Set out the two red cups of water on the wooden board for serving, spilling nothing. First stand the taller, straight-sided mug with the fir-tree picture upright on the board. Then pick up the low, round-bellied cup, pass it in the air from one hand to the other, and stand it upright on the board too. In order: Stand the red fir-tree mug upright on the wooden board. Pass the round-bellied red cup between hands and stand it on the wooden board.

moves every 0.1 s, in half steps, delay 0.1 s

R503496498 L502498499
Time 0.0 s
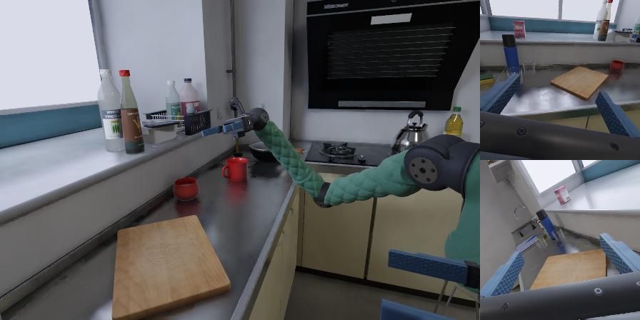C516 R476540469430507429432524569110e595629538 L539550309414507550550518585110e670573190

R503492498 L503494498
R503482501e498484501 L504484500e496488500
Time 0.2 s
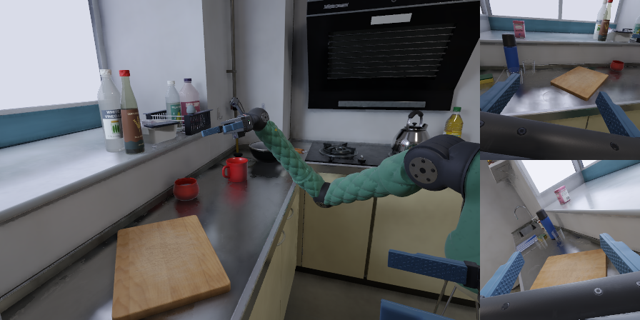C516 R476540469430507429432524569110e595629538 L539550309414507550550518585110e669573190

R503470501e498470501 L504470500e496476500
R503458498e498460501 L503458501e494464501
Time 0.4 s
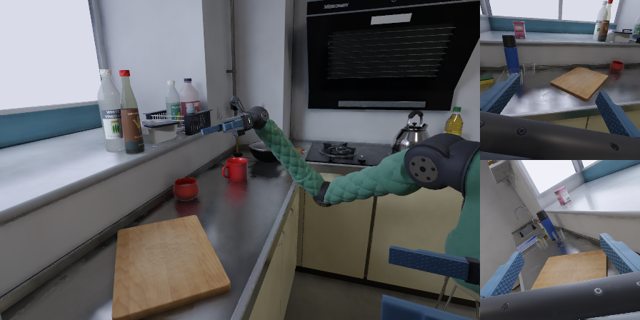C516 R476538469430507429432524569110e594627539 L539548309414507550550518585110e670572190

R503448498e494452501 L502450499e494456501
R503440498e492446502 L502444499e494448501
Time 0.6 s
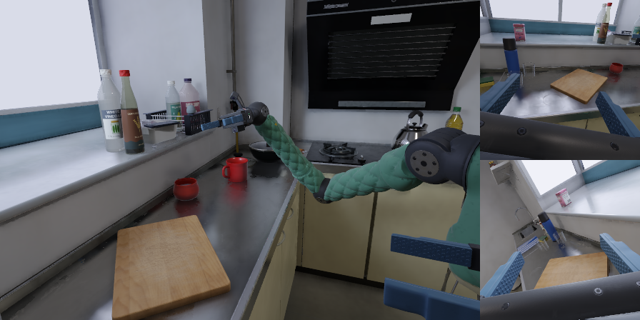C516 R476534469430507429432524569110e594624539 L539544309414507550550518585110e669568190

R504446500e495450503 L503448498e496452500
R503456501e498456501 L504456500e496460500
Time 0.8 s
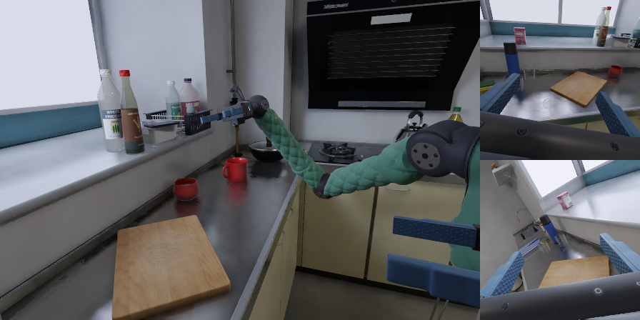C516 R476527469430507429432524569110e594618539 L539538309414507550550518585110e669562190

R503460501e500460500 L504460500e496464500
R503456498e498458501 L502458499e496462500
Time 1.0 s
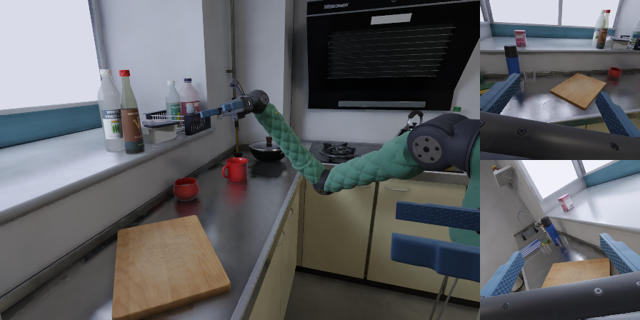C516 R476523469430507429432524569110e594613539 L539533309414507550550518585110e669557190

R503456498e498458501 L502458499e496462500
R503458498e498458501 L504458500e496462500
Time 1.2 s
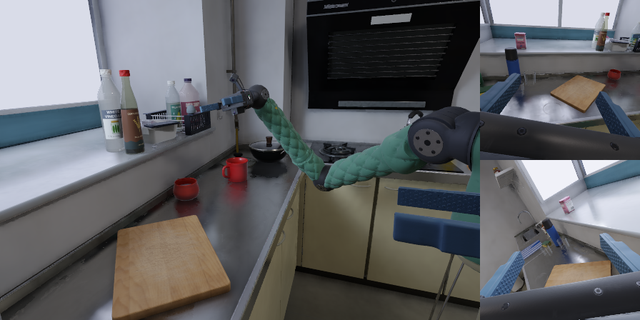C516 R476517469430507429432524569110e594606539 L539527309414507550550518585110e669550190

R504458500e498460501 L504460500e496464500
R504456500e496458500 L503458498e496464500
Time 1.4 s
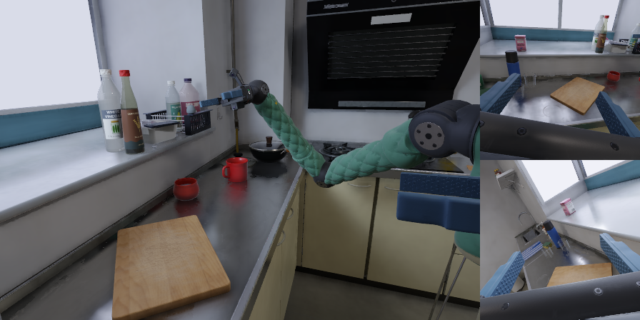C516 R476513469430507429432524569110e594602539 L539523309414507550550518585110e669546190

R502458499e497458499 L503460498e496464500
R502456499e498456501 L502458499e496460500
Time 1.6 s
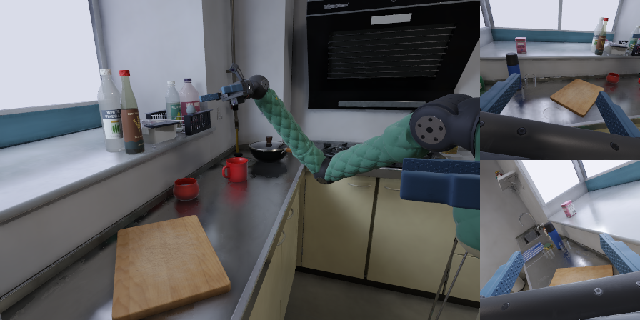C516 R476509469430507429432524569110e594598539 L539519308414507550550518585110e669542190

R504460500e500458500 L503460501e494462501
R504470500e503466498 L504470500e497470502
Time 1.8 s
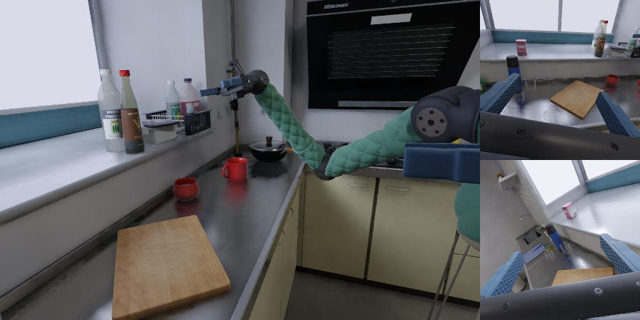C516 R476505469430507429432524569110e594594539 L539515309414507550550518585110e669538190

R503482498e502480499 L503482498
R503492498 L503494498
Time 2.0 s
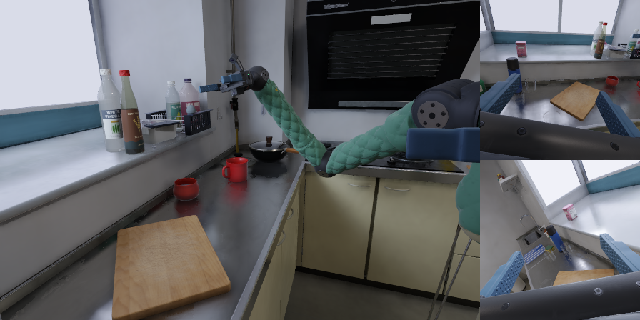C516 R476503469430507429432524569110e595591538 L539513309414507550550518585110e670535190

hold
hold
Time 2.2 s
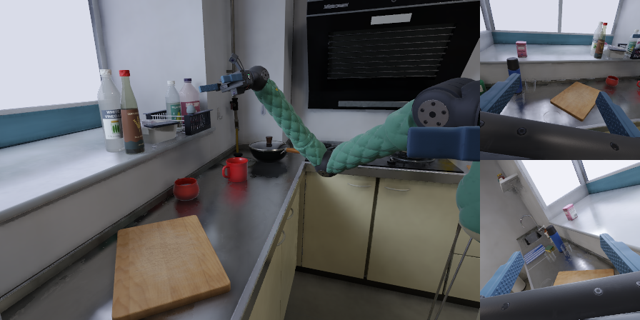C516 R476503469430507429432524569110e595592538 L539513309414507550550518585110e670536190

hold
R505496501
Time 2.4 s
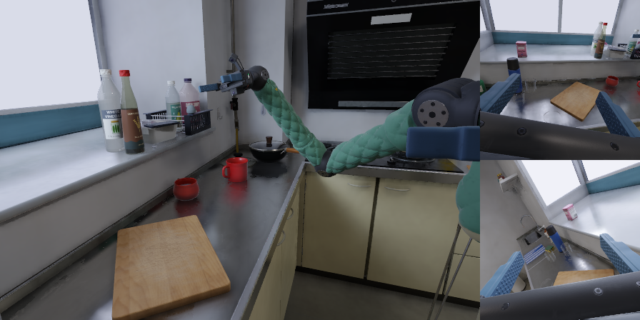C516 R476503469430507429432524569110e595591539 L539513309414507550550518585110e670535190

R509506511502504496500
R513518525505510492500
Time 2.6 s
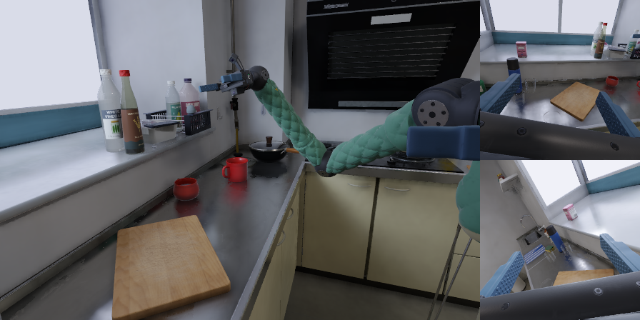C516 R477503470430508429432524570110e595592538 L539513309414507550550518585110e670535190

R521532543506516487500
R527546561509520480500
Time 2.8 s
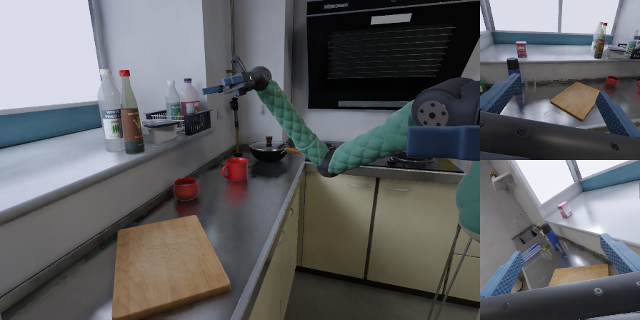C516 R478506473427512433437525573110e597592539 L539513309414507550550518585110e670535190

R533560578513526476500
R538570587514530473500
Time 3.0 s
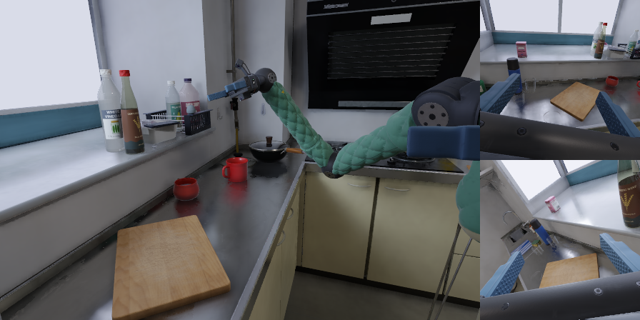C516 R482514483422523442448527581110e606594540 L539513309414507550550518585110e670535190

R540578595515532470500
R542578598515534467500
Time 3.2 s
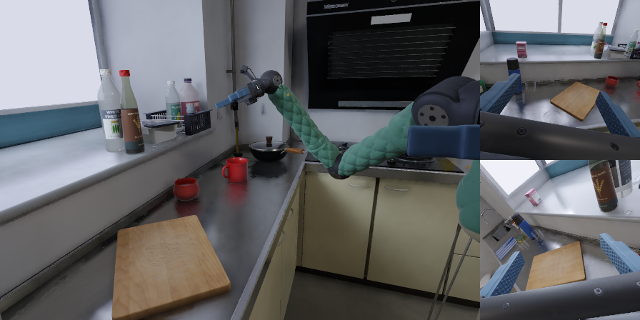C516 R486523494419534453461528588110e614596541 L539513309414507550550518585110e670535190

R545576599515534467500e567488518
R544574597516532469500
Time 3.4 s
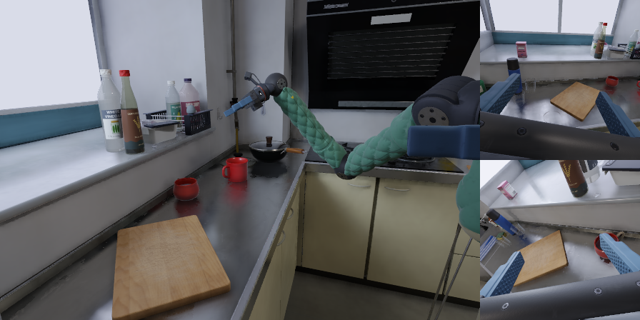C516 R489530502418544463473527592110e618596542 L539513309414507550550518585110e670535190

R545578599516534469500
R546578601515534467500
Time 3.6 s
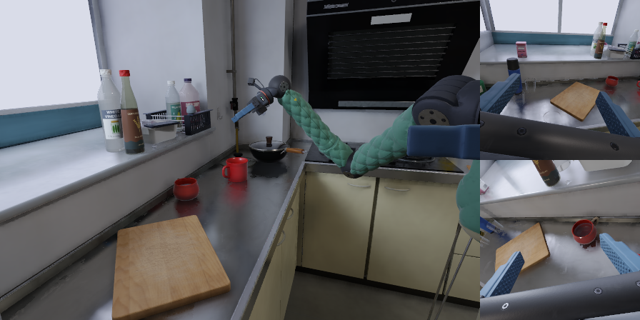C516 R494539513420555476487524596110e626596543 L539513309414507550550518585110e670535190

R547576598515534467500
R547576598516534469500
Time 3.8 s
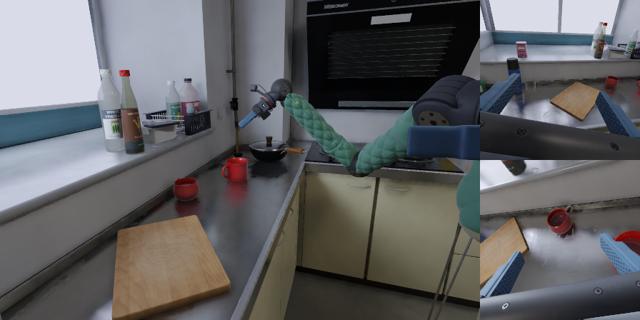C516 R500550527427567492506517598110e635594545 L539513309414507550550518585110e670535190

R544578597516532469500
R538580591515530470500e543470517
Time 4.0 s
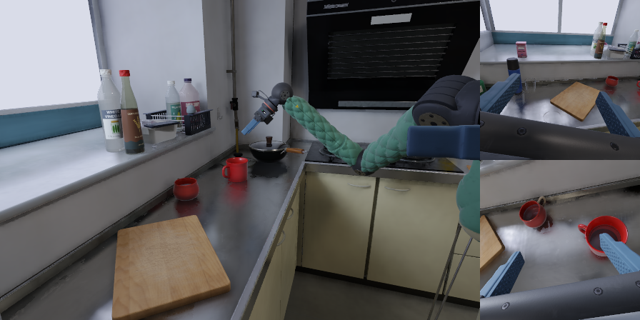C516 R505559538434575505519510598110e641592546 L539513309414507550550518585110e670535190

R523576577512524477500
R506568557509518483500
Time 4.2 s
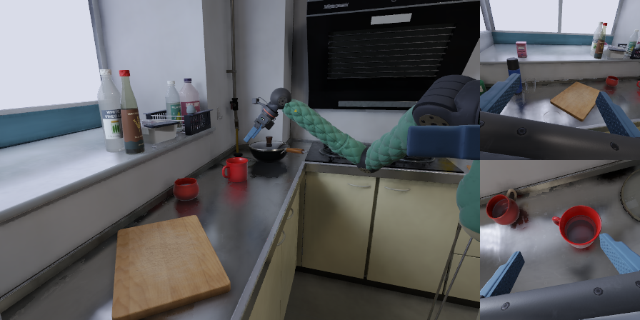C516 R507565545441580513528505596110e644591547 L539513309414507550550518585110e670535190

R493554535505510490500
R486536515
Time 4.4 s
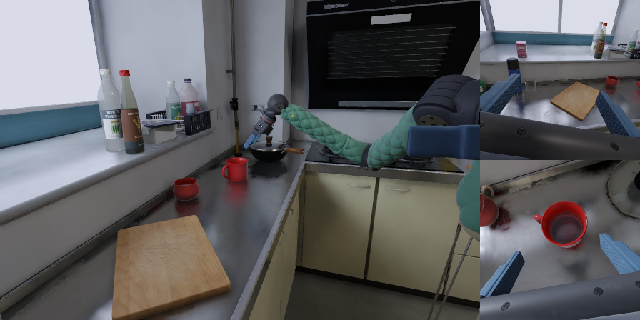C516 R507573550446582518533501594110e646590548 L539513309413507550550518585110e670535190

R490516503
hold
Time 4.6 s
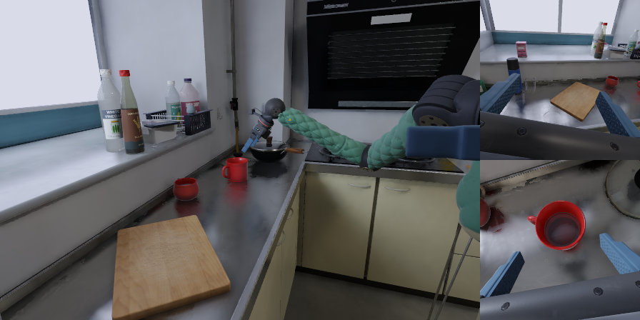C516 R505577552447583519534500594110e646589548 L539513309414507550550518585110e670535190

R503496498
hold
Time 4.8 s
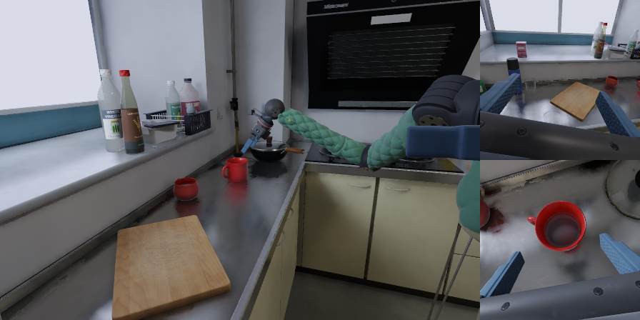C516 R505577552447583519534500594110e646590548 L539513309414507550550518585110e670535190

hold
hold
R502494499
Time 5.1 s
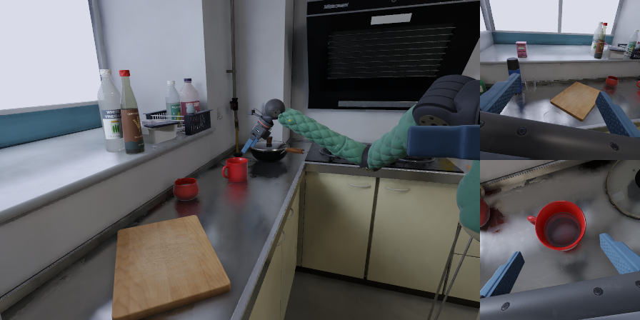C516 R505577551447583519534500594110e646590547 L539513309414507550550518585110e670535190

R503492498
hold
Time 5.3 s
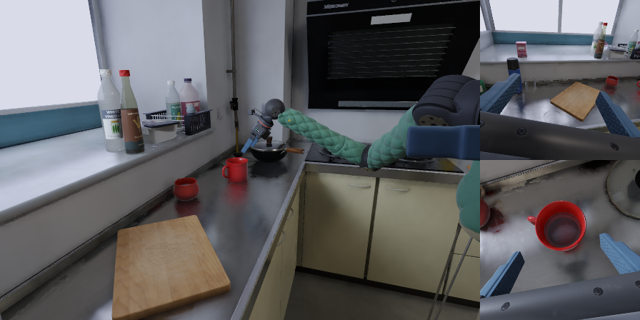C516 R505576551447583519534500594110e646590548 L539513309414507550550518585110e670535190

hold
hold
R498508501
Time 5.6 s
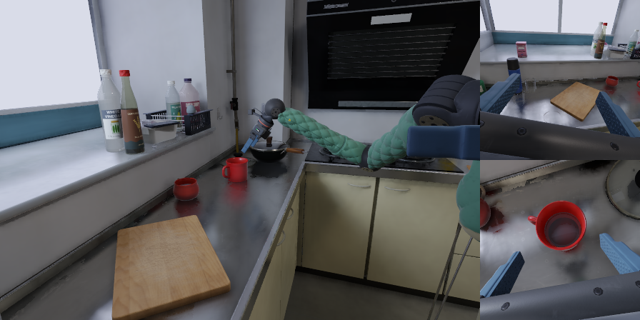C516 R505576551447583519534500594110e646590548 L539513309414507550550518585110e670535190

R493524504
R488538507
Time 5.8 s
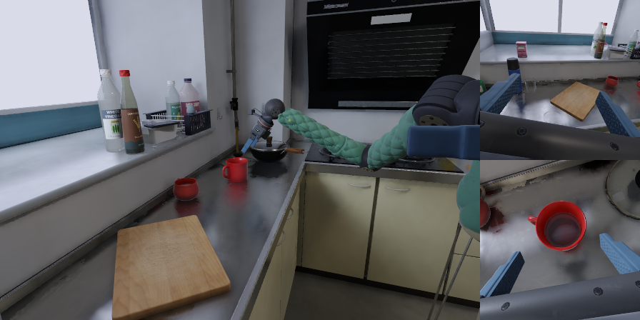C516 R505578552447583519533500594110e646590547 L539513309414507550550518585110e670535190

R483548510
R477556512
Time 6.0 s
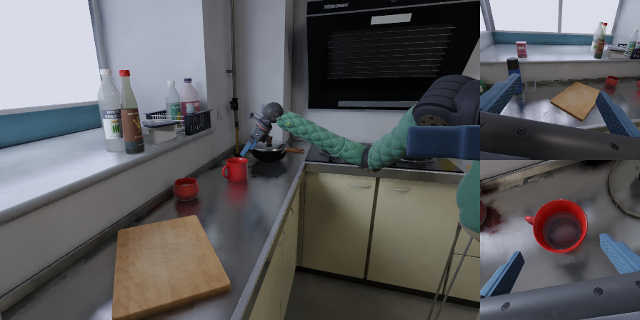C516 R503582552447583519533500594110e646591547 L539513309414507550550518585110e670535190

R472556512
R470554513
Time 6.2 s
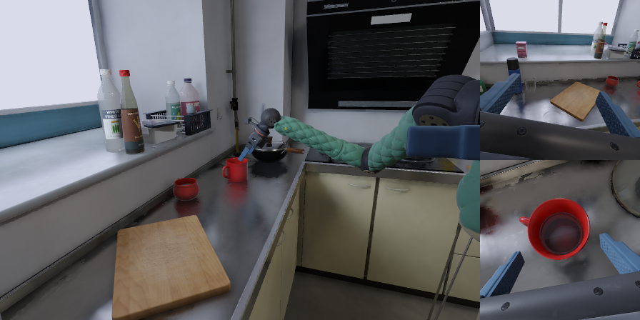C516 R500588554447583519533500594110e645592546 L539513309414507550550518585110e670535190

R469548511
R475538508
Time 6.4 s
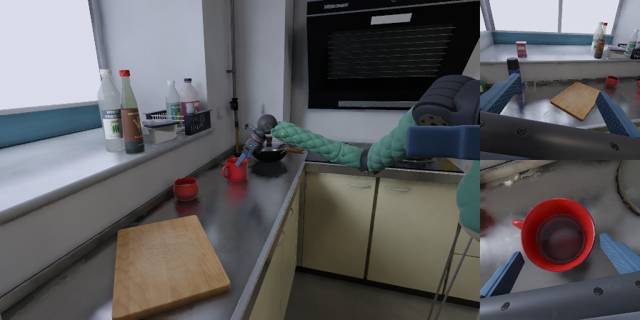C516 R497595555447583519534500594110e644593545 L539513309414507550550518585110e670535190

R481528507
R487520505
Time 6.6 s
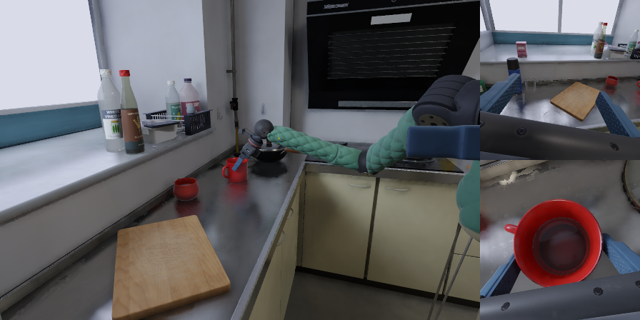C516 R493600556447583519534500594110e642594545 L539513309414507550550518585110e670535190

R490516503
R496506500
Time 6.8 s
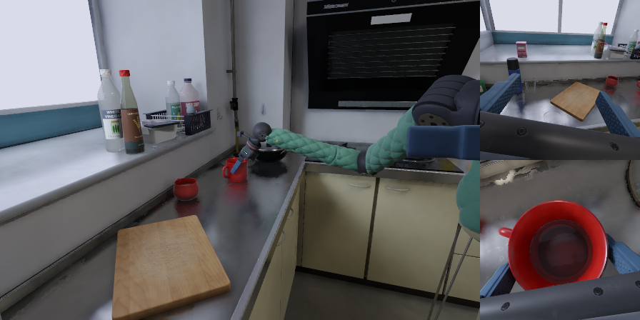C516 R492602557447583519534500594110e641594545 L539513309414507550550518585110e670535190

hold
hold
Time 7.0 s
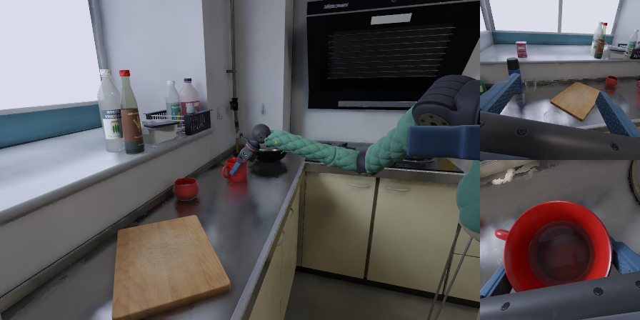C516 R491604557447583519533500594110e641594545 L539513309414507550550518585110e670535190

hold
R503496501500500500460
R503496501500500500460
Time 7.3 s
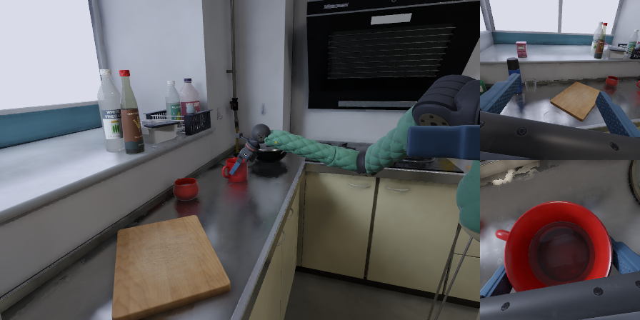C516 R491604557447583519533500594110e641594545 L539513309414507550550518585110e670535190

R502496499500500500460
R502496499500500500460
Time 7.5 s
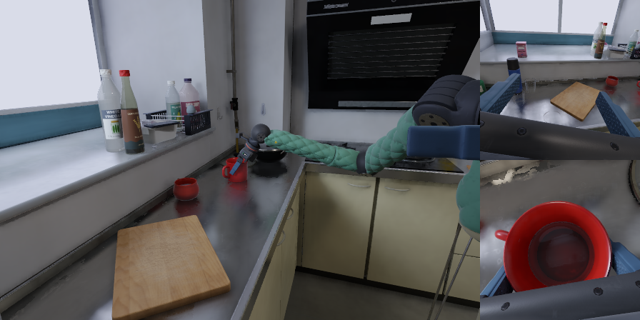C516 R491604557447583519533500594100e641594545 L539513309414507550550518585110e670535190

R502496499500500500490
R502496499500500500490
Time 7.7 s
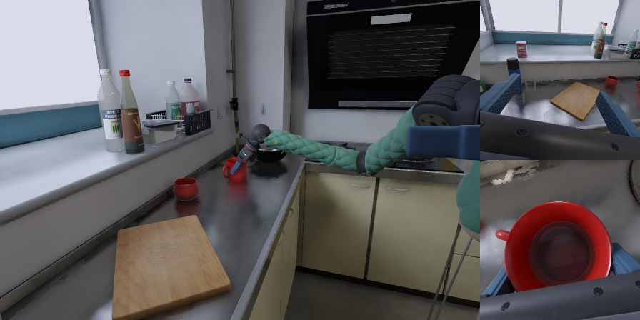C516 R491604557447583519534500594100e641594545 L539513309414507550550518585110e670535190

R502496499500500500490
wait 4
R502484499
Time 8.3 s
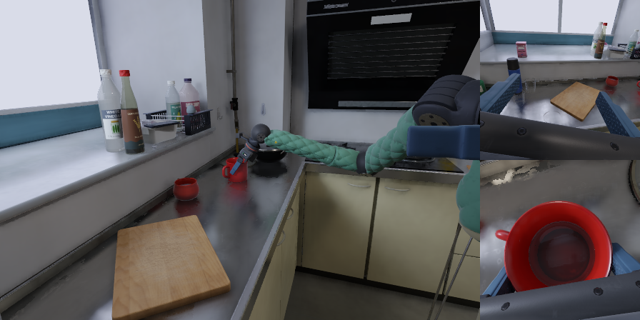C516 R491604557447583519534500594100e641594545 L539513309414507550550518585110e670535190

R502468499
R502446492e485480514
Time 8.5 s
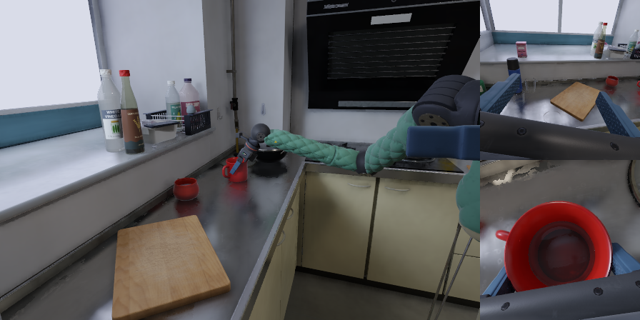C516 R491602557447583519534500594100e640593545 L539513309414507550550518585110e670535190

R502434480e481476516
R497430455501498502500
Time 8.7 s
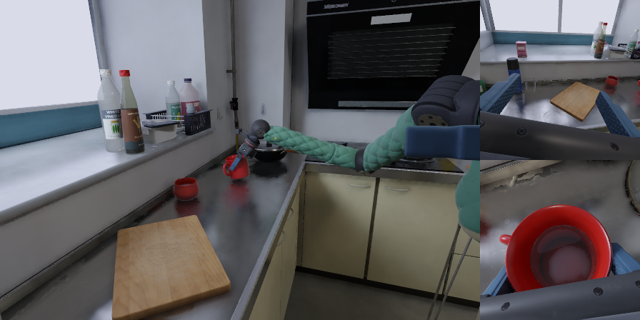C516 R491597556447583519533500594100e640592546 L539513309414507550550518585110e670535190

R490440429501494502500
R487460408500492500500
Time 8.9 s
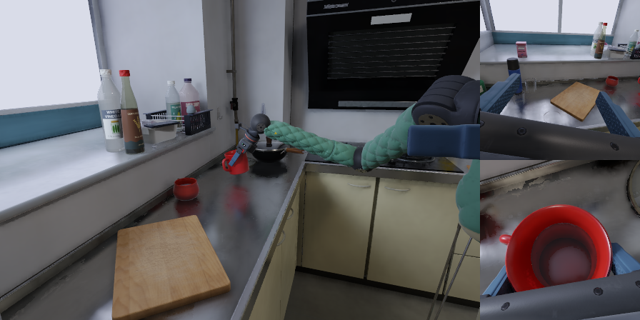C516 R490590550447583518532500595100e637590548 L539513308413507550550518585110e670535190

R486480399500492500500
R483488398498492501500
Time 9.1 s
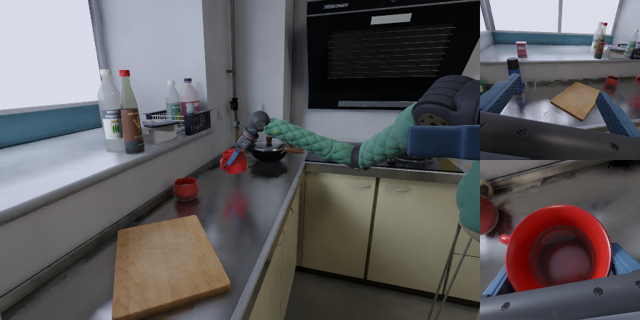C516 R488588540447583517530500596100e634589548 L539513308414507550550518585110e670535190

R485492397498492501500
R484492395500492500500
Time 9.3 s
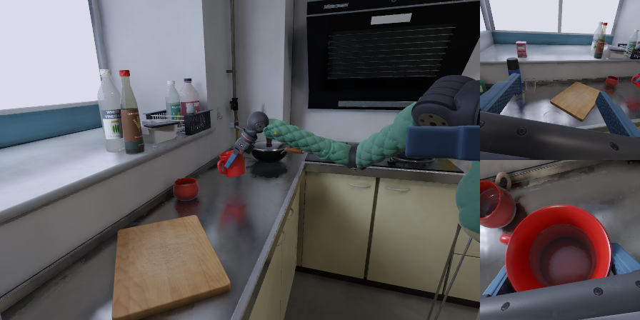C516 R485587526446583515526500597100e629588548 L539513309414507550550518585110e670535190

R483490394500492500500e449478508
R481490395500492500500e445472510
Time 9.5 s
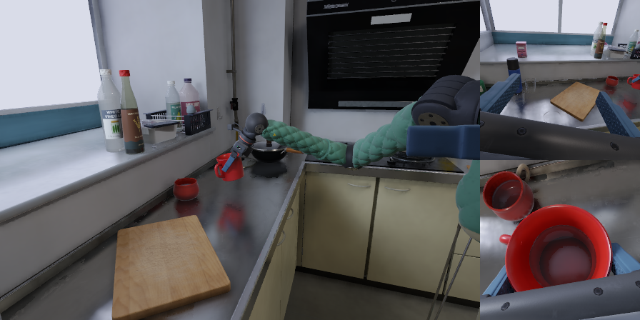C516 R483587515446583513523500597100e624586549 L539513309413507550550518585110e670535190

R478492397498492501500e437470507
R472492398498492501500
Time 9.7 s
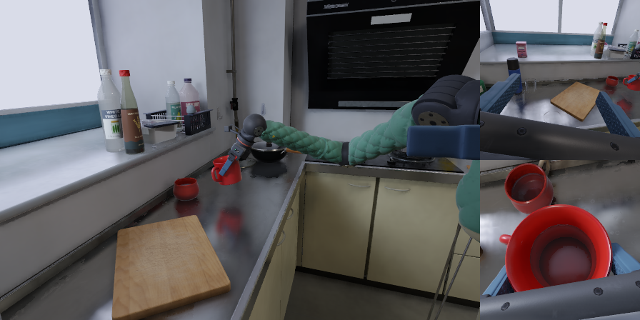C516 R480587503445583512521500598100e617583550 L539513308413507550550518585110e670535190

R470492399500492500500
R467490398501490502500
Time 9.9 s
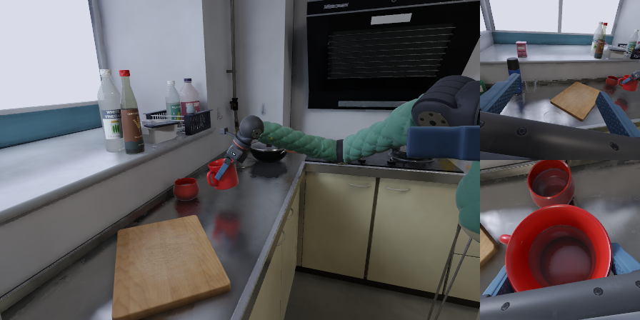C516 R478587495445583510519500598100e614582550 L539513309413507550550518585110e670535190

R465490402501490502500
R461490404498492501500
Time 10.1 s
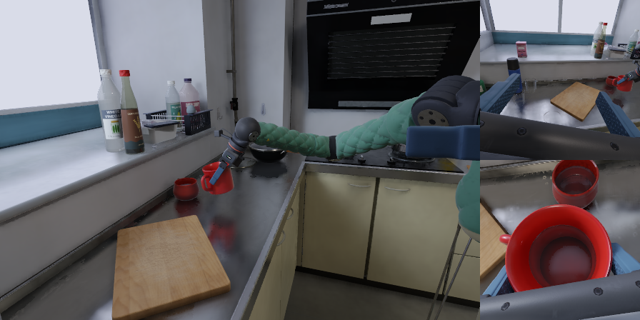C516 R473587481444583509514499599100e600574550 L539513309414507550550518585110e670535190

R458490406498492501500e400414497
R459490415500492500500
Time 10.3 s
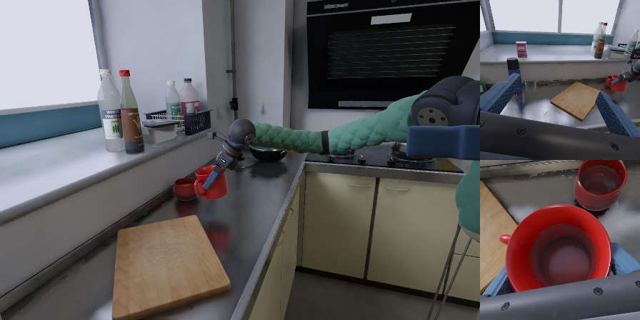C516 R468587471444583507512500599100e591566550 L539513309413507550550518585110e670535190

R460490426500492500500
R468490440
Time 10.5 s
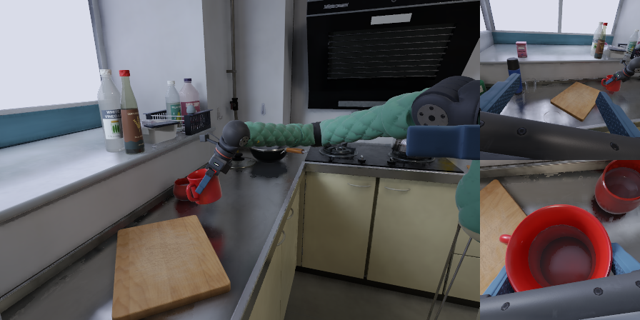C516 R463587462444583505509500600100e581555549 L539513308413507550550518585110e670535190

R478490460498496501500
R484490473e458454488
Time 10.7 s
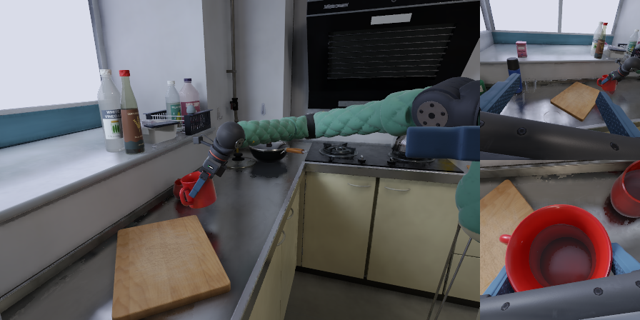C516 R460587457444583504508500600100e575547549 L539513308414507550550518585110e670535190

R487490478500498500500e467494485
R486490476500498500500e469518479
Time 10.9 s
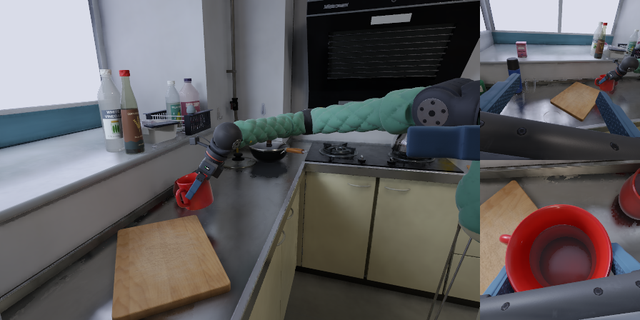C516 R458587455444583504507500600100e574546548 L539513309414507550550518585110e670535190

R486492473500496500500e470538474
R485492472e473556470
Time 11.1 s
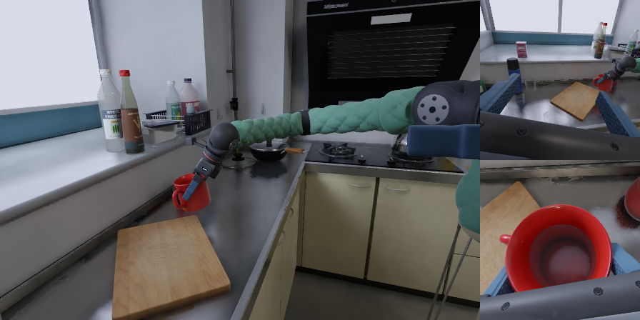C516 R456587453444583504506500600100e571546546 L539513309413507550550518585110e670535190

R480492463499496503500
R473492451499496503500
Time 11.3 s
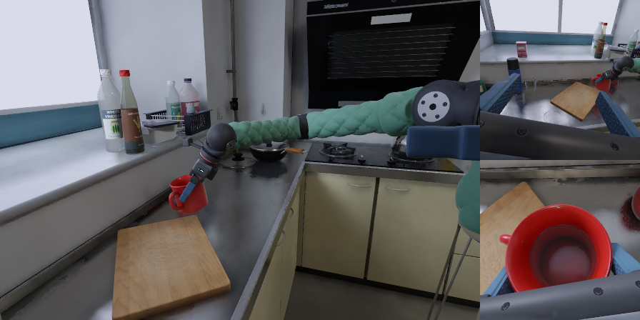C516 R454587449444583503505500600100e568550544 L539513309413507550550518585110e670535190

R466492443498496501500
R459494431498494501500
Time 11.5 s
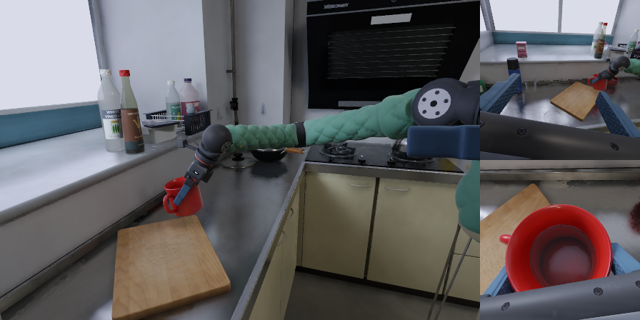C516 R449587442444583502503500600100e561562535 L539513309413507550550518585110e670535190

R454498423500492500500
R460506429501494502500
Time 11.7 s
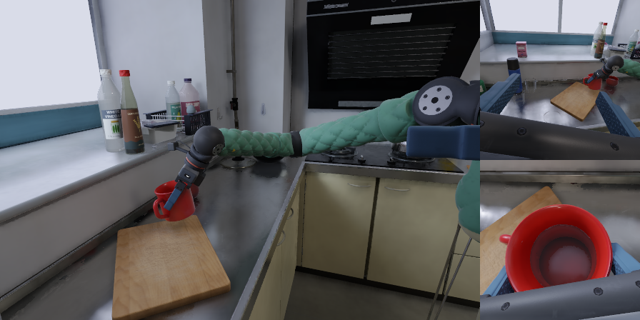C516 R445587436444583500501500600100e558567531 L539513309413507550550518585110e670535190

R468516442499496503500
R482524466498496501500
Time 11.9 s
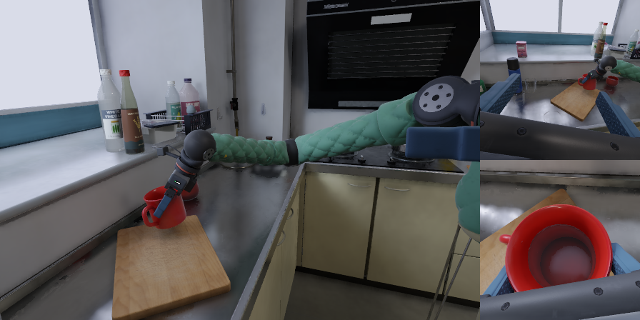C516 R439590427444583499498500600100e551575520 L539513308414507550550518585110e670535190

R496524489
R503516498 L504496502
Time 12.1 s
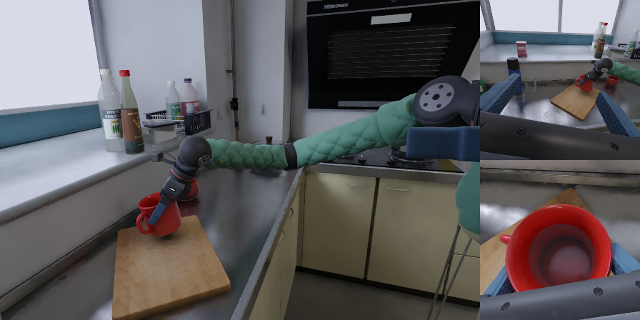C516 R438592425444583498497500600100e550577518 L539513308414507550550518585110e670535190

hold
hold
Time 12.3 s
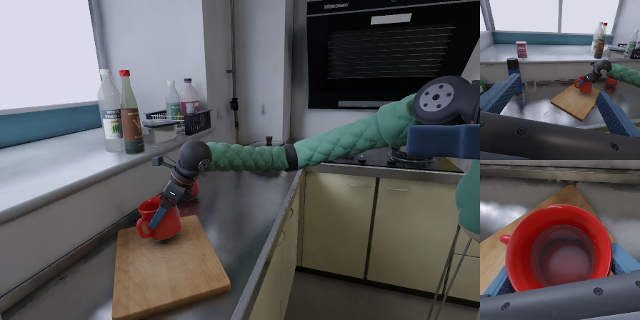C516 R438594425444583498497500600100e551578518 L539513309413507550550518585110e670535190

R503494501 L502498496
hold
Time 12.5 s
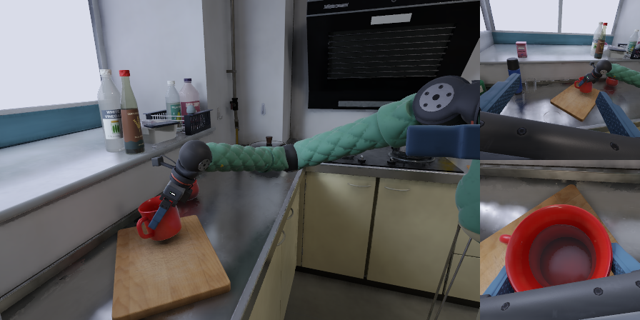C516 R438594425444583498497500600100e551578518 L539513309413507550550518585110e670535190

hold
R505492501
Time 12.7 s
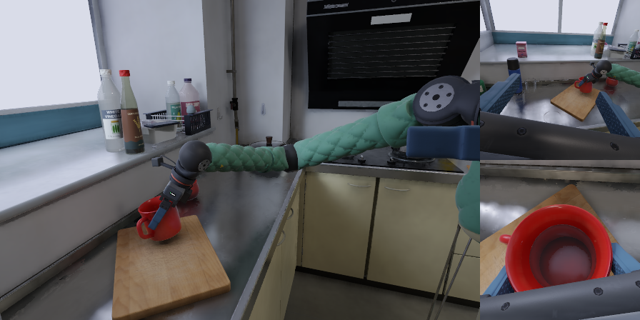C516 R438594425444583498497500600100e551578518 L539513308414507550550518585110e670535190

R507492503
hold
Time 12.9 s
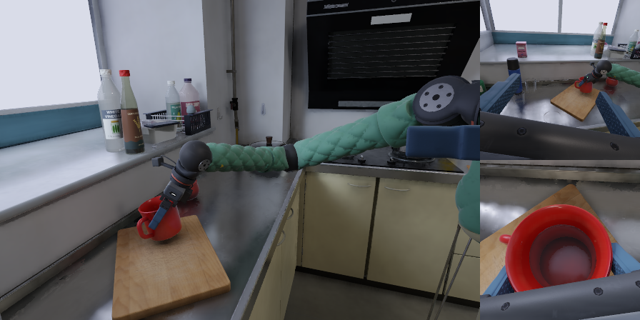C516 R439595425444583498497500600100e551578519 L539513309414507550550518585110e670535190

hold
hold
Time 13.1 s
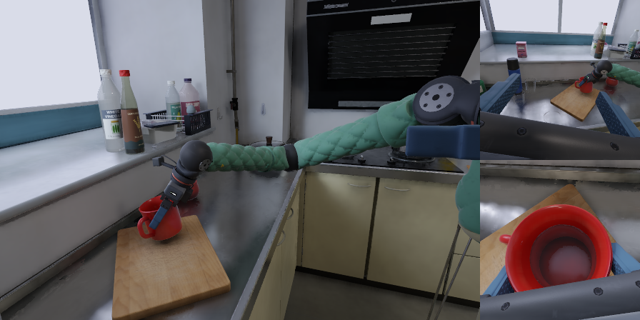C516 R439594426444583498497500600100e551577519 L539513309414507550550518585110e670535190

R503498498
R503504498
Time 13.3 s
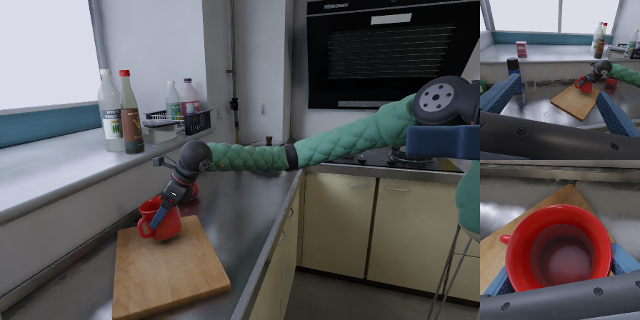C516 R439595425444583498497500600100e551578519 L539513308414507550550518585110e670535190

R504508500
R503508501
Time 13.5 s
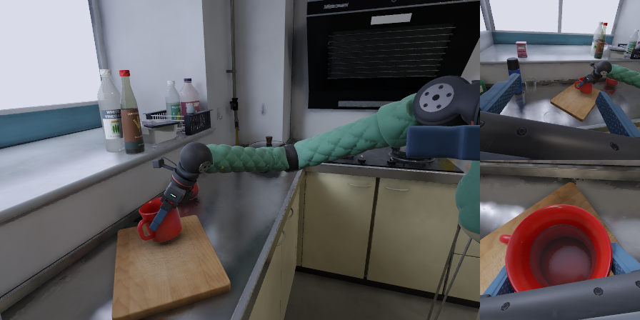C516 R439596425444583498497500600100e552578519 L539513308414507550550518585110e670535190

R503506501
R503508501 L503498501
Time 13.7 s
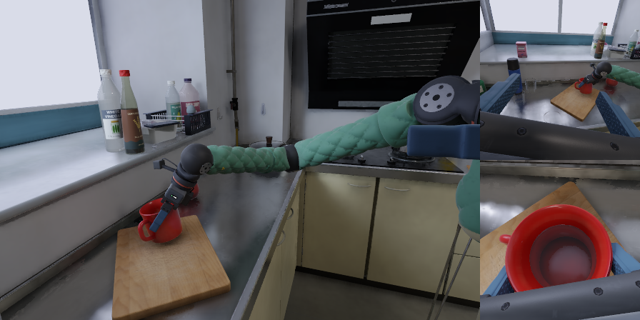C516 R439597425443582498497500600100e552578519 L539513308414507550550518585110e670535190

hold
hold
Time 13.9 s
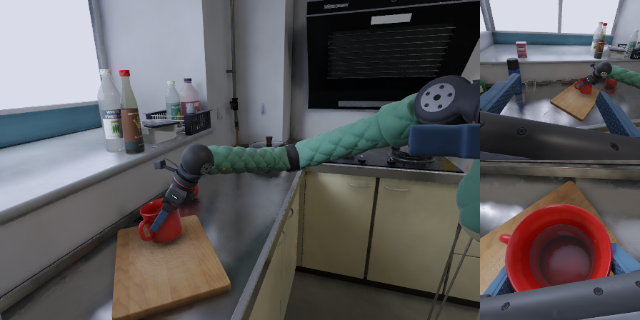C516 R439597425443582498497500600099e552578519 L539513309414507550550518585110e669535190

L502498499
hold
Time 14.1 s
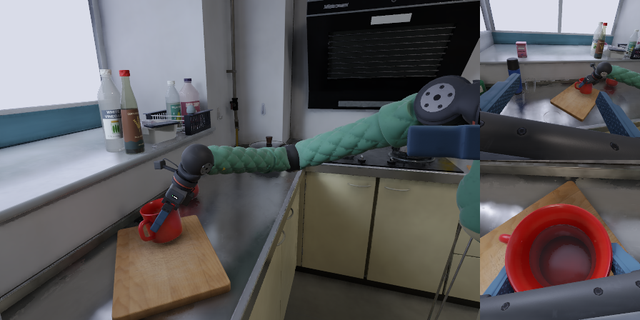C516 R439597425443582498497500600099e552578519 L539513309414507550550518585110e669535190

R500508500500500500500
R503506501500500504500
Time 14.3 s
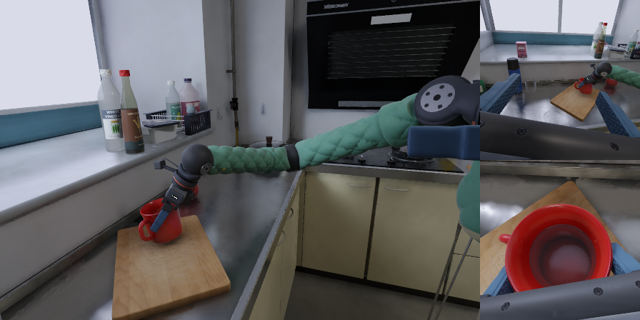C516 R439597425443582498497500600100e552578519 L539513308414507550550518585110e669535190

R505504501501500509500
R507502500500500512500
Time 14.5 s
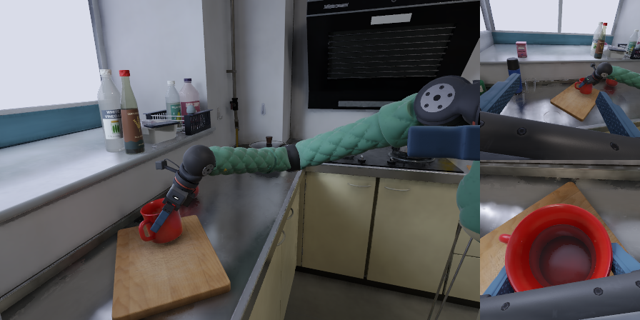C516 R440597425440580498497500600100e553578520 L539513308414507550550518585110e669535190

R509498499500500512500
hold
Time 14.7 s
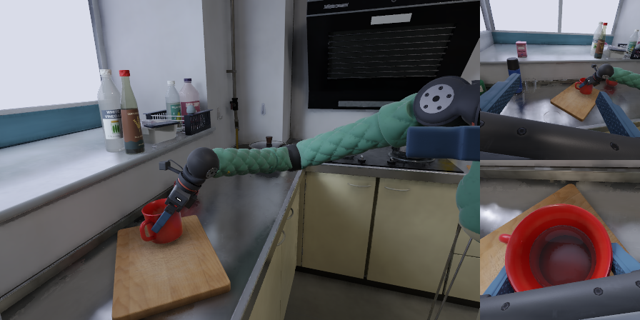C516 R440597425436577498497500600100e555578522 L539513309414507550550518585110e669535190

hold
hold
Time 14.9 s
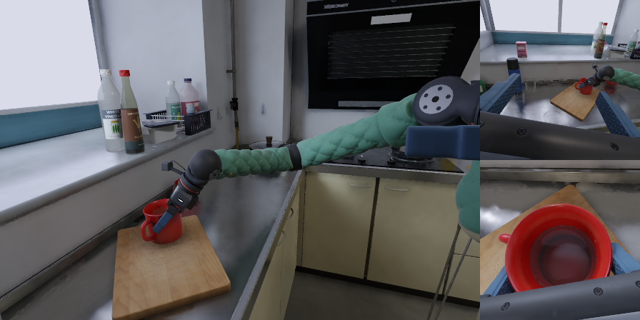C516 R440597425436577498497500600100e555578522 L539513309414507550550518585110e670535190

hold
R504492500
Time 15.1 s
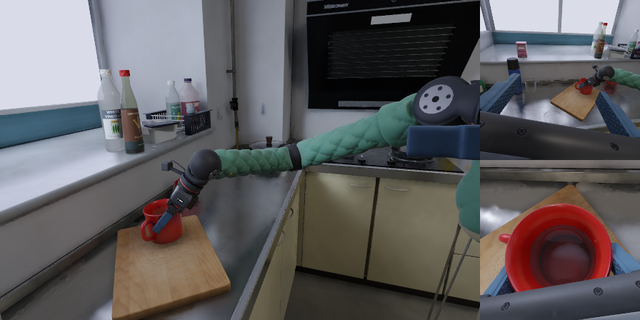C516 R440597425436577498497500600100e555578522 L539513309414507550550518585110e670535190

hold
hold
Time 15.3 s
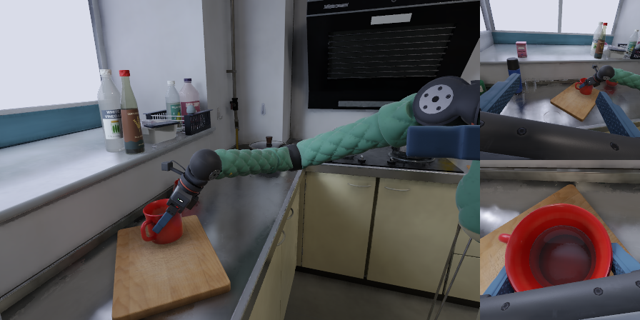C516 R440597425436577498497500600099e555578522 L539513309414507550550518585110e670535190

hold
R502496499500500500514
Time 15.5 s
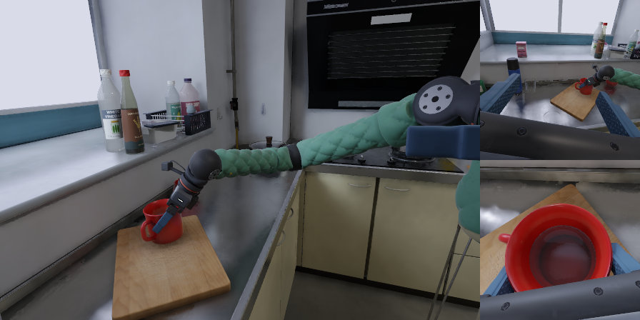C516 R440597425436577498497500600099e555578522 L539513309414507550550518585110e670535190

hold
hold
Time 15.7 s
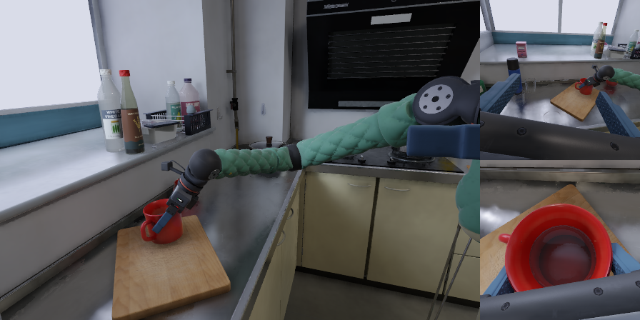C516 R440597425436577498497500600105e555578522 L539513309414507550550518585110e670535190

hold
hold
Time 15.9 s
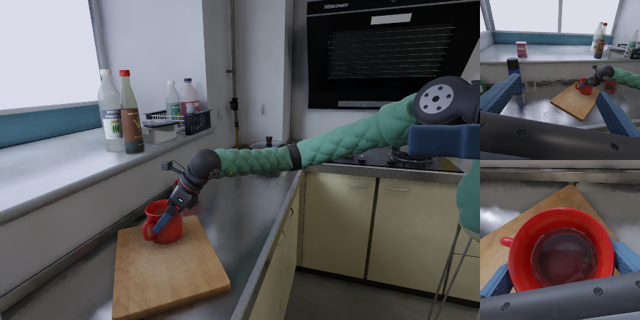C516 R440597425436577498497500600110e555578522 L539513309414507550550518585110e670535190

hold
R504496500
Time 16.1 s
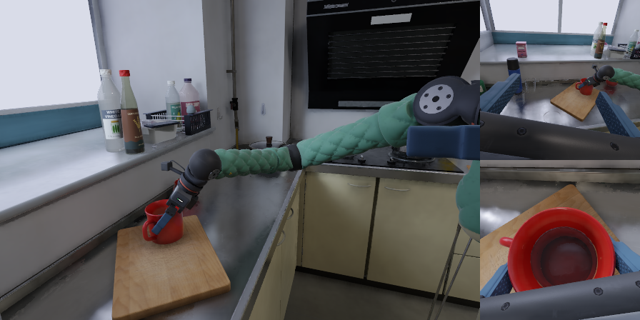C516 R440597425436577498497500600110e555578522 L539513309414507550550518585110e670535190

R512486500
R522474501
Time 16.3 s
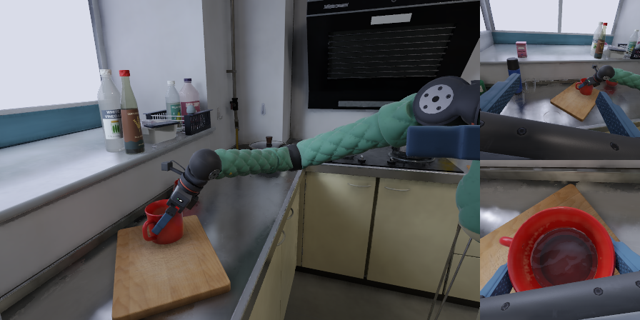C516 R441596425436577498497500600110e555578522 L539513309414507550550518585110e670535190

R536458502
R550440502
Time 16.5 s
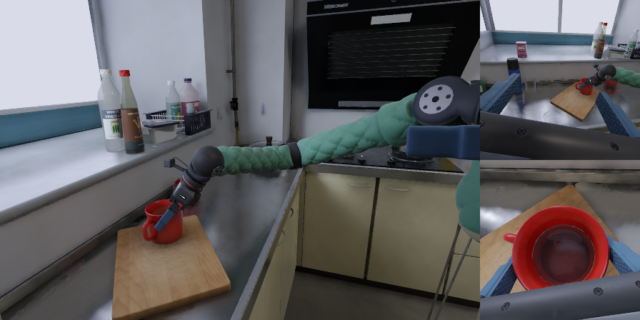C516 R445593425436577498497500600110e556576524 L539513309414507550550518585110e670535190

R564422506500504500500
R569414514500508500500
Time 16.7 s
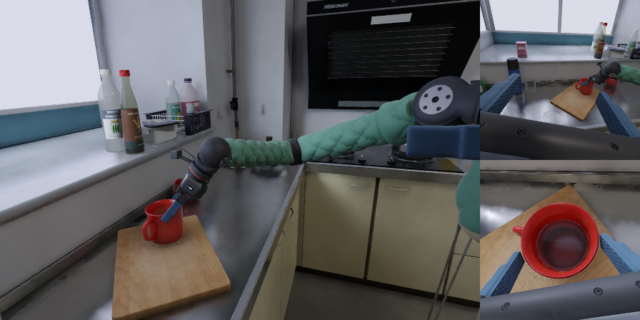C516 R451585426436577499498500600110e557571528 L539513309414507550550518585110e670535190

R547434544499524498500
R515466580498544497500
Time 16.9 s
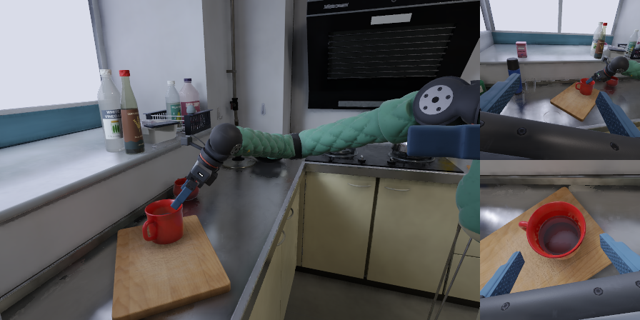C516 R457577430436577504506500600110e558566531 L539513309414507550550518585110e670535190

R494488595498554497500
R487498599498556497500
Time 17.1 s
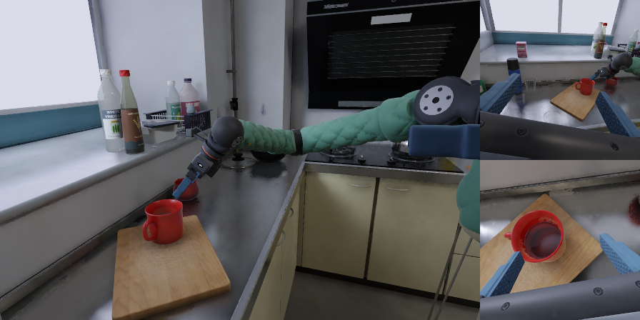C516 R456576440439578515525501597110e559565533 L539513309414507550550518585110e669535190

R485498600498558497500e493476504
R487496599498558497500e489456509
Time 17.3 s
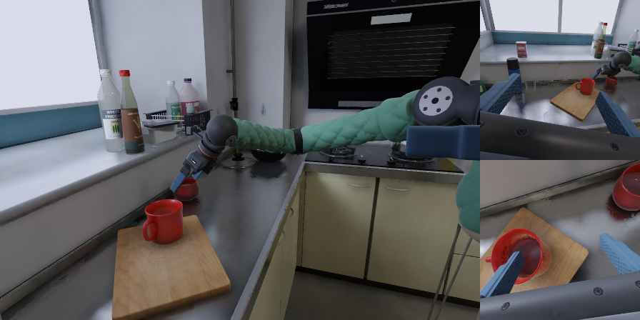C516 R455576448443578524540502592110e559564533 L539513309414507550550518585110e669535190

R488496600500558496500e486450508
R490500599499558494500e488456507
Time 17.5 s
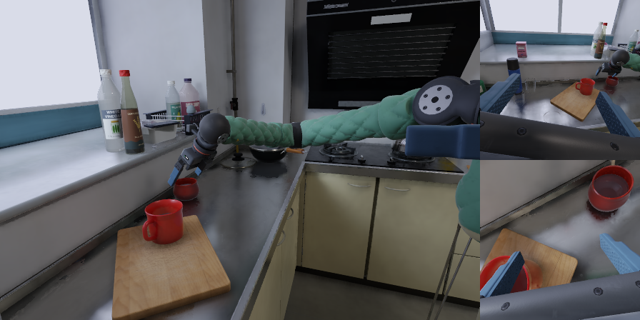C516 R452576462453580537564502577110e559555536 L539513309414507550550518585110e670535190

R489502598498556497500e489470502
R489508598498554497500e490478499
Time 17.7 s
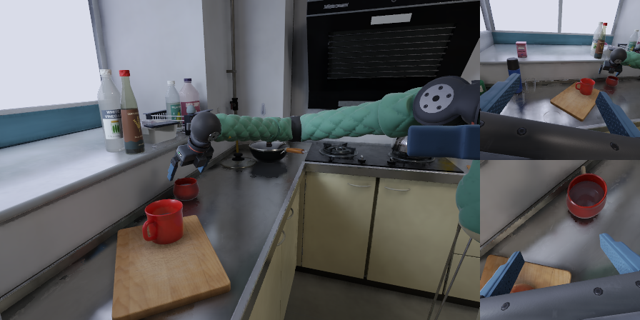C516 R451577473463581546579501562110e559549538 L539513309414507550550518585110e670535190

R488518593498548497500e491488496
R488524582499538498500e494504494
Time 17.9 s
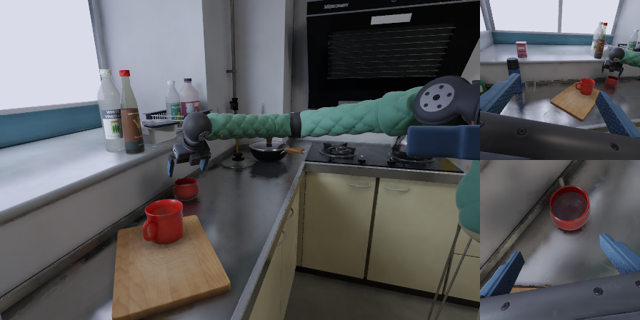C516 R449579483473582551589501546110e559546538 L539513309414507550550518585110e670535190

R492530561499524498500e496514493
R494530536e497512495
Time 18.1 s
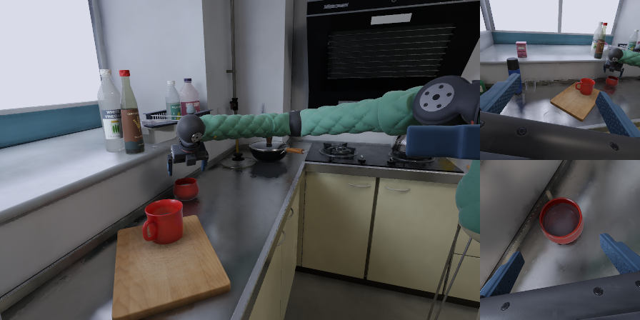C516 R448582489478582553593500538110e559546539 L539513309414507550550518585110e670535190

R497518518
R500504504501500502500
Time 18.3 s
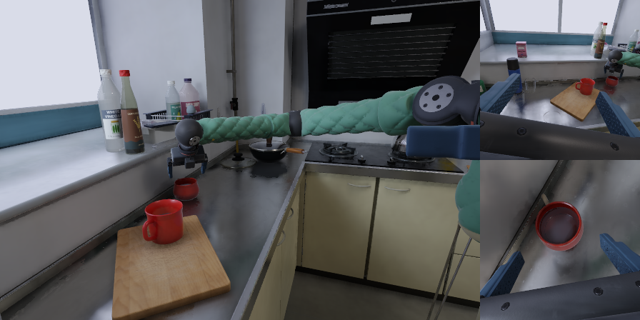C516 R447585492480582553593500536110e559546539 L539513309414507550550518585110e670535190

hold
hold
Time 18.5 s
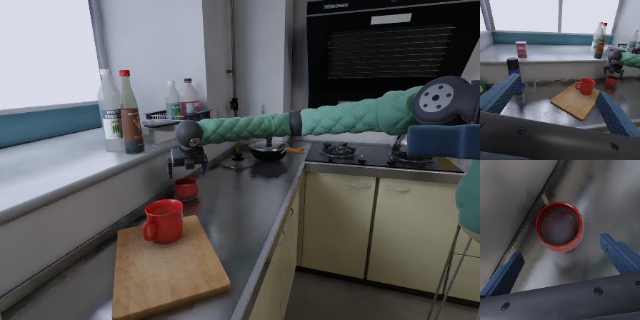C516 R447586493479582553593500536110e560546539 L539513309414507550550518585110e670535190

hold
hold
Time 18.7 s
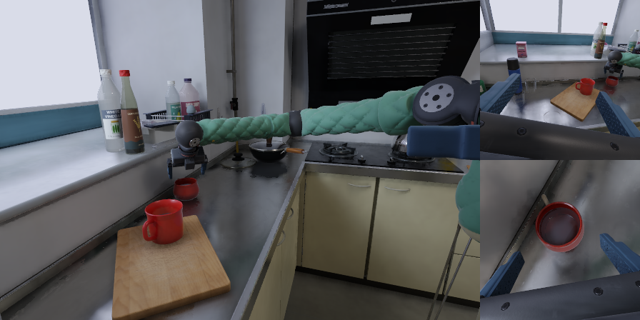C516 R447586493479582553593500536110e560546539 L539513309414507550550518585110e670535190

hold
R503496498
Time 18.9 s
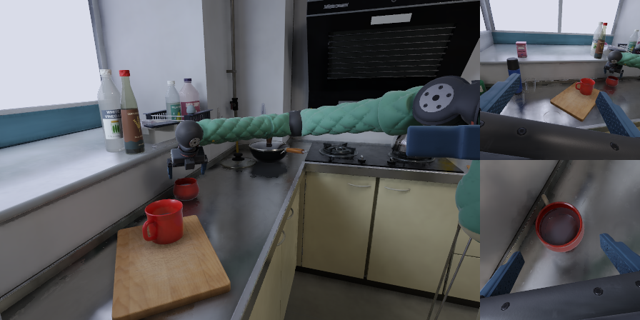C516 R447586493479582553593500536110e560546539 L539513309414507550550518585110e670535190

hold
hold
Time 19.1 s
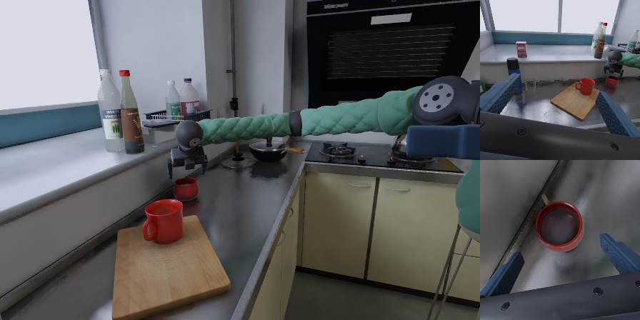C516 R447586492479582553593500536110e559546539 L539513309414507550550518585110e670535190

hold
R503506505
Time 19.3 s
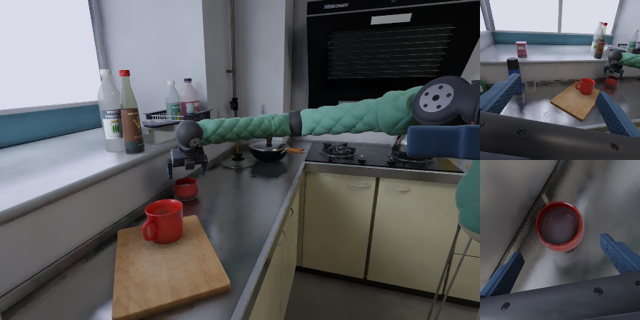C516 R447586492479582553593500536110e559546539 L539513309414507550550518585110e670535190

R500520512
R497534518
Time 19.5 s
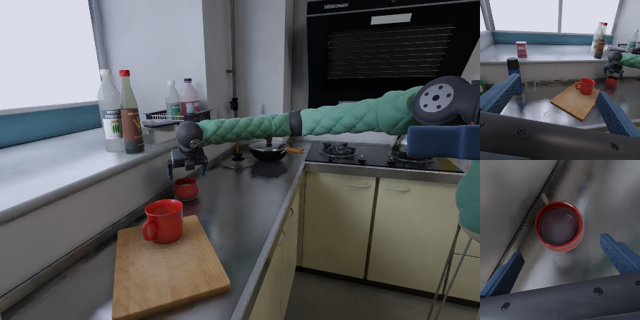C516 R447587493479582553593500536110e560546539 L539513309414507550550518585110e670535190

R494544522
R493550527502498499500
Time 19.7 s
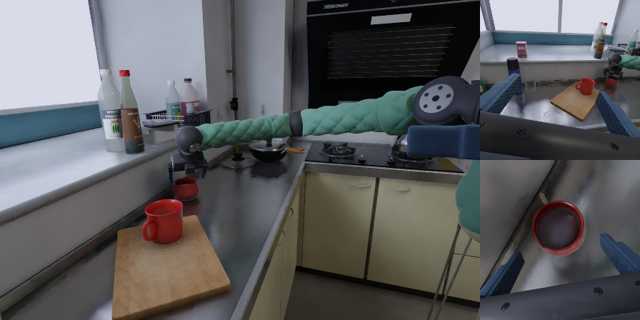C516 R446593496479582553593500536110e561546540 L539513309414507550550518585110e670535190

R492552533
R492548533500500500500
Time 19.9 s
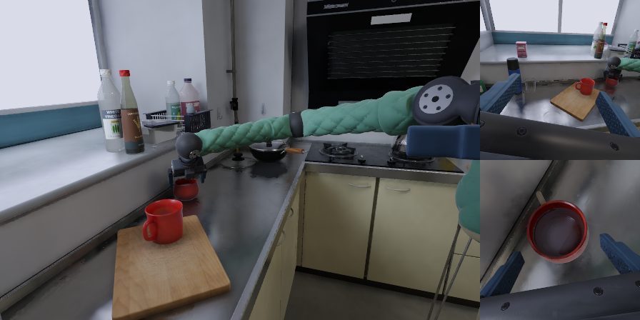C516 R444600499479582554593499536110e561547540 L539513309414507550550518585110e670535190

R492544530
R494532522
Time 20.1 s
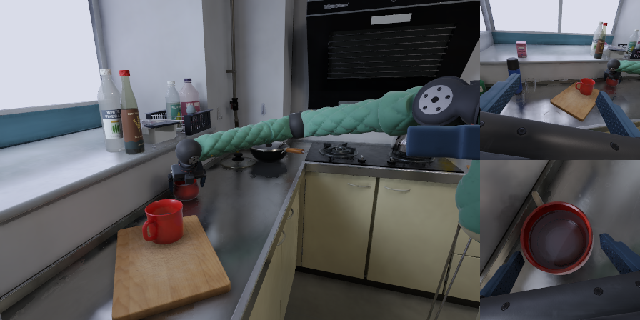C516 R443604502480582554593499536110e561548540 L539513309414507550550518585110e670535190

R496522516
R498518515
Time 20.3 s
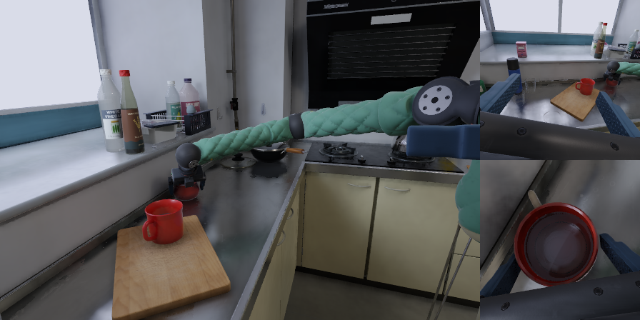C516 R442608505480582554593499536110e562549540 L539513309414507550550518585110e670535190

R498514513
R501506506
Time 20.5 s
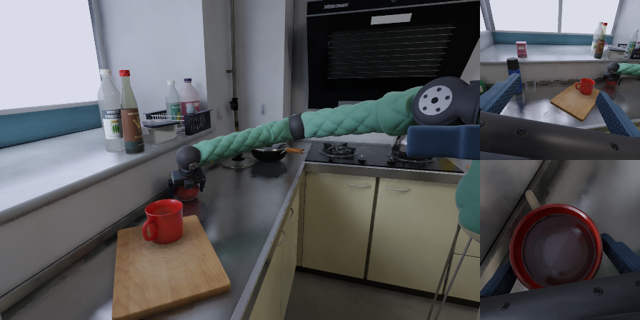C516 R442610507480582554593499536110e562549540 L539513309414507550550518585110e670535190

hold
hold
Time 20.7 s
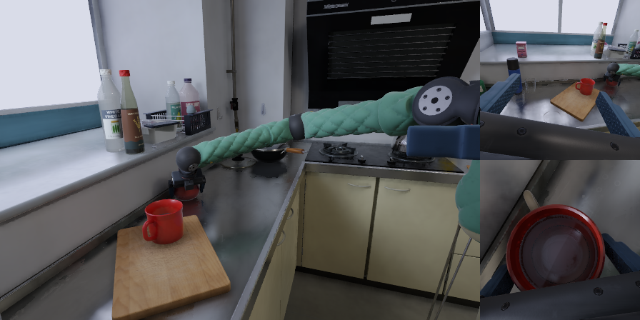C516 R442611507480582554593499536110e562549540 L539513309414507550550518585110e670535190

hold
hold
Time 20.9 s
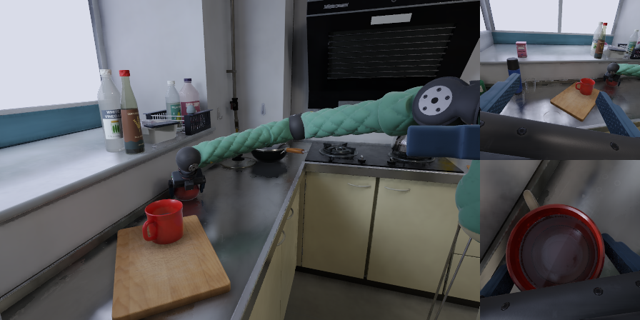C516 R442611507480582554593499536110e562549540 L539513309414507550550518585110e670535190

R503496501500500500460
R503496501500500500460
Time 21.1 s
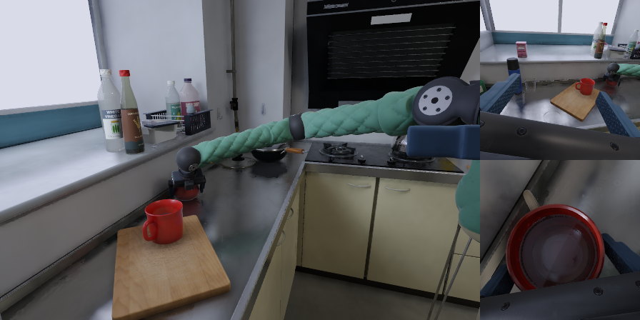C516 R442611507480582554593499536110e562549540 L539513309414507550550518585110e670535190

R503496501500500500460
R502496499500500500460
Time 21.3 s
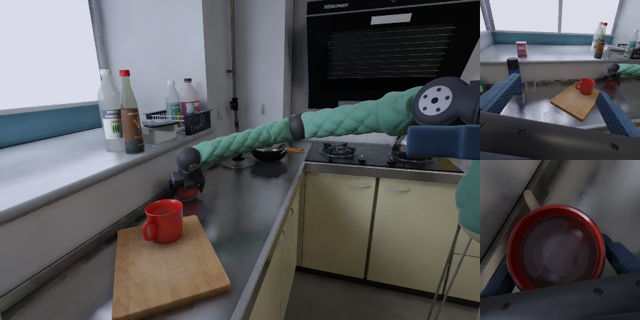C516 R442611507480582554593499536104e562549540 L539513309414507550550518585110e670535190

R502496499498500501490
R503496501498500501490
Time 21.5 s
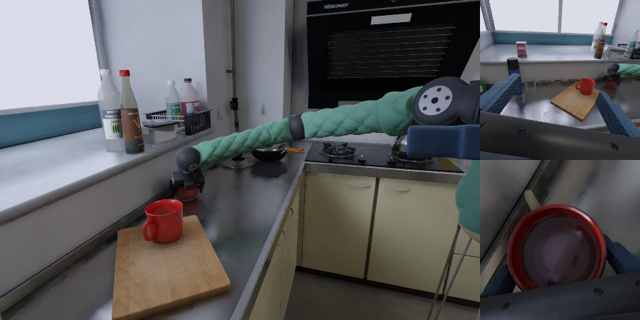C516 R442611507480582554593499536104e562549540 L539513309414507550550518585110e670535190

R503496501500500500490
hold
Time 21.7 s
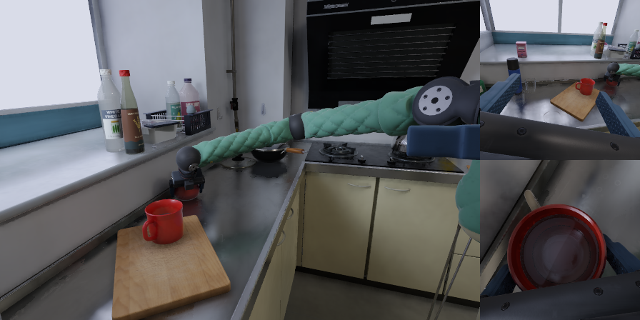C516 R442611507480582553593500536104e562549540 L539513309414507550550518585110e670535190

hold
hold
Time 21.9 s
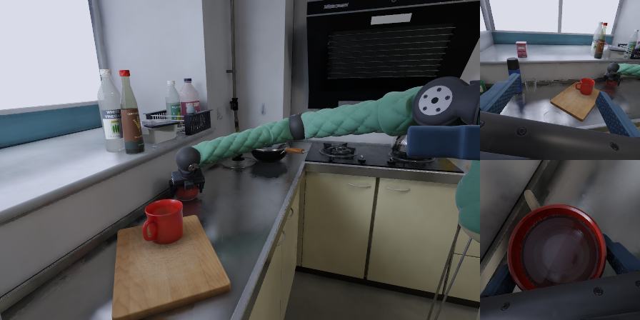C516 R442611507480582553593499536104e562549540 L539513309414507550550518585110e670535190

hold
R503482501 L504498500500500500460
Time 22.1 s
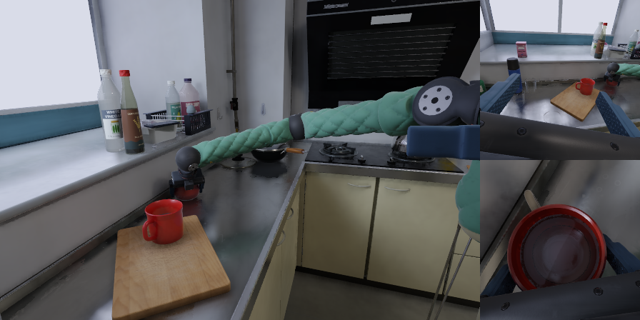C516 R442611507480582553593499536104e562549540 L539513309414507550550518585110e670535190

R503466498 L504498500500500500460
R508446493501494502500 L503496498500500500460
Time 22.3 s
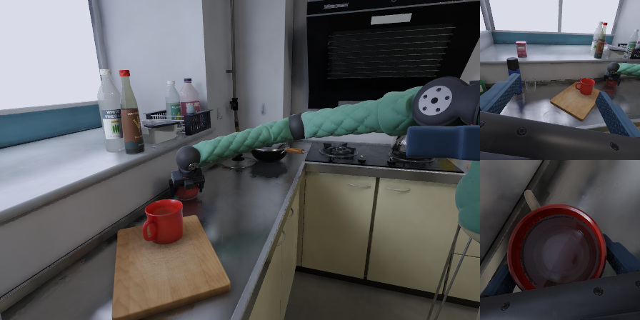C516 R442609507480582553593499536104e562549540 L539513309414507550550518585105e670535190

R514432485501486502500 L503496498501500502460
R526436473501476502500 L500500504501502502460
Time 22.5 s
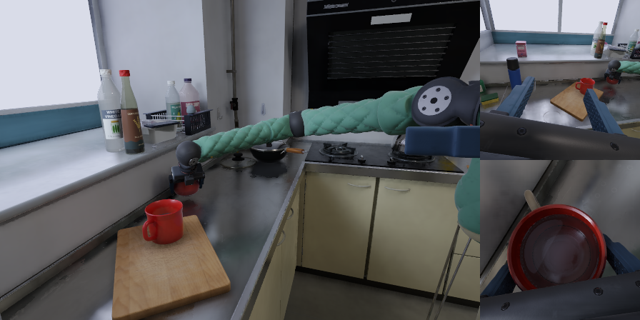C516 R442604506478582553592500539104e562546541 L539513309414507550550518585069e670535190

R535452461500466500500 L498506513502506499471
R538468454500460500500 L492514521502510496500
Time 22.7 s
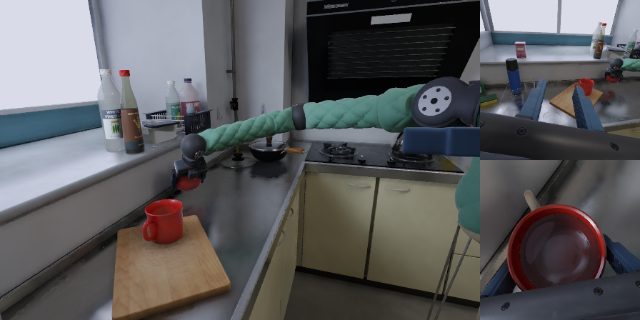C516 R445598502472582550587500549104e564539544 L539513310414507551551517584031e670536190

R538480451500458500500 L486518527502514496500
R540488450500458500500 L481522535502516496500
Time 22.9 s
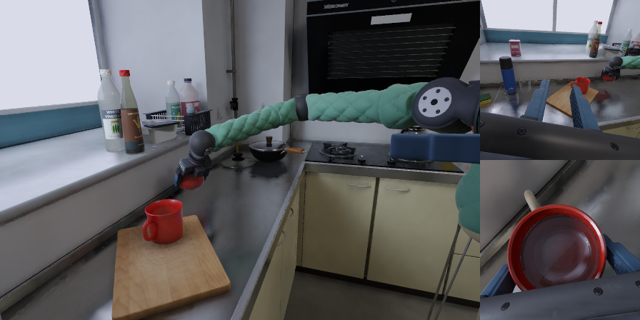C516 R450595495463582544576499565104e569525548 L537516313417508556556515581031e666535191

R540488450499458498500 L479528543502518496500
R542490449499456498500 L478532548503522493500
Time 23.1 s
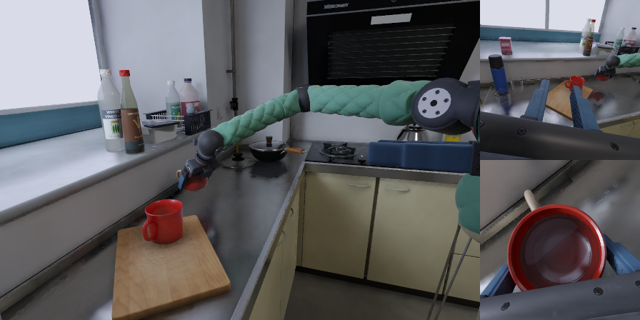C516 R453595491458582539568499574104e570520549 L535518317420508560560514578031e664534191

R542490449498456501500 L475534552505526492500
R544490448498456501500 L473534556503526493500
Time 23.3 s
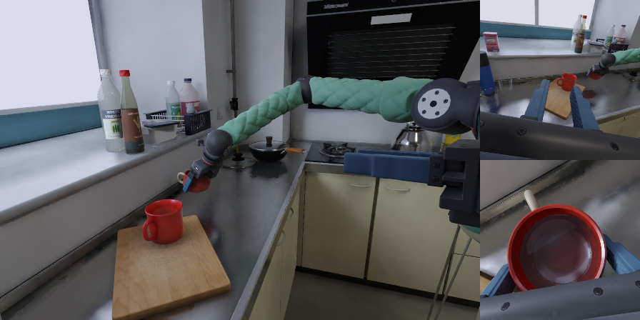C516 R458595485451582530551499586104e573507550 L531523323428509569569510571031e655528193

R541490448500458500500 L475534555500524493500
R532492453500464500500 L479530547500520493500
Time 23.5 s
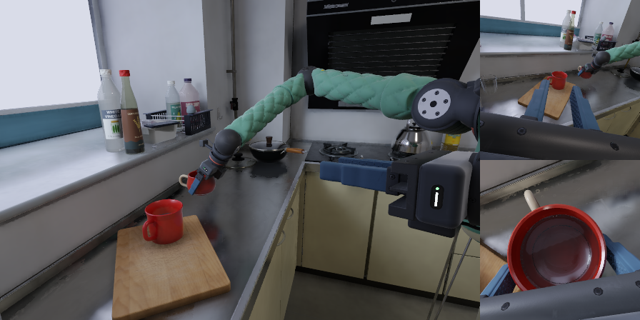C516 R462594480448582523540499592104e574502550 L528526328433510574575509566031e651524194

R526490459498468501500 L480526540499518494500
R526490459498468501500 L480526537496516493500
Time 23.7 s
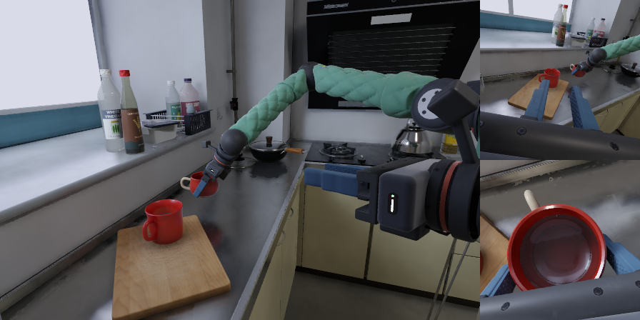C516 R465594475446582516528499596104e575498550 L525530333439512579579507560031e645514196

R528490453500464500500 L479526543492516491500
R530490445500460500500 L474532550488520491500
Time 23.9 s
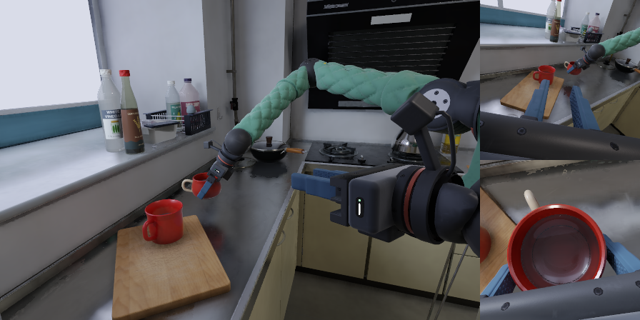C516 R467594471444582509515500599104e576495550 L523533338445515582583505555031e639501200

R531490442498458501500 L471536552484520489500
R531492442499458503500 L471538552481518488500
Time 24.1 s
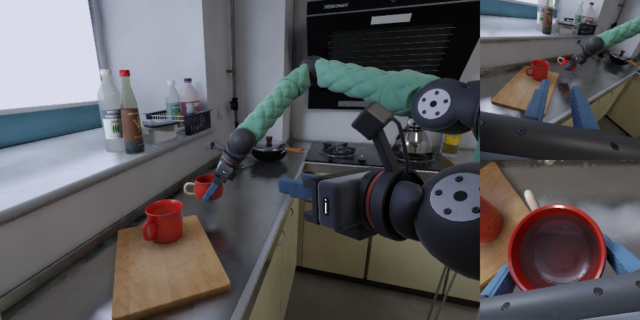C516 R470593464444583500500499600104e577492550 L519537343452520585588505548031e630486207

R530492440499458503500e493502497 L471534550478516490500
R529490436500456500500e487506494 L472534547475516489500
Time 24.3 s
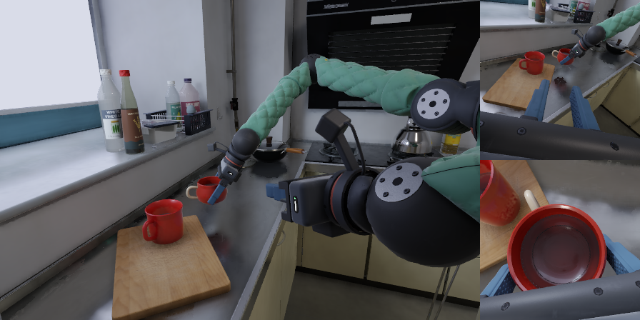C516 R473594458444582491484499599104e577490549 L516542349459528587591504542031e621472218

R527488437500456500500e485510495 L474532541475514489500
R526490438498456501500e483516494 L475530540473512490500
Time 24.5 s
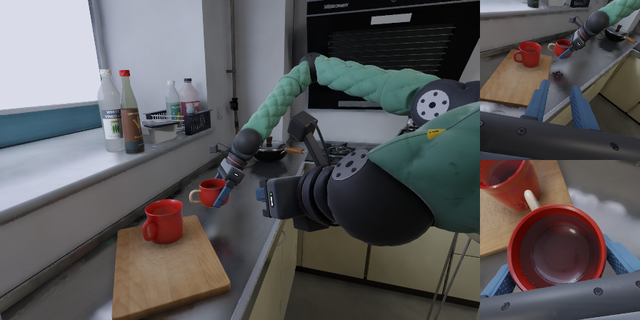C516 R476593451446583482468499595104e577489549 L512545354465538586593504536031e613460231

R526490438498458501500e480522493 L476526538473510490500
R526490435498458501500e477528493 L476524538472510491500
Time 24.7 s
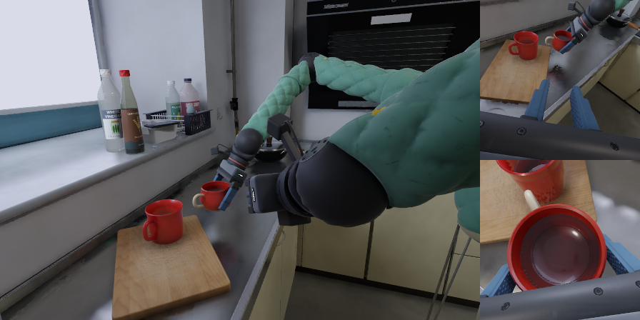C516 R479593444450582474453500588104e576489548 L509549358471548583595504531031e606449245

R525490436500458500500e476536496 L478526534472508491500e452448641
R524490435500456500500e475550497 L478526534472508491500e454466633
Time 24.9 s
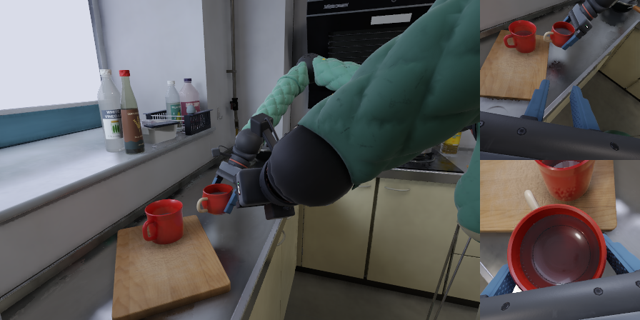C516 R481592437455582466439500580104e574490548 L506552363476557578596504527031e602441260

R522490436498458501500e477566500 L477526532473508493500e456480624
R521490438498460501500e480588505 L477526532473508493500e457490619
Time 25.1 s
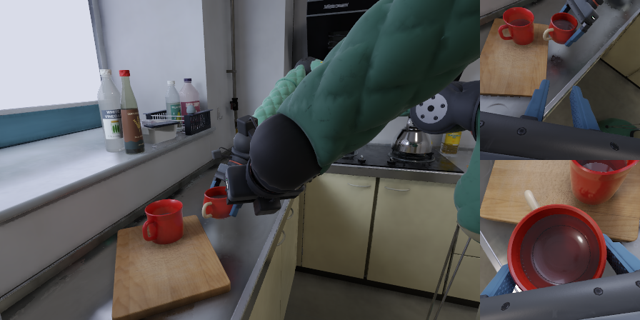C516 R484592429463583458425499566104e571496547 L502556367481568571597503523031e596434279

R521492445497464499500e484612508 L482526529475508494500e459502604
R517492455497468499500e492638510 L485522525479508496500e464512584
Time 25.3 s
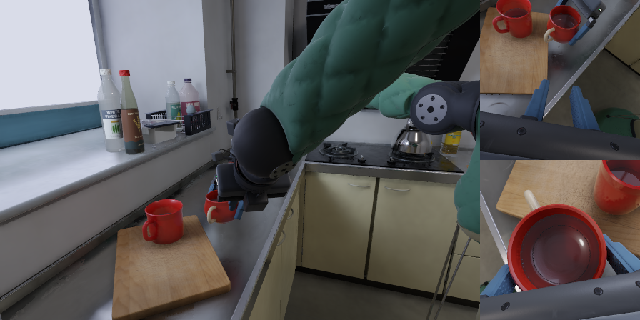C516 R486592422469583453416500554104e570505548 L500559371485575565598502519031e593433290

R515490459498470501500e499670505 L485522525481506495500e464518573
R514490454498470501500e496688493 L486526527483506494500e460526566
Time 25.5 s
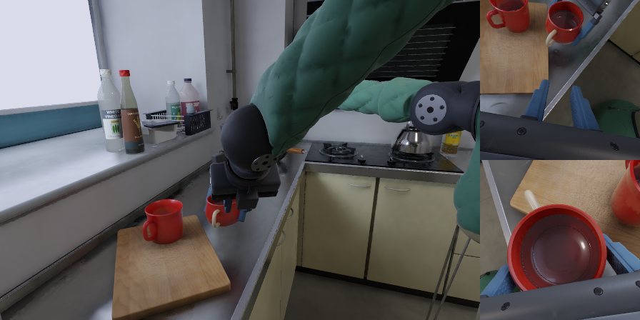C516 R487591418475582449410500544104e569519548 L498562373489579560599502517031e590434297

R519494454500468500500e491684477 L487530529484506496500e460534561
R518490448498466501500e481662465 L489532528486504497500e462540546
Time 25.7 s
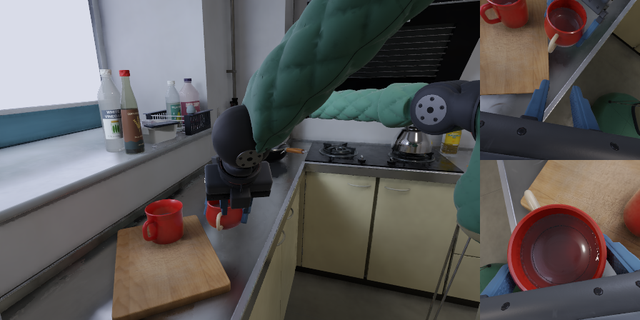C516 R489591413481583447406500533104e569536547 L496566377492583555599501514031e587436303

R516492453498470501500e476620461 L491530524492502498500e463542527
R512492462500478500500e479580466 L497526518e468540512
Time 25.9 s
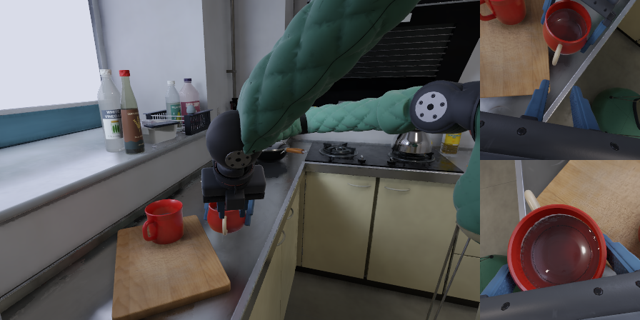C516 R490591408488582444402500522104e567549543 L495570380493585552599500513031e584439305

R510492473500486500500 L502518511e473536505
R508492486498490501500 L503508505e479528503
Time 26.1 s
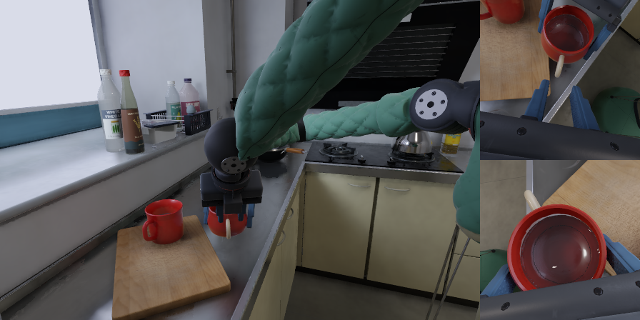C516 R490591406491583444402501517104e565552542 L494572381493585552599500513031e583440305

L504502502e483522506
Le486518508
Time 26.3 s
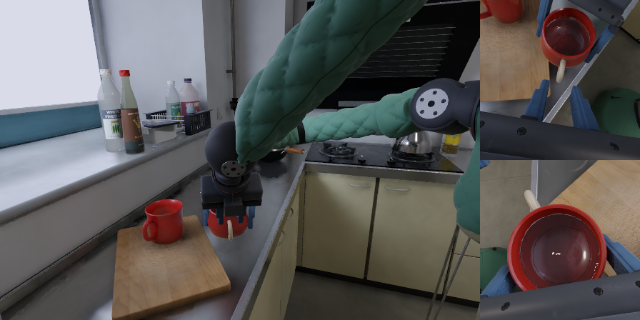C516 R491591404492582444401500514104e564554540 L494573381493585552599500513031e582442304

R503494501
hold
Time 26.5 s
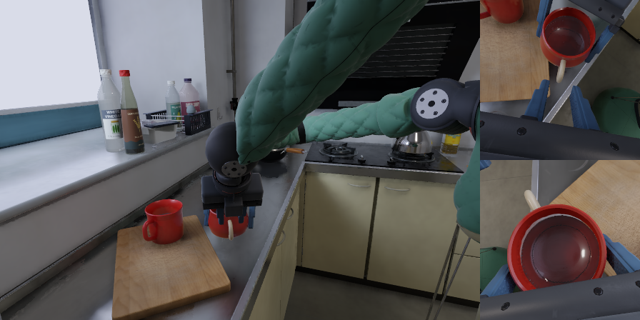C516 R491591404492582443401500514104e565554541 L495573382493585552599500513031e582442304

hold
L503494498
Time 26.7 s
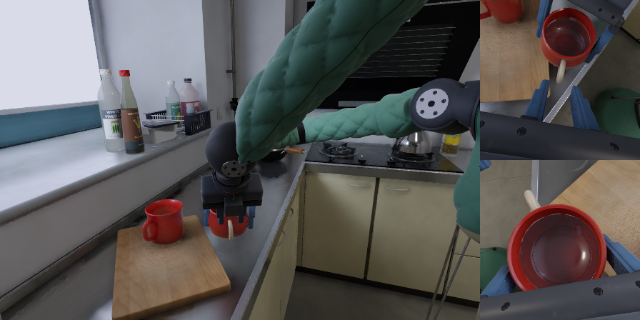C516 R491591404492582444401500514104e564554540 L494573382493585552599500513031e582442305

L505492497
hold
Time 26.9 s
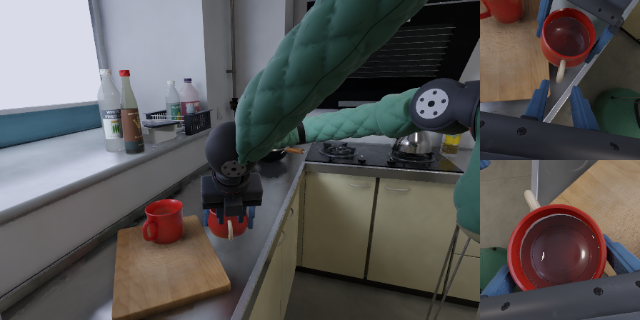C516 R491591404492582444401500514104e564554540 L495573381493585552599500513031e583442304

hold
hold
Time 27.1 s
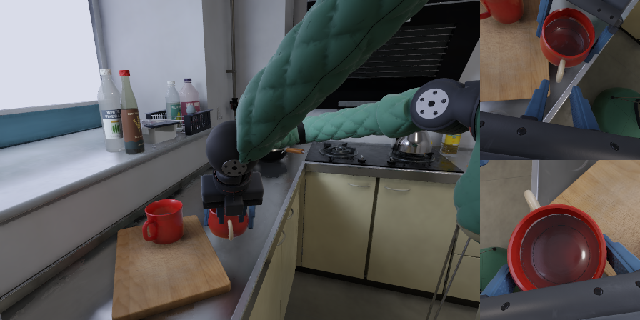C516 R491591404492582444401500514104e564554540 L495572381493585552599500513031e583441304

hold
hold
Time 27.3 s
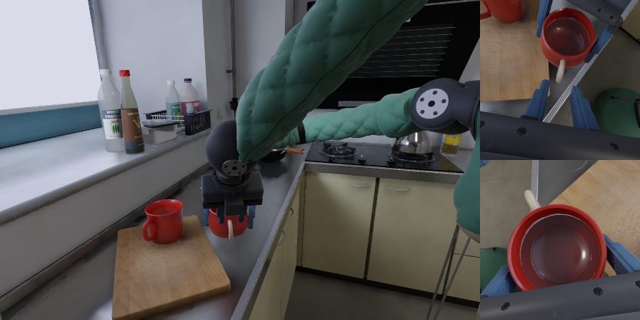C516 R491591404492582444401500514104e564554540 L495572381493585552599500513031e583442304

hold
L503506505e483526506
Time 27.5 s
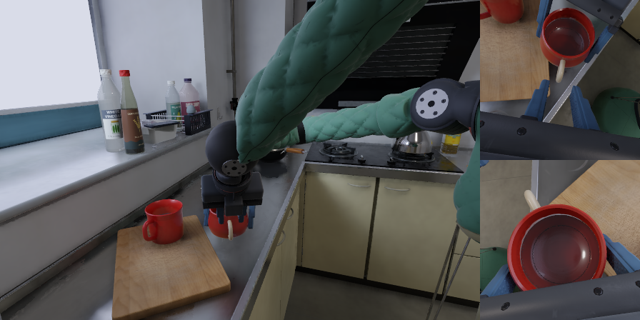C516 R491591404492582444401500514104e564554540 L495573381493585552599500513031e583442304

L502520511498500501500e474538504
L500534519e464554498
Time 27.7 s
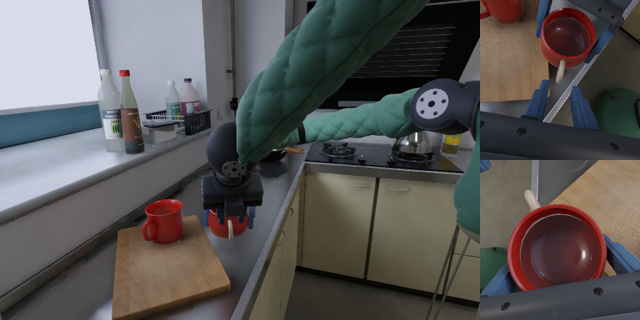C516 R491591404492582444401500514104e564554540 L495574382493585552599500513031e582442304

L498542524e458564492
L499548526e458570492
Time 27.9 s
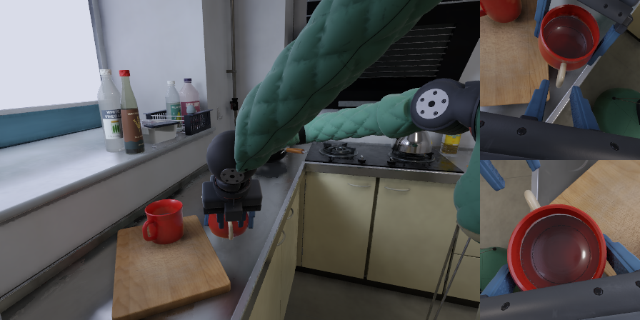C516 R491591404492582444401500514104e564554540 L494580385493586551599500513031e578449302

L500546528500500500500e460574491
L502536522e466564494
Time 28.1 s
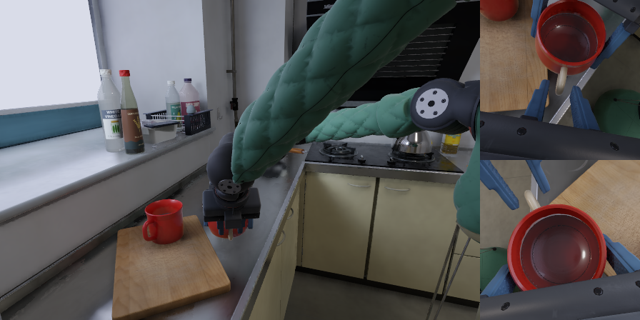C516 R491591404492582444401500514104e564554540 L494584388493586551599500513031e576452301

L500524516e473554498
L501518513e477546500
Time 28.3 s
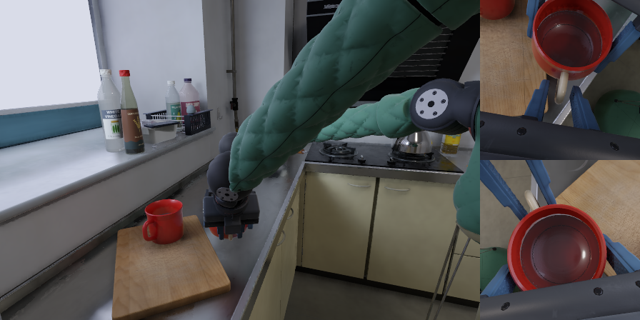C516 R491591404492582444401500514104e564554540 L493589391493586551599500513031e573459300

L502516511e480540502
Le484530505
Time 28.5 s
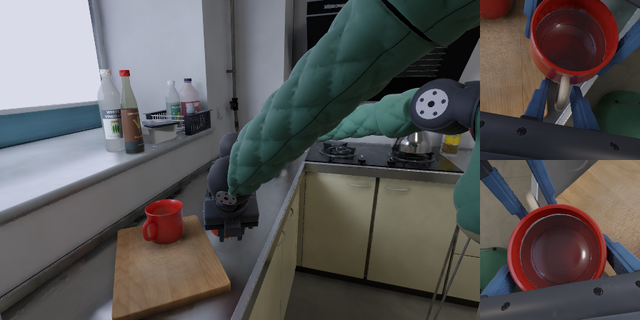C516 R491591404492582444401500514104e564554541 L493590392493586551599500513031e572461299

L503502501
hold
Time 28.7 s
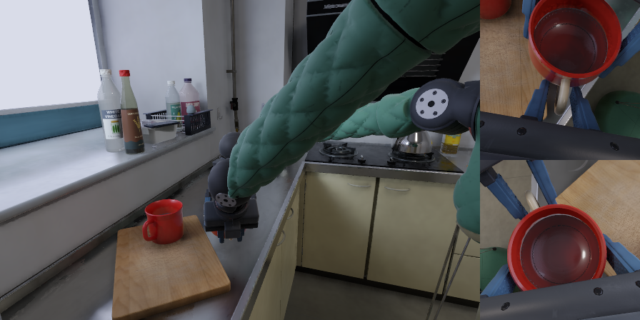C516 R491591404492582444401500514104e565554540 L493591392493586551599500513031e571462299

L504496500
hold
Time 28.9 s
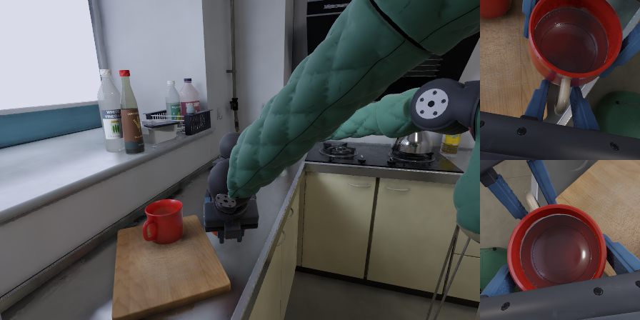C516 R491591404492582444401500514104e564554540 L493591392493586551599500513031e571462299

hold
hold
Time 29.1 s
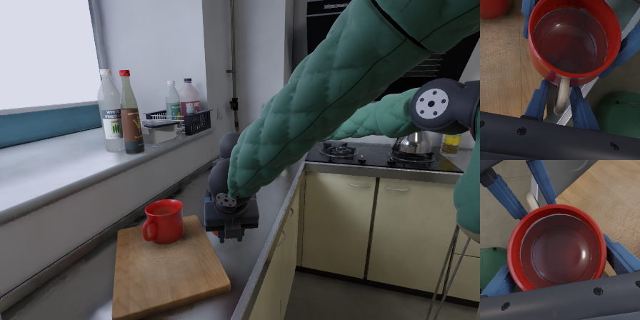C516 R491591404492582444401500514104e564554540 L493591392493586551599500513031e571462299

hold
hold
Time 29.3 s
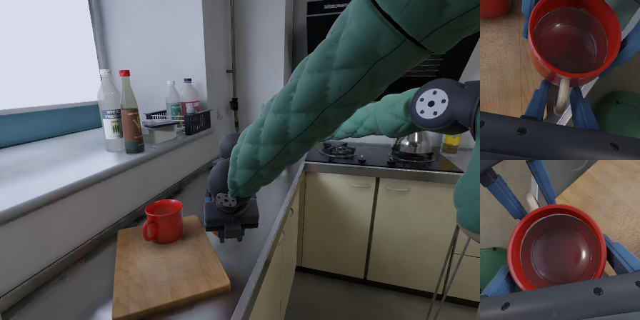C516 R491591404492582444401500514104e564554540 L493591392493586551599500513031e571462299

L503496501500500500469
hold
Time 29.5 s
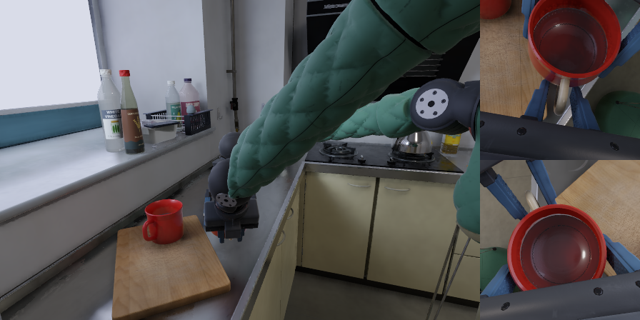C516 R491591404492582444401500514104e564554540 L493591392493586551599500513031e571462299

hold
R503498498
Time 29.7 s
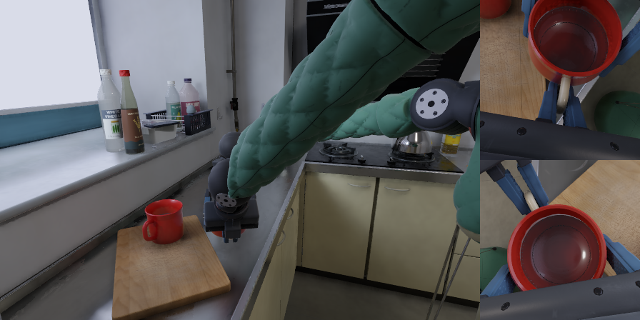C516 R491591404492582444401500514104e565554541 L493591392493586551599500513009e571462299

R503496498
L503494501
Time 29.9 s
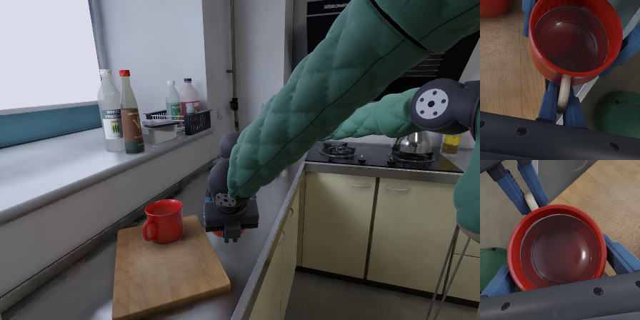C516 R491591404492582443401500514104e565553541 L493592392494586551599500513009e571462299

hold
hold
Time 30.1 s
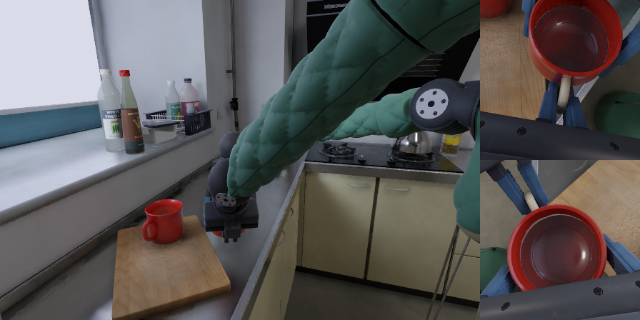C516 R491591404492582443401500514104e565554541 L493591392494586550599500513009e571462300

R503498498500500500514
hold
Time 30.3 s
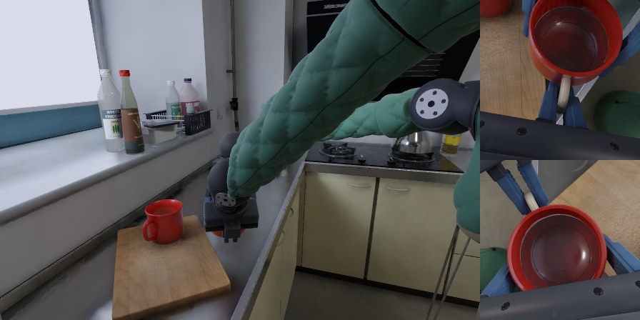C516 R491591404492582443401500514104e565554541 L493591392493586550599500513009e571462300

hold
hold
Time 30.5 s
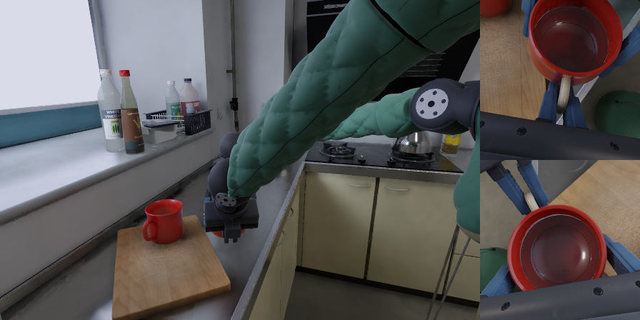C516 R491591404492582443401500514110e565554541 L493592392494586550599500513009e571462300

hold
hold
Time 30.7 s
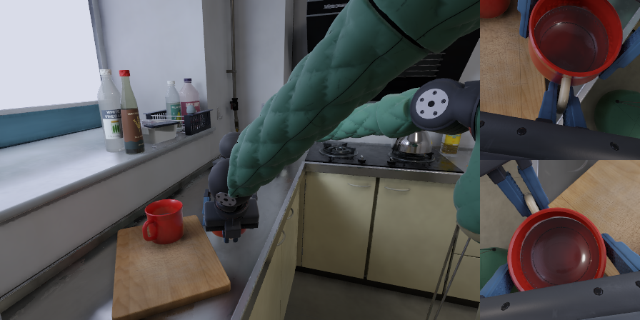C516 R491591404492582443401500514110e564554540 L493592392494586550599500513009e571462300

R504496502
R505484509
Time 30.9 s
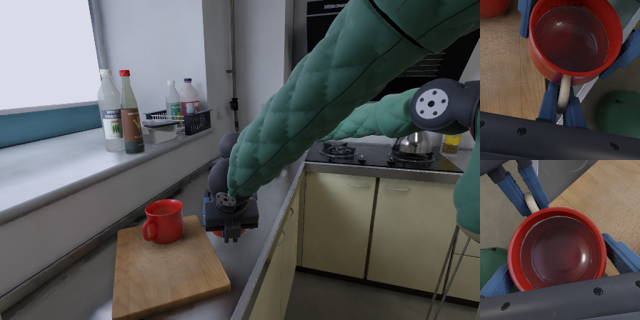C516 R491591404492582443401500514110e565554541 L493592392494586550599500513009e571462300

R507468519
R508450533
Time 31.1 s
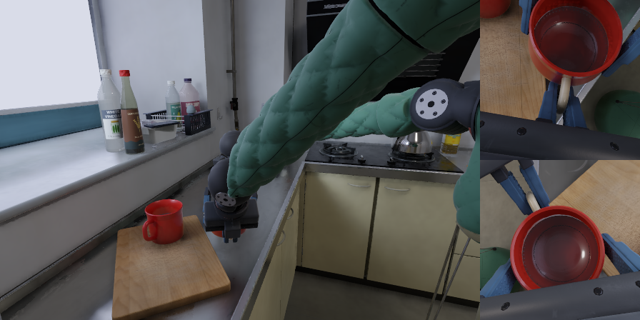C516 R491589406492582443401500514110e565552541 L493592392494586550599500513009e571462300

R509436542
R508438540
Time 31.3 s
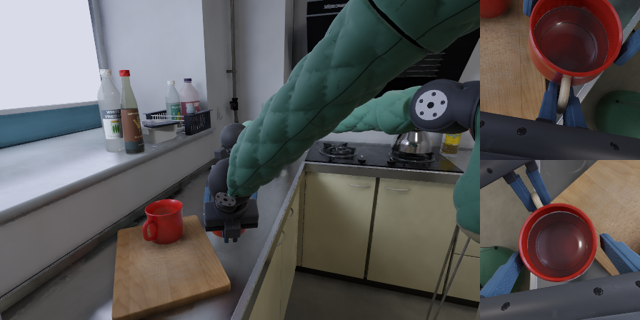C516 R492583410492582443401500514110e566544544 L493592392494586550599500513009e571462300

R508448533
R508454528e509380507
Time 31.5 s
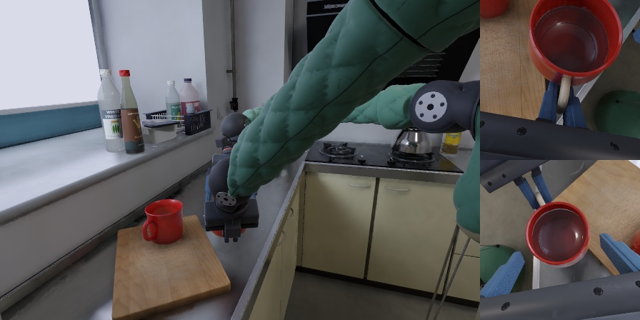C516 R492577413492582443401500514110e568530548 L493591392493586550599500513009e571462300

R508456525e514396503
R507444531500500500500e523408503 L495494496503498501500
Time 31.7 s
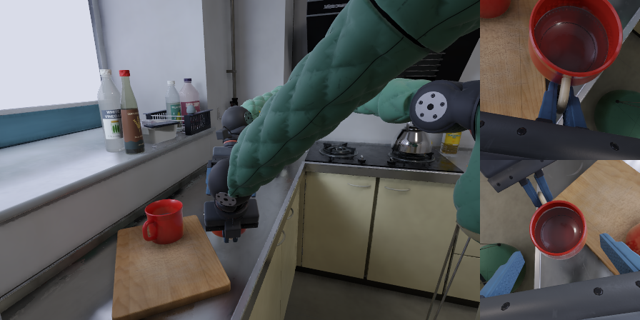C516 R493573416492582444401500514110e570512549 L493591392493586550599500513009e571462300

R510432540 L487494489503496501500e487536482
R509430539 L473494479503492501500e483548468
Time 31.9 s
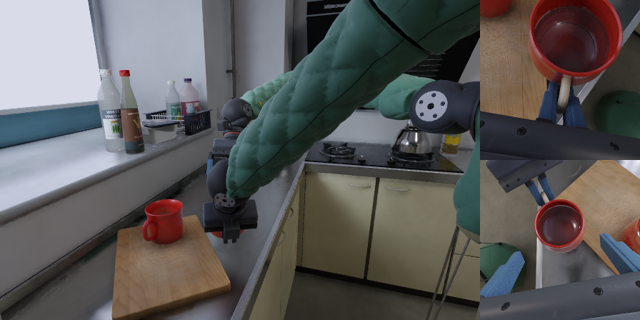C516 R493567420492582444401500515110e573499549 L492592391493586550599500514009e571462300

R508448525 L459498471503488501500e483552468
R505468516 L444502461503484501500e483554475
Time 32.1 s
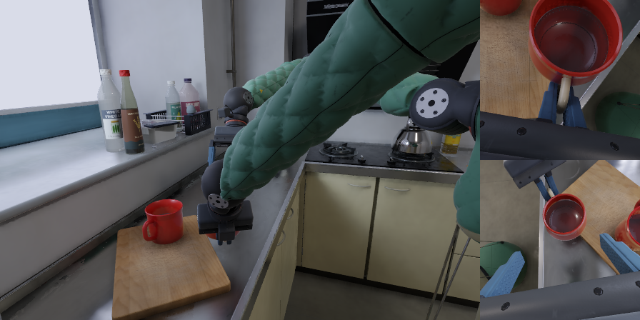C516 R494559424492582444401500514110e579486549 L487592388491586550598500519009e570467295

L430500453503482501500e483558475
L425502449501480502500e482562478
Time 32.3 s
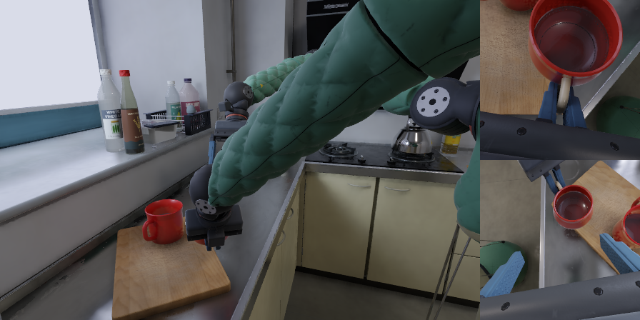C516 R494557425492582444401500514110e580485549 L481592384488586549597500524009e570469294

R504498500 L425506449501480502500e482568478
L436514455501482502500e480576479
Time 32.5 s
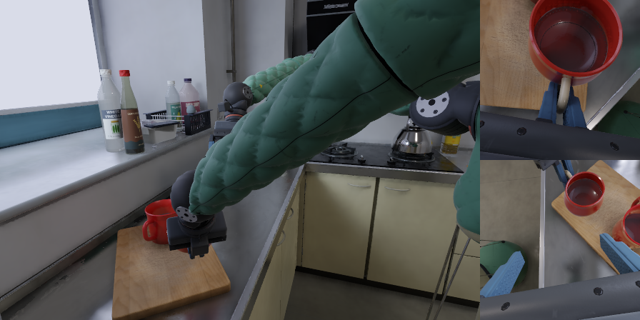C516 R494558425492582444401500514110e580486549 L473594379485586548595500531009e568474291

L451522464504486502500e481576484
R504496500 L471526478504490502500e481568492
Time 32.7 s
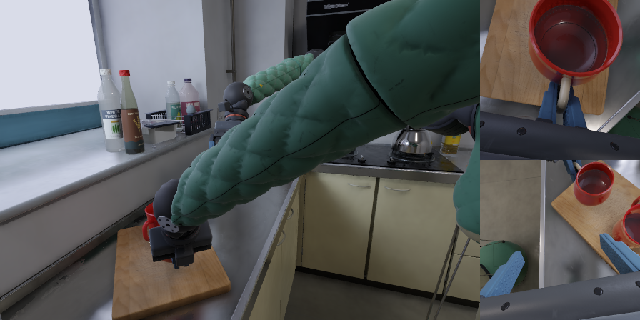C516 R494558425492582444401500514110e581485549 L465596374482587547593500537009e567480289

L489524490
L500516500
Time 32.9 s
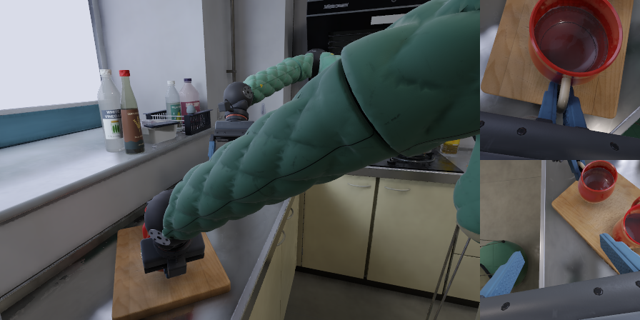C516 R494558425492582444401500514110e581485549 L462600372480586546592500540009e566485287

L504502502
hold
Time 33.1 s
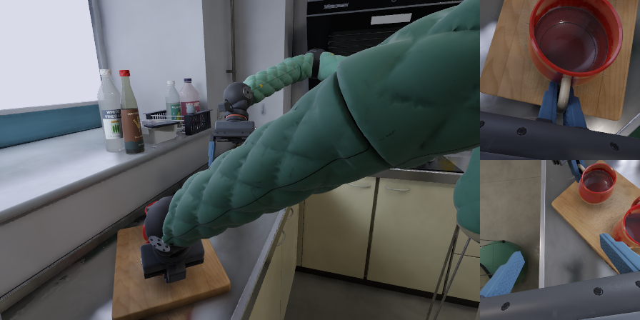C516 R494558426492582444401500514110e581485549 L462602372480586546592500540009e565487287

L503492498
hold
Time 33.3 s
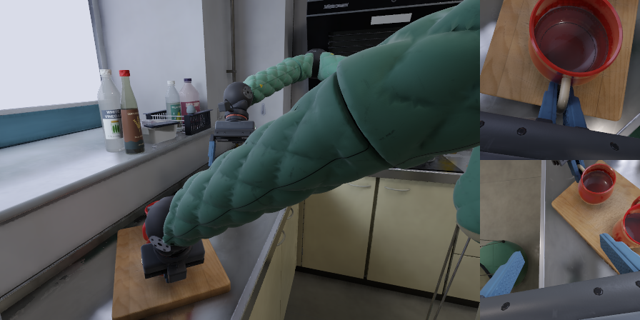C516 R494558426492582444401500514110e581485549 L463602372480586546592500540009e565487287

hold
hold
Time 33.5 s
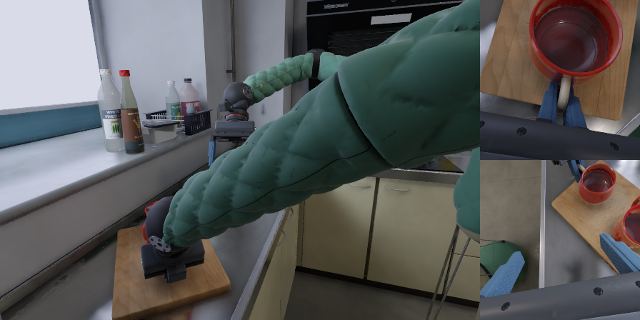C516 R494558425492582444401500514110e581485549 L462602372480586546592500540009e565487287

L503492501
hold
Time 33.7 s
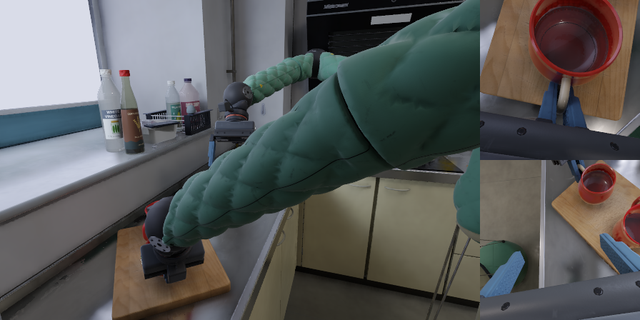C516 R494558426492582444401500514110e581485549 L462602372480586546592500540009e565487287

hold
hold
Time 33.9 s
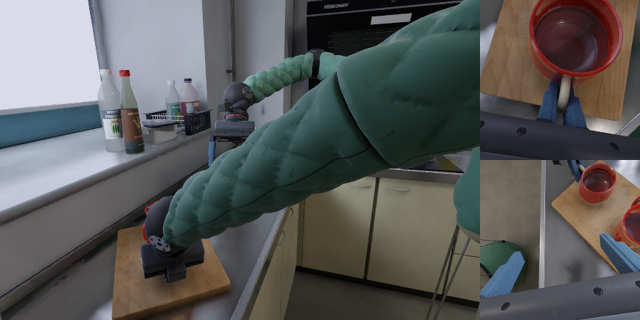C516 R494558426492582444401500514110e581485549 L462602372480586546592500540009e565487287

L503500498
L502506499
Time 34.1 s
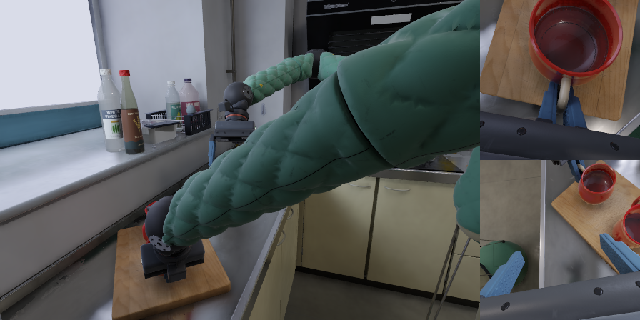C516 R494558426492582444401500514110e581485549 L462602372480586546592500540009e565487287

L502510499
L503508501
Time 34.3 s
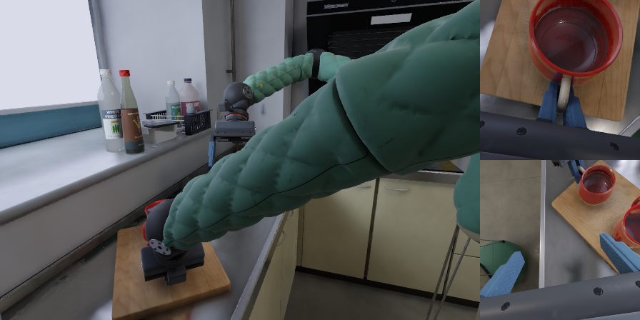C516 R494558425492582444401500514110e581485549 L462604372480586546592500540009e565489287

L504504500
L503500498
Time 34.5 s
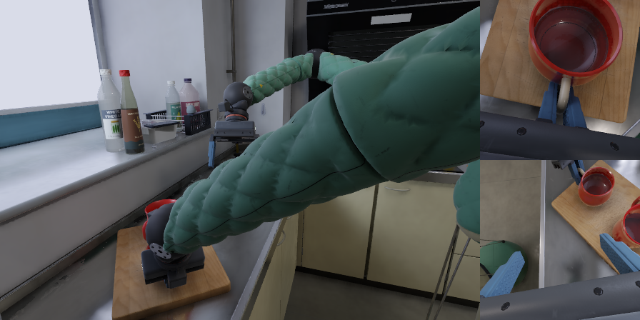C516 R494558426492582444401500514110e581485549 L462606372480586546592500540009e564490287

L503496498
hold
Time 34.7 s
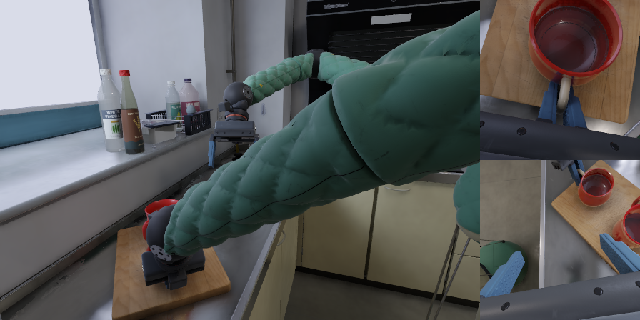C516 R494558426492582444401500514110e581485549 L462606372480586547592500540009e564490287

hold
L502494499
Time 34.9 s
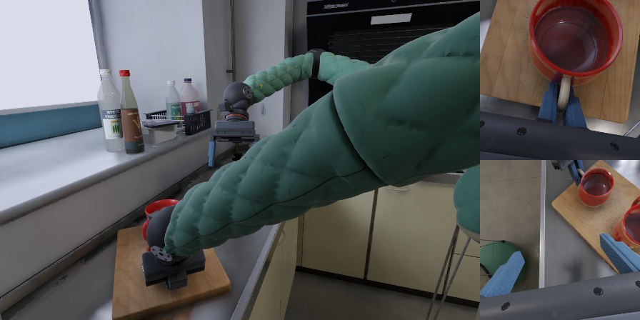C516 R494558425492582444401500514110e581485549 L463606372480586547592500540009e564490287

L502498499
L502500499e493534500
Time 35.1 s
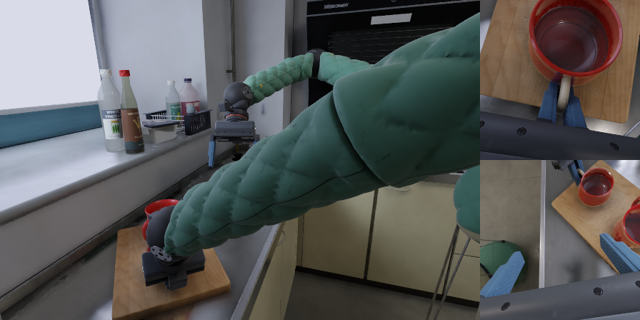C516 R494558426492582444401500514110e581485549 L462606372480586547592500540009e564490287

L503502501e493536500
L504504500e492534502
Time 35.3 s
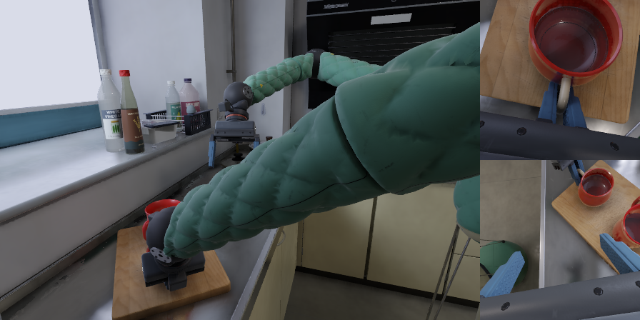C516 R494557425492582444401500514110e581485549 L462606372479585548592500540009e564492285

L502496499500500500500e493520511
R503498501
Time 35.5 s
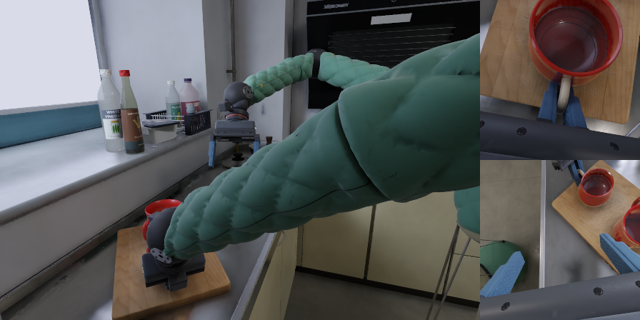C516 R494557425492582444401500514110e581485549 L462606372479585548592500540009e564493285

L503496501
hold
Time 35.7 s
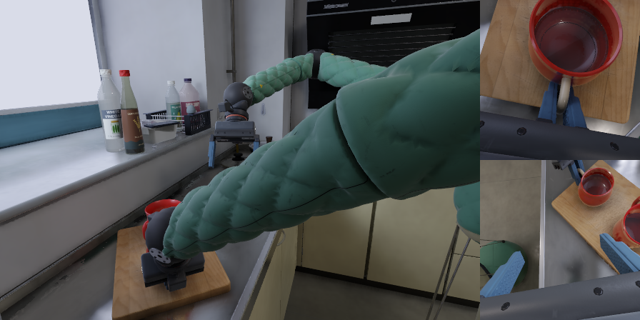C516 R494558426492582444401500514110e581485549 L462606372480586548592500540009e564492285

hold
hold
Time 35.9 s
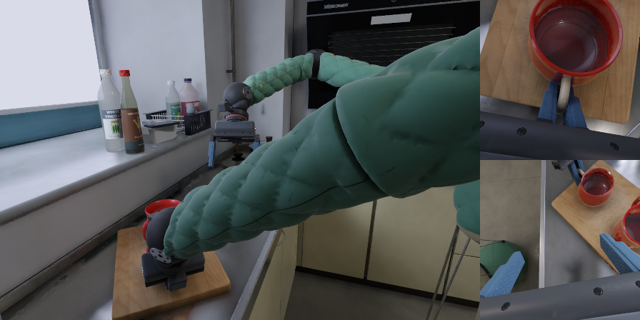C516 R494558426492582444401500514110e581485549 L462606372479586548592500540009e564492285

L504496500500500500540
L504496500498500501540
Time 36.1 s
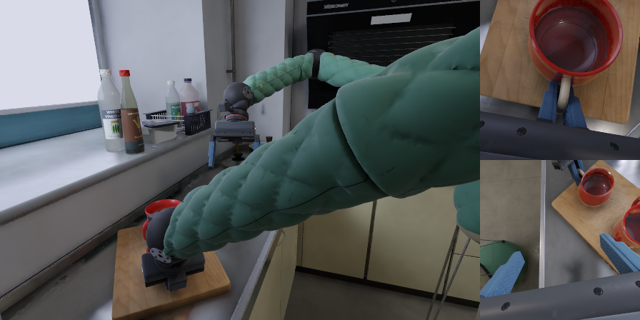C516 R494558426492582444401500514110e581485549 L462606372479586547592500540009e564492286

L504498500500500500540
L504498500500500500540
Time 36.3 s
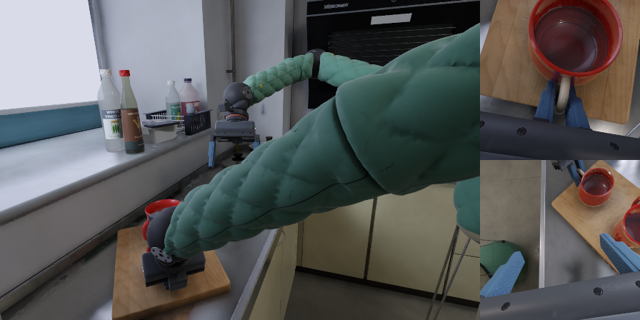C516 R494558426492582444401500514110e581485549 L462606372479586547592500540025e564491286

L502496499500500500540
L502496499500500500540
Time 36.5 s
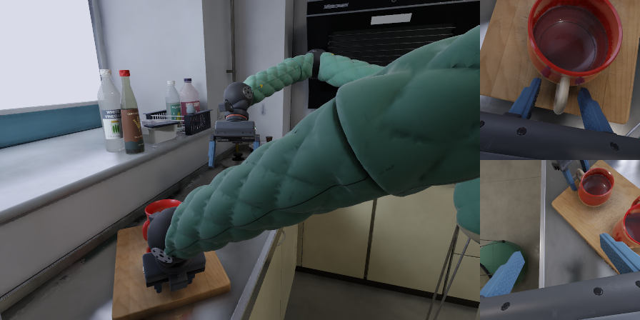C516 R494558426492582444401500514110e581485549 L463606372479586547592500540064e564492286

L503496498500500500535
hold
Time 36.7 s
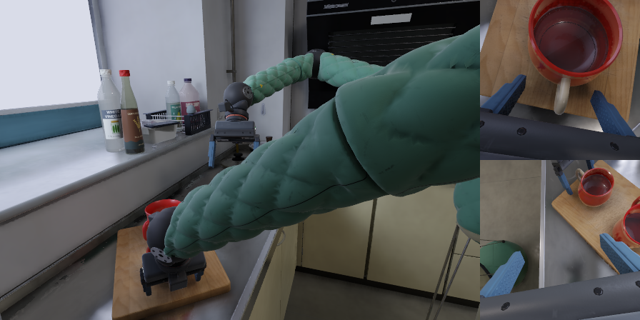C516 R494558426492582444401500514110e581485549 L463606372479586547592500540110e564492286

hold
L506486494
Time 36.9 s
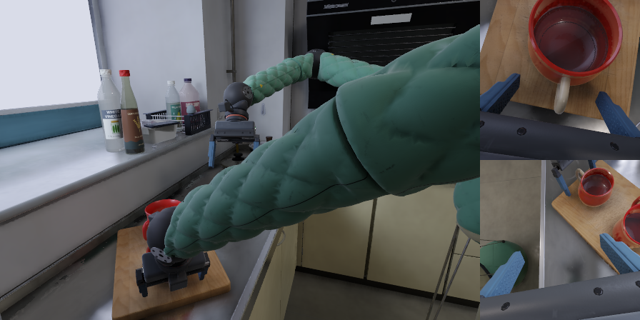C516 R494558426492582444401500514110e581485549 L463606372479586547592500540110e565492286

L508474486
L512456477
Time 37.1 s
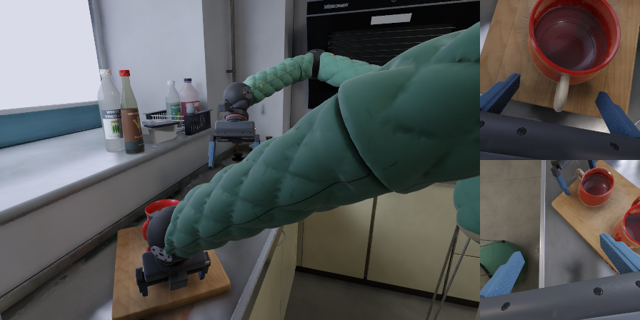C516 R494558426492582444401500514110e581485549 L463605371479586547592500540110e565491285

L516440469
L519424461
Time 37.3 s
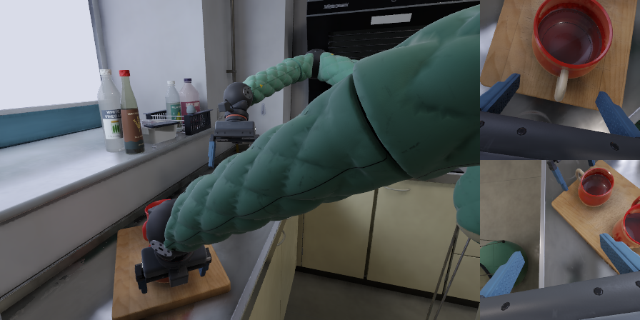C516 R494558426492582444401500514110e581485549 L464600368479586547592500540110e566488283

L521416457
L522410454e526454470
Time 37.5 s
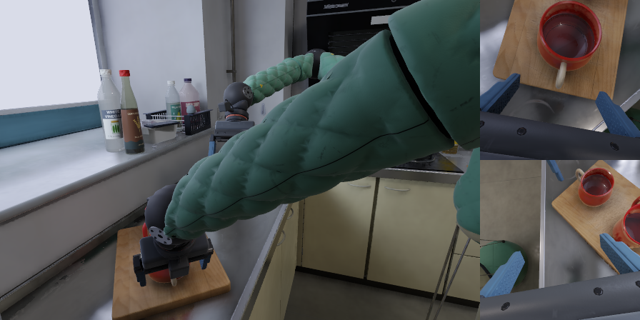C516 R494558426492582444401500514110e581485549 L466592364479586547592500540110e569482279

L520408455
L519414461
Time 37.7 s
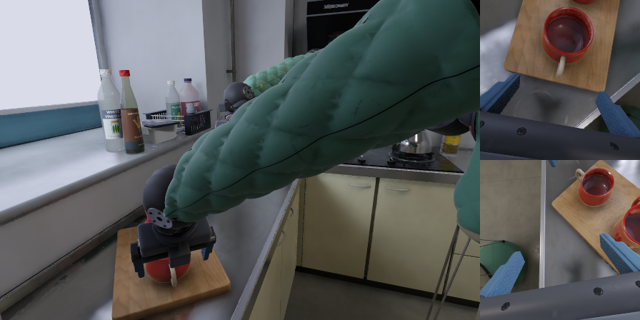C516 R494558425492582444401500514110e581485549 L468582359479586547592500540110e574475274

L518428468
L513444476
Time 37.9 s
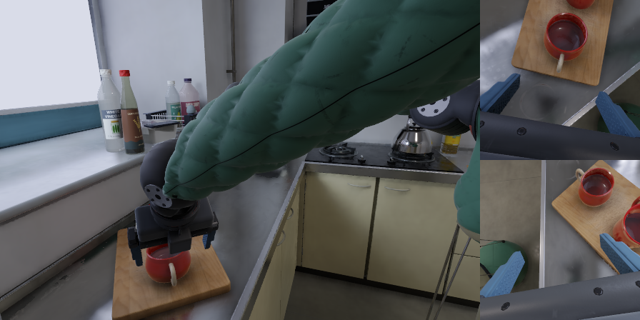C516 R494558426492582444401500514110e581485549 L470573355479586547592500540110e578469270

L509458483
L507478491
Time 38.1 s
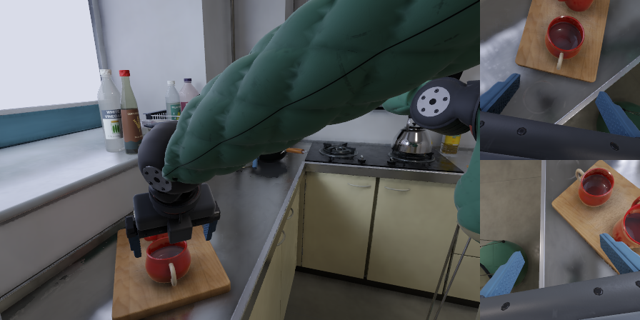C516 R494558425492582444401500514110e581485550 L471567353479586547592500540110e581464267

hold
L503496501
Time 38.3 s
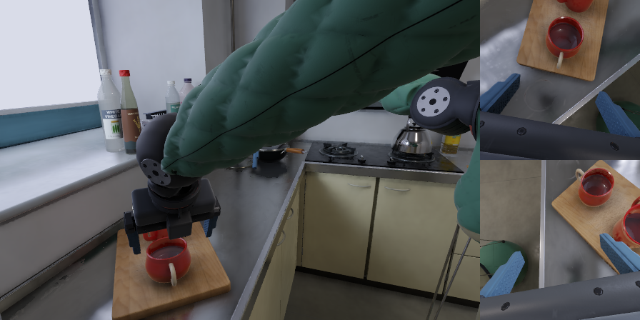C516 R494558425492582444401500514110e581485549 L471566352479586547592500540110e582464267

L502496499
hold
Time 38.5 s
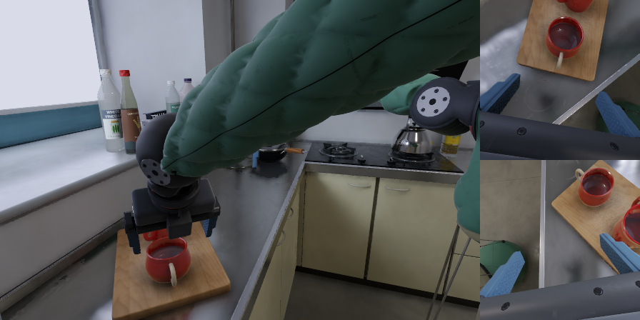C516 R494558426492582444401500514110e581485549 L471566352479586547592500540110e582464267

hold
hold
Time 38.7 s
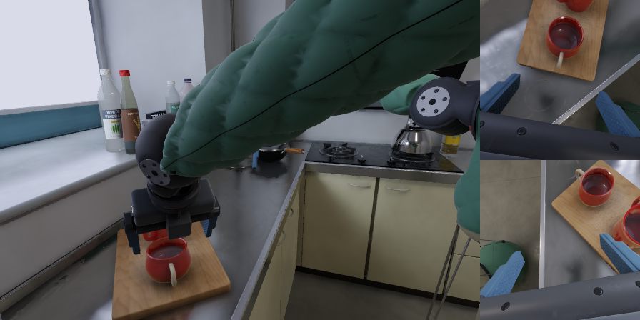C516 R494558425492582444401500514110e581485549 L471566352479586547592500540110e582464267

L504498500
hold
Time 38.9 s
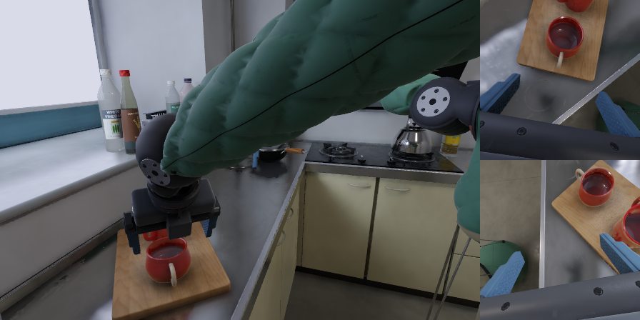C516 R494558426492582444401500514110e581485549 L471566352479586547592500540110e582464267

hold
hold
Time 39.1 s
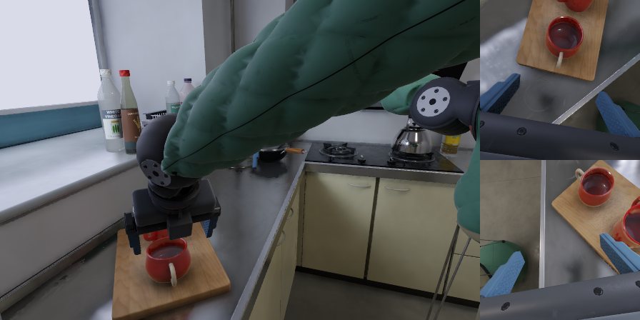C516 R494558426492582444401500514110e581485549 L471566352479586547592500540110e582464267

hold
hold
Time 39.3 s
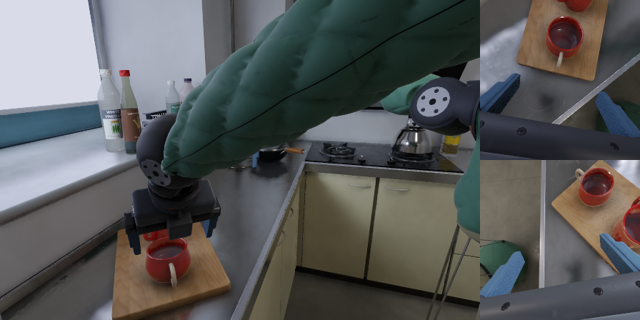C516 R494558426492582444401500514110e581485549 L471566352479586547592500540110e582464267

hold
hold
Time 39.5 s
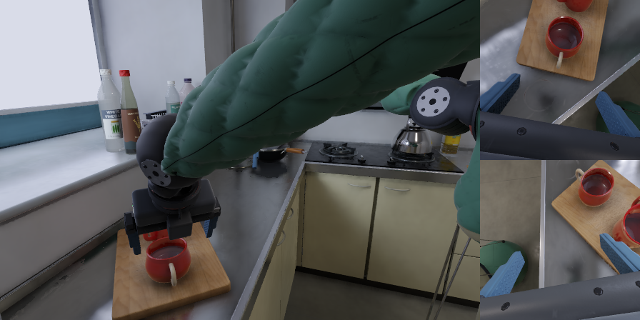C516 R494558426492582444401500514110e581485549 L471566352479586547592500540110e582464267

hold
hold
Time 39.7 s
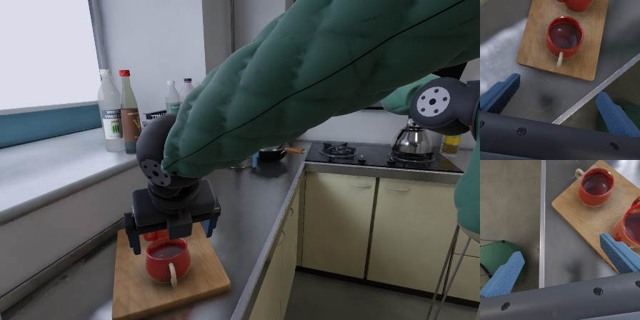C516 R494558426492582444401500514110e581485549 L471566352479586547592500540110e582464267

hold
hold
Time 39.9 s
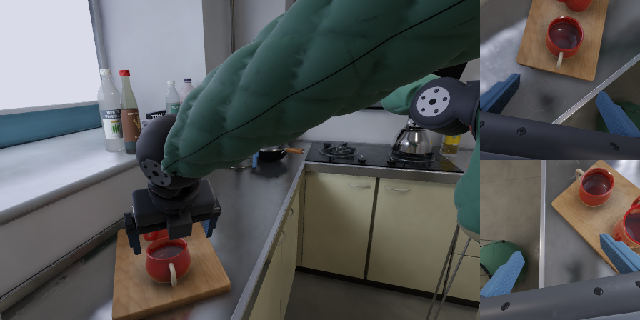C516 R494558426492582444401500514110e581485549 L471566352479586547592500540110e582464267

hold
hold
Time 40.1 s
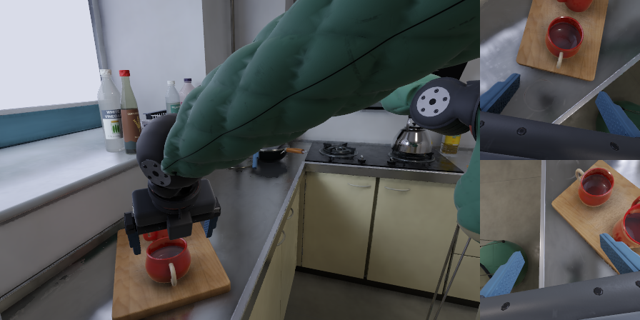C516 R494558426492582444401500514110e581485549 L471566352479586547592500540110e582464267

hold
hold
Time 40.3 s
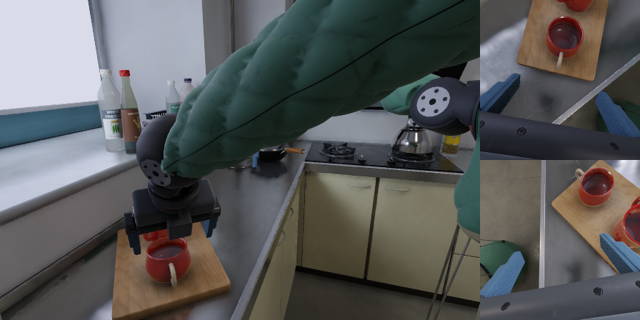C516 R494558426492582444401500514110e581485549 L471566352479586547592500540110e582464267

done
